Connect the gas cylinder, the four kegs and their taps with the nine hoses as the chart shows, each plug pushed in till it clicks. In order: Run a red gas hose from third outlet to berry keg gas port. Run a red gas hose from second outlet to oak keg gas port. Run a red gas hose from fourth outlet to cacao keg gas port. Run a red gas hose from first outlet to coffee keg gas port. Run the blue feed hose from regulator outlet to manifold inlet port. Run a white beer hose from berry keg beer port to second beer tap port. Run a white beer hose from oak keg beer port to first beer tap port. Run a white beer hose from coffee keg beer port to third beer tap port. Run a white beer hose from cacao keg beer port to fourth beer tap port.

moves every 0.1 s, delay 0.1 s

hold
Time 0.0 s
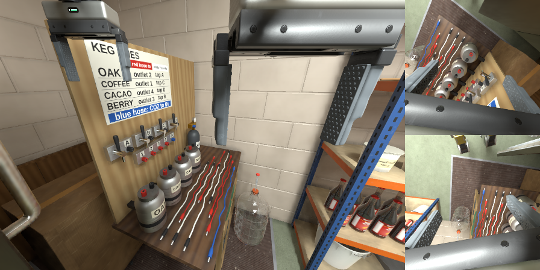C522 R520517283500600500400500500110e584496281 L443502332500600500400500500110e459481271 E500522

E500504
E500510
E500514
hold
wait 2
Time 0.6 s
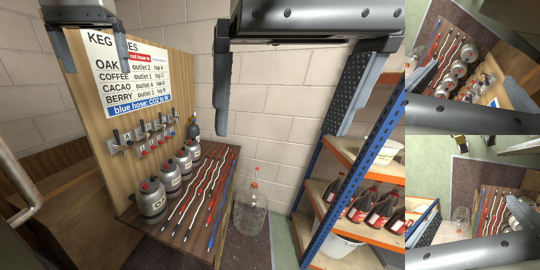C525 R520516283500600500400500500110e584495281 L443501332500600500400500500110e459480271 E500525

hold
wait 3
B500500499
B500500494
B500500486
B500500477
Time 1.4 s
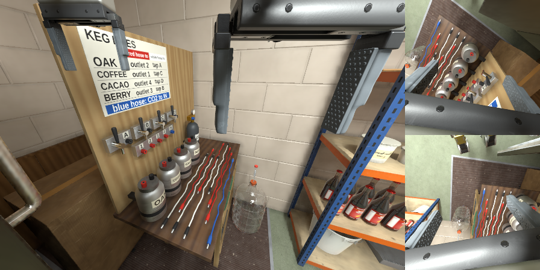C525 R520516283500600500400500500110e584495281 L443501332500600500400500500110e459480271 E500525

L501500500 B500500468
B500500459
R501500500 L501500500 B500500452
B500500445
L501500501 B500500439
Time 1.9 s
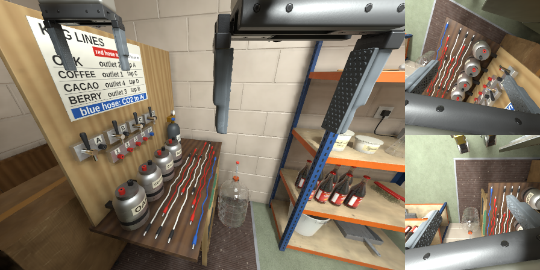C525 R520516283500600500400500500110e583495283 L443501332500600500400500500110e458480270 E500525

B500500433
L501500500 B500500428
B500500425
B500500422
B500500420
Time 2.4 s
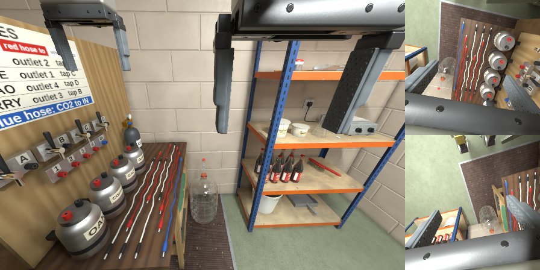C525 R520516283500600500400500500110e582495283 L443501332500600500400500500110e458480270 E500525

B500500419
B500500420
B500500421
B500500424
B500500427
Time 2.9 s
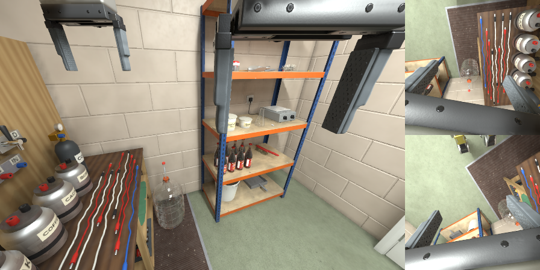C525 R520516283500600500400500500110e584495281 L443501332500600500400500500110e459480271 E500525

B500500431
B500500436
B500500442
B500500449
L499500500 B500500456
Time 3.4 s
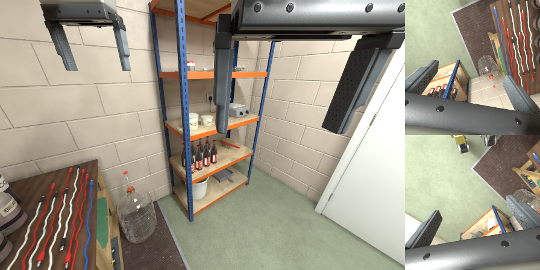C525 R520516283500600500400500500110e583495282 L443501332500600500400500500110e458480270 E500525

B500500464
B500500472
L499500499 B500500481
B500500490
R499500500 L499500500
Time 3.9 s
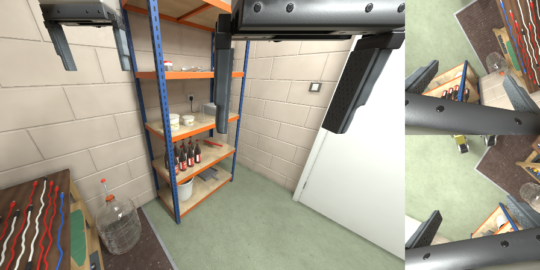C525 R520516283500600500400500500110e584495281 L443501332500600500400500500110e459480271 E500525

L499500500
hold
hold
hold
R493503498497500503460e501498498 L493504503500499501460
R485506496494501507460e503498497 L483510506500498503460e501506507
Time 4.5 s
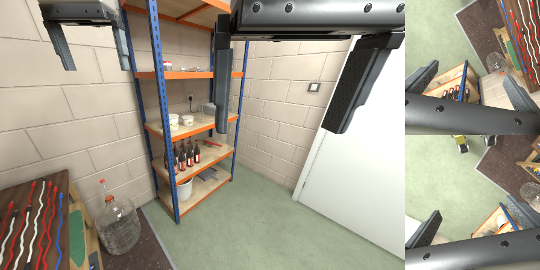C525 R520516283500600500400500500110e584495281 L443501332500600500400500500110e459480271 E500525

R474509492490502513460e502505503 L468519510499496506460
R465510488485503517487e500513511 L456525513499494509481
R458508485480505520500e499519516 L444530513499493511500
R455504483477506522500e498527520 L436532510498493514500
R458498482475507522500 L432530505497494516500
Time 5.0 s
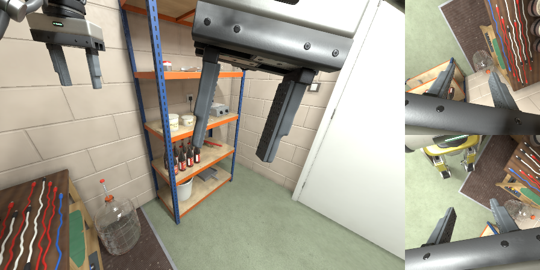C525 R505520278474594478403476508059e584499284 L423512337487599498401487491058e456484277 E500525

R462491482474507521500 L431527501497495517500
R466484484472508520500 L431522494495496519500
R470479486471509519500 L430517488493496521500e491513513
R475475491470509517500 L430511483491497522500e491513512
R479471495470508516500 L431504478489499523500e492515512
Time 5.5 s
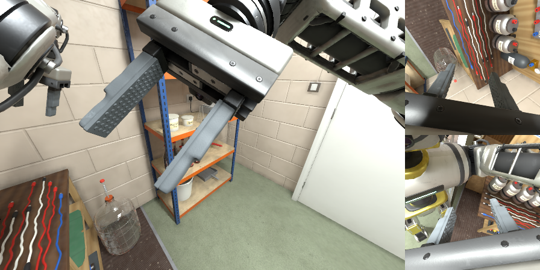C525 R484513268436553444423453544059e584517294 L382526335453587485414451485058e449494287 E500525

R483470500470507515500 L434495475487500525500e495516512
R488469505470507514500 L437486472484501527500e497517512
R492469510469507512500 L444476471481502527500e499517511
R496469514469506511500 L452467472479503527500e501519511
R499470518470505511500 L462459476478504527500e503520511
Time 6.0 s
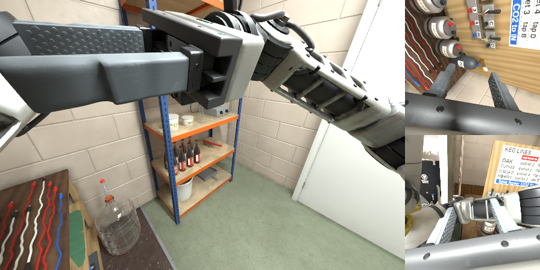C525 R476496271421499439442472576059e584532298 L348519320419548466446416507058e447503293 E500525

R502472522470505511500 L473455481476504526500e505520510
R505474527469504511500 L484451488475503525500e507521510
R507477531468504510500 L493449494474503524500e507522510
R509481535469503510500 L503450500473503522500
R512484537469503510500 L511451506473502522500
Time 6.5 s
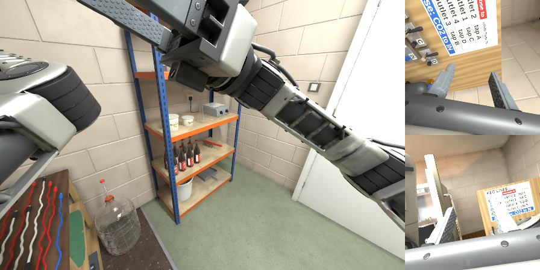C525 R478483283421456458450506587059e582546298 L337497313408496462485413546058e449512297 E500525

R514488540469503510500 L520452513473502522500
R516493542469502510500 L526455519472502521500
R517498543469501511500 L534459524472501521500e511532505
R519503544469501511500 L539464528472500521500
R520508545469501511500 L545471533472500521500
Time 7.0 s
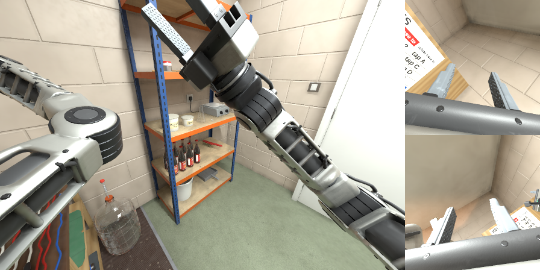C525 R486478306431428496449546573059e575567296 L348472320419445481516448584058e454527302 E500525

R521513545468501511500 L549478536472499521500
R522519545468501512500 L553485538472498521500e491554499
R523525545467502513500 L555491539473498521500e478557496
R524531544467502513500 L557499541473498521500
R524535541468502513500 L559506540474498521500
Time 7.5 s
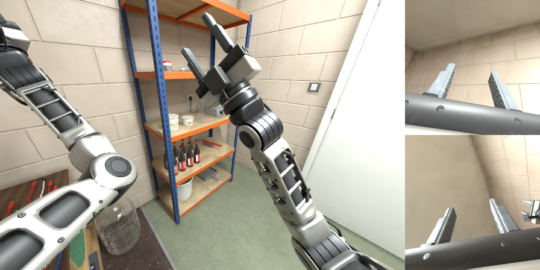C525 R499488333450429548435568533059e555591283 L379461342449416522522512597058e448560300 E500525

R524540536468502514500e456521473 L561513538475497522500
R523545532468502514500 L562520537475497522500
R521548527469503514500e472511478 L560527535476498522500
R521550523470503514500e488508485 L560533532476498523500e441508477
R521552517470504514500e498508489 L558538529477498523500e448498479
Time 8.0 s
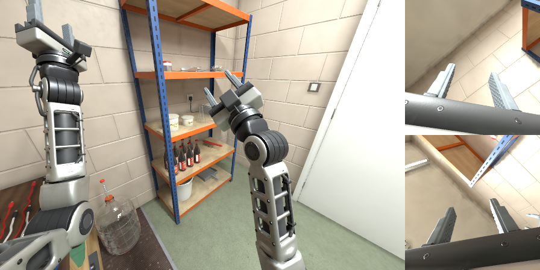C525 R511510350465455582420560499059e541598272 L409469360478420556504556583058e425575292 E500525

R520554512470505513500e505507492 L556542525478498523500
R518555506470506513500e510506494 L554546520478498524500
R518557501470506514500e508506493 L553549516478498525500
R518557495470507514500e506506493 L550553511479499526500
R516556489470508512500e498504493 L547557506480499526500
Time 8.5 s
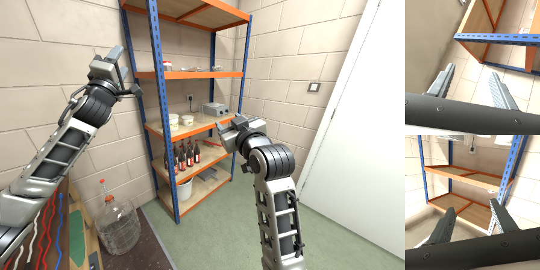C525 R521540355480501598407531481059e543603267 L440494373504447584469580552058e403570283 E500525

R514552484471508511500e497503494 L543559500481499526500
R512545482474508510500e500502496 L540560495481500526500
R509533484480507507500e498501497 L537561490481501527500
R506522488486505504500 L533562484481501528500
R503511493493503502500 L527561478481502529500
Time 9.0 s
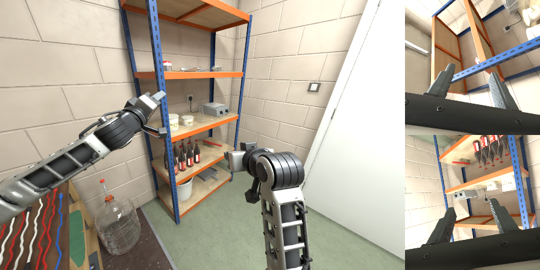C525 R529566347489544589401502487059e543605264 L463527372520487597430568523058e396561281 E500525

R501504498 L521559474481502529500
R500501500499500500500 L514555468482503529500
L508550464483503529500e501488504
L501541465484503527500
L496531468486502523500
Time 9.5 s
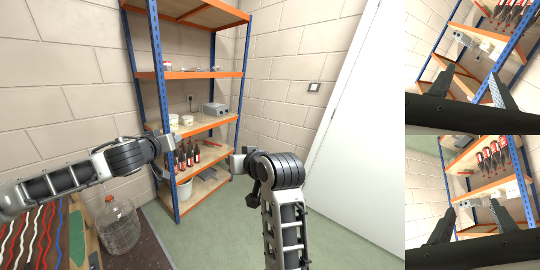C525 R530569345491550586401500490059e541604263 L473559356518532593404526510058e396557282 E500525

L495520476490501516500
L496510485494501510500
L498504494
L499501499499500501500
hold
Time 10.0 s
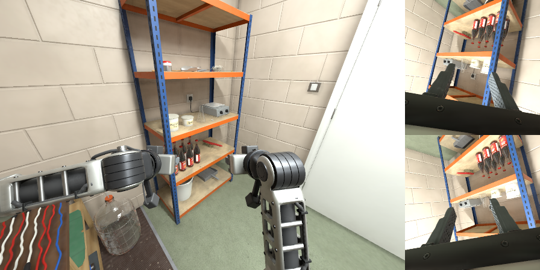C525 R530569345491550586401500489059e541604263 L471569345509550586401500511058e396554283 E500525

hold
hold
R500504500e500505500 L501504500e500503501
R500512500e500512500 L501512500e500510501
R500520500e501519499 L500519500e500518500
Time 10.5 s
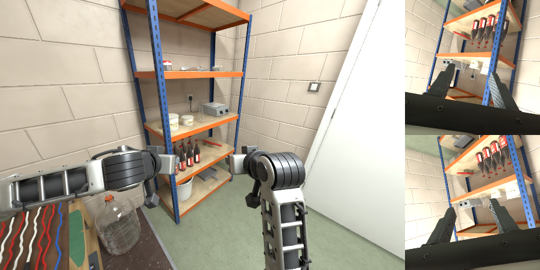C525 R530569345491550586401500489059e541604263 L471569345509550586401500511058e396553284 E500525

R500525500e501523496 L499524500e500523499
R500525500e501523496 L500525500e500524499
R500521500e501521499 L500522500e500521500
R500519500e500520500 L500520500e500519500
R500520500e500520500 L500520500e500520500
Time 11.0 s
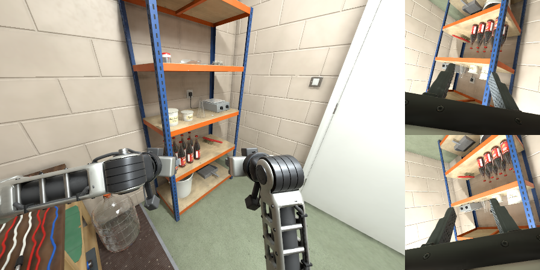C525 R530570345491550586401500490059e542604262 L471570345509550586401500510058e396553283 E500525

R500520500e500520500 L500520500e501520501
R500518500e499519502 L500517500e501519501
R500511500e498515506 L500511500e501514502
hold
hold
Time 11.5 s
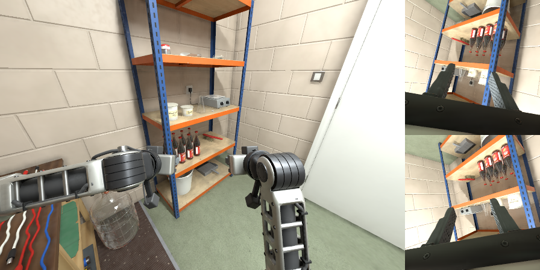C525 R530568345491550586401500489059e541604264 L471568345509550586401500510058e396553283 E500525

hold
hold
hold
hold
Re511501503
hold
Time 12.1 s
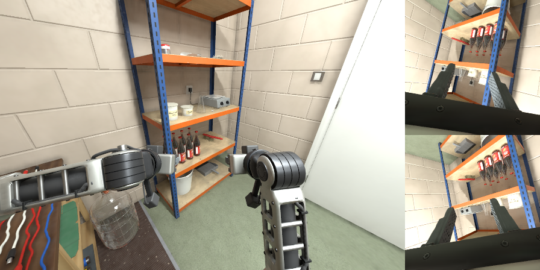C525 R530569345491550586401500490059e543604264 L471569345509550586401500510058e396553283 E500525

Re508500502
hold
hold
hold
B502500501
B506500505
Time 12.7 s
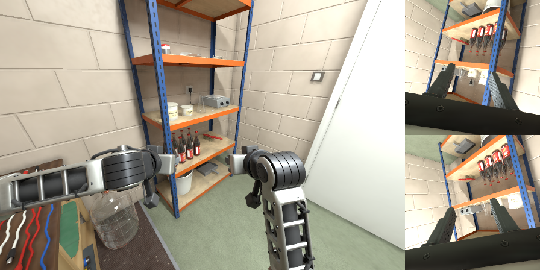C525 R530569345491550586401500489059e545604265 L471569345509550586401500511058e396553283 E500525

B513500510
B519500514
B526501518
B532501523
R499501501 B537501528
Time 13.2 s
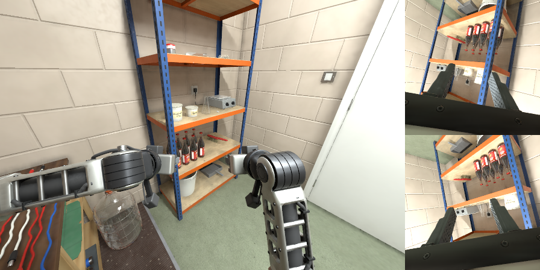C525 R530569345491550586401500489059e545604267 L471569345509550586401500510058e395553285 E500525

B542501531
L499500500 B547501535
B552502538
B556502541
R499500500 B560502544
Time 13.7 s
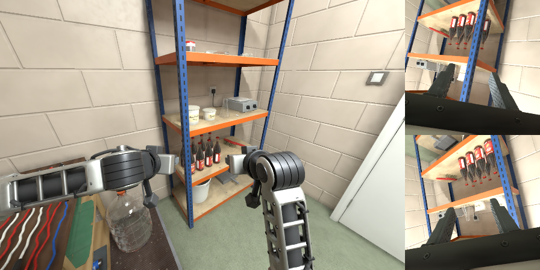C525 R529569345491550586401500489059e545604265 L471569345509550586401500510058e396553283 E500525

B564503547
B566503549
R499500501 B568503550
B570503552
B572504553
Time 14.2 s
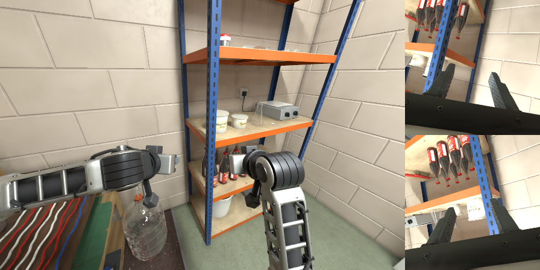C525 R529569345491550586401500490059e545604265 L471569345509550586401500511058e396553283 E500525

B572504553
B572504553
B571503553
B571503552
B569503550
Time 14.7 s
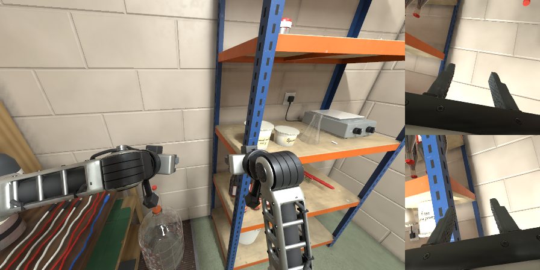C525 R529569345491550586401500490059e544604269 L471569345509550586401500511058e394553285 E500525

B567503549
B564503547
B561503545
B557502542
B553502539
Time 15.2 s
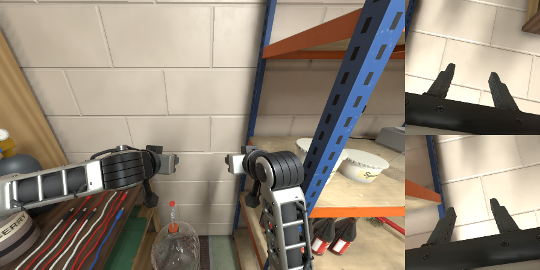C525 R529569345491550586401500490059e545604265 L471569345509550586401500511058e396553283 E500525

B548502536
B543501532
B538501528
R501500499 B533501524
L500500500 B527500520
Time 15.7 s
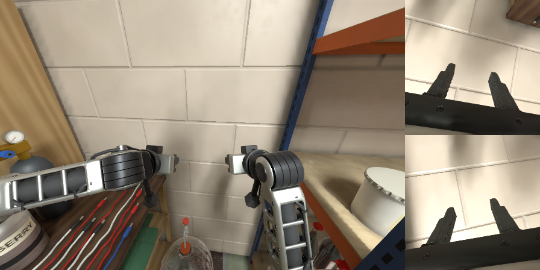C525 R529569345491550586401500490059e544604267 L471569345509550586401500511058e395553284 E500525

B521500516
R502499499 L502499499 B515500511
B508500506
hold
hold
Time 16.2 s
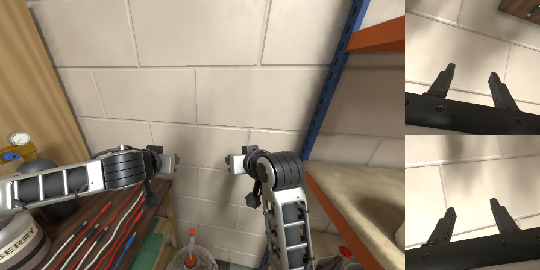C525 R530569345491550586401500490059e545604264 L471569345509550586401500511058e396553283 E500525

hold
hold
hold
B500500503
B500500509
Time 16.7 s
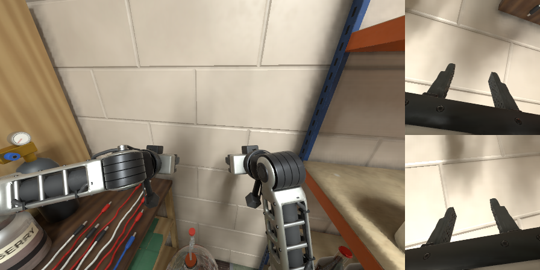C525 R530569345491550586401500489059e545604265 L471569345509550586401500511058e396553283 E500525

B500500517
B500500525
R499500500 L499500500 B500500533
B500500540
B500500547
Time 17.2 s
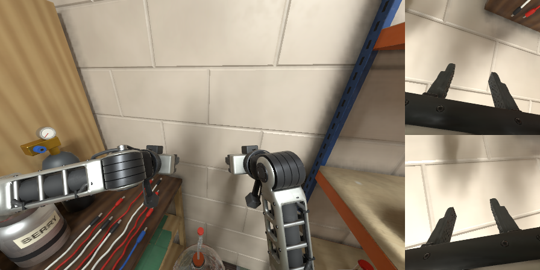C525 R529569345491550586401500489059e545604265 L471569345509550586401500510058e396553283 E500525

B500500553
B500500559
R499500500 L499500500 B500500564
B500500568
B500500572
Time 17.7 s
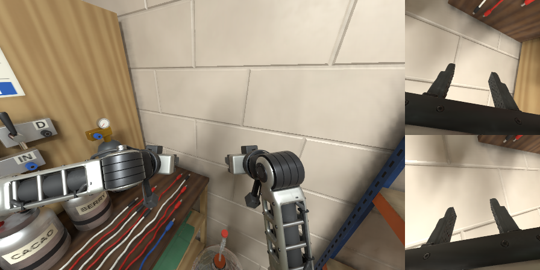C525 R529569345491550586401500489059e546604263 L471569345509550586401500510058e398553286 E500525

B500500576
B500500579
B500500581
B500500582
L500500499 B500500582
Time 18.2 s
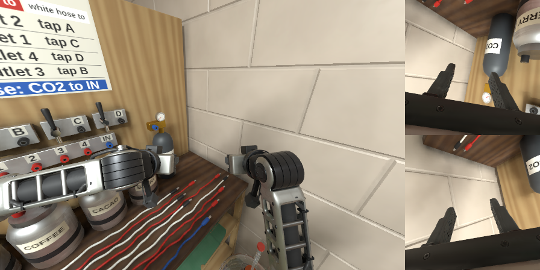C525 R529569345491550586401500490059e545604265 L471569345509550586401500511058e396553283 E500525

B500500582
L500500500 B500500581
B500500579
B500500576
B500500573
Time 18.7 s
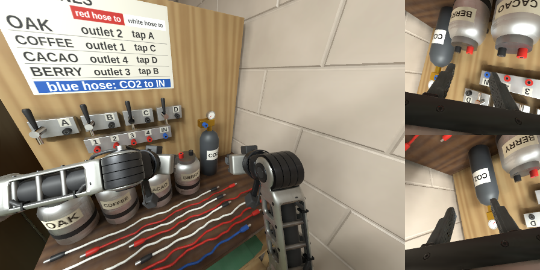C525 R529569345491550586401500490059e546604263 L471569345509550586401500511058e398553286 E500525

B500500569
B500500564
B500500559
B500500553
B500500547
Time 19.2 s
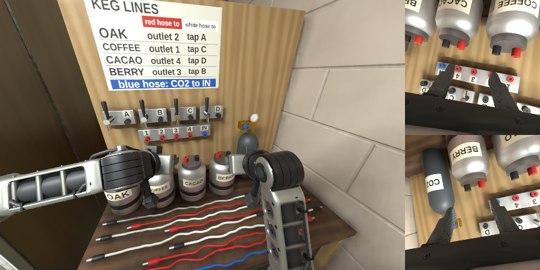C525 R529569345491550586401500490059e546604264 L471569345509550586401500511058e397553285 E500525

R501500500 L501500500 B500500540
B500500533
B500500526
B500500518
R501500500 L501500501 B500500510
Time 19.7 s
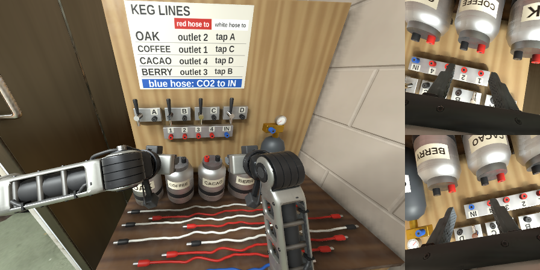C525 R529569345491550586401500490059e545604265 L471569345509550586401500511058e396553283 E500525

hold
hold
hold
hold
R504503499498498498500 L500503499498501502500
R509507498496496496500 L499507497496503505500
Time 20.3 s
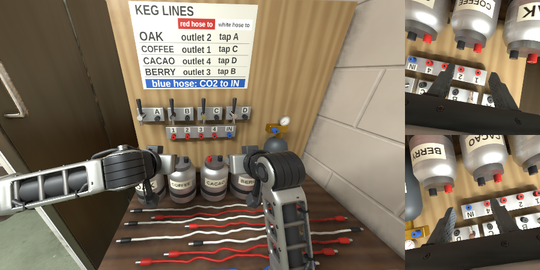C525 R530569345491550586401500489059e545604265 L471569345509550586401500510058e396553284 E500525

R516512497494492492500 L498513495493506509500
R523518496491489489500 L497519492490509512500
R530523495489487486500 L496523490487511515500
R533525494487485484500 L495525489485512517500
R535525493486484483500 L495526489485512517500
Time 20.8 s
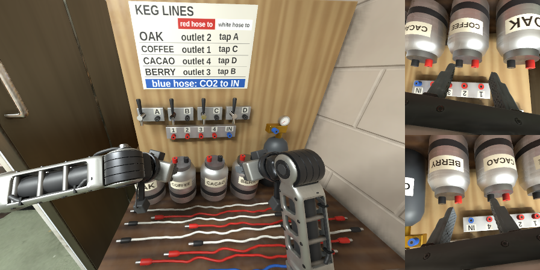C525 R540577343487563576405514472059e556604266 L470577342509565576404485525058e395551283 E500525

R536525492486484483500 L495527488485512518500
R536526492486484484500 L494526488485512518500
R536525493487484484500e539491497 L494525488485512518500
R536525493487485484500e547486495 L493525488484513518500
R536525492486485483500e552481493 L493524488484512518500
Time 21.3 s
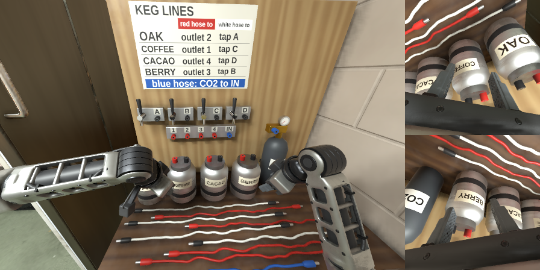C525 R561592339492585551429531437059e582599266 L466593335497586550425465556058e399549287 E500525

R537524492486484483500e550476493 L493524489485512517500
R538523493487484484500e546473492 L493524489485512517500
R538523493487485484500e540472492 L492524488485512518500
R537524493487485484500e533472494 L492523488485513518500
R536523496487484484500e522478498 L492522491485513518500
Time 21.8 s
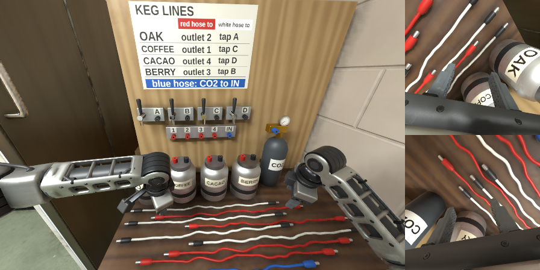C525 R580604335507595529458530414059e602588262 L462605329478593529450463579058e406550291 E500525

R535522500486484483500 L493520494485512518500
R530521508487484483500 L493518500485512518500
R526520515487485484500 L493517506485512517500e530496513
R520518521488486485500 L494514513486512517500e533491513
R515515523490487487500 L494511517486512517500e535496511
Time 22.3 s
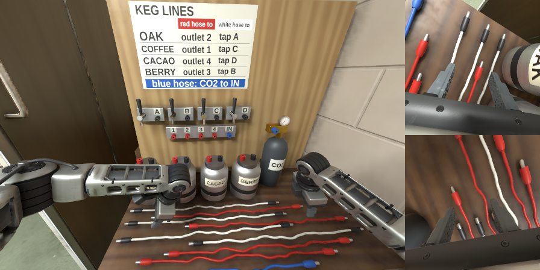C525 R598616338531594510493513401059e607580267 L458616327451587511482478596058e419550298 E500525

R509510519493490490500 L494510517487511515500
R505506513496494494500 L495508515489509513500
R502503507498497497500 L497506510493507510500
L499503506496505506500
L499501503
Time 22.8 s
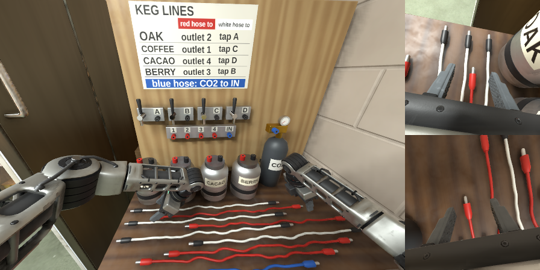C525 R603622346545589504510499400059e601577275 L456621335431572504504498600058e435552302 E500525

hold
L500500501500500500500
hold
L500500500
R500501500500500500464 L499501499500500500460
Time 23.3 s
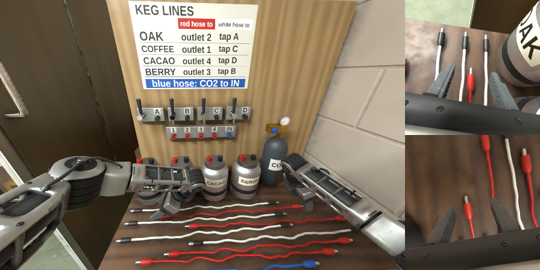C525 R603622346545589504510500400059e600577275 L455621336430571504506500600058e437552302 E500525

R499506503 L494504500500500500460
R499512506500501500500 L488507501500500500463
R499517508 L481511501
R499520508 L478514501
R499520506 L480515501
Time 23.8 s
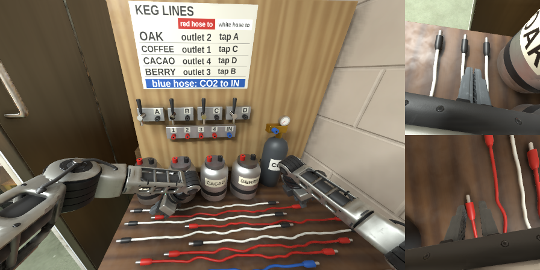C525 R603626348545589504509500400023e598578277 L450624337430571504506500600002e433553301 E500525

R500517503 L485516501
R500511500 L492515501
R500505500 L498514500
R500502500 L501509500
L501505500500500500523
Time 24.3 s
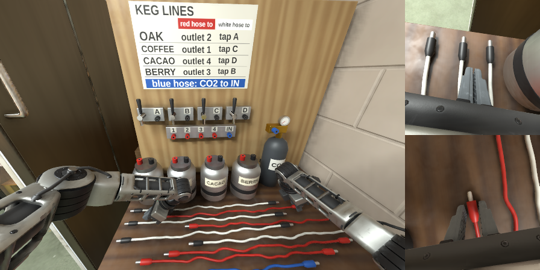C525 R603634350545589504509500400023e595580278 L444632337430571504506500600002e430557300 E500525

L502502500
L503500500
L507500501
L512500501
L517500501
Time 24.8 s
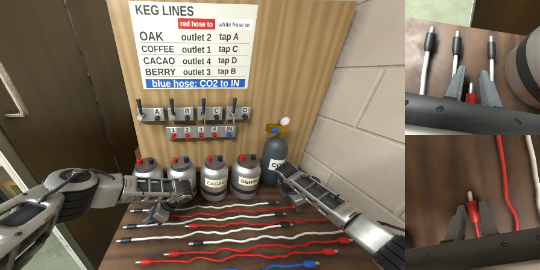C525 R603634350545589504509500400023e595580278 L445633337430571504506500600025e432558300 E500525

L520500502e519500502
L519500502
L515499501
L507500500
hold
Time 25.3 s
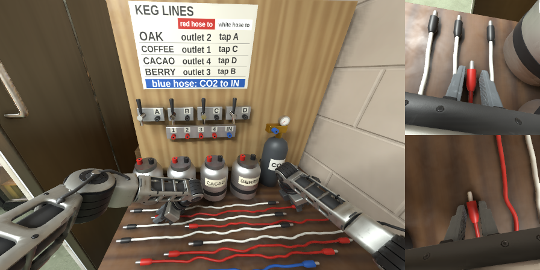C525 R603634350545589504509500400023e595580278 L455633338429571504506500600025e441559301 E500525

hold
R500500500500500500478 L500500500500501500475
hold
L500500500500500500500
hold
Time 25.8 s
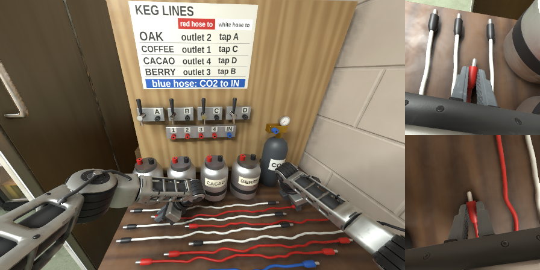C525 R603634350545589504509500400014e595580278 L455633338430571504506500600014e441559301 E500525

hold
hold
R500495497 L500495497
R500489492501501501500 L501488493500501500500
R501481482502503503500 L501479484500503500500
R501475473503504505500 L502472475500506500500e479479502
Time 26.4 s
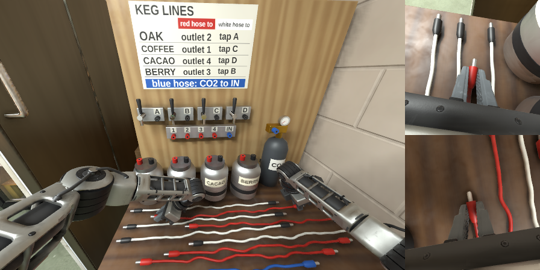C525 R603631347544590504508501400014e597580276 L456630335430571505507500600014e440558301 E500525

R501470466505506507500 L502465469500509500500e484462504
R500468461506508510500 L503460466500512500500e488454503
R499467464507509513500e517495480 L505456471499515501500e494450500
R495466471509511515500e524489469 L509453480499517501500e501448498
R488467482511513517500e524481476 L514450492499518501500e507445494
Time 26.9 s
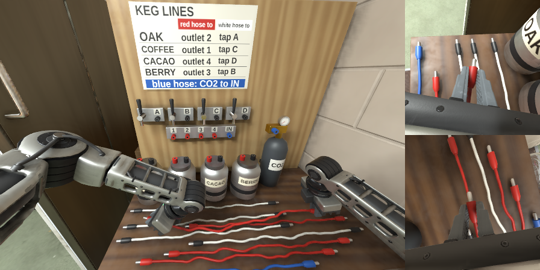C525 R602612328526596512491515402014e614577257 L459606319434571524534499594014e432532302 E500525

R480467493511513518500e515485486 L519447502499520500500e506450491
R471469502511513519500e507491495 L523449512500520500500e503460490
R465470508512514519500e503494500 L525452518500520500500e502469490
R463470511512514519500 L529458525500521500500e504476491
R462470511512513520500 L532463531500521500500e506482493
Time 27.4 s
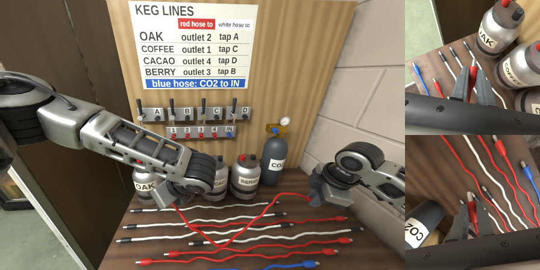C525 R586595329498595531459527413014e618573254 L471579326447571547567500575014e434511297 E500525

R461473513512513519500 L535470538500521500500e509488496
R462475515512514518500 L537475543501521500500
R462477518512514519500 L537478545501521500500
R461479521512513519500 L536479545501521499500
R462481523512513518500 L532483547501521499500
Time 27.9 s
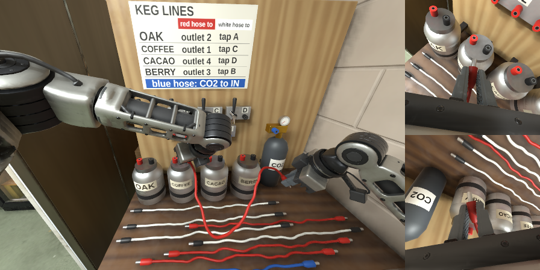C525 R567582336479583552432526432014e612579259 L489566347466571562588501547014e439508296 E500525

R464483525512513518500 L527488549500521500500
R469485529512513518500 L519496550500520500500
R475487533512513518500 L511504550501518499500
R483491537512512517500 L503512545501514499500
R489495539511511515500 L500517538501510499500
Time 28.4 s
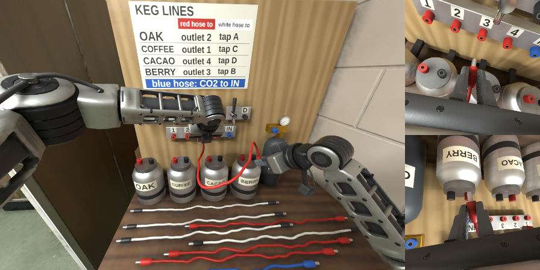C525 R549574355470557576410509458014e596590267 L500564375492571570599500511014e443517299 E500525

R492498539508509512500 L499518529
R493500536505507508500 L499516520500502500500
R494501530503504504500 L499513512
R495503523 L499508507
R496503515501500500500
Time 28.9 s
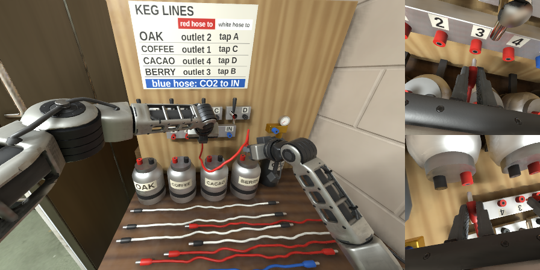C525 R545573371471546584405500468014e586592272 L500571385496571570600500506014e446523301 E500525

R498502509
R499500504
hold
R500501500 L500501500
hold
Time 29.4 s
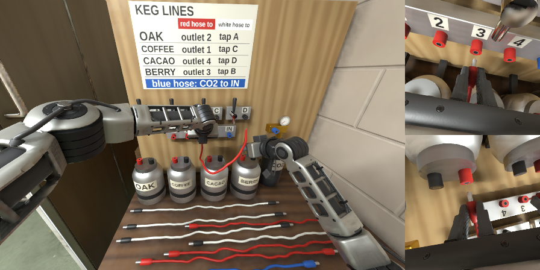C525 R544574375471545584405500468014e584591275 L499571386496571571600500506014e446524301 E500525

L500500500
hold
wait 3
R500504500 L500500504
R500508499 L499500509
R500510499 L500500509
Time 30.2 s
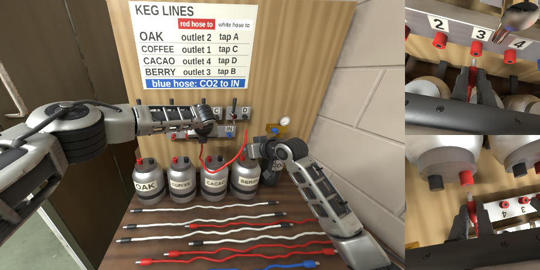C525 R544576375471545584405500468014e584592274 L499571388496571570600500506014e447525302 E500525

R500507500 L500500507
R500507500 L500500507
R500507500 L500500507
R500506500
L499499502
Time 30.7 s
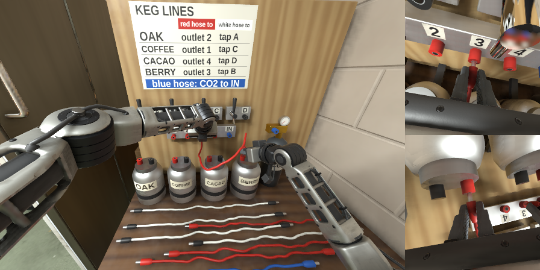C525 R544578375471544585405500468014e584593273 L499571391496571570600500506014e450527302 E500525

hold
hold
R500507499 L499499506501499500500
R500512499 L499499510
R500515499 L499500512
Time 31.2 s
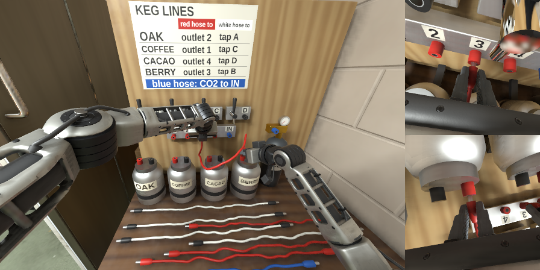C525 R544580375471544585405500468014e584594272 L499571392496571570600500506014e451527302 E500525

R500515499 L499500513
R500515500 L499500512
hold
hold
hold
R500505499 L499500504
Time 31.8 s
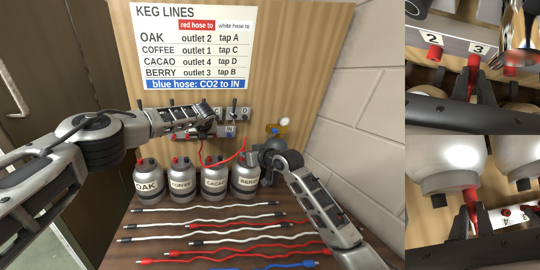C525 R545582376471542586405501468014e584595271 L499572394495572569600500507014e454529302 E500525

R500501499 L499499500
R500500498
L500499500
hold
hold
R500500500500500500500
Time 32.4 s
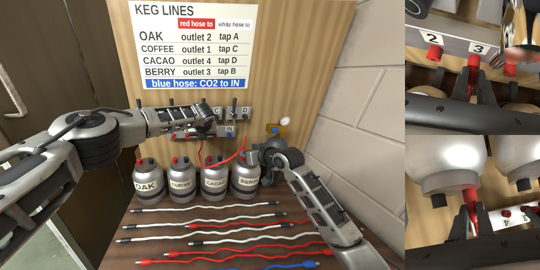C525 R544582375471544585405500468014e584594271 L499571393496571570600500506014e452528302 E500525

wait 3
R500500499500500500515 L500499500500500500514
R500500498499500500513 L500499499500500500513
L500499499
hold
R501499498 L500499499
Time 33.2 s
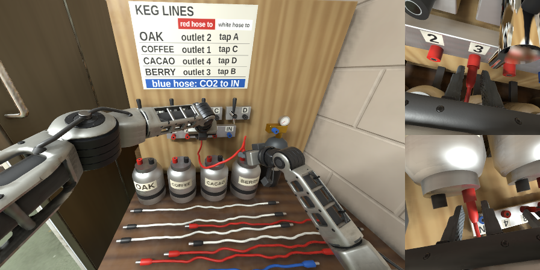C525 R544582375471545584405500468029e584594271 L499571393496571570600500506027e452528302 E500525

R503499493 L500495496
R505499486 L500488491
R508499476 L501479486
R510499465501500500500 L501469481
R511501455504500501500 L502460476
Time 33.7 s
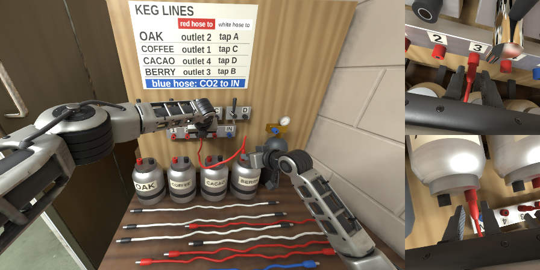C525 R547581368471545584405500468027e587596267 L499566389496571570600500506027e449524301 E500525

R511504449506500502500 L501454473
R511506446507500503500 L502451470e490468488
R512508447507499502500 L502450469
R515510455505498498500 L502450468
R519512467500496493500 L502453466500499500500
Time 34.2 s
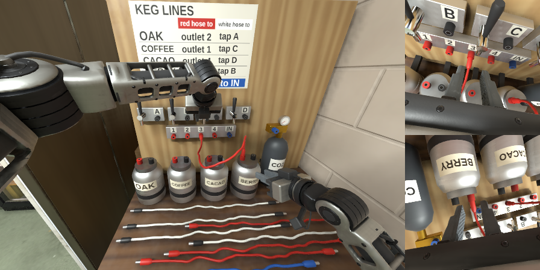C525 R554584338469535589406501467027e600600231 L500538373496571571600500506027e441505295 E500525

R524514480494494487500 L500460462499496500500
R529516489490493483500 L499471457498493499500e496475484
R533517495487493481500 L498485451498489498500
R534516497486492479500e531458510 L497497445497486498500
R535515498486492479500 L496505443497483497500
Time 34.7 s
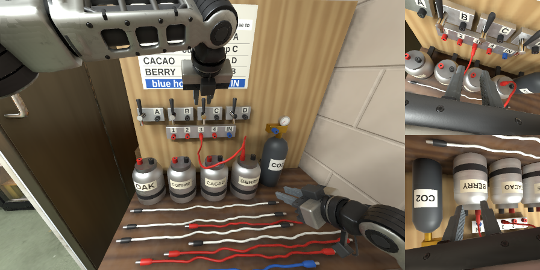C525 R569592330472556578414521454027e619580227 L500522349489572569598498519027e439493287 E500525

R536515498486492479531 L495512444497481497500
R536515497486492479500 L495522448496481497500e506489490
R536515497486492479500 L496532455496482497531e509488489
R537514497485492479500 L496543463496482497500e511496496
R537513497485492479500 L496551470496481497500e513506506
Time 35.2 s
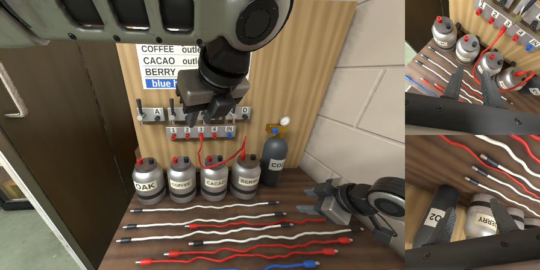C525 R588600329490582556435537434058e627562235 L497533321472576558586494550057e442488282 E500525

R537514497486492479500 L495556478496481497500e514513512
R537513497486492479500 L495558484496482497500e515518516
R537513497486492479500 L496560490496482497500e516522518
R537512498486492479500 L497561495497481497500e516526518
R537512498486492479500 L497562497497481497500e515530518
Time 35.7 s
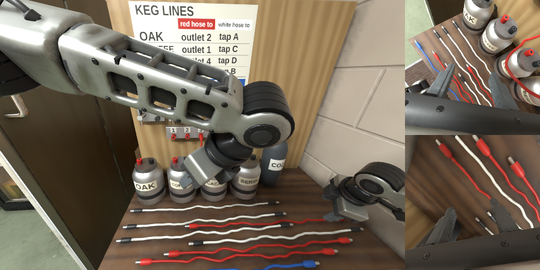C525 R607607327515593535459538417058e626563242 L495561312460581543566493575058e448496288 E500525

R537511498486492479500 L497561498497482497500e513533518
R536510499486493479500 L497561498497482496500e512536517
R534511502487492479500 L498561499497482496500e510537515
R531513508487492479500 L498558502497482497500e507539513
R527514513486492479500 L497553508497482497500e506537510
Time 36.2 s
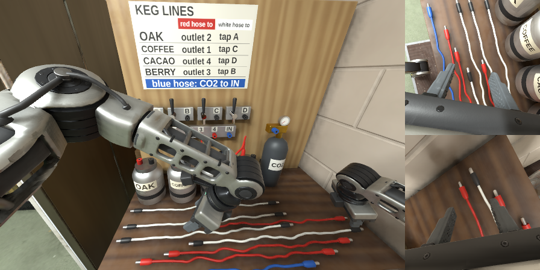C525 R629614327551585513488522403058e621568252 L493598311452585520532495595058e456519299 E500525

R522514517487492480500 L496546519497482496500
R517512518489493482500 L496537529498483496500
R512509516491494485500 L496527534498485497500
R508507512494496490500 L497518533498488498500
R504504506498498495500 L498510524499492498500
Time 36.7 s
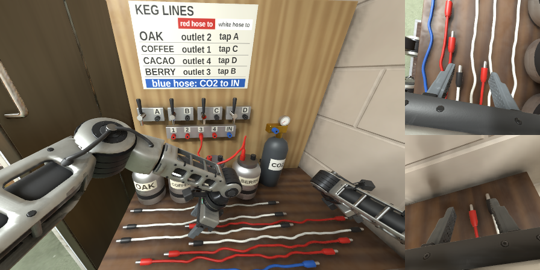C525 R639620335575566504505501400058e613573264 L491619324454589500500500600058e458536302 E500525

L499505514500496499500
L500502507
R500501500500500500500
hold
L500499500
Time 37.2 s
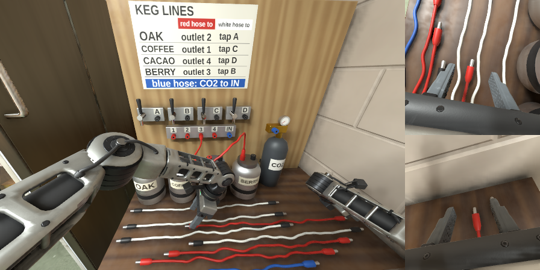C525 R640621336576564504506500400058e612574264 L491621329455589497494500600058e459539302 E500525

hold
R500500501500500500464 L500500500500500500460
R499505501 L496502499500500500460
R498511500 L490506498500500500460
R497517499 L483510497500500500478
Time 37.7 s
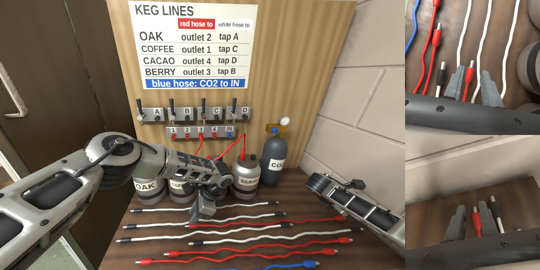C525 R639622337576564504506500400022e612574265 L489622329455589497495500600018e458539302 E500525

R497521500 L478513496500501500500e482499502
R497521500 L479515496e486501502
R499518500 L483516497e487506502
R500512500 L490516498e489514500
R500506500 L497515499e496517500
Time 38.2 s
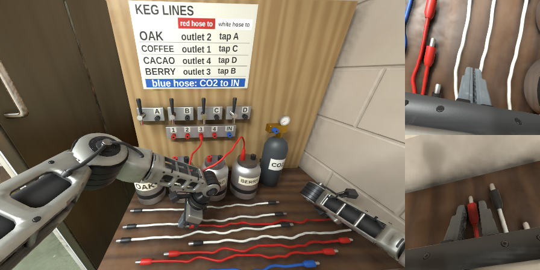C525 R638632336576564504505500400022e609578265 L479629327455589498495500600002e450540303 E500525

L500510500e499510499
L501505500500500500523e503505500
L501502502
L502501503
L506501504
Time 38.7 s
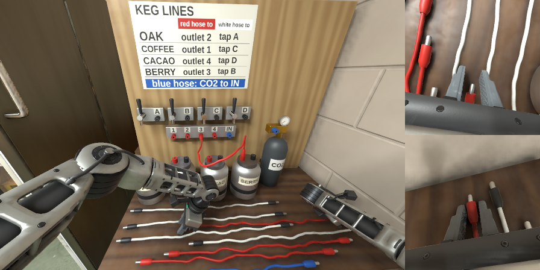C525 R638633337577564504506500400022e608579266 L480633328454589498495500600025e450545303 E500525

L511501503
L517500502
L520500501
L519500501
L515500501
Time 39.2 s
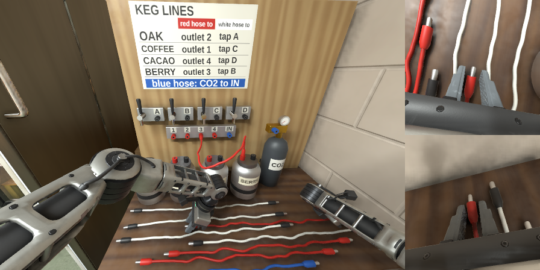C525 R638633336576564504506500400022e608578266 L488634329454589498495500600025e458548302 E500525

L509500500
hold
L501500500
hold
R500500500500500500478 L500500500500500500475
hold
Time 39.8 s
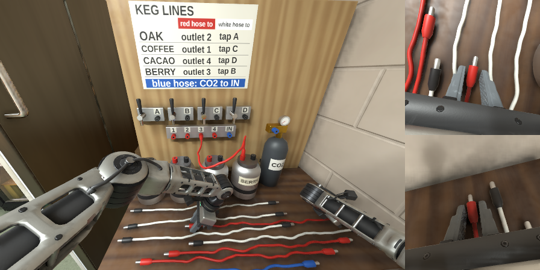C525 R638633336576564504506500400020e608579266 L491634329455589498495500600025e460549301 E500525

hold
hold
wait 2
R500495498 L500495499500500499500
R500489495500499500500 L501488497501499498500
R501483485501496501500 L502481492504496496500
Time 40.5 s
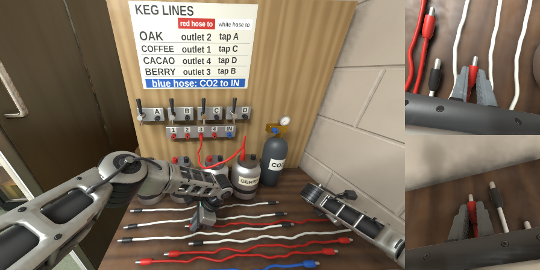C525 R638632336576564504506500400014e609578265 L491633329455589498495500600014e459548301 E500525

R502478475501493501500 L503475486507493493500
R503472467501490501500 L504467482510491488500
R502467465501488502500 L503462481512488485500
R497460471501488502500 L497459484513486484500
R490455479501489502500 L490459491513486484500
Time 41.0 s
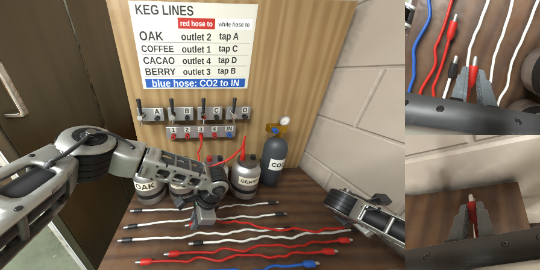C525 R639617321573566519523503403014e626561244 L492615320474596509477485596014e440531302 E500525

R480453487501489502500 L479461499514486483500
R470453493501489502500 L469464505514486483500e438476479
R461455498501489501500 L460468508514486483500e434483471
R455457500501489501500 L456470510514486483500e432492463
R453457501501489501500 L454471512515486483500e434501456
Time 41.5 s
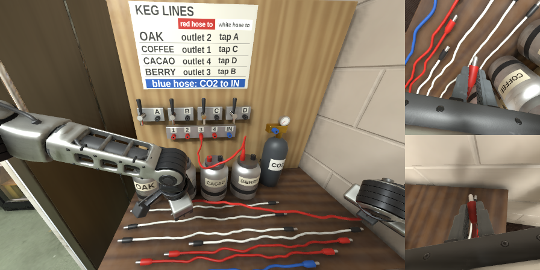C525 R623592316565567536543506410014e629548239 L477595321500595532447473580014e406520289 E500525

R454458501501490501500 L454472513514486483500e441508451
R460464501501491501500 L459478513512487485500e453513454
R467469501501492501500 L464484514511488488500e463514459
R471472501501493501500e493501524 L467486514510489489500
R475476501501494500500e496485521 L470489513508491491500
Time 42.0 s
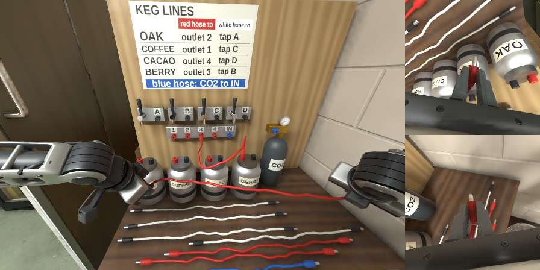C525 R600572316555568548558510419014e626554251 L456583328516581556423475558014e381526265 E500525

R479479501501495500500e498474516 L473492513506492492500
R482482501501495500500e500472511 L475493513506493493500
R483482501500495500500e497472512 L475494512506493493500
R479479502500495500500 L473492516507491492500
R471475504501494500500e491467520 L471491524509488489500
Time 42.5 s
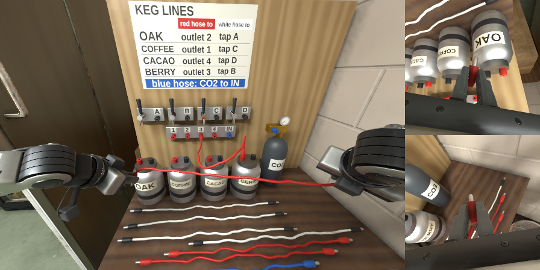C525 R587562316549568554566512426014e624541260 L444578334521570568413481546014e374532252 E500525

R467473506501493500500e486464523 L468491531511486487500
R460470510501491500500e480465527 L472492539511486487500
R453470514500489501500e473462528 L479494547511486487500
R448470518501488501500e469453522 L490498547509489489500
R446470519502489501500e466449516 L498501543506493492500
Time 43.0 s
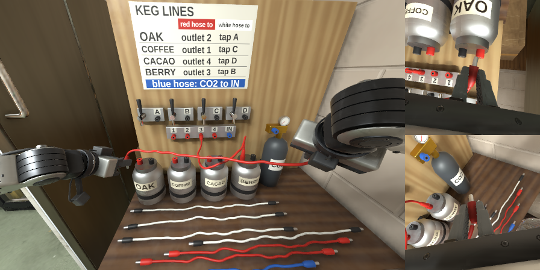C525 R564546321537568563578514439015e611519274 L433573353519550584403496525014e375535255 E500525

R444473520502489502500e463451511 L502501534504496496500
R443479522501488502500e462465514 L504503525
R442486525501488502500e462482520 L504502516
R441493528502488502500e461492522 L503501509
R440497529502488502500e460497522
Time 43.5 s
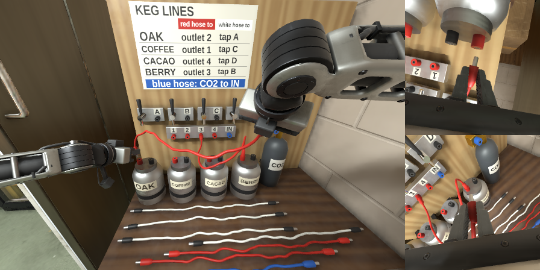C525 R536536332524567570587517454015e594504281 L434574367517545588402500520014e379535264 E500525

R440499529502488502500e459500521 L500500501
R440500530502488502500e459505520
R440502530502488502500e459510519
R445506530502488502500
R452511531503488502500
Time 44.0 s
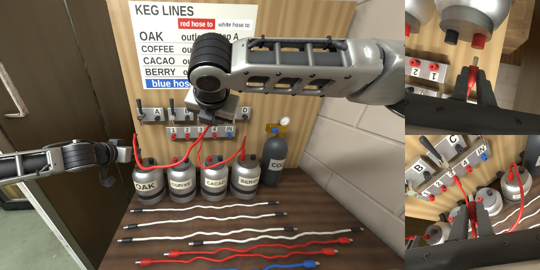C525 R505536348506566575594520474015e572505293 L434574367517545588402500519014e380535264 E500525

R464522534503488503500
R475533536502488503500
R485541537502488502500
R490545537502489502500
R492544535502491502500
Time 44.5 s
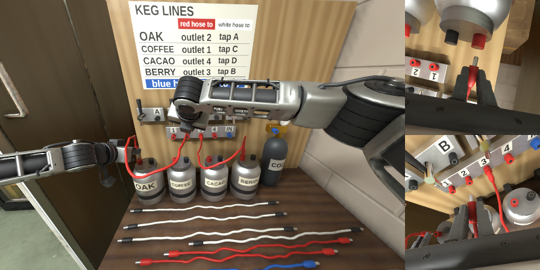C525 R487550366488564576597524495015e562518300 L434574367517545587402500520014e380535264 E500525

R493538532502493501500
R493530527501496500500
R493522522
R495514515
R497508509
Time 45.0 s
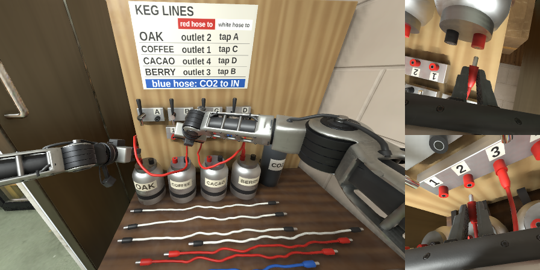C525 R483570383479563575597526506015e555532303 L434574367517545587402500520014e380535264 E500525

R499504505
hold
R500500500
hold
hold
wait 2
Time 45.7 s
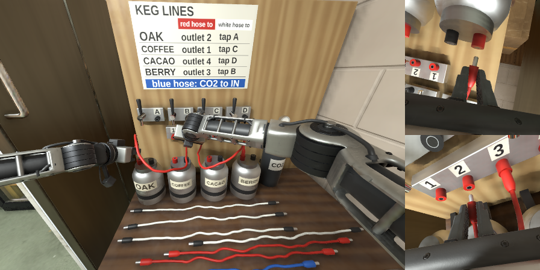C525 R483571384479562575596526506015e554533303 L434574367517545587402500520014e380535264 E500525

hold
R499500505 L501505500
R499499510 L501510500
R499500510 L501510501
R499500508 L501508500
R500499507 L500506500
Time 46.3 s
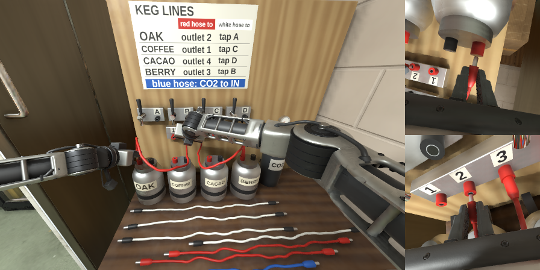C525 R483571388479562575597526506015e551534303 L434578368517545588402500520014e380537265 E500525

R500499506 L500506500
R500499505 L500505500
R500499503
hold
hold
R500499506 L500507501
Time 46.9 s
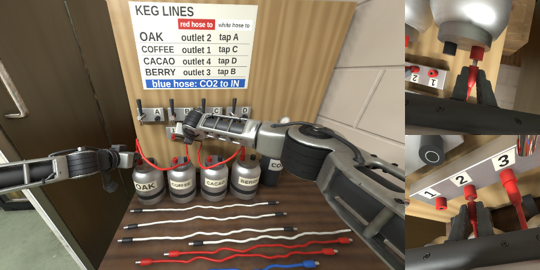C525 R482571390479563575597526506015e550535303 L434579368517545588402500520014e380538265 E500525

R500500510 L500512501
R499500512 L500514501
R499500512 L500515502
R499501512 L500515502
R500501509502500501500
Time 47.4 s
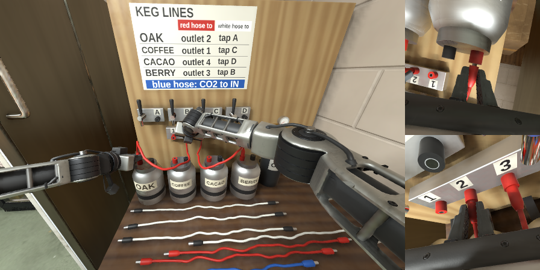C525 R482571393479564574597525506015e546536303 L434581368517543588402499519014e380540266 E500525

hold
hold
R500500504 L500505501
R500499500e506494500 L500501501
R500499499 L500500500
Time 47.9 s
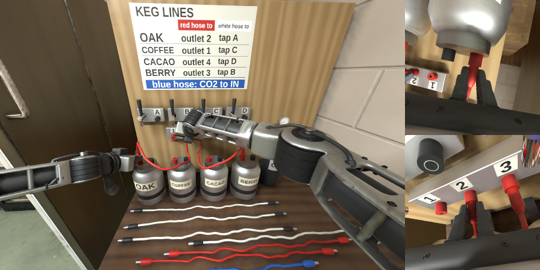C525 R482571393478563575596526506014e547536303 L434582368517544588402500520014e380540266 E500525

L500499500499500500500
hold
hold
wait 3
L500498500
hold
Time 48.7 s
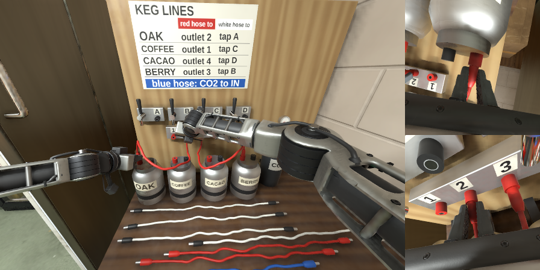C525 R482571392478562575596526506014e548534302 L434581367518546587402500520014e380539265 E500525

hold
R500499499500500500514 L500498500501500500514
R500499499500500500513 L500498500501500500513
L500501499
hold
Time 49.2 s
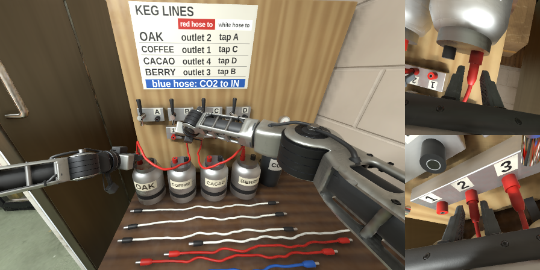C525 R482571392478562575596526506027e548534303 L434581368518545588402500520027e380539265 E500525

R501499499 L500501497
R502495496 L499500493
R504487491 L497499484
R507478486 L495499474
R509469481 L494502463502500500500
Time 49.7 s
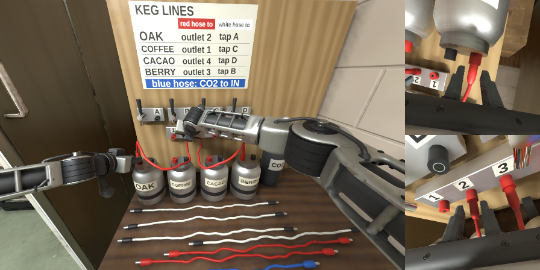C525 R484567389478562575596526506027e551532303 L433581362517545587402500520027e378539262 E500525

R510461476 L494507455504500499500
R509455473 L495512450506500499500
R507452471e517470491 L497517448508500499500
R505450469e513470490 L500519451507501499500
R503450468e510471489 L503519458504503502500
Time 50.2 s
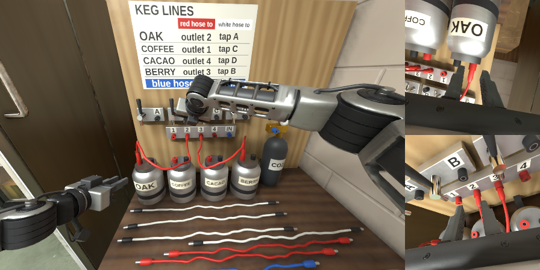C525 R488541373478562576596526506027e564516299 L431588334518535592402499520027e371543238 E500525

R505453468e509472488 L507519467499506507500
R510459467499502499500 L510519477493509511500
R519468467499506499500 L511517485489510514500
R530480467498509499500 L512515490486511517500
R541492467497512499500 L514515491485512518500
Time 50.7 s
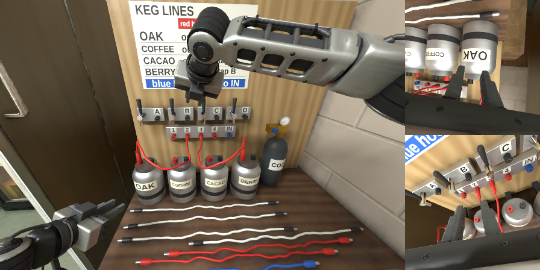C525 R495522357483563576597525500027e569505293 L435596322523548585407485534027e371543233 E500525

R549500466497514499500 L514515490485512518500
R552504465497516498500e533492482 L513515490484512518531
R553505465497516498500e531493480 L512515490484513518500e506497532
R553508466496516498531e531497481 L512515489484512518500
R553511467496516498500e529500481 L511515489484512518500
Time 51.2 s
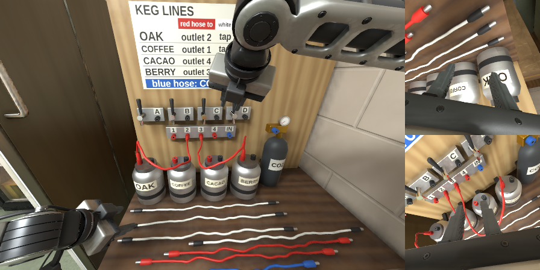C525 R525523336508566574593522471027e590500282 L443605316517580558429469563058e373542250 E500525

R552517470496517498500 L511515489484512517500
R550524473496517498500e527505481 L510513490485511517500
R549531477496516498500e526505479 L510513490485511518500
R548536480497516498500e525506479 L510512490484512518500
R546540482497517499500e522508481 L510512490484512518500
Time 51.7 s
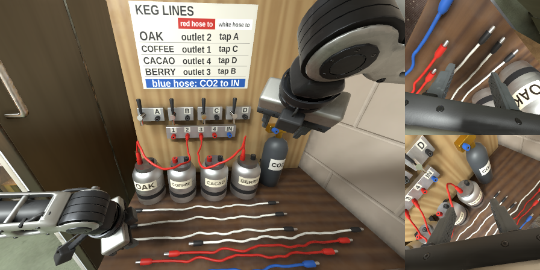C525 R552536322531569565581517443058e605503271 L449613310497595530456472585058e384540272 E500525

R543542483497516499500e520515487 L510511490485512518500
R540545486496516498500e517520494 L510511490485511518500
R536549490496516498500e513522500 L509511490485511517500
R533551492497516498500e510523503 L509510491485511516500
R530553493497516498500e509524505 L508508492486511516500
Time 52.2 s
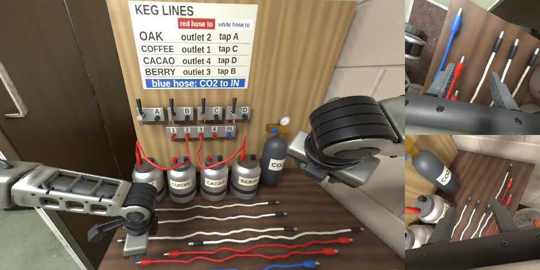C525 R571559316549572550562512423058e613511267 L453618305471596508481487597058e400539289 E500525

R530554494497516498500e506524506 L507507493489509513500
R529554495497516499500e505523505 L505505495493506509500
R528553495497515499500 L502503497496503505500
R528553495497515498500 L501501499498501502500
R529553494498515498500
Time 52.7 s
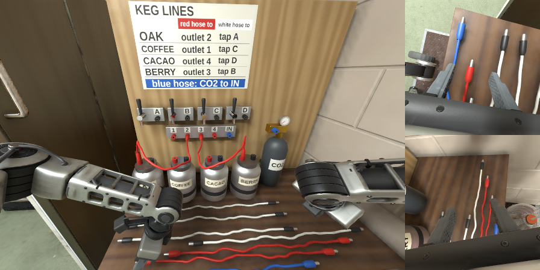C525 R589592312564572527534505406058e616527271 L456621303455589497495500600058e416541297 E500525

R528553494498515499500
R526550494497515499500
R523545495498513499500
R518535497499510499500
R512523498499506500500
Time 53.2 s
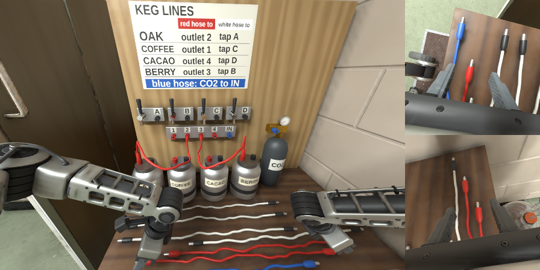C525 R603618310570571507508501400058e615539274 L456621303455589497494500600058e416541297 E500525

R506512498499503500500
R502504499
hold
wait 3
L500501500
hold
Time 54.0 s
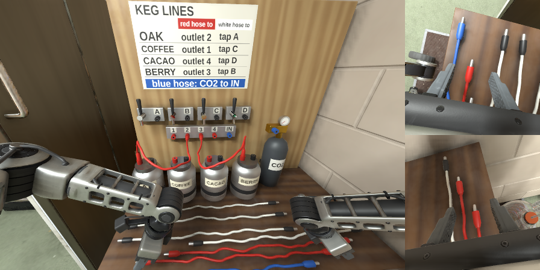C525 R605621309571571504506500400058e615540274 L456621303455589497494500600058e416541297 E500525

L500501500
hold
hold
R499505500500501500464 L500505500500500500464
R498511500e498510502 L500511500
R498517500e498514502 L500518500500501500500
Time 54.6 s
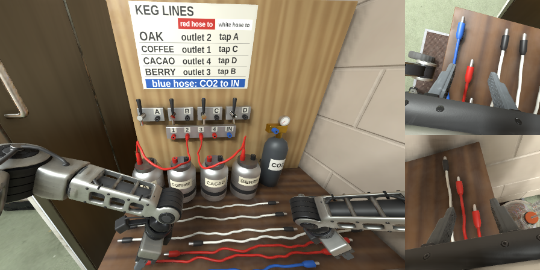C525 R605621309571571504505500400047e615541275 L456622303455589497494500600040e416542297 E500525

R498520499e496513504 L500521500
R498519500 L500519500
R498516500 L501516500
R499512500 L500512500
R500508500 L500507499
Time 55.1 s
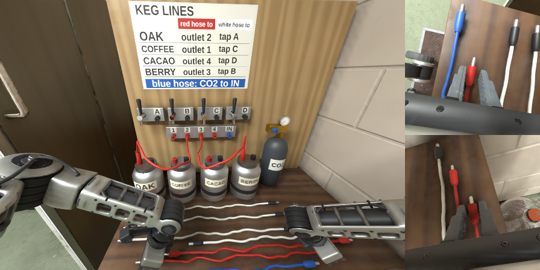C525 R603632309571571503505500400022e612548277 L456633303455589498495500600022e418549298 E500525

R500504500
hold
hold
R500500500500500500478 L500500501500500500478
hold
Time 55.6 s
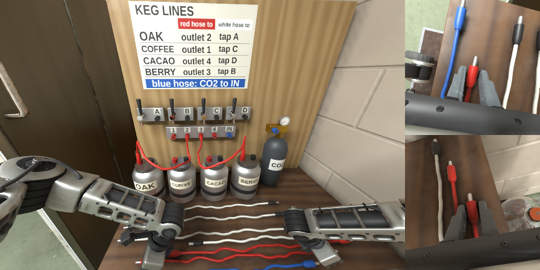C525 R603633309571571503505500400022e612548278 L456634302455589498495500600022e419549298 E500525

hold
hold
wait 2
R500493500 L500494500
R500485500500499500500 L500487500501499498500
R500472501500496500500 L501477500504496495500
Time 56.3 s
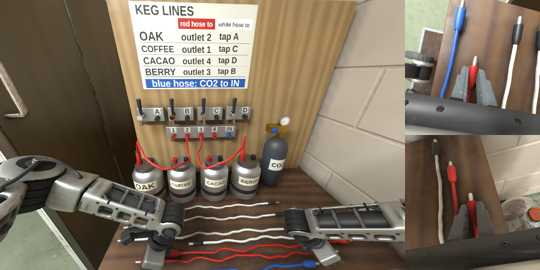C525 R603632309571571503505500400015e612548277 L456633303455589498495500600014e418549298 E500525

R500461501500493500500 L502469500507493492500
R498451502500490500500 L503462502510491489500
R494445503500488500500 L503460503512488486500
R486444504500487499500e508477486 L504460508513487484500e469478481
R479445504500486499500e504477492 L505462514514486483500
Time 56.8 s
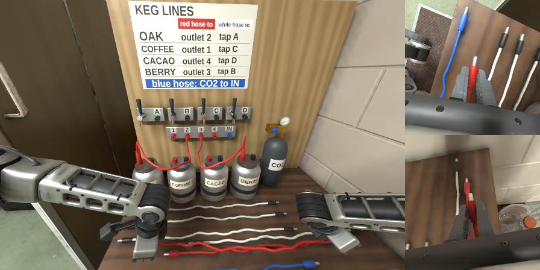C525 R601607310568571516523501403015e620536267 L458613304474596509477485596014e402537290 E500525

R473447505500485499500e498478499 L506465522514486483500
R469448505499485500500 L506467528514486483500
R467448505499485500500 L507468533515486483500
R467448505500485500500e489470505 L507469534515487484500
R467449506500485500500e484457503 L506473530513489486500
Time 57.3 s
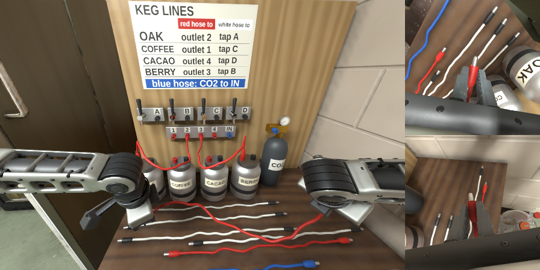C525 R585577313561571535549500413015e617522268 L461594318500595532446473580014e392532281 E500525

R466450507500486500500e481453500 L504478525510491488500
R465452510500486500500e479457498 L502485516507493492500
R463454514500485500500e479466500 L502492509504496495500
R461457519500485500500e479474505 L501497504502499498500
R460461524500485500500e477479508 L500499501
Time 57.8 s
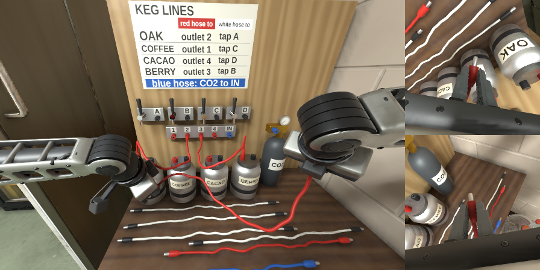C525 R568553317551571549570500428015e608503268 L463585328509589545432473568014e390532278 E500525

R459467528500485501500
R458473531501485501500
R457483536501485500500
R455491540501485500500
R454498543500485500500
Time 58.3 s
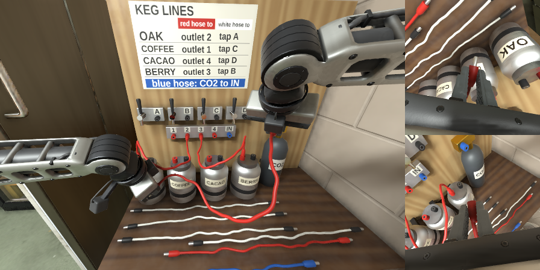C525 R545536333535571561587499451015e593496275 L463585328509588546432472568014e390532278 E500525

R455503545500485501500
R460510544501484501500
R466517543501484500500
R476527541501485500500
R485537539501485501500
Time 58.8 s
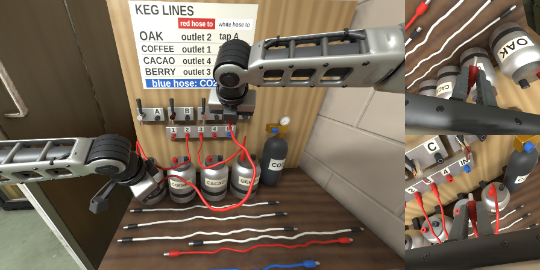C525 R520540359514571569598499480015e577503290 L463585328509588546432472568014e390532278 E500525

R492543538501486501500
R496545536501487500500e500528513
R497543533501489500500e497526512
R498537530500492500500e493524511
R500529525500496500500
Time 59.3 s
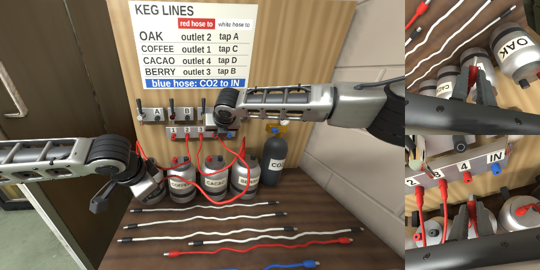C525 R516560377498571571600500502015e576515296 L463585328509588546432472568014e390532278 E500525

R500522519
R500515513
R501509508500500500500
R501504503
R501502501
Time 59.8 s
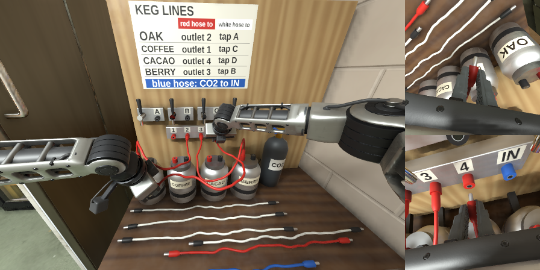C525 R516571386496571570600500506015e571523300 L463585328510589546432472568014e390532278 E500525

hold
hold
hold
hold
R499500504
R499500508
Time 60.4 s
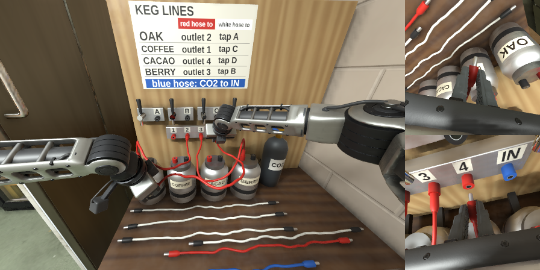C525 R516571387496571570600500506015e571523300 L463585328510588546432472568014e390532278 E500525

R499500508
R499499507
R499499507
R500500507
R500500504
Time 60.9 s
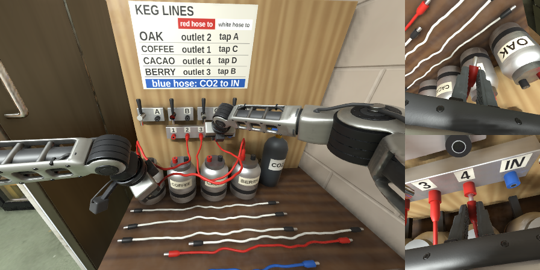C525 R515571391496571570600500506015e568525301 L463585328509589546432472568014e390532278 E500525

R500500502
hold
hold
R500500505
R500501510
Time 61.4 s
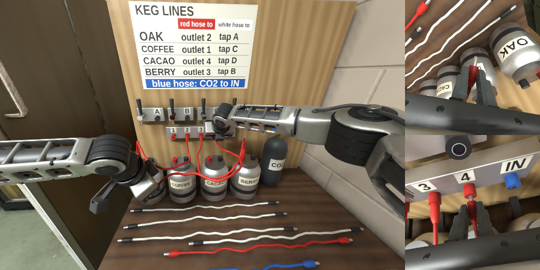C525 R515571392496571570600500506015e567526301 L463585328510588546432472568014e390532278 E500525

R499501512
R500501512
R500501511
hold
hold
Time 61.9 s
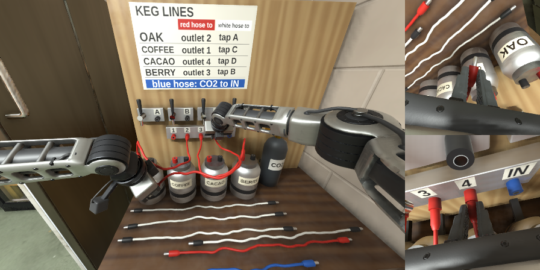C525 R515571395496572569600500506014e564527302 L463585328509588546432472568014e390532279 E500525

R500501503
R500500500
R500500499
R500500499
hold
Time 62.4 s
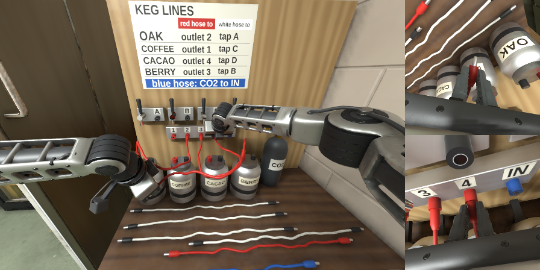C525 R515571394496571570600500506014e565527301 L463585328510589546432472568014e390532278 E500525

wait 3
R500500499500500500514
R500500499500500500513
hold
hold
R500498499
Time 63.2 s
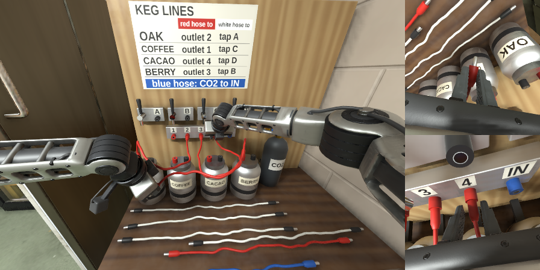C525 R515571394495571571600500506027e566527301 L463585328510589546432472568014e390532278 E500525

R500494496
R501487491 L501500500
R501478486e511483494 L502499501500499499500
R501469481e512477492 L508498502502498498500
R502460476e515474489 L519495503505496495500
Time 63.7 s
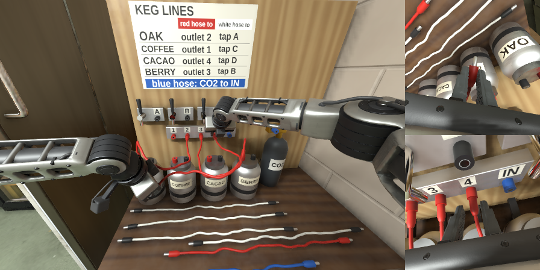C525 R515564389495571571600500507027e569522300 L464585328510588546431473567014e390532278 E500525

R502454472e515473487 L532492506507493492500
R502450470e514472485 L545489511510491488500
R502448469e512473484 L553487516512489485500
R502448467e511474483 L555485520513488484500
R504452467499502500500e509475482 L553484525514487484500
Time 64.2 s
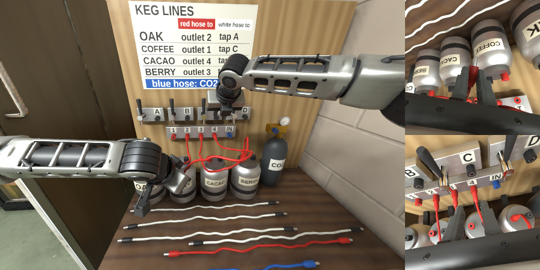C525 R517537373495570571600500506027e576507293 L486580334518576563416478550014e402532289 E500525

R507460468498506501500 L546486532514487484500
R512470469498511502500 L536488539514488484500
R518482471497516502500 L523491546513488485500e526513510
R522491472496521503500 L512494548511490488500e519511507
R525498472495525504500e501493494 L506498546508493491500e514511504
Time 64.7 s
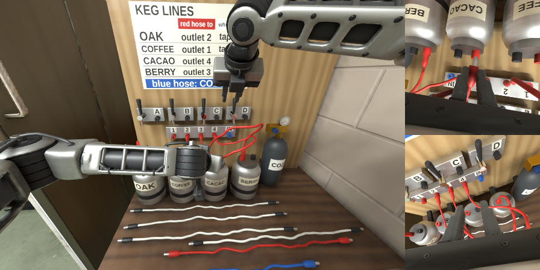C525 R523521356507573568599503487027e581496284 L506573354519552583403495525014e423538300 E500525

R526501472495527504500e501490490 L503500540505495494500
R526501472495527504500e501488489 L502501531
R526501472495526503500 L502501521
R523501475495523503500 L501502513
R518502480496519503500e501492491 L500502507
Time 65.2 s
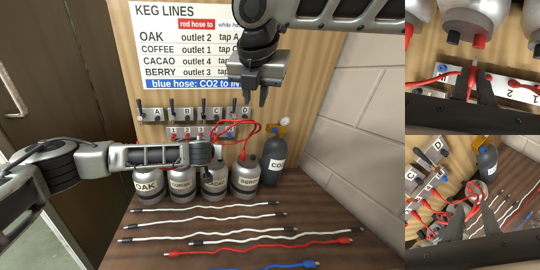C525 R537520341531579553581507442027e582491279 L508573371517546587402500519014e429542302 E500525

R512501486497513502500e499490490
R507500491498508501500e499493493 L499500501
hold
R501501500
hold
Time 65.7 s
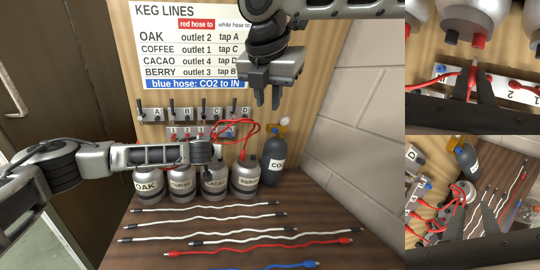C525 R542521335537582544570506428027e583488275 L508574372517546587402500520014e430542302 E500525

hold
hold
hold
L501505501
L501509501
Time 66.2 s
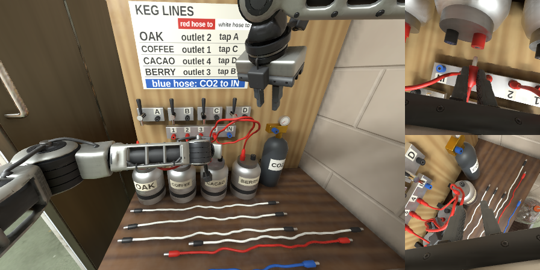C525 R542521335537582544570506429027e583488275 L508574373517546587402500519014e430542302 E500525

L501510500
L501508500
L501508501
L500507501
L500505500500500500500
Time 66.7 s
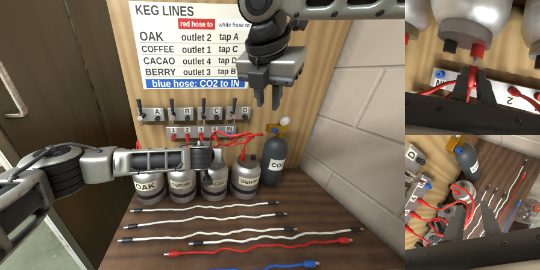C525 R542521335537582544570506429027e583488275 L508578373517545587402500519014e431545302 E500525

L500504501
hold
hold
L500507502
L500511502
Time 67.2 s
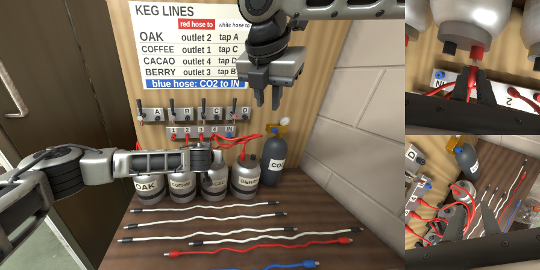C525 R542521335537582544570506429027e583488275 L508579373517545588402500520014e430546302 E500525

L501514502
L501515503
L501514503
hold
hold
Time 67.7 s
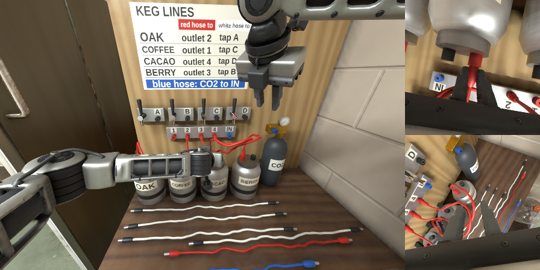C525 R542521335537582544570506429027e583488276 L508582373517544588402500519014e431548302 E500525

L500505502
L500500502
L500499502e501493501
Le502495501
hold
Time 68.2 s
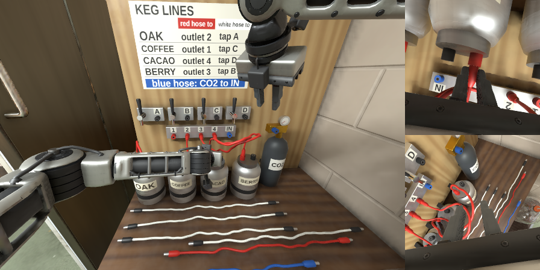C525 R542521335537582544570506429027e583488275 L508581372517545587402500520014e430547302 E500525

hold
L500500500
hold
R500500500
hold
L500500500500500500515
R506501499500501500500 L500500501500500500512
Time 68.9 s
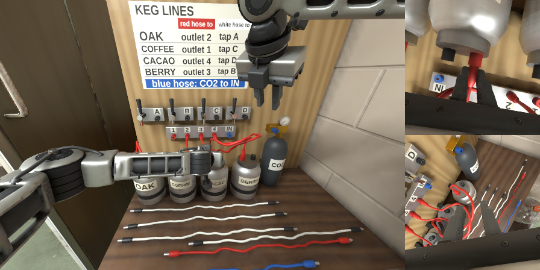C525 R542521335537582544570506429027e583488275 L508581372517545588402500519014e430547301 E500525

R513502497500502500500 L500499501
R526503494500504500500e518501489 L500499497
R539504492499506501500e525500480 L499499491
R550507489498507502500e533505478 L496498480
R556510486498508501500e538513478 L494498469
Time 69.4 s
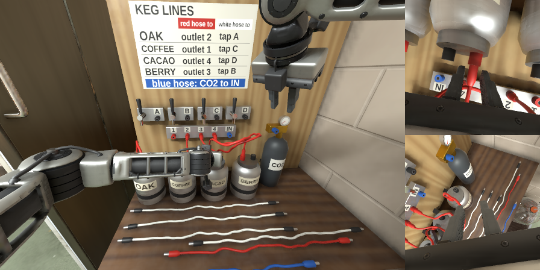C525 R556522332539583540564507424027e594489268 L507581370517545588402500520026e428546301 E500525

R555516484499509501500e538518479 L494501458502500499500
R550523482499509501531e536522480 L495503450505500499500
R545531481498509501500e534525481 L496506445507500499500
R542539480498509501500e531529481 L498508444509500499500
R538544481498509501500e528531482 L498510449506501501500
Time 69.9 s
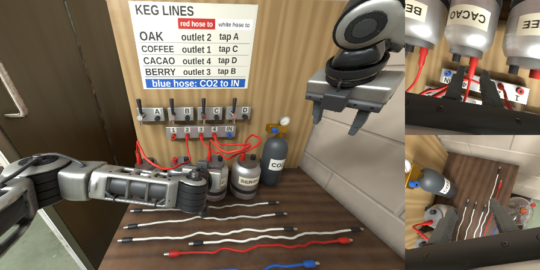C525 R581533324543584532552506415058e611499259 L505582347518539590402500520026e423549299 E500525

R534546483498509501500 L497512457502503505500
R530550489498508501500 L495514470496505510500
R527554494498508501500 L493516481490507514500
R524556498498509501500 L492518488486508517500e494486500
R522556500499509501500e508528499 L491518490484508518500e493482501
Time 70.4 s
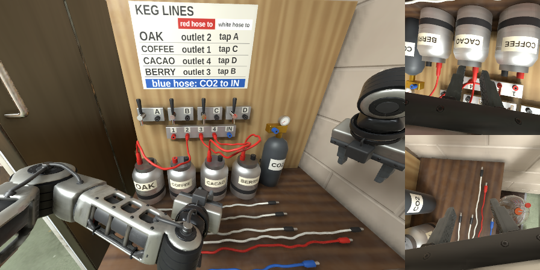C525 R601563316545587521536504407058e624519251 L502589326520546586406486530026e422551299 E500525

R522557501499509501500e507531500 L490518492483509519500e494483499
R522557501499508501500e505528501 L490517492483509519531e496484500
R521557501499508501500e503523502 L490517492483509518500e500484501
R521556501499508501500e501519504 L490517491483509518500e502488501
R522556501499508502500e500517506 L489516491483509519500e505491503
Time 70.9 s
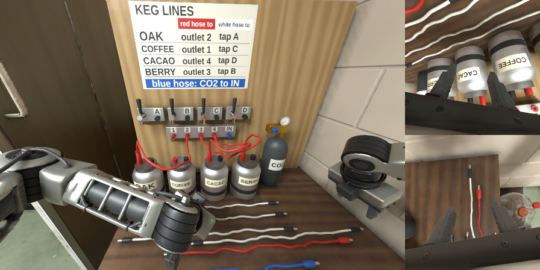C525 R612591317546588512522502402058e626531251 L497598322513573567419469550057e421544299 E500525

R521554501499508502500e498515509 L488515492483509519500e509491503
R517546501499507501500 L488515492484509519500
R513536501499505501500 L488515491484509519500
R508523500500503501500 L488515491483509519500
R504511500500502500500 L487514491483509519500
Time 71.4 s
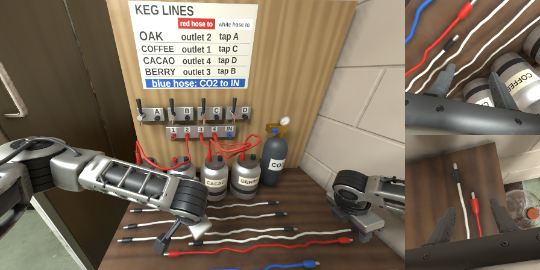C525 R622618317545589503508500400058e625539256 L491607317492591540443463573057e425540300 E500525

R501504501 L487513491484509519500
L487513491484509519500
L487512492484509519500
R500499500 L487512492484509519500
L487512492484509519500
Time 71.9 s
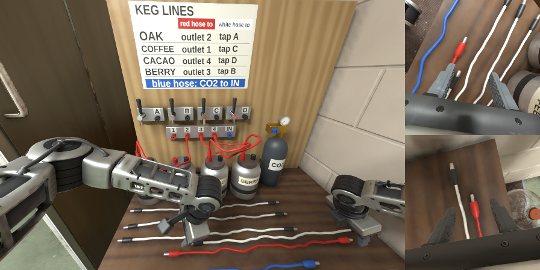C525 R623621317546589502506500400058e625539258 L484614313462592514469473591057e435541303 E500525

L488511493484509519500e527505501
L489509494485508517500e528500500
L490507495487507515500e524502499
L492506496490505511500e518507499
L495504497494503507500
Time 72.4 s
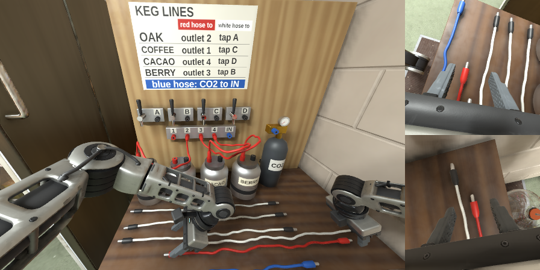C525 R623622317546589503506500400058e625540257 L477620309433574497491497600057e451546303 E500525

L498501499497502504500
hold
hold
R500506500500500500464 L500505500501499500464
R500511500 L500511499
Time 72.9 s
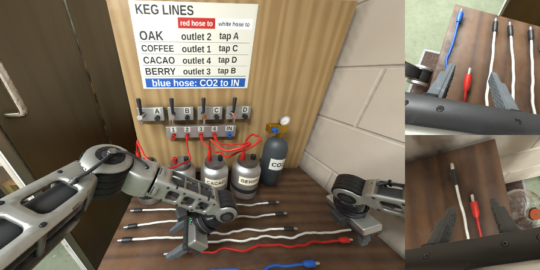C525 R623621317545589503506500400058e625539257 L476620308429571495494501600057e452546303 E500525

R500517500500499500500 L500517499
R500520500 L501520499
R500519500 L501520500
R500516499 L500517500
R500512500 L500512499
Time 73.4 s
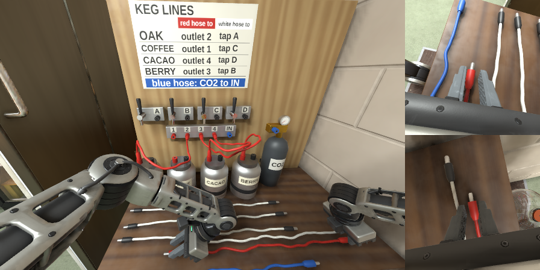C525 R623630317546589503507500400022e623542260 L476629308429570495493500600021e454552302 E500525

R500508500 L500507500
L500504500
hold
hold
R500500500
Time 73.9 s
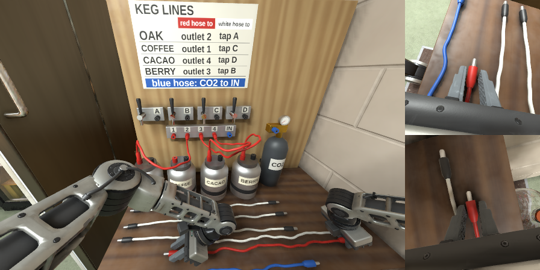C525 R623633317545589503507500400022e623543262 L476633308429571495493500600021e455554301 E500525

R500500500500500500478 L500499500500500500478
hold
L500500500
hold
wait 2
R500494500 L500494500
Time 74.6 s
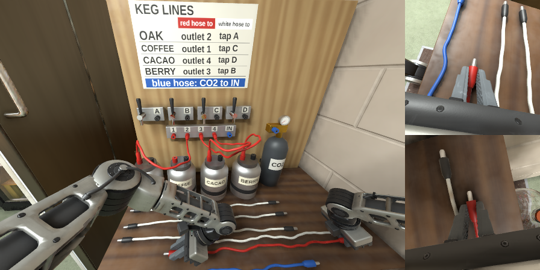C525 R623633317545589503507500400014e623543262 L476633308429571495493500600014e455554301 E500525

R500485500501500501500 L500485500500502500500
R499472500502502503500 L500472499500505500500e496477504
R498461501503504506500 L500460497500508500500e494466504
R493454502505506508500e509493475 L500449496500511500500e495454503
R485454502507507510500e506496477 L500443496500514500500e498443499
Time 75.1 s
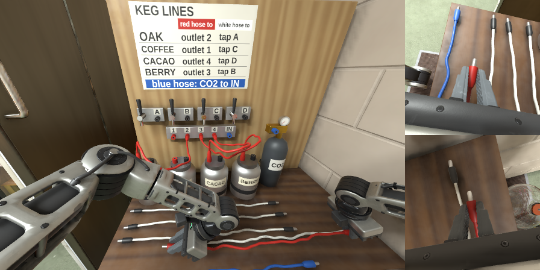C525 R622620318540592505503504400014e626541255 L476619307430571502503500600014e453546302 E500525

R473462503507508511500 L498440498499516501500e500433492
R459470506507509511500 L497438500499517501500e497433486
R448479508507509511500 L497439502499517500500e493435480
R441484509508509512500 L496439504500517500500e487442476
R438486509508508512500 L496439505500517500500e485445470
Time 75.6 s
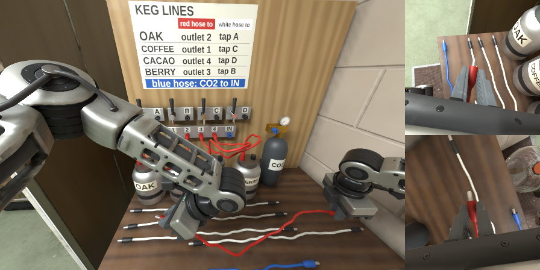C525 R602602320522597514485517403014e627537251 L475585307434571524534500594014e451511297 E500525

R437487510507508512500 L496439505500517500500e480452468
R437487510507508513500 L497440509500516500500e474464472
R437487509508509513500 L496443514500516501500e474468469
R438487509508509512500 L495446522500517501500e473475471
R438486509508508512500 L494450529500517500500e471486479
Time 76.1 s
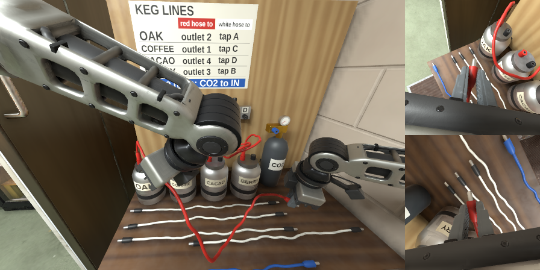C525 R564594326502596527463526411014e619533267 L472550314446571545565500576014e436484278 E500525

R438486510508508512500 L493460539501517500500
R439486510507509512500 L493470546501517500500
R444487509507508511500 L493483553500518500500
R451488508506507510500 L492494558500518500500
R464491506505505508500 L493506558501518500500
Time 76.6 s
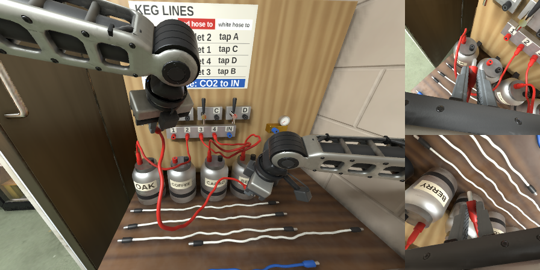C525 R532587331488590541444528422014e606531283 L468536339464572560586500552014e423489278 E500525

R478495504503503505500 L494516555501518500500
R490497501 L497528550501518500500
L499537545501517500500
L500544541501516500500e493527516
L501546537500516500500e495528515
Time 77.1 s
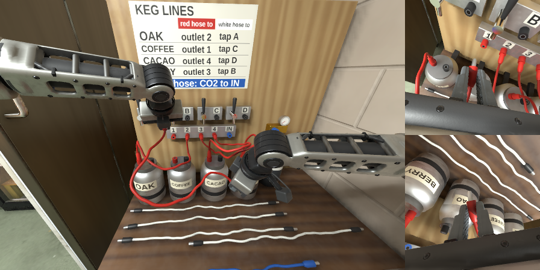C525 R526585332485589544441527424014e603531286 L466551366484571569598500522014e417503287 E500525

Re500497499 L501543533500513500500e498527514
L501538530500509499500e503524513
L501530524500505499500
L501523519500503500500
L501516513
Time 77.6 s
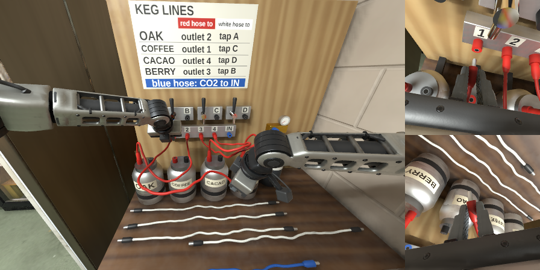C525 R526585332485589544441527424014e603530286 L466568381495571570600500507014e418514293 E500525

L500510508
hold
hold
hold
hold
hold
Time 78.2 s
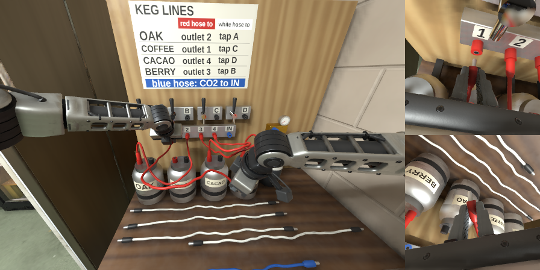C525 R526585332485589544441527424014e603530286 L466571383495571570600500506014e419516294 E500525

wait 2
L501501505
L501501509
L500501509
L499499507
L500499507
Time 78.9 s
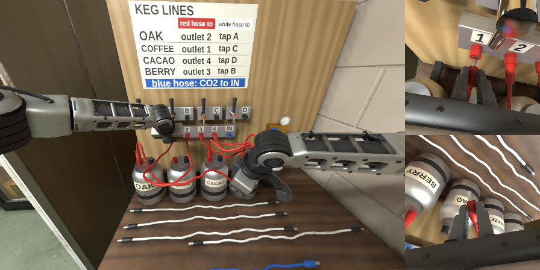C525 R526585332485589544441527424014e603530286 L466571387495571570600500506014e421518296 E500525

L500500507
hold
hold
L500501502
hold
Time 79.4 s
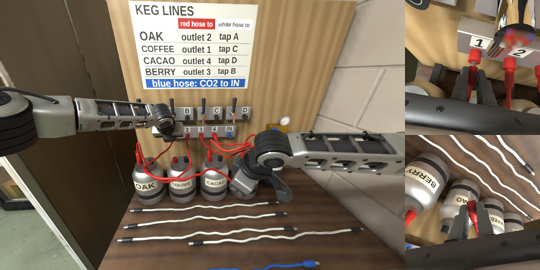C525 R526585332485589544441527424014e603530286 L466571389495571570600500506014e422518296 E500525

L500501503
L500502506
L500502509
L500502511
L499503513
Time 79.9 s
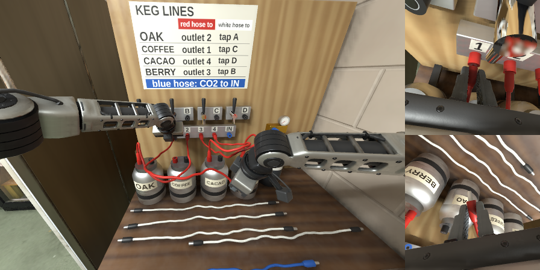C525 R526585332485589544441528424014e603530286 L466571391495571570600500507014e423519297 E500525

R500501502 L499503511501500499500
hold
hold
L500502504
L500501500
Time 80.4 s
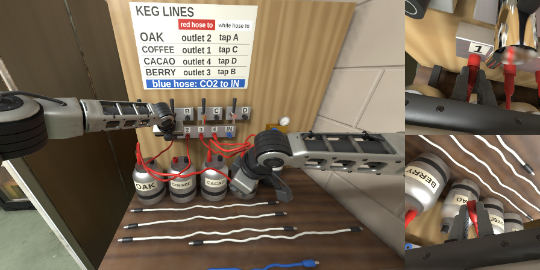C525 R526585332485589544441527424014e603531286 L466571391495571570600500507014e424520298 E500525

hold
hold
R500500500 L501501500
hold
L501501500500500500515
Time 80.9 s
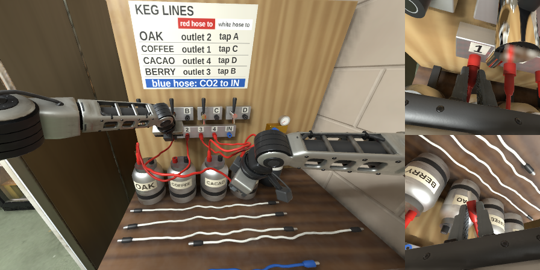C525 R526585332485589544441527424014e603530286 L466571391496571571600500507014e423520297 E500525

L500501500500500500512
hold
hold
L500499499
L500495497
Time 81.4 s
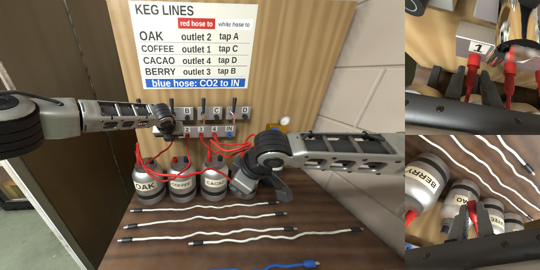C525 R526585332485589544441527424014e603530286 L466571391496571570600499507026e423520297 E500525

L500490493
R498499500501501501500 L501481487e494484493
R494499500501501502500 L501471483
R484497501503503504500 L501461477
R472494502505505507500 L502455473
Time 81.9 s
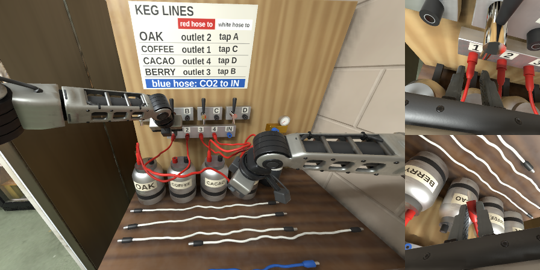C525 R523585332483587546439527426014e601531287 L466559383496571571600500507026e419511292 E500525

R458490503507508511500 L502451471
R448488505509510514500 L502449469e491473480
R442487509511511516500 L502448467e493472478
R441486513511512516500 L501449466499499500500e494475478
R444486518511512516500 L497457467500496501500
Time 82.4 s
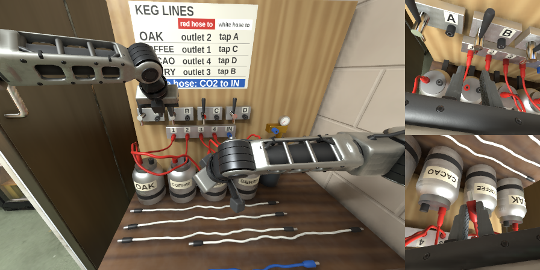C525 R498579335474574562422521441014e587533296 L468534367496570571600499507026e415500284 E500525

R449487523511512516500e454510514 L493466468500491501500
R459489532510511516500e462511509 L487478469500484501500e501483484
R469491540510510516500e470514505 L482488470500479501500e504487485
R481496545509509513500e478515503 L479496471500476501500e505488487
R488497545507507510500e483511501 L477498470501474501500e506487489
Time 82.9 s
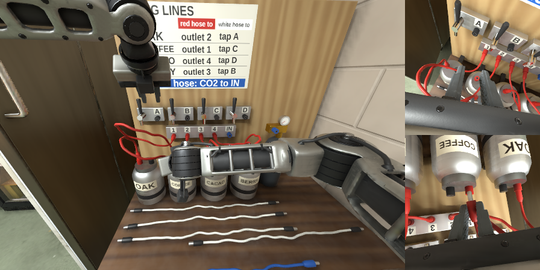C525 R474573354470550581407504464014e562540303 L460520348473570567593501537026e414488272 E500525

R493501539504504506500 L476500469501473501500e507489490
R494502531502502502500 L476500470500473502500e507490492
R496502522 L478500472500475502500e507491494
R497503514 L482500475500479501500
R499502508500500500500 L487500482500485501500
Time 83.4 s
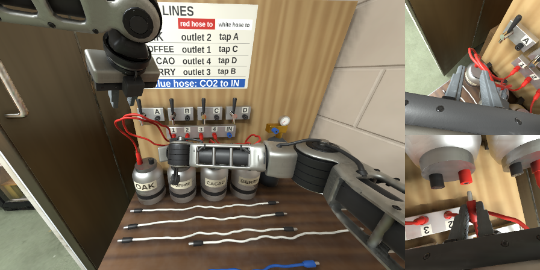C525 R471573369471546584405500468014e556543303 L449520334446568550569501572026e417484269 E500525

L492500489500490501500
L497500495500495500500
hold
hold
hold
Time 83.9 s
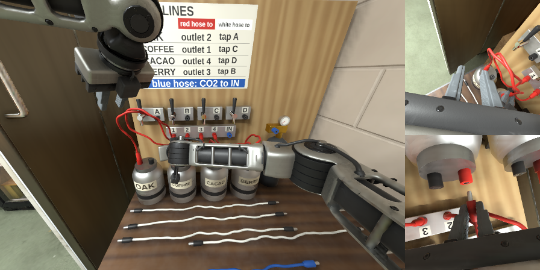C525 R470573370471545584405500468014e555543303 L446519329440567543560502580026e417483268 E500525

hold
R500505502
R500510503
R500510502
R501508501
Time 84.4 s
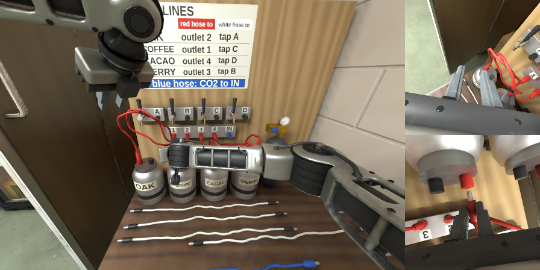C525 R470576370471545584405500468014e555544303 L446519329440567543560502580026e417483268 E500525

R501508500
R500507500
R500505501
hold
hold
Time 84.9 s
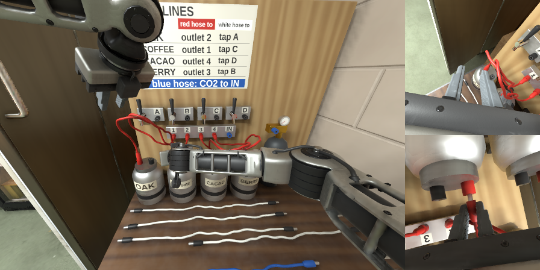C525 R471579370471545585405500468014e555546303 L446519330440567543560502580026e417483268 E500525

R500507502 L499501501
R500511502
R500514502
R500515502
R500514503
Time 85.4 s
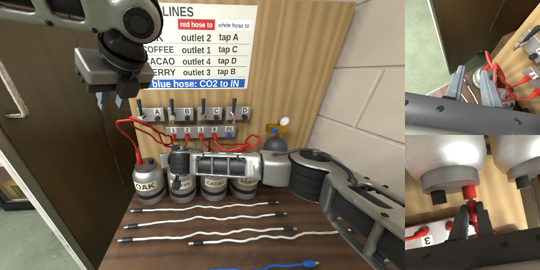C525 R470581371471544585405500467014e555549303 L446520330440567543560502580026e417483268 E500525

hold
hold
R500505502
R500501502
R500500501 L500500501
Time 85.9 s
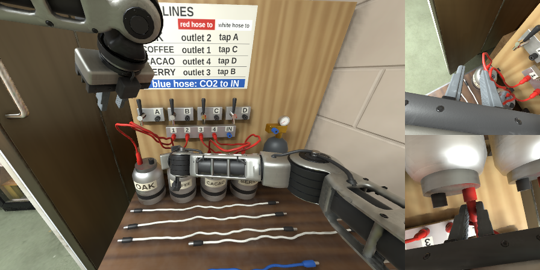C525 R471581370471545585405500467014e555548303 L446520330440567543560502580026e417483268 E500525

hold
hold
hold
R500500501499500500514 L497503495500498500500
R500499500500500500513 L494507487500497500500
R501499495 L491516479500495500500
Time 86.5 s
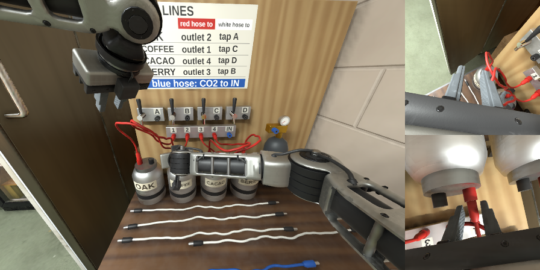C525 R471581370471545584405500468028e555548303 L445520328439567542558502581026e417483267 E500525

R503498488e506496500 L489525471500492500500e490501494
R507498479e512496500 L490536468500490501500e493502497
R510499468e516499500 L491544468500489501500e496505503
R512502457502500501500e518504498 L493551471500489500500e500507510
R512504450505501502500e516508498 L495555475500489500531e505509517
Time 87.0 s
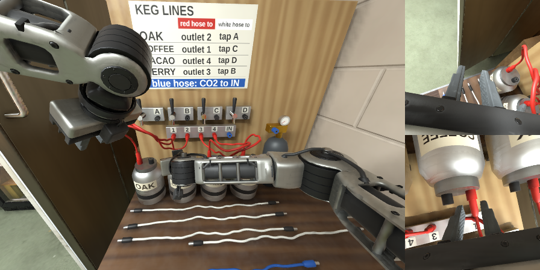C525 R474580359471544585405500467027e560547303 L440539312432566532544501590026e412484266 E500525

R511506446507501502500e510513497 L496557479500489501500e511512524
R511508446508500502500e506515497 L497558484500488500500e514516528
R514509452506498500500e507511497 L497559487500488500500e516521531
R519510461502497496500e512505497 L497560488500489500500e518526533
R527511474496495489500e522494497 L497560488500489500500e518531533
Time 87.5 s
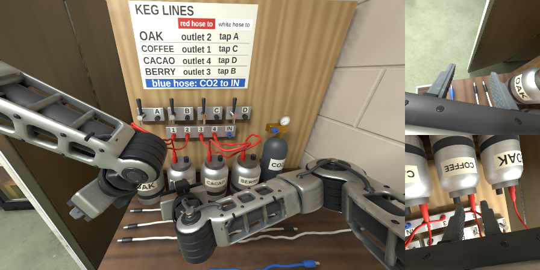C525 R481584331469534589406502466027e567553301 L437571302426565517524501597057e419492279 E500525

R534512485491493484500e532484495 L497560488500489500500e517536531
R539513492488492481500e538476492 L497560488501489500500e516539528
R541513495487491479500e539472489 L497560488501489500500e509549526
R542513495486491479500e536472487 L498557489500489500500e501555521
R541514494485491479531e532473484 L498552490500490500500e499553515
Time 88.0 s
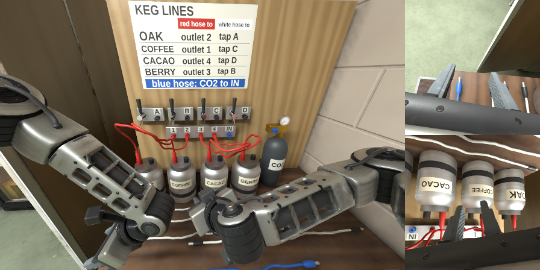C525 R501590324472559576417524450027e584544298 L436604296423564502503501600057e427514296 E500525

R541515491485491479500 L498540492501493500500e497541508
R541516489486491479500 L499528494501495499500e494530503
R541517487486491479500 L500515497e493520500
R540518487486491479500 L500505499e493510499
R541518487486492479500 L500500500499500500500
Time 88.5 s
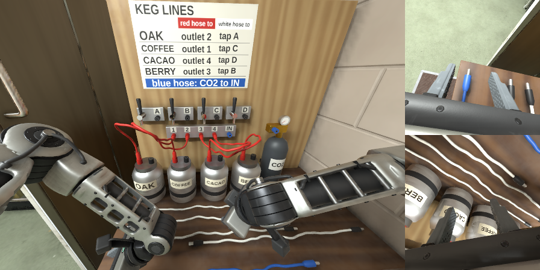C525 R524599319490585552440536429058e598532290 L435620292424564495493500600057e426534300 E500525

R542517488486492479500 L500500500
R542517487485491478500
R542516487485491478500
R542516487486491479500
R542515488486491479500e498497501
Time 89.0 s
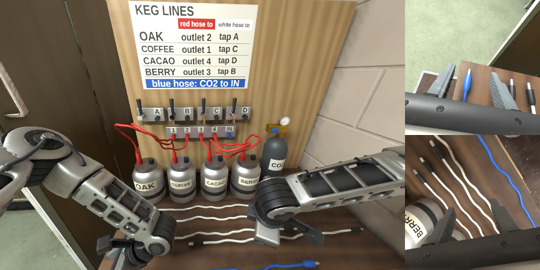C525 R547609312520594528468533411058e602529287 L435621292424564494493501600057e425536300 E500525

R542515488486491478500e495501504
R541514488486491478500e500510503
R542514487486491479500e502518501
R542513488487491479500e501520501
R537511490488492481500e499516502
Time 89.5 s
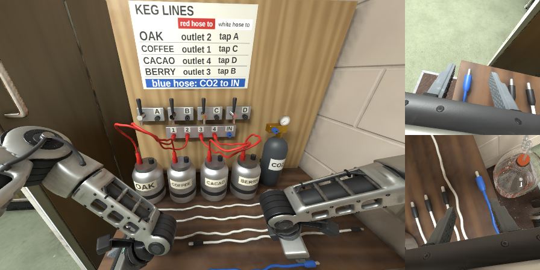C525 R570616305553584510495515401058e602532287 L435620292424564494493500600057e425535300 E500525

R531510492489493484500e496508504
R522507494492495488500e496504504
R514504496496497492500
R507501498498499496500
hold
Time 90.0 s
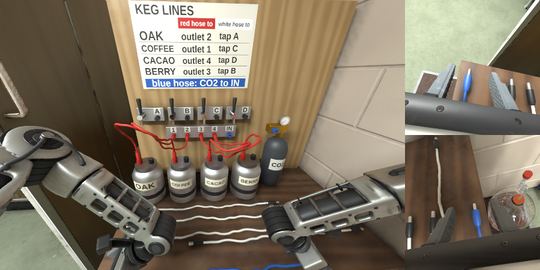C525 R583620301571571504506500400058e600537288 L435620292424564494493500600057e425535300 E500525

hold
hold
R499505501500500500464 L499505500500500500465
R498511500 L499511500
R498517500 L499518499
R498520500e497507502 L499521499e501520500
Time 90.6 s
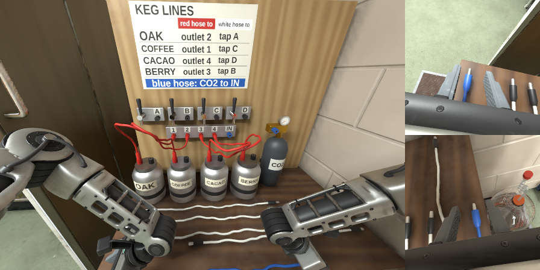C525 R583622301571570504506499400028e600539289 L435622292424564494493500600024e425537300 E500525

R498520500e497517501 L499520499e496523499
R499517500501499500500e501520498 L500516499e497519498
R500512500e502514497 L500511500e500510500
R500507500 L500506500
R500504500 L500504500
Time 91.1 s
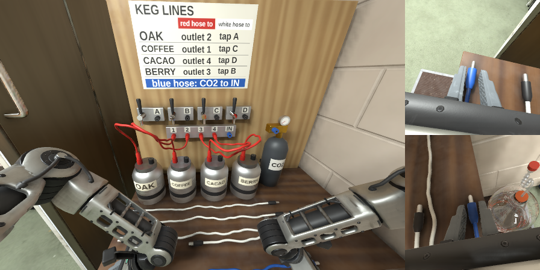C525 R582632301571571505507500400022e598547290 L434632292424564494493501600022e425547300 E500525

hold
hold
hold
R499500500500500500478 L500500500500500500478
hold
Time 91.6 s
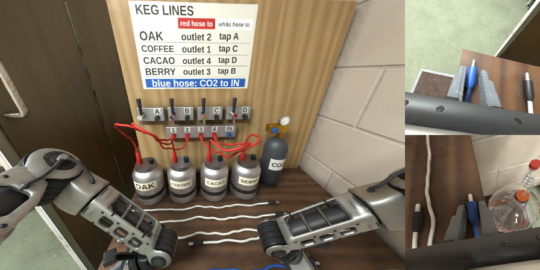C525 R582633301571571505507500400015e598548290 L435633292424564494493500600022e425547300 E500525

hold
hold
hold
hold
hold
hold
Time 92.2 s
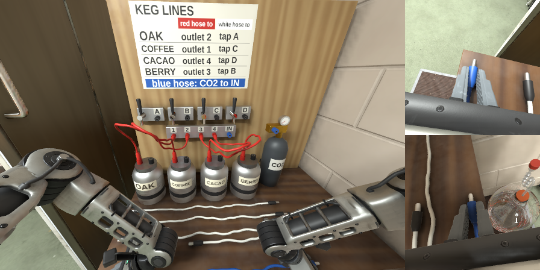C525 R582633301571571505507500400015e598548290 L435633292424564494493500600014e425547300 E500525

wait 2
R500494500 L500494500501501500500
R500486500500499500500 L500485500
R500473501500495500500 L500473501501503499500
R500461502500491500500 L501462502502506498500
R501451503500487500500 L503452503503509497500
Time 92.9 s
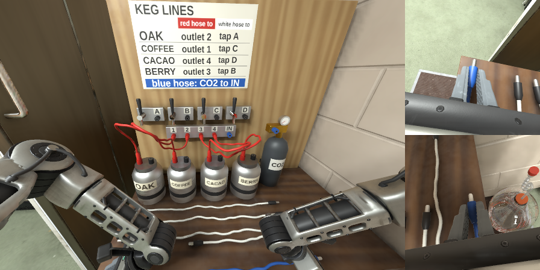C525 R582624302570571509512500401015e600544289 L435624292424566498497499600014e423542300 E500525

R501445505499483500500e516463483 L506447505504511497500
R500442508499481499500e517461479 L514447508505512496500
R500441511500481499500e519465473 L521448511505512496500
R501442514500480500500e521469467 L528449514505513496500e511457490
R501442515500480500500 L534451515505513496500e519452489
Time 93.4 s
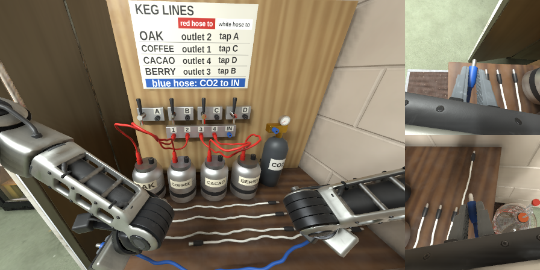C525 R582593306563571531544500410015e610525278 L442596297432570520518490598014e419521296 E500525

R501442516500480500500 L536452515505513496500e520454485
R500442516500480499500 L535452516505513496500e517456480
R499443518500480499500 L536452516505513495500e511464480
R500444520500480500500 L536452516505513495500e506474483
R500446524500480500500 L536454518505513496500e505480486
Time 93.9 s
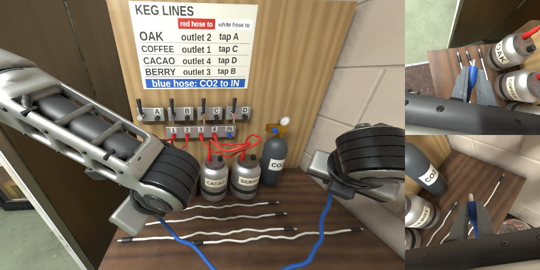C525 R582559316545571554577500436015e622515254 L464566306447573544542477588014e428495285 E500525

R499449529501480500500 L538455520506513496500
R499456536501480500500 L539457523506514495500
R499465542500480500500 L540460526506514495500
R499480547500480499500 L542464529505513495500
R499495551501479499500 L543467532505513495500e516496499
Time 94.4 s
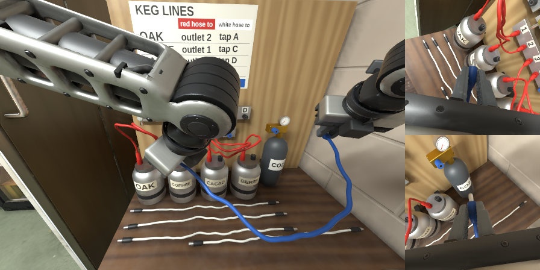C525 R582538334524571566594500466015e622514251 L483545317465571561559466573014e432489282 E500525

R498512551501479500500 L543475535506514495500e517499502
R497524549501480500500 L544482538506514495500e518507509
R496532543501483500500 L544491542506514495500e520515516
R496535537500487500500 L545498545506513495500
R496532530500492500500 L544502545506513495500
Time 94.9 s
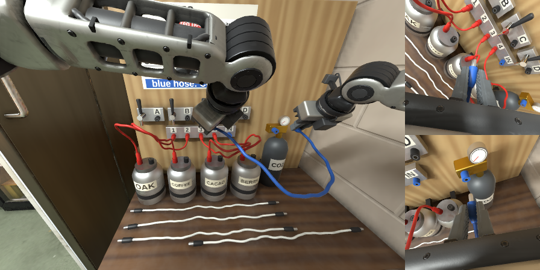C525 R580549362498571571600500502015e619517262 L510535340490566574572453551014e444493287 E500525

R497527524500495500500 L542505545506514495500
R498520517 L536513544506514495500
R498513511e494499509 L528522542506514495500
R499507506 L518533539506514495500
L510542537505514495500e493530515
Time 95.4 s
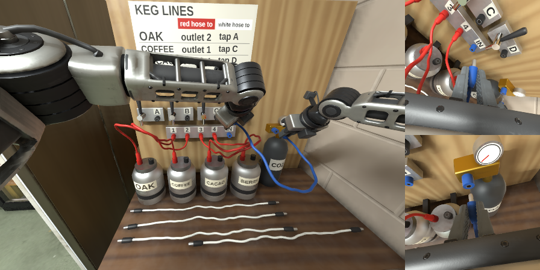C525 R579558370495571571600500507015e616519268 L527543364515558580578443526014e451507295 E500525

L505546535505513495500
R500501500 L504546533505512495500
L505542531503509496500
L507535529502507497500
L509527524
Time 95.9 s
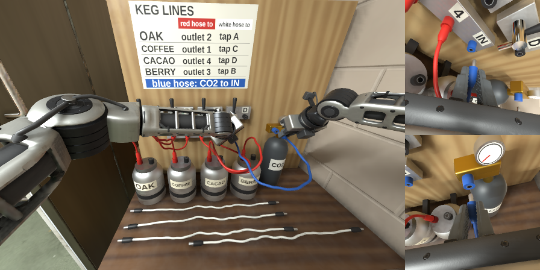C525 R579558371495571571600500507015e616519268 L531563380534550579577436508014e450521301 E500525

L508519519
L506512512
L504508507500500500500
L502504503
L500502501
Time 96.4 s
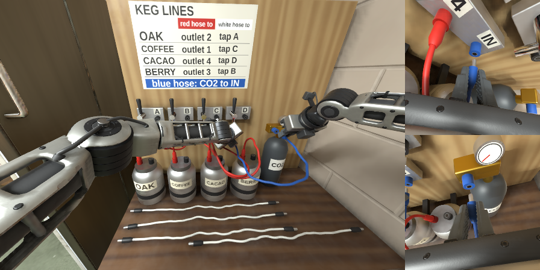C525 R579558371495571571600500507015e616519268 L534571388536550579577436505014e457531302 E500525

hold
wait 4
R500500501 L500500501
R500500505 L500500504
R499499509 L500501507
R499500509 L500501508
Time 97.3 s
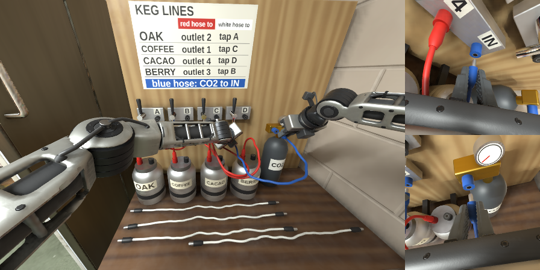C525 R579558372495571571600500507015e615519269 L534571389536550579576436506014e458532302 E500525

R500500508 L500501508
R500500507 L500500507
R499500506 L500500506
R500500504 L499500505
R500500503
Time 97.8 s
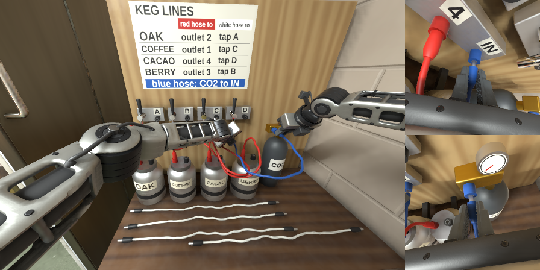C525 R579558376495571570600500507015e613519272 L534571393536550579576436505014e461534301 E500525

L499500502501500500500
hold
hold
R500500506 L500500507
R500500510 L499501511
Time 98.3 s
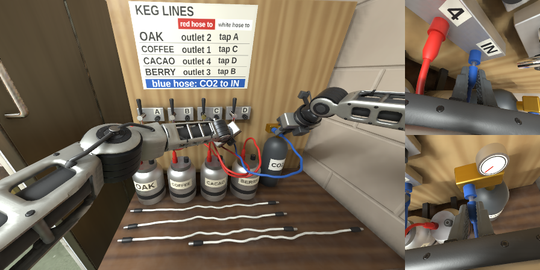C525 R579558376495571570600500507015e612518272 L534571393536549579576436505014e461534301 E500525

R500501512 L500501512
R499501512 L499501513
R500501512 L500501512
hold
hold
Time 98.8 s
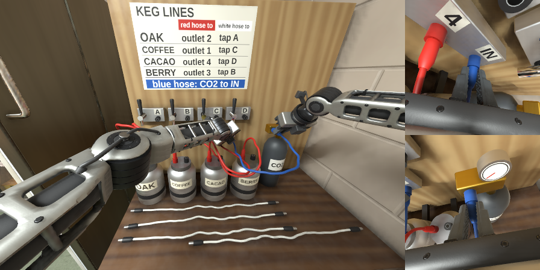C525 R579558380495572570600500507015e610519276 L534571397536550578577436506014e466537301 E500525

R500501503 L500501505
R500500500 L500500501
R500500499 L499500500
hold
hold
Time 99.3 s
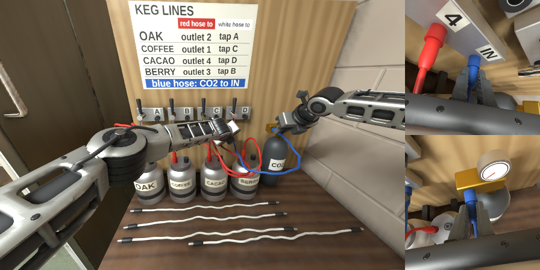C525 R579558378495571570600500507015e611519274 L534571395536549579576436505014e463536301 E500525

hold
hold
hold
R501500498
hold
hold
R500500500500500500500
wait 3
R500500499500500500514 L500500500500500500514
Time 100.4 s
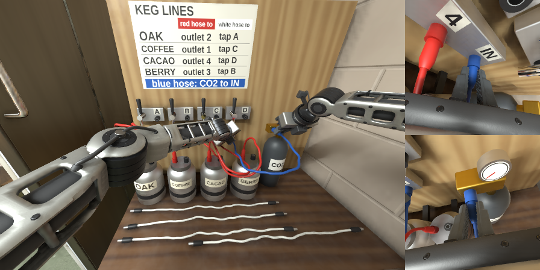C525 R579558378495570571600500507015e611519274 L534571395537549579576436505014e463536301 E500525

R501499498500500500512 L500500500500500500513
hold
hold
R500499499 L500499499
R500495496 L497496496
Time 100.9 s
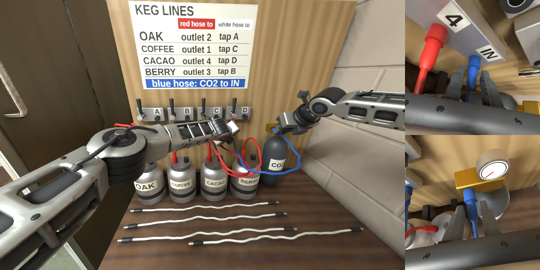C525 R579558378495570571600500507027e612519273 L534571395537549579576436505027e463536301 E500525

R500488492 L493491491
R500479486 L487484485
R501470481499501500500 L483476480
R501460477 L481468475
R502455473e506487482 L483461471
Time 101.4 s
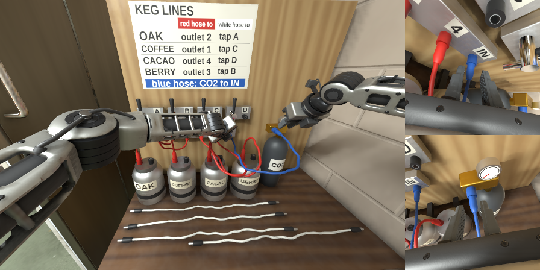C525 R580544369495571571600500506027e615516267 L526561386536549579576436505027e448525301 E500525

R502452471e505486482 L488455469
R502455467e506489481 L494452468
R501464462499502500500e507492479 L499450467
R502476457499505500500 L501449466
R501491451499508500500 L500451466499499500500e494468483
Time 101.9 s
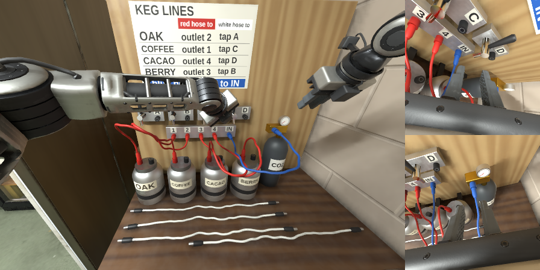C525 R581523350498571570600500503027e619511255 L523534369536549579576435505027e437507295 E500525

R501506449498510501500 L496458465499498501500
R501520451497512501500 L486469463498497502500
R501532457497512501500 L476481462497495504500
R500543465497512501500 L465493460496492505500
R501551472497512501514 L459502458496490505500e473483478
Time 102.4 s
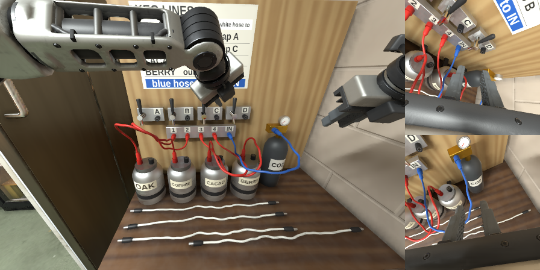C525 R581535325511573567598502482027e626521244 L513520348527553580579440514027e428494285 E500525

R500555479498512501500 L455507458496490506500e472485477
R500557485498512501500 L454510459495490506500e473490478
R500559492497512501500 L455515461495489506500e475494480
R500561497497512501500 L456522465495489506513e478497483
R500561499498512501500 L458530469495489506500
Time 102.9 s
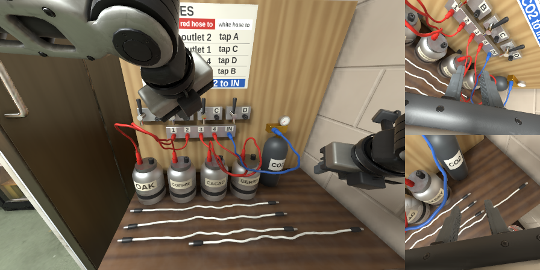C525 R581564318523576561592502462041e628528244 L491525328508560580580448531027e416490275 E500525

R500561499498512501500 L460537472495490506500
R500561499498512501500 L461542475495490506500
R500560501498512501500 L463546479495489506500
R500558503498512501500e488518533 L467550484495489507500e499506507
R499553510498511501500e486524532 L471553489495489507500e505508514
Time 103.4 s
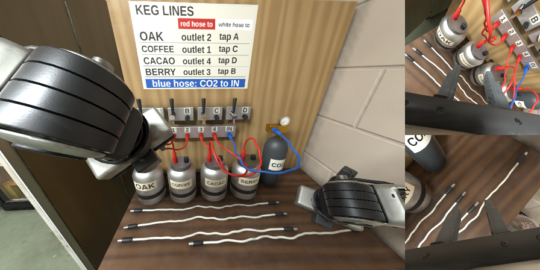C525 R581600319536579550580502440041e623533261 L468549313484566573577461551040e408493273 E500525

R499544521498512502500e482519535 L475555493495489506500e510514522
R498534533498512502500 L476558496495490506500e514519526
R497524545498511501500 L477559497495490506500e516523528
R496517549498511501500 L479558497495490506500e517529530
R496512544498509501500 L479557498496490505500e517533528
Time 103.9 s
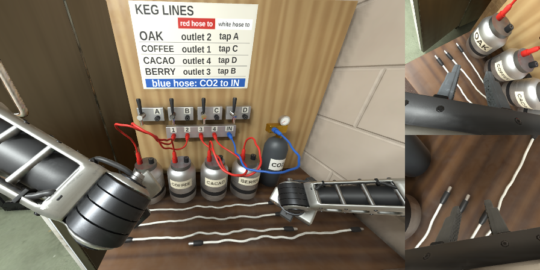C525 R580617335544581539566501425041e612539277 L456577311465569563569474567040e413501283 E500525

R497509534499507501500 L478557499496490505500e515535524
R499505521500504501500 L479556500495490506500
R499502511500502500500 L479551505495490506500
L479543515496490505500e497539509
L480534528496490505500e488539504
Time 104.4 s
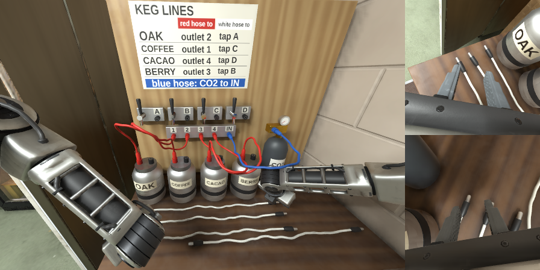C525 R579621349547582533558500419041e601542288 L443609314445568548556488582040e419525297 E500525

L479525540496490506500e488533501
R501500500 L480517546496491506500e492527500
L482513544496492504500e499522501
L486509537497493503500
L492506526499496502500
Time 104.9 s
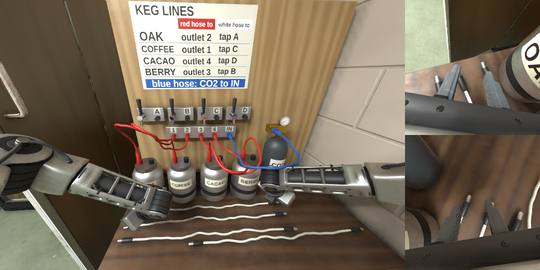C525 R579621349547582533558500419041e601542288 L433620336431565532541499591040e418539298 E500525

Re500499500 L496503516500498501500e503508501
L498501507500499501500e500507500
hold
hold
hold
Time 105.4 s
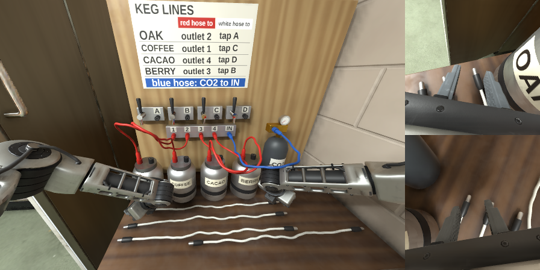C525 R579620349547582533558500419041e601542288 L431620340429564530539500592040e419541298 E500525

hold
hold
hold
R500501501
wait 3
R499504504500498500494 L500504504500501500492
R499510509500496500500 L500510508500503500500
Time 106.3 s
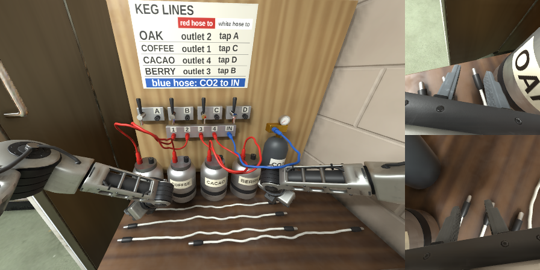C525 R579621349547582533558500419041e601542288 L431620340429564530539500592040e418541298 E500525

R499516513500494500500 L500516512500504500500e502513500
R498518514500493500500 L500518514500504500500e501519499
R498518511500494500500 L500519511500503500500
R499517506500496500500 L501517506
R499513502 L500513502
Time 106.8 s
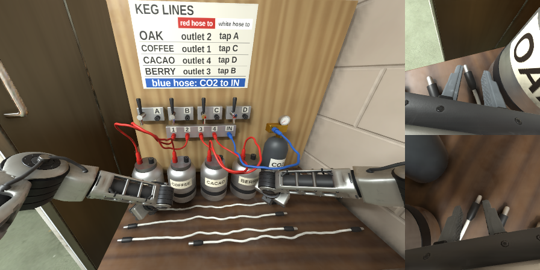C525 R579629355543582538566500425035e598546290 L431628346431564534544500590032e420548298 E500525

R500509501 L500509501
R500505500 L500505500
hold
L500500500
hold
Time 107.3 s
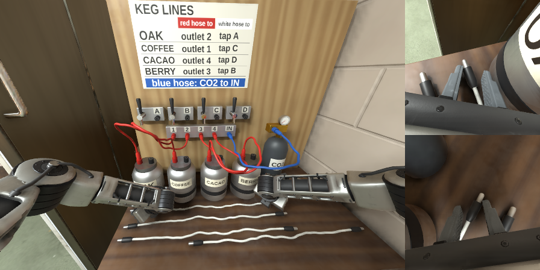C525 R578633355543582538567500426035e597549291 L431633346431564534544500590032e422551299 E500525

R500500500500500500465 L500500500500500499468
hold
hold
R502501500 L499501500
hold
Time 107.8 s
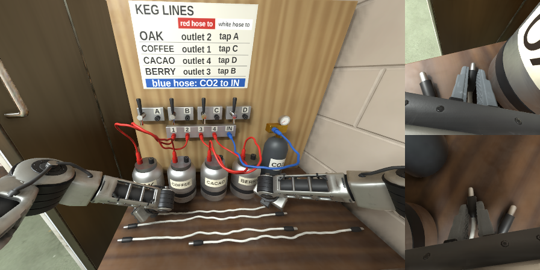C525 R578633356542582539567500426015e597549291 L432632346432565534544499590014e421551299 E500525

hold
R503496497500501500500 L499496496
R503491491500501501500 L499491491500501501500
R503485481501503503500 L500486480500502501500
R503482470502505505500 L501483468500502501500
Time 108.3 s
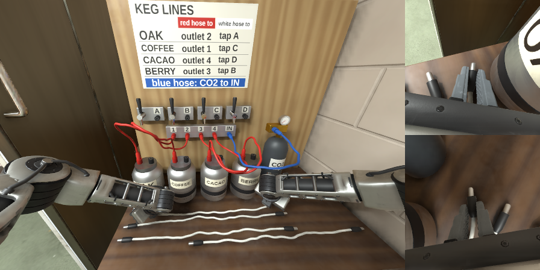C525 R578630352541583538567501425015e599548289 L432630343432565535546500589014e420550298 E500525

R503481460502508508500 L501484456500503501500
R503482454502510511500e533487469 L502486448500504500500
R503480458503512513500 L503484446500505500500
R501478466504514515500 L503480449500506501500e490489496
R500475477504516517500 L503471459499507501500e492485496
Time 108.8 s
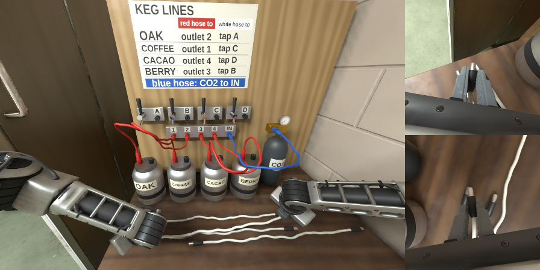C525 R579619330529588537548520414015e617541272 L434620315436565542554499584014e410543294 E500525

R499472487505517519500e511496483 L504461470499508501500e490479495
R497470493505517520500e516494471 L506453481500508501500e493473495
R495469497505516520500 L511447491500509501500e495466495
R493469502505517520500 L516443498500510500500e505448494
R490469507505517520500 L519442502500510500500e513434491
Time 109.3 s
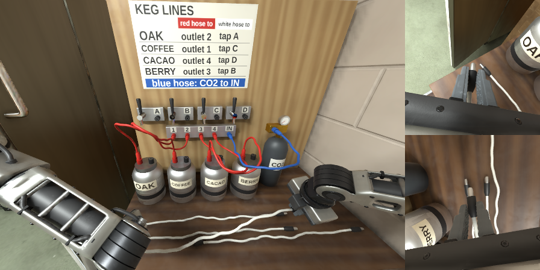C525 R577604326510592538512537408015e624538259 L438597306443565550566500575014e407532292 E500525

R489469509505517520500 L520442504500510501500e514434484
R488470510505517520500 L521443504500510501500e509440475
R487470512505517519500 L522443504500510500500e504449470
R487472514505517519500 L522444505500510500500e498463471
R487474518505516520500 L522446509500510500500e495475475
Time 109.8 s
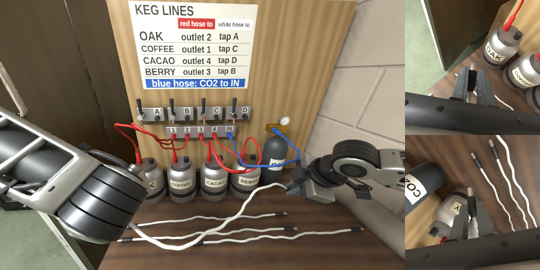C525 R570586332488587548463542417015e626536254 L451563308454564561580500560014e411496279 E500525

R488477521505516520500 L523448513500510500500
R488480525506517519500 L525450520500510500500
R488483527505517519500 L525453526500510500500
R489486529505516519500 L526461533501510500500
R491488531505516519500 L526468539501510500500
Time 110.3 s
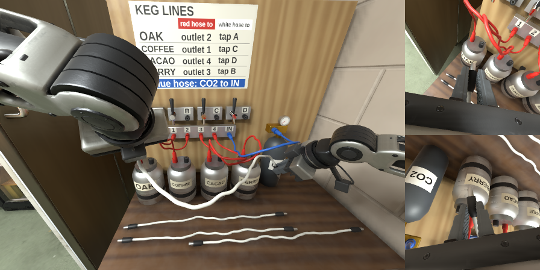C525 R564576345477576561430530436015e625536257 L463538318465565568589500546014e411490273 E500525

R493492532505517519500 L524479546501510500500e513501510
R494494533505517519500 L523489552501511500500e513507516
R494496533505515517500 L523497556501511500500e514515522
R495499533504512514500 L522502558500511500500e516517523
R494501531503508510500 L520505558501510500500e517517522
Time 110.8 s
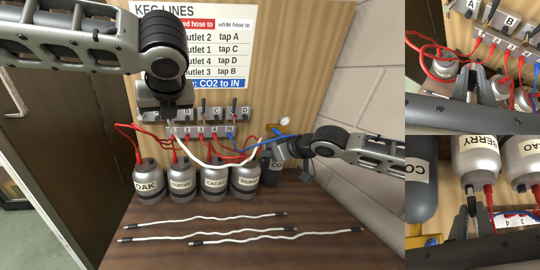C525 R560573362474561575408507462015e621538265 L476530345479565573596500528014e419492280 E500525

R493501528502505506500 L518508556501510499500e517517521
R493502522 L514516552501510500500e514520519
R495502517 L509523548501509500500e512522518
R497502510 L504527542501507500500
R498501504 L500529535500506500500
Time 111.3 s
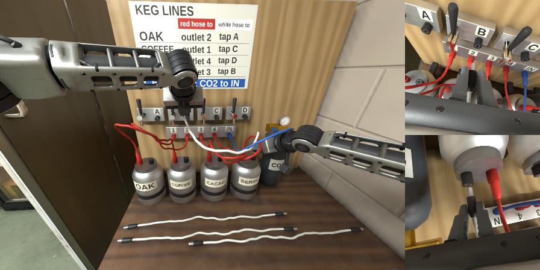C525 R557574375474557578405500468015e615540275 L484539376493565576600500510014e429505292 E500525

R499500501 L499526527
L498521520
L499515513
L500510508
hold
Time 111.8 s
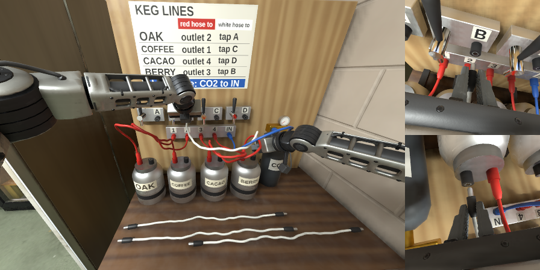C525 R556574376474557578405500468015e614540275 L484548386495565576600500507014e432512296 E500525

hold
hold
hold
hold
R500502500500499497500 L499499507
R500503499501499495500 L499499514
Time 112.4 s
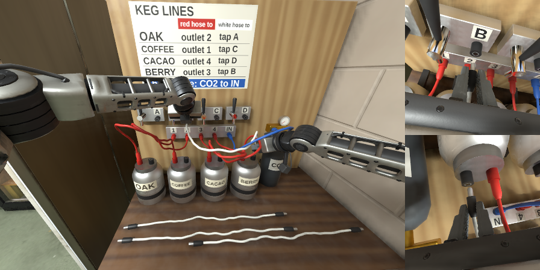C525 R557574376474557578405500468015e614540275 L484549386495565576600500507014e432512297 E500525

R500504500 L500500513
R500505500 L500500508
R499506500 L499500506501500500500
R499507500 L500500507
R500505500499500500500 L500500505
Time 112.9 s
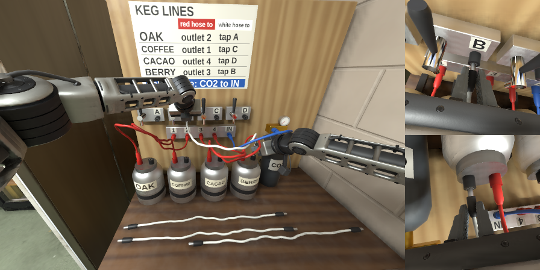C525 R557576375476557579405505468015e614541275 L483548392495564576600500507014e436515298 E500525

hold
hold
L499500506
L499500509
hold
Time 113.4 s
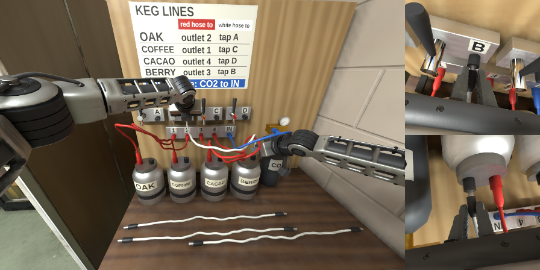C525 R557577375476556579405505468015e614541276 L483548393495565576600500507014e437515299 E500525

hold
L499500502
L500500501501500500515
L500500501500500500506
L500501500500500500500
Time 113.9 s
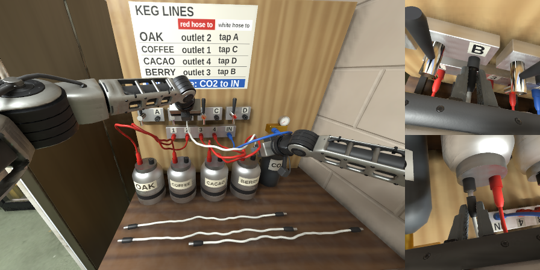C525 R557577375476557579405505468015e614541275 L483548394495564576600500507029e437516299 E500525

L500501497
L500500495
L500500496
hold
hold
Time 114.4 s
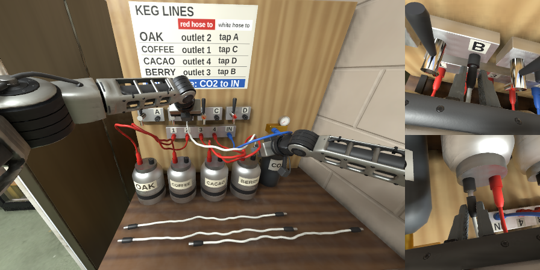C525 R557577375476557579405505468015e614541275 L483548392495564576600500507020e436515298 E500525

L500500501500500500480
hold
hold
hold
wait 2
R500507501 L500501504
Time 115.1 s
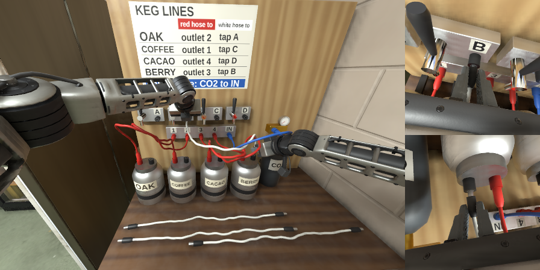C525 R557577375476557579405505468015e614541275 L483548392495564576600500507014e436515298 E500525

R500511501 L500501507
R499514501 L500501510
R499515502 L499502512
R499515502 L499502511
hold
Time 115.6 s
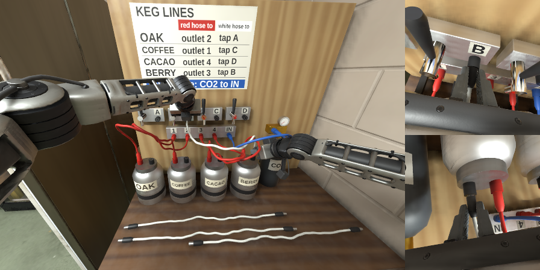C525 R557579376476555580405505468015e614543276 L483548394495565576600500507014e438516300 E500525

hold
R500505501 L500501504
R500501500 L500501501e497495498
R500500500 L500501500
hold
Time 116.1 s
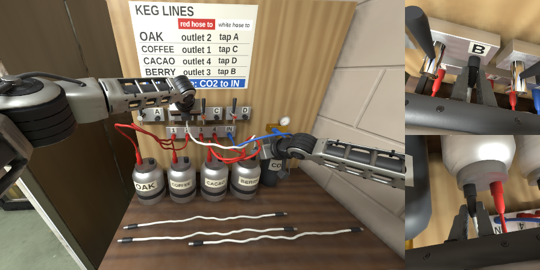C525 R557580375476557579405505468015e614542275 L483548393495564576600500507014e437515298 E500525

hold
R500500501500500500515 L500500500500500500515
R500499500500500500512 L500500500500500500513
hold
hold
R501500500 L500499500
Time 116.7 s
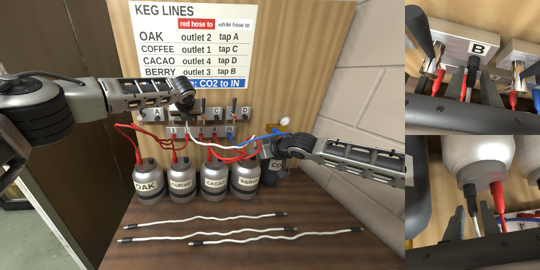C525 R556579375476557578405505468027e614542275 L483548393495564577600500507027e437515298 E500525

R502500496 L500497497
R503499490 L501493491
R505498479 L501486483
R509498469501500500500e518498474 L502479476
R511501459505500501500e521502464 L502470468
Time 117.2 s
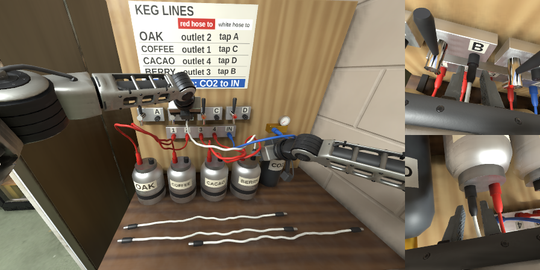C525 R558579370476557578405505468027e617542271 L484545389495564577600500507027e435512297 E500525

R510502453508500503500e523505455 L502464464
R509504451511500504500 L501463464
R507505452513499504500 L499465466499498500500
R506508455511497503500 L494471463499495500500e490478483
R506511459508495500500 L489479457499492500500e487478481
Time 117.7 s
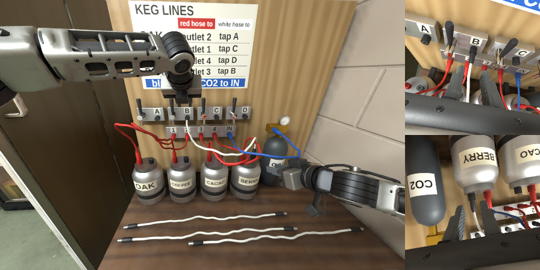C525 R563580346473542587405505468027e628544247 L484526371494564577600500508027e428500289 E500525

R506515469503493494500 L483489452499489499500e484482480
R506519480496491488500 L479499448499486499500e483486480
R507522489491490485500 L477504447498485499500e484488481
R508522494489490483500 L477505448498485500500e486489482
R508522496488490482500 L476509450499484500531e488491484
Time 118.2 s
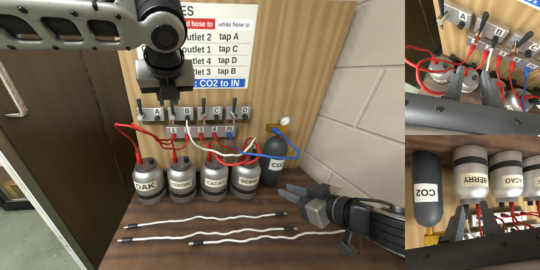C525 R567590330467549581414519453027e630542234 L474521341477565572595498531027e417490276 E500525

R507524495487489481500 L475515453499484499500e489494486
R508524494487488481531 L475524457498484499500e492492485
R508524494486488481500 L475534462498483500500e496492487
R509524494486488480500 L475541468498483500500e498498495
R509523494487488480500 L476547474498483499500e500503504
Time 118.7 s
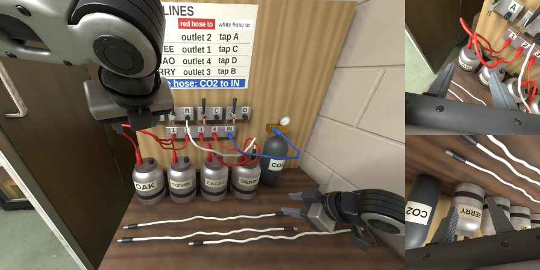C525 R571602328474574561433532433058e630543239 L462532320460566564584498555058e414486270 E500525

R509521496487488480500 L478552479498483499500e507500506
R509519500486489481500 L481555484499484499500e513502512
R508517504486489481500 L484556490499484499500e515511523
R505514510487489480500 L485558495498483499500e517520531
R504512514487489480500 L487559497499483499500e515529534
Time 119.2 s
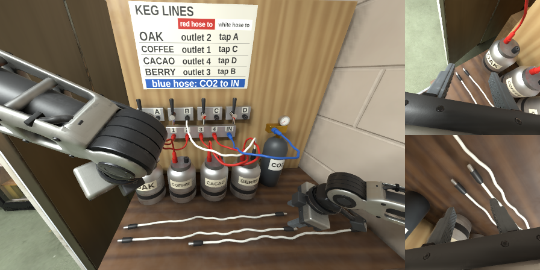C525 R576614327497594533466530411058e624547259 L449563309442568545560498580058e420492279 E500525

R505511515487489480500 L487560498499484499500e511538534
R505509516487489481500 L487560497499484499500
R504508517487488481500 L488559497499484499500
R503507517487489481500 L488557500499484499500
R503507515489490483500 L488553506499484499500e499544517
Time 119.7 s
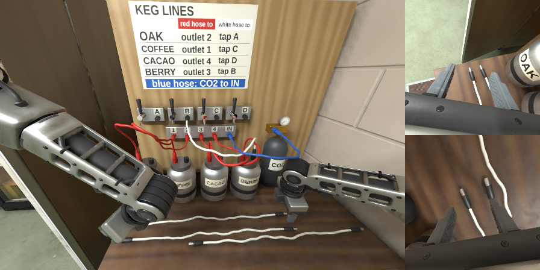C525 R579619336528595512495513401058e609549280 L442596308432569524532499595058e425513295 E500525

R503505512491492486500 L487546516500484499500e491543511
R503503509494495490500 L486537527500484499500e489539506
R501502506497497494500 L487528535499485499500e490535503
L488520538499487499500e494532502
L490513533500490499500
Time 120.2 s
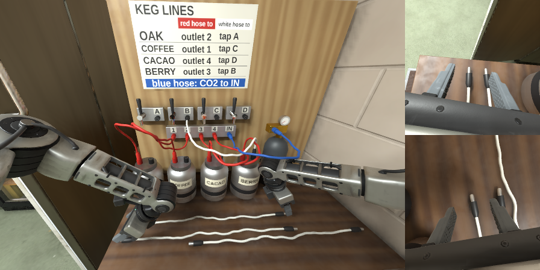C525 R580621341545589503507500400058e601549288 L436616319429570503505500600058e422531299 E500525

R500500500500500500500 L494508523501494499500
L498503513501497499500
L499500505
hold
hold
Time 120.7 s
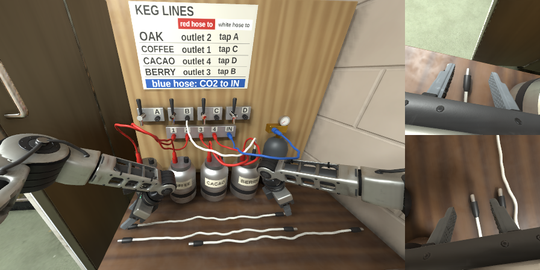C525 R580621341546589503508500400058e600550288 L432621329430571495493500600058e423539300 E500525

hold
R500505499500500500464 L501505500500498500464
R500511499 L501511500500496500500
R500517500 L502517499499494500500
R500520500 L502520499500493500500
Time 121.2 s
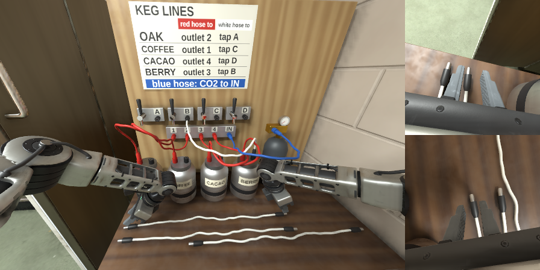C525 R580624341545589503508500400022e600551288 L432623329430571493490500600022e424541300 E500525

R500520500 L502520499500495500500
R500517500 L501516500500498500500
R500511500 L500511500
R500507500 L500508500
R500504500 L500504500
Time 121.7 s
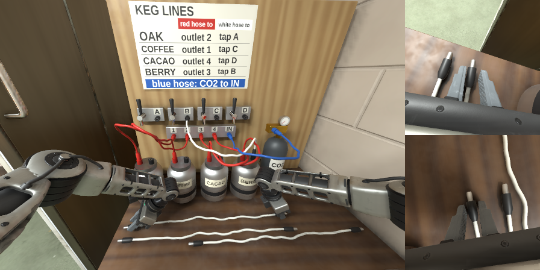C525 R580633341546589503508500400022e598555288 L433632329430571488483500599022e427548301 E500525

hold
hold
hold
R500500500500500500478 L500500500500500500478
hold
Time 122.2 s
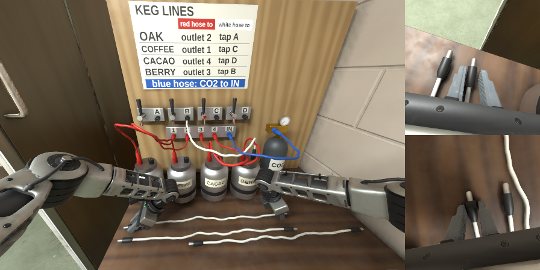C525 R580634341545589503508500400019e598556289 L433633329430571488483500599021e427549301 E500525

hold
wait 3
R500494497500501501500 L501495496
R500488492501501502500 L501489491500501500500
R500480482503503505500 L501483481500503500500
R500474474504505508500 L501480470500506500500
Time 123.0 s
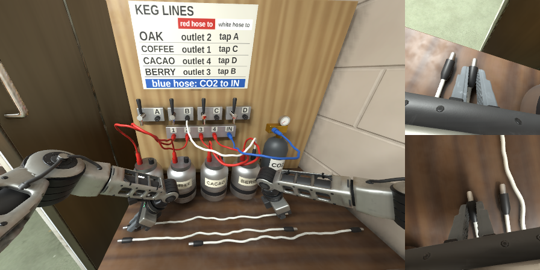C525 R580630338543590504506501400014e603553285 L433630326430571489484500599014e424545300 E500525

R499467470505507512500e535481470 L502477461500510500500
R497462470506508515500e534480466 L502473458500512500500
R488460478507509516500 L503466464500514500500
R478461486507509515500 L503458474499515501500
R463466494506509515500 L503449485499515501500
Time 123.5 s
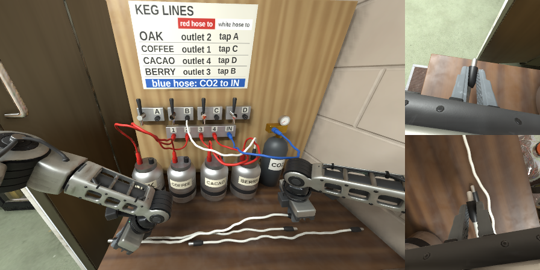C525 R576611325521597511491513401014e618545270 L435614306430571506507499600014e414531296 E500525

R451472500507508515500 L504443494499516500500
R443477503507508515500 L505440500499517500500
R439479505507508515500e484497521 L506439503500517501500e495451479
R437480505507508515500e481497523 L508439505500517501500e497447474
R437480505507508515500e479499523 L509438506500518500500e494450467
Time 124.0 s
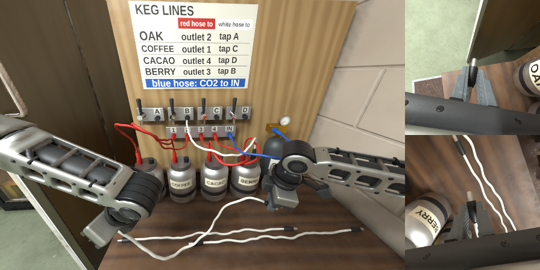C525 R551598325499598521472520406014e614543276 L437586304434571525535500594014e410513288 E500525

R438480505508508516500e476501523 L508439506500517500500e490458463
R438480505508508516500e474501523 L508440507500517500500e487470464
R438481507507508515500 L508442513500517500500e488475463
R438482509507508515500 L508444520500517500500e491480468
R438484511508508515500 L509449529500518500500e492491479
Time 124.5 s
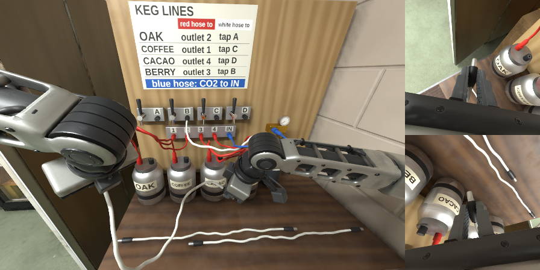C525 R517587328477590536452522415014e599543290 L442553308446571545563500577014e404492269 E500525

R439486513508509515500 L510456537501518500500e494499491
R439487515507509515500 L508467545501518501500e497503501
R439488515507508516500 L508477551501518501500e499508510
R439488516508508516500 L507489557501518500500e500515518
R440488517508508515500 L507498562501518500500e502517521
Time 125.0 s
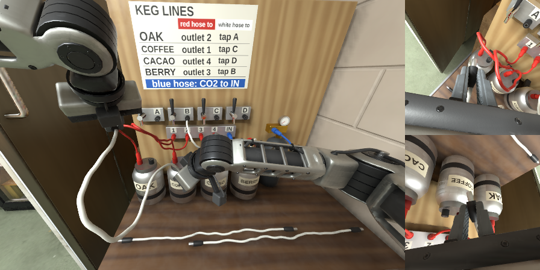C525 R482579335460575553434516427014e576547300 L447531330463571560585500552014e402492266 E500525

R446488521508508515500 L506504563501518500500e504516521
R454490527508508515500 L506508561501518500500e506516521
R465492536507508514500 L506515557501517500500e506518521
R475494543506507512500 L504522552501516500500e506520521
R483497544505505509500 L502527545500513500500
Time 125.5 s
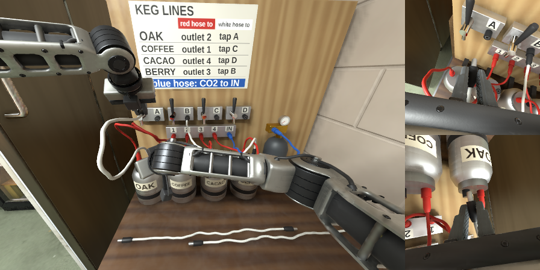C525 R455573348451554568421505439014e553552302 L450533363485571569598500522014e405500277 E500525

R487500540504504506500 L500529537500509500500
R490502531 L500527528501505500500
R491503522 L500522521
R494502514 L500515513500501500500
R497501508 L500510508
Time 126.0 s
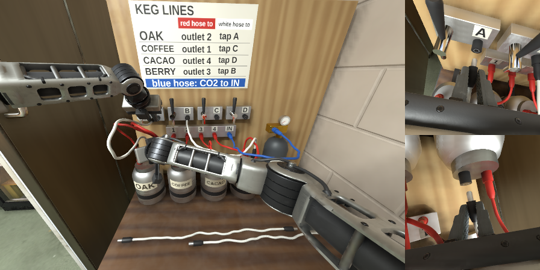C525 R446573366450546574417500444014e541554300 L450546381495571571600500507014e408510286 E500525

R500500504
hold
hold
hold
R500505501 L500501504
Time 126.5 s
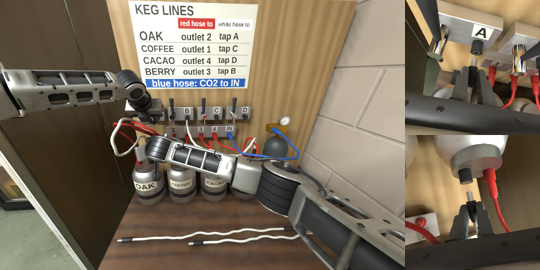C525 R445573368451546574417500444014e539553300 L450548383495571570600500507014e409511287 E500525

R500509501 L500501508
R500510501 L500501509
R500508500 L500500508
R500507500 L500499507
R500507500 L500499506
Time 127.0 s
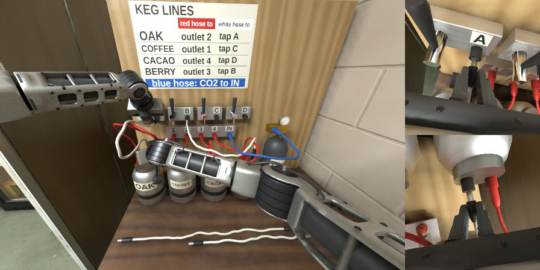C525 R445577369451546574417500444014e539556300 L450549387495571570600500507014e411512289 E500525

L499500504
hold
hold
R500507501e500499500 L499501506
R500511501 L499501510
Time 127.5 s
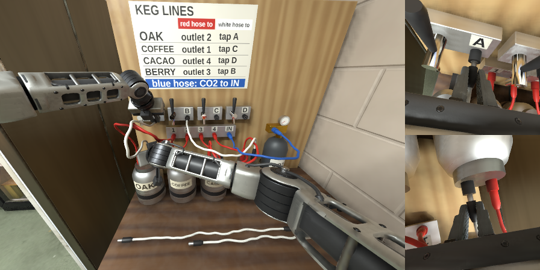C525 R445578369451545574417500444014e539557300 L450549389495571570600500506014e412513290 E500525

R500513501 L499501513
R500514501499500500500 L499502513
R499514501 L499502512
hold
hold
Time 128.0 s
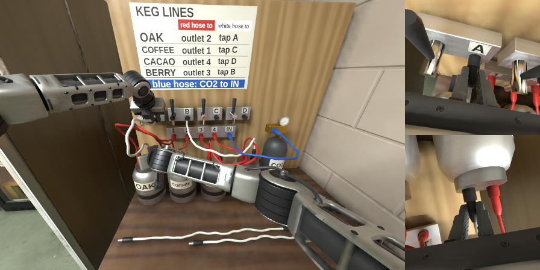C525 R445581369450543575417501444014e539558300 L450549392495572569600500507014e415514293 E500525

R499504501 L499501504
R500500501 L499501501e496495496
R500499500 L500501500
hold
hold
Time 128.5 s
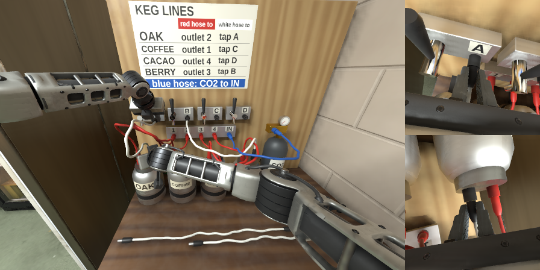C525 R445581369450545574417500444014e539558299 L450549391495571570600500507014e414513291 E500525

hold
hold
R500499500500500500514 L500500500500500500514
R500499500500500500513 L500500500500500500512
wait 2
R502500498 L500498498
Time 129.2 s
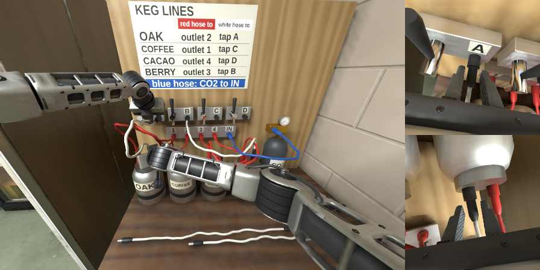C525 R445581369450545574417500444028e539557299 L450549391495571570600500507026e414513291 E500525

R505500494 L500495495
R509499487 L501488489
R514499478 L501480481
R517499467501500501500 L502471473
R519501458503500502500e530513499 L502464468
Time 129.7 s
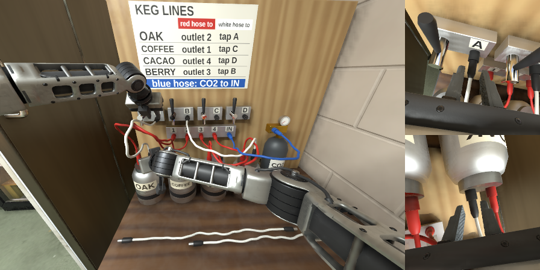C525 R450581361450545574417500444027e545559300 L450542384495571571600500507026e411510288 E500525

R519504452505500503500e529517496 L502461464500499500500
R516507447507500504500e524523492 L501461461499498499500
R516508448506500504500e520523491 L500468458499495499500
R519509453504499501500e519518491 L497478453498491499500
R526512463501498496500e523508494 L495490447497487498500
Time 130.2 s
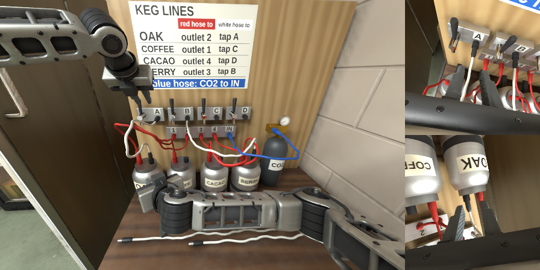C525 R462584332447534578417501444027e562571296 L450522360491571570599499514026e403498274 E500525

R533514475497496490500 L493499442497484497500
R540516486492495484500 L493506439496482497500e489490476
R546517494489494480500 L492509439496481497500e491490477
R549517498488493478500 L492514443496481497531e492493481
R550517499487493477500 L491523449496482497500e493498487
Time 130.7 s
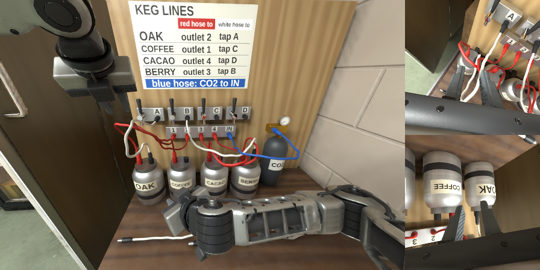C525 R481591324452556568425514436027e577566296 L447524331476575562591495542026e398494264 E500525

R551516499487493477531 L491534456496482497500e494501493
R551516499487493477500 L491544464496481497500e496503499
R552516499487493477500 L492551471496481497500e499506507
R552515499487493477500 L492555478496482497500e501508513
R552514498487493477500 L493557485497482497500e504509518
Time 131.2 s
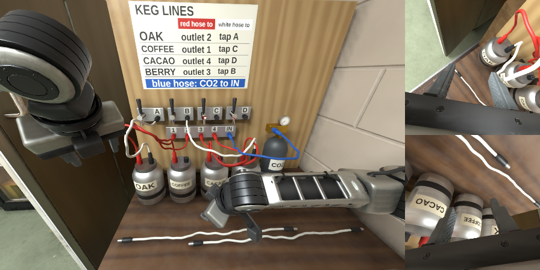C525 R509599323475585547443526422058e593550292 L442546311461580547571493570057e395495261 E500525

R553514498487493477500 L494559491497482497500e508512524
R553514498487493477500 L495560495497482497500e510516528
R553512499487493477500 L496560497497482496500e510520529
R553512499488494477500 L496560498497482496500e510524529
R553511499488494477500 L495560499497482497500e507533528
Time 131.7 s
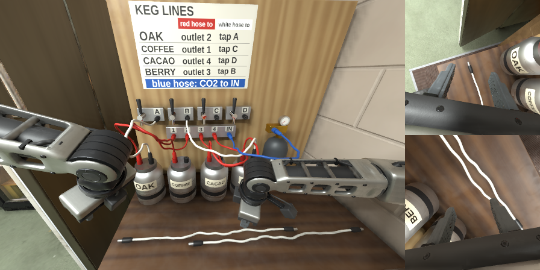C525 R541607322514597521468525409058e601542288 L439582307453585525539494592057e400506278 E500525

R553511499487493477500 L495560499497482497500e502542525
R552510500488493478500 L496559501497483496500e499546520
R550512501488494478500 L496554507498483497500e500545516
R548514504488494477500 L495547515498483497500
R542516508489493479500 L494537520498486497500
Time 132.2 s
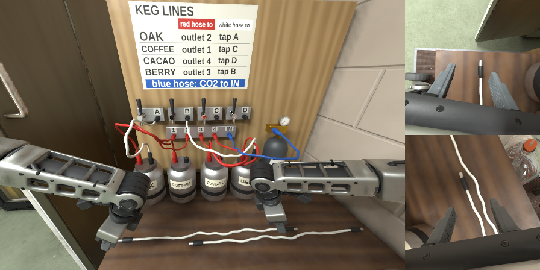C525 R566613322548587505486513402058e601541288 L436610309452588506510498600057e401525288 E500525

R535517510490494482500 L495526522498489498500
R526514510493496486500 L497516518499492498500
R516509508495497490500 L498508511500496499500
R508505504498498494500 L499503505
R503502501
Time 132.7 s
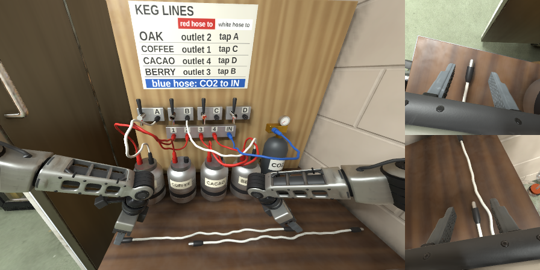C525 R581620327570571498497500400058e595546292 L434621318455589497493500600057e404534291 E500525

R501500500500500500500
hold
hold
R500506500500500500464 L500505500500499500465
R500512500500499500500 L500511499
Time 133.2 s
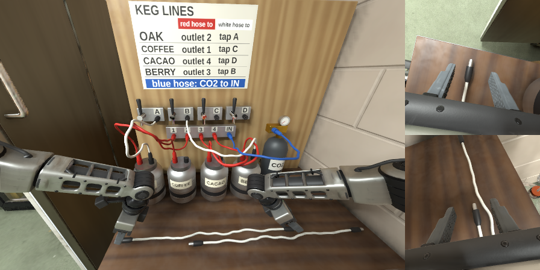C525 R582621327571571498497500400058e595546292 L434622318455589497494500600057e404535291 E500525

R499517500 L500517499500499500500
R499520499500499500500 L500520499
R500520499e497508500 L500519499e500518500
R500516500500499500500e495506502 L500516500e499517499
R499511500 L500512500
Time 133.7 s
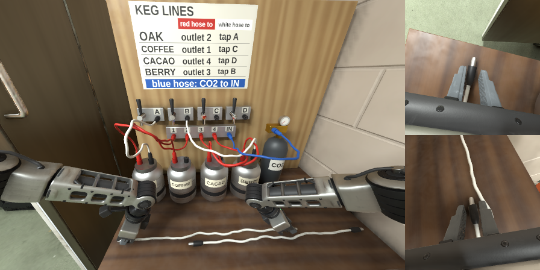C525 R582630326571571499499500400022e592551293 L434631317455589496492500600022e406541292 E500525

R499508500 L501508500
hold
L500501500
hold
hold
R501500500500500500478 L500500500500500500478
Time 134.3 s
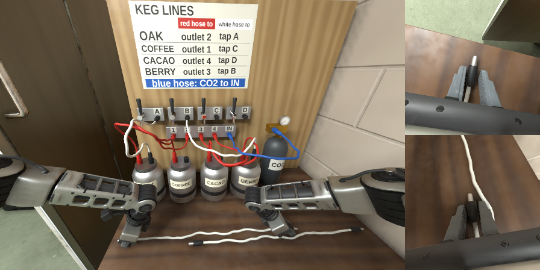C525 R581633327571571499499500400022e591552293 L434634317455589496492500600022e406544292 E500525

hold
R500500500
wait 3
R500495498500499500500 L500494500500499499500
R500488495500498500500 L500486499501498498500
R501479488501494500500 L501475498504496495500
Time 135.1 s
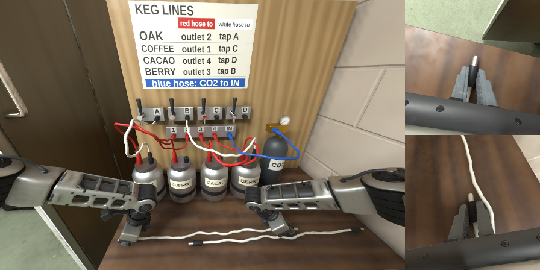C525 R582632326571571499500499400015e591552293 L434633317455589496492500600014e406543292 E500525

R501471481500490500500 L503467496507494492500
R502464476500486500500 L504460494511490488500
R501457475500484500500 L506457495513487485500e468480470
R497450480499484500500 L512458498514486484500e472483471
R492446488499485499500 L518461502515486483500e479489475
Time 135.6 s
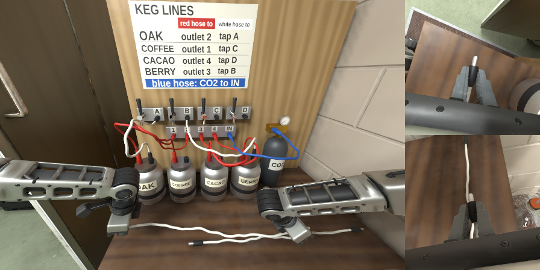C525 R582612315568571517524501403015e606537284 L437612315475596508473485595014e390533278 E500525

R486444496500485499500 L525465508515486483500e488492484
R480442500500484500500e499463493 L531467513515486483500
R477442502499484500500e494451493 L535468516515486483500
R476441503500484499500e490450491 L535469517515487483500
R475442503500484499500e491450485 L535471519516487482500
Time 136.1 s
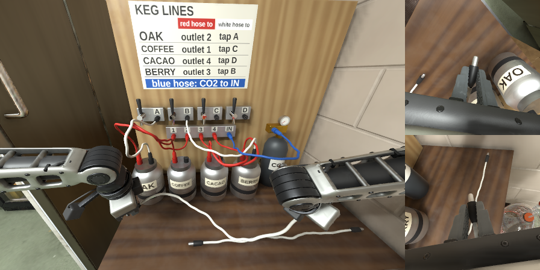C525 R573584313561571535549500413015e606521280 L451594320498595530445474579014e387529274 E500525

R475442503500484500500e492457481 L536472522516486482500
R474443505500484500500e494468482 L536475525515486483500
R473445509499484500500e491468481 L535478528515487483500
R471449516499484500500e488471485 L533481530515487483500
R468451523500484501500e487480493 L529483532516486482500
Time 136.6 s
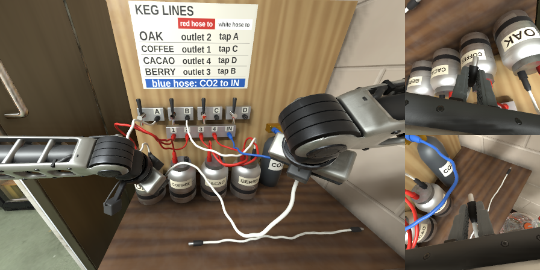C525 R558549316547571553576499434015e600496269 L472579335517578561417477551014e395528283 E500525

R467458530501484501500e485488502 L523486537516486482500
R466466536501483500500e483492508 L515489541515486483500
R466477542501483500500 L507492543513488485500
R466487548501484500500 L502496543512490488500
R467495553501484500500 L501500539508493492500
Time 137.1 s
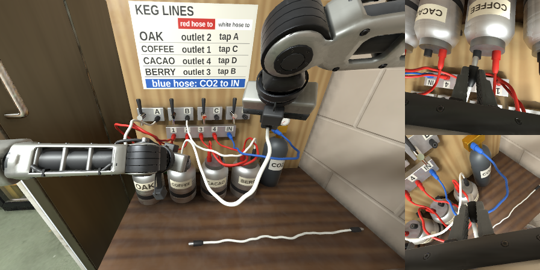C525 R541531333530571564591500458015e592492273 L481573353519554582404494527014e401535289 E500525

R468501555500484500500 L502502534505496495500
R470505555500484500500 L502503526
R472508554501484501500 L502503519
R476514551501484501500 L501502511e505498504
R482521548501485500500 L501501504
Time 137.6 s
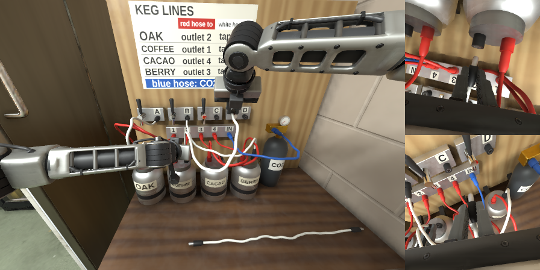C525 R522532365507571570599500490015e578501288 L483573371518545587402500520014e408540293 E500525

R489527543501488500500
R494529537501492500500 L499501500
R498527529501496500500
R499522521501498500500
R500515514
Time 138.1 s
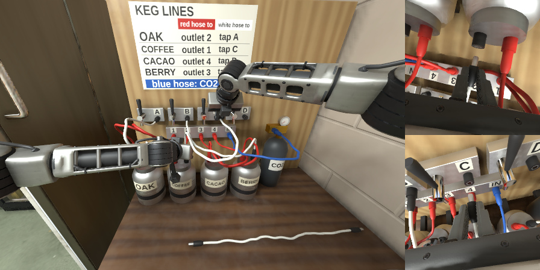C525 R518544383496571570600500506015e572511295 L483574371518545587402500520014e408540293 E500525

R500510508500500500500
hold
R501502501
hold
hold
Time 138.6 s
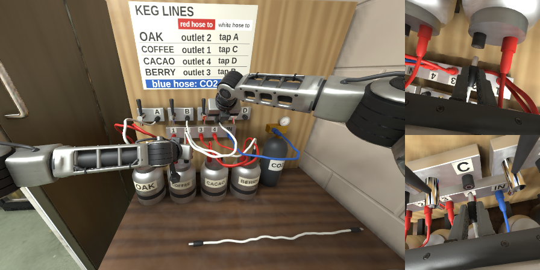C525 R518549388495571571600500507015e570515297 L483574371518545587402500520014e408540293 E500525

hold
hold
hold
R499500505 L500505500
R498500509 L501510500
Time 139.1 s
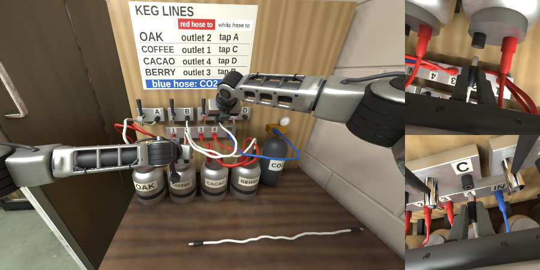C525 R518549389495571571600500507015e570515298 L483574371518545587402500520014e408541293 E500525

R497501509 L501511500
R499500508 L500508500
R500500507 L500507500
R499500506 L500507500
R499500504
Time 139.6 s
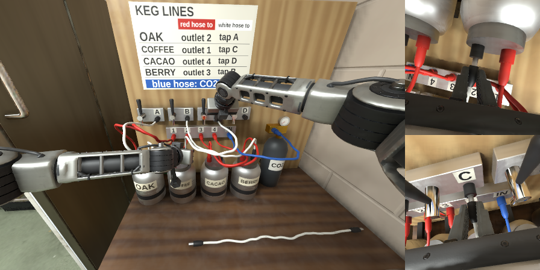C525 R517549392495571571600500507015e566516299 L483578371518545587402500520014e408543294 E500525

hold
hold
R499501506 L500507501
R499501510 L500511501
R499501512 L500514501
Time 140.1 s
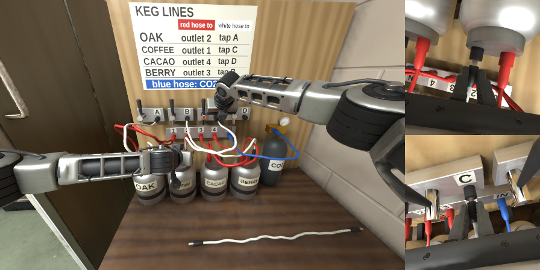C525 R517549394496571570600500506015e564517300 L483580371518545588402500520014e408544294 E500525

R499502512 L500514502
R499502512 L500514502
hold
hold
R500501503 L500505501e501496501
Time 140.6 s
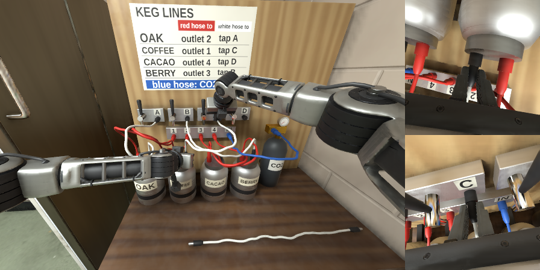C525 R517549396496572570600500506015e561519301 L483582372518544588402500520014e408546294 E500525

R500501500e506494497 L500500501e501493501
R500500499 L500499501
hold
hold
R499500499500500500514 L500499501500499500514
R499500499500500500512 L500499500500499500512
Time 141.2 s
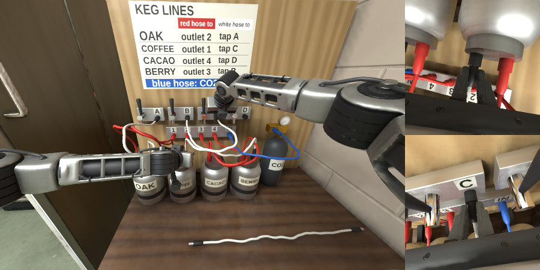C525 R517548395495571571600500507015e563516299 L483581371518546587402500520014e408544294 E500525

hold
hold
R501499500 L500500499
R501496496 L499500495
R501492491 L497499489
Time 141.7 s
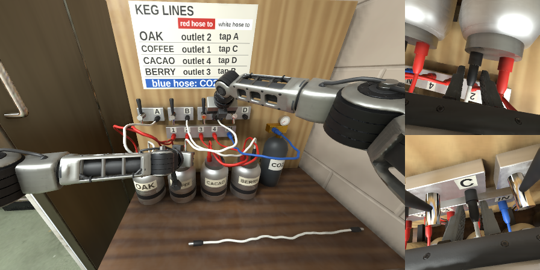C525 R517548395495571571600500507027e563516299 L483581370517546587402500519026e408544293 E500525

R501483483 L496499477501500500500
R501474476 L495500466
R502466469 L494503455503500499500e482505488
R503461465 L495506449506500499500e484510488
R508460463499502500500 L497511446508500499500e487519489
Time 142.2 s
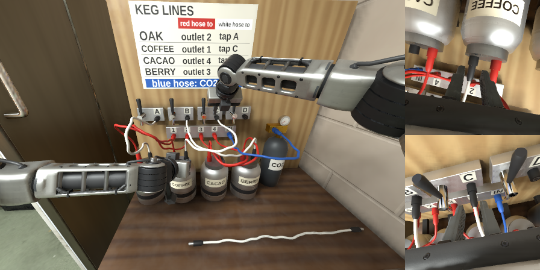C525 R518535382495570571600500507027e573506293 L480582353518542589402500519026e400547288 E500525

R514464463499504500500 L499515447508501499500e492522491
R524475463499507500500 L501516454505503502500e498519494
R535486463499510500500 L504516464500505506500e500511498
R544496462499512500500 L507518476494507510500e503500503
R549502461499514500500 L509519486489510514500e505490506
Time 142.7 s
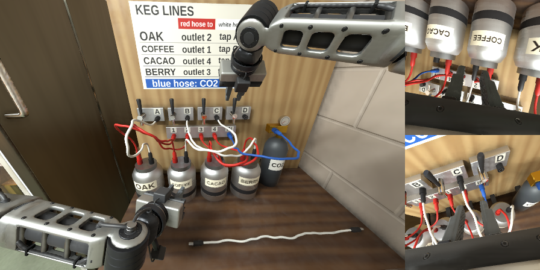C525 R530521362504570571600500494027e588497281 L481589328521537590403494525026e399554286 E500525

R551505461499515500500 L510518492486512517500e507481509
R551505461499515500531 L510517495484512518500e511479511
R551505461499515500500 L510517495484512518500
R551506461499515499500 L509517494484512518531
R551510464499515499500e530512471 L508516494483512518500
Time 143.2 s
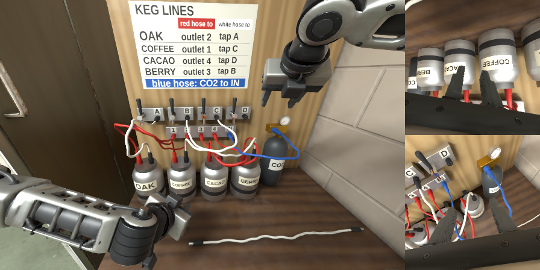C525 R555522342520570568596501471058e604499268 L486598325523564574415476547026e403546290 E500525

R551516467499515500500e528516472 L508516494483512518500
R551524472499515500500e527523475 L508516494484512518500
R550531477499515500500e525528477 L507516494484512518500
R549535481499516500500 L506516494484512518500
R548537483499516500500 L506515494484512518500
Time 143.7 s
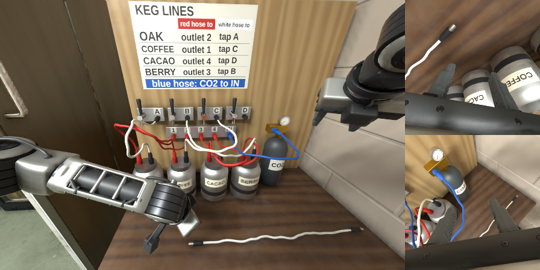C525 R582533326538570560584500446058e620510254 L490607322510588546439469573057e415537297 E500525

R545541486500515500500 L506514494484512518500
R541545489500514500500 L506514494484512518500
R536550493499515500500 L505514493484512518500
R532553496499515499500 L505513494484512518500
R529555499500515499500 L505512495484512518500
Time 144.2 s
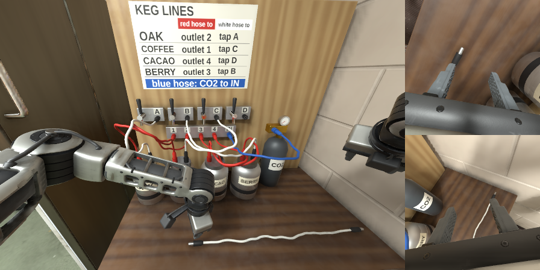C525 R606556319553571546565500424058e628528244 L493615318485597518468478592057e434537302 E500525

R527556500500514500500 L505511495485512517500
R526556500500514500500 L504510495487510515500
R526556500500515500500 L503507497490508512500
R526556500500515500500e498510514 L502504498494505507500
R527555501500514500500e497512516 L502502499498502503500
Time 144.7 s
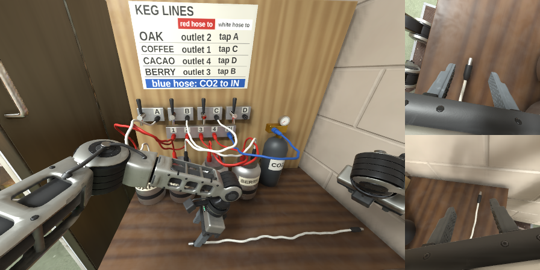C525 R621587319565571529541500409058e628535246 L495620316458591498491498600057e453543303 E500525

R528552504500514500500 L501501500499501502500
R530548509501514500500
R530540513501513501500e490513525 Le501500500
R528531515500511501500
R521519514500508501500
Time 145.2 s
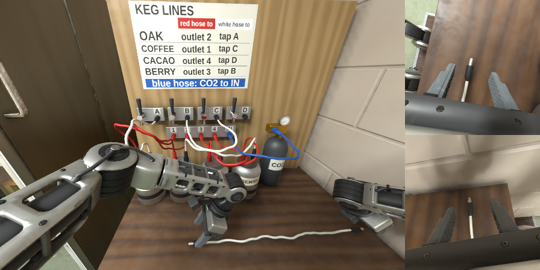C525 R638614322570570511515500401058e624540258 L496621316454589496493500600057e456544302 E500525

R513510511500505500500
R505504506
R501501502
hold
hold
hold
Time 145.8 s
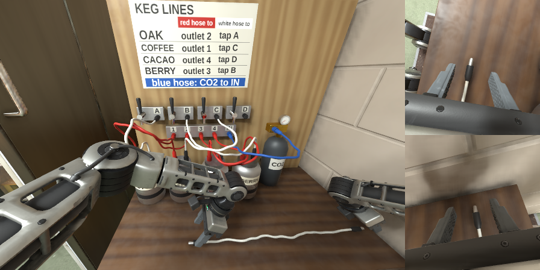C525 R644620326571571504507500400058e621543265 L496620316455589497493500600057e456543302 E500525

R499505500500500500464 L499506499500500500464
R498511499 L499512499
R496516499 L499517500500499500500
R496519499 L500520499
R497519500 L500520499e505509498
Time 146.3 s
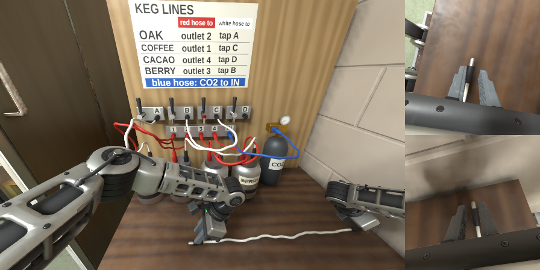C525 R643625326571570504507500400022e620544266 L496626315455589496492500600021e456546302 E500525

R499517500500499500500 L500516500
R500512499 L500511500
R500508500 L500507500
R500504500 L500503500
hold
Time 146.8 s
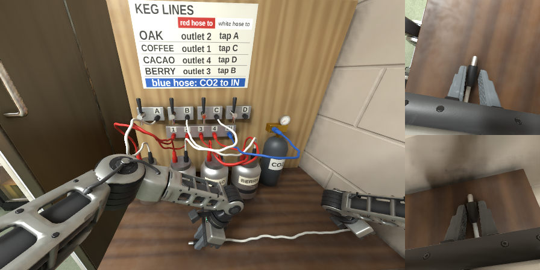C525 R643632326571570505507500400022e618548269 L496633315455589496492500600021e458551301 E500525

hold
hold
R500500500500500501478 L500500500500499500478
hold
hold
hold
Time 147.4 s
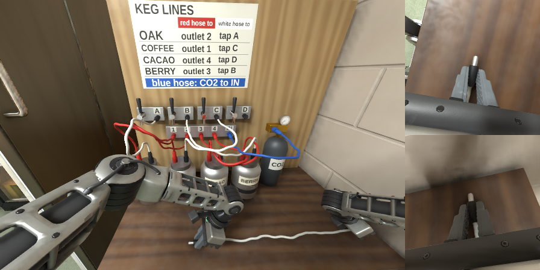C525 R643632326570571505508500400015e618548269 L496633315455589496491500600014e458551301 E500525

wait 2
R500494499 L500494500501500499500
R500487497500498500500 L500487500502499498500
R501478493500494500500 L501478501504497496500
R501471489500490499500 L502471501506494493500
R501462485500487500500 L502465501510490488500
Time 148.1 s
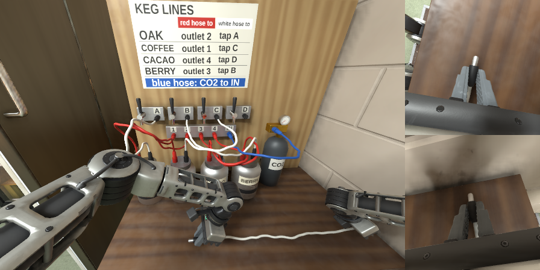C525 R643627324570571508512500401015e621545264 L496628315458591498489497599014e455547302 E500525

R499455483500485500500e513493472 L503462502513488485500e468470502
R493450486500484500500e514491450 L505462505514487484500e470472500
R487448490501485500500 L508464507514486484500e473477498
R481447495501486500500 L511465510514486483500e477479496
R474447500500486500500 L514466513515487483500e483483496
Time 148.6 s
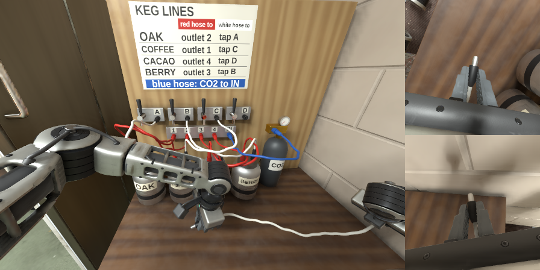C525 R639600317565571529541500409014e630541236 L499607318485597516461479590014e437532302 E500525

R470447501499486500500 L516466516515487483500e487486496
R468446502499486500500 L518466518515486483500
R467448502500486500500 L518468520515486483500
R467448502500486500500 L518469522515487483500
R466448503499486500500 L518471526515487483500
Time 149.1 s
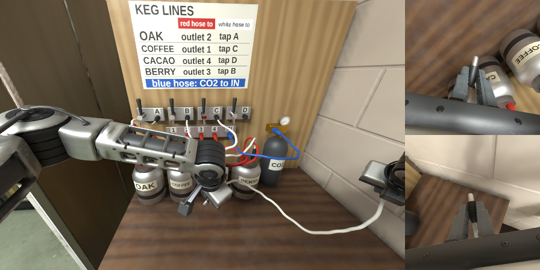C525 R624573317556570544562500421015e630540232 L507590326506591540435473571014e433525301 E500525

R465449505499487500500 L518475529515486483500
R463451510500486501500 L517478532515486483500
R462454515500486501500e494475527 L514481535516487483500e507504502
R460458520500486500500 L510485537516487483500e506506502
R457462525500486500500 L506488539515486483500e506512503
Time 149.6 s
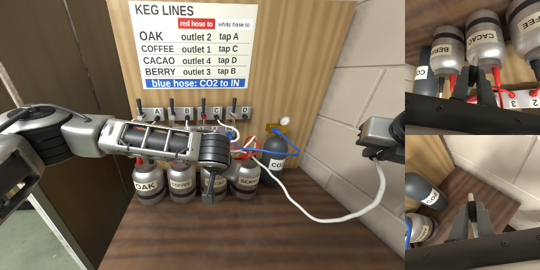C525 R602543322541571558582500442015e627529246 L517575345519569570411482541014e435526301 E500525

R456470530500486500500 L503493539514487484500e505515503
R457477535501486500500 L500496539512489487500
R458486541501486500500 L500499538508492490500
R459494546500486501500 L502501535505495493500
R459499549500486501500 L502503529
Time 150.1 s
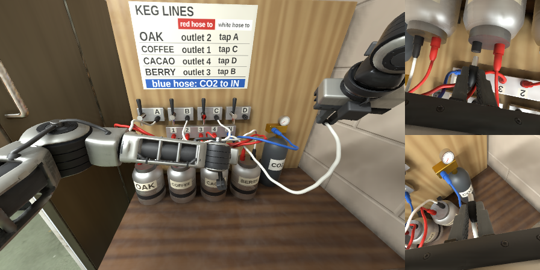C525 R578530341525571566594500466014e616517266 L519572365518547586402499521014e440535303 E500525

R459502550501485500500e474491531 L502503522
R460504549501485500500 L501502514500500500500
R463507548501486500500 L500502507
R471514548501487500500
R479521546501487500500
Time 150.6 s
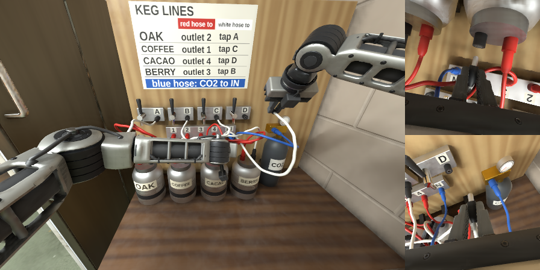C525 R556532368506571570600500492014e601515282 L520573373518545588402500520014e443536303 E500525

R488526541501490501500
R495528535501493500500
R498525528501496500500
R500520522e490507509
R501514515
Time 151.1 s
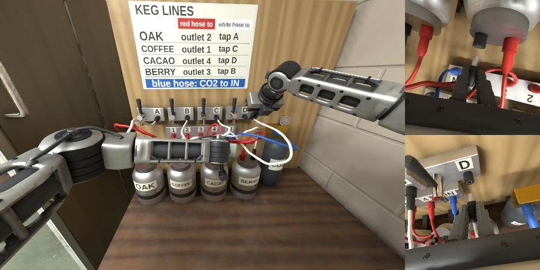C525 R551544386495571570600500506014e595521290 L520573373518545588402500519014e443536303 E500525

R501509508
R501505504
hold
R500500500
hold
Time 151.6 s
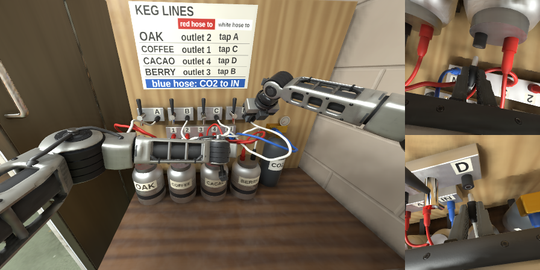C525 R551549390495571571600500506014e592523292 L520573373518545588402500520014e443536303 E500525

hold
hold
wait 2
R500500505 L498506501
R499500510 L498511501e500502500
R498501510 L498511502
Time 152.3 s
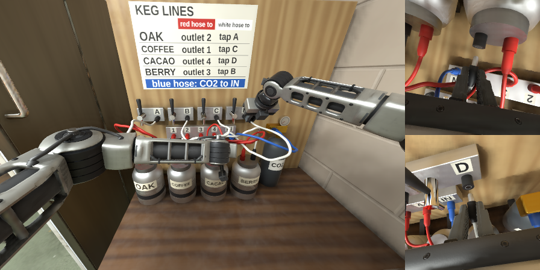C525 R551549391495571571600500506014e590523293 L520575373518545588402500520014e443537303 E500525

R499501508 L499508501
R500500507 L499508500
R499500507 L499508500
R500500505 L499506501
hold
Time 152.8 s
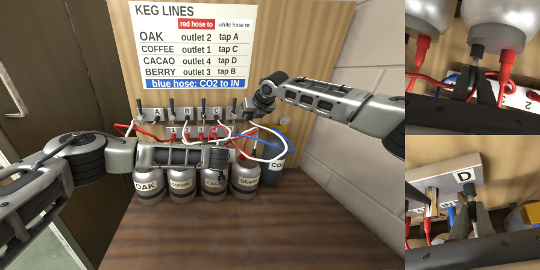C525 R551549395495571570600500507014e588523294 L520578373518545588402501520014e443539303 E500525

hold
R500500507 L499507502
R500501511 L499511502
R500501512 L499514503
R500501512 L499515503
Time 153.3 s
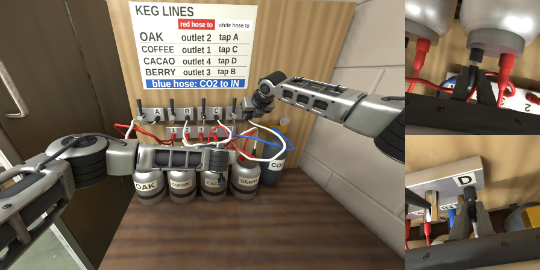C525 R551549397495571570600500506014e584524296 L520580374518544588402500519014e443540304 E500525

R500501512
L499513503
hold
hold
R501501504 L499504503
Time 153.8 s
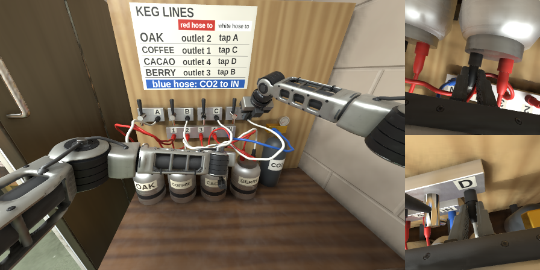C525 R551549399495572569600500506014e583524297 L520581374518543588402500519014e443541304 E500525

R501500500 L499500502
R501500499 L499499502
hold
hold
L500500500500500500500
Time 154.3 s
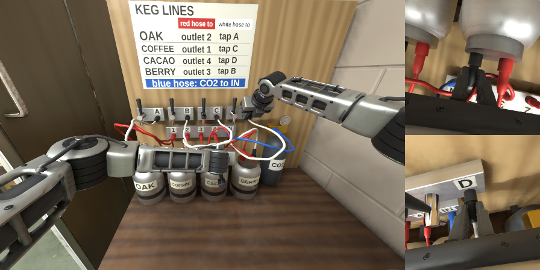C525 R551549398495571571600500507014e585524295 L520581373518545587402501520014e443541303 E500525

hold
hold
hold
L500500500500500500500
hold
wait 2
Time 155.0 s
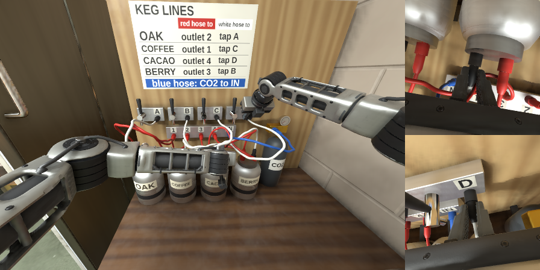C525 R551549398495571571600500507014e585524295 L520581373518545588402501519014e443541303 E500525

R501500499500500500515 L500500500499500500515
R501500499500500500513 L500500500499500500513
L499499501
hold
L498500502500500501500
R500497497 L498500498
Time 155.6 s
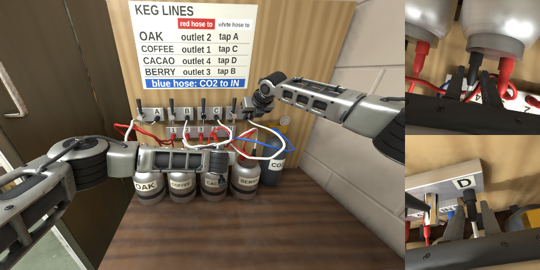C525 R551549397495571571600500507027e585524295 L520581373518545588402501519027e443541303 E500525

R500493493 L497499492
R501486487 L496498482
R501479479 L494499470
R501469471 L494501459502500500500e486496499
R502461466 L495503449504500499500e490499500
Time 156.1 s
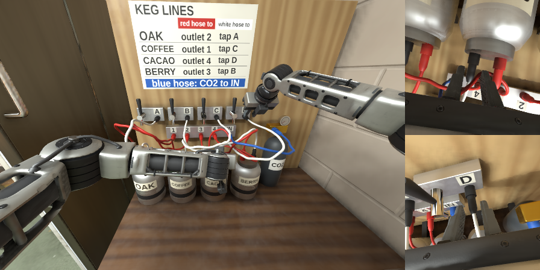C525 R551541390495570571600500507027e592519291 L518580363517544588402500519027e438540303 E500525

R503460465499502501500 L496505443506500499500e495506499
R503462467499504502500 L496508441508500499500e503511500
R504469472498507506500 L494513442507500499500e506517500
R506479476497512510500 L490519444503500500540e508520499
R506489480496517513500 L484526448498499501540e506521498
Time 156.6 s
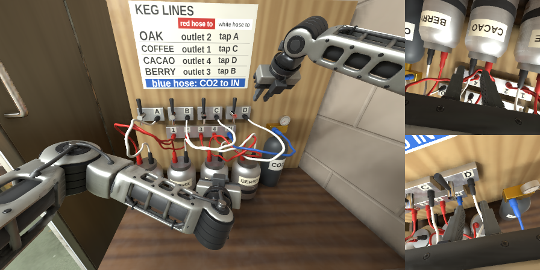C525 R553522374496571571600505500027e597512284 L515584336519533592402501520027e438544303 E500525

R506496482496520515500 L477531452493499502540e498521497
R507500483496521516500 L476531458491499502514e493520497
R508500483496521517500 L478527466491499502500e494517496
R507500483497521517500 L485520476493499502500
R507500483497521516500 L491512487496500502500
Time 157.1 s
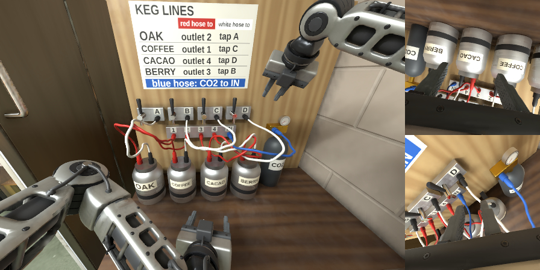C525 R557520362500575566585534460027e602511279 L504599311516544588402501518080e437556301 E500525

R507500483496521516500 L495506494498500501500
R507500483496521517500
R506500482496521517500e507498492
R507500482496521517500e507498492
R506500483496521516500e507500492
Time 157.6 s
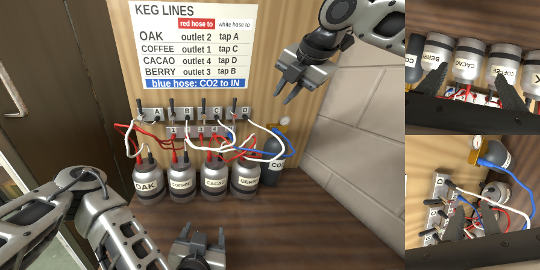C525 R560520354501579561553551432027e605511276 L502602308516547587402500518080e436557301 E500525

R506500483496521516500
R506500483496521516500
R507499483496521517500
R507499483496521517500
R506500483496521517500
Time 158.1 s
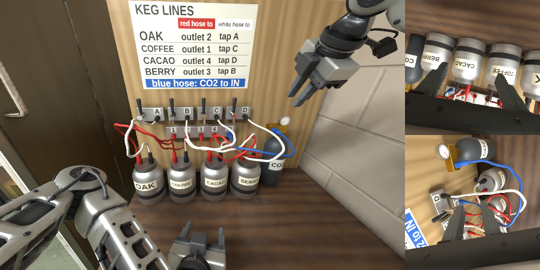C525 R564519344499584555505555417027e609511272 L502602309516547587402500518080e436557301 E500525

R505500483497521516500
R506500483496521516500
R506499483496521517500e509502488
R506499483496521517500e510502486
R506499483496521516500
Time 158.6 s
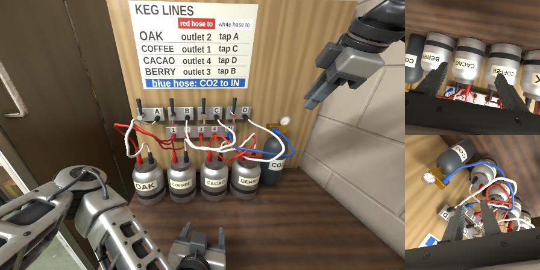C525 R567519335493586551456543421027e614513266 L502602309516547587402500518080e436557301 E500525

R506500483496521516540
R505499483497521517540
R505499483497521517540
R505499485496520516516
R505499487496518514500
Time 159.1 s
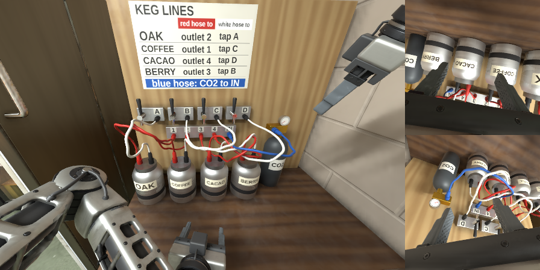C525 R570519325486585550418518445069e620517259 L502602309516547587402500518080e436557301 E500525

R504499490497513510500
R503500493498508507500
R501500496499505504500
hold
R500500500
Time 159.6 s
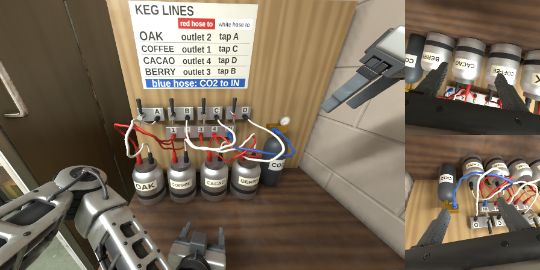C525 R572518320481585550406500465080e622519256 L502602309516547587402500518080e436557301 E500525

hold
hold
hold
hold
hold
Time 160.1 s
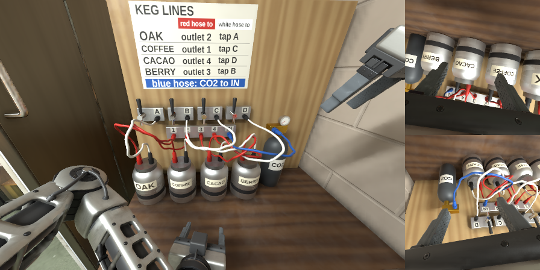C525 R572518320482585550406500465080e622519256 L502602309516547587402500518080e436557301 E500525

hold
hold
hold
hold
hold
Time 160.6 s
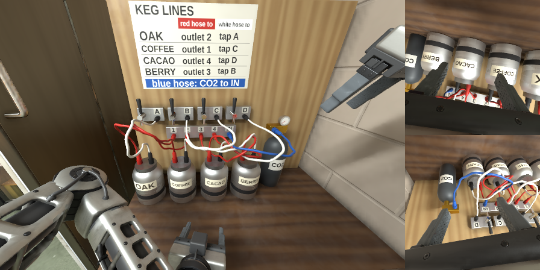C525 R572518320482585550406500465080e622519256 L502602309516547587402500518080e436557301 E500525

done
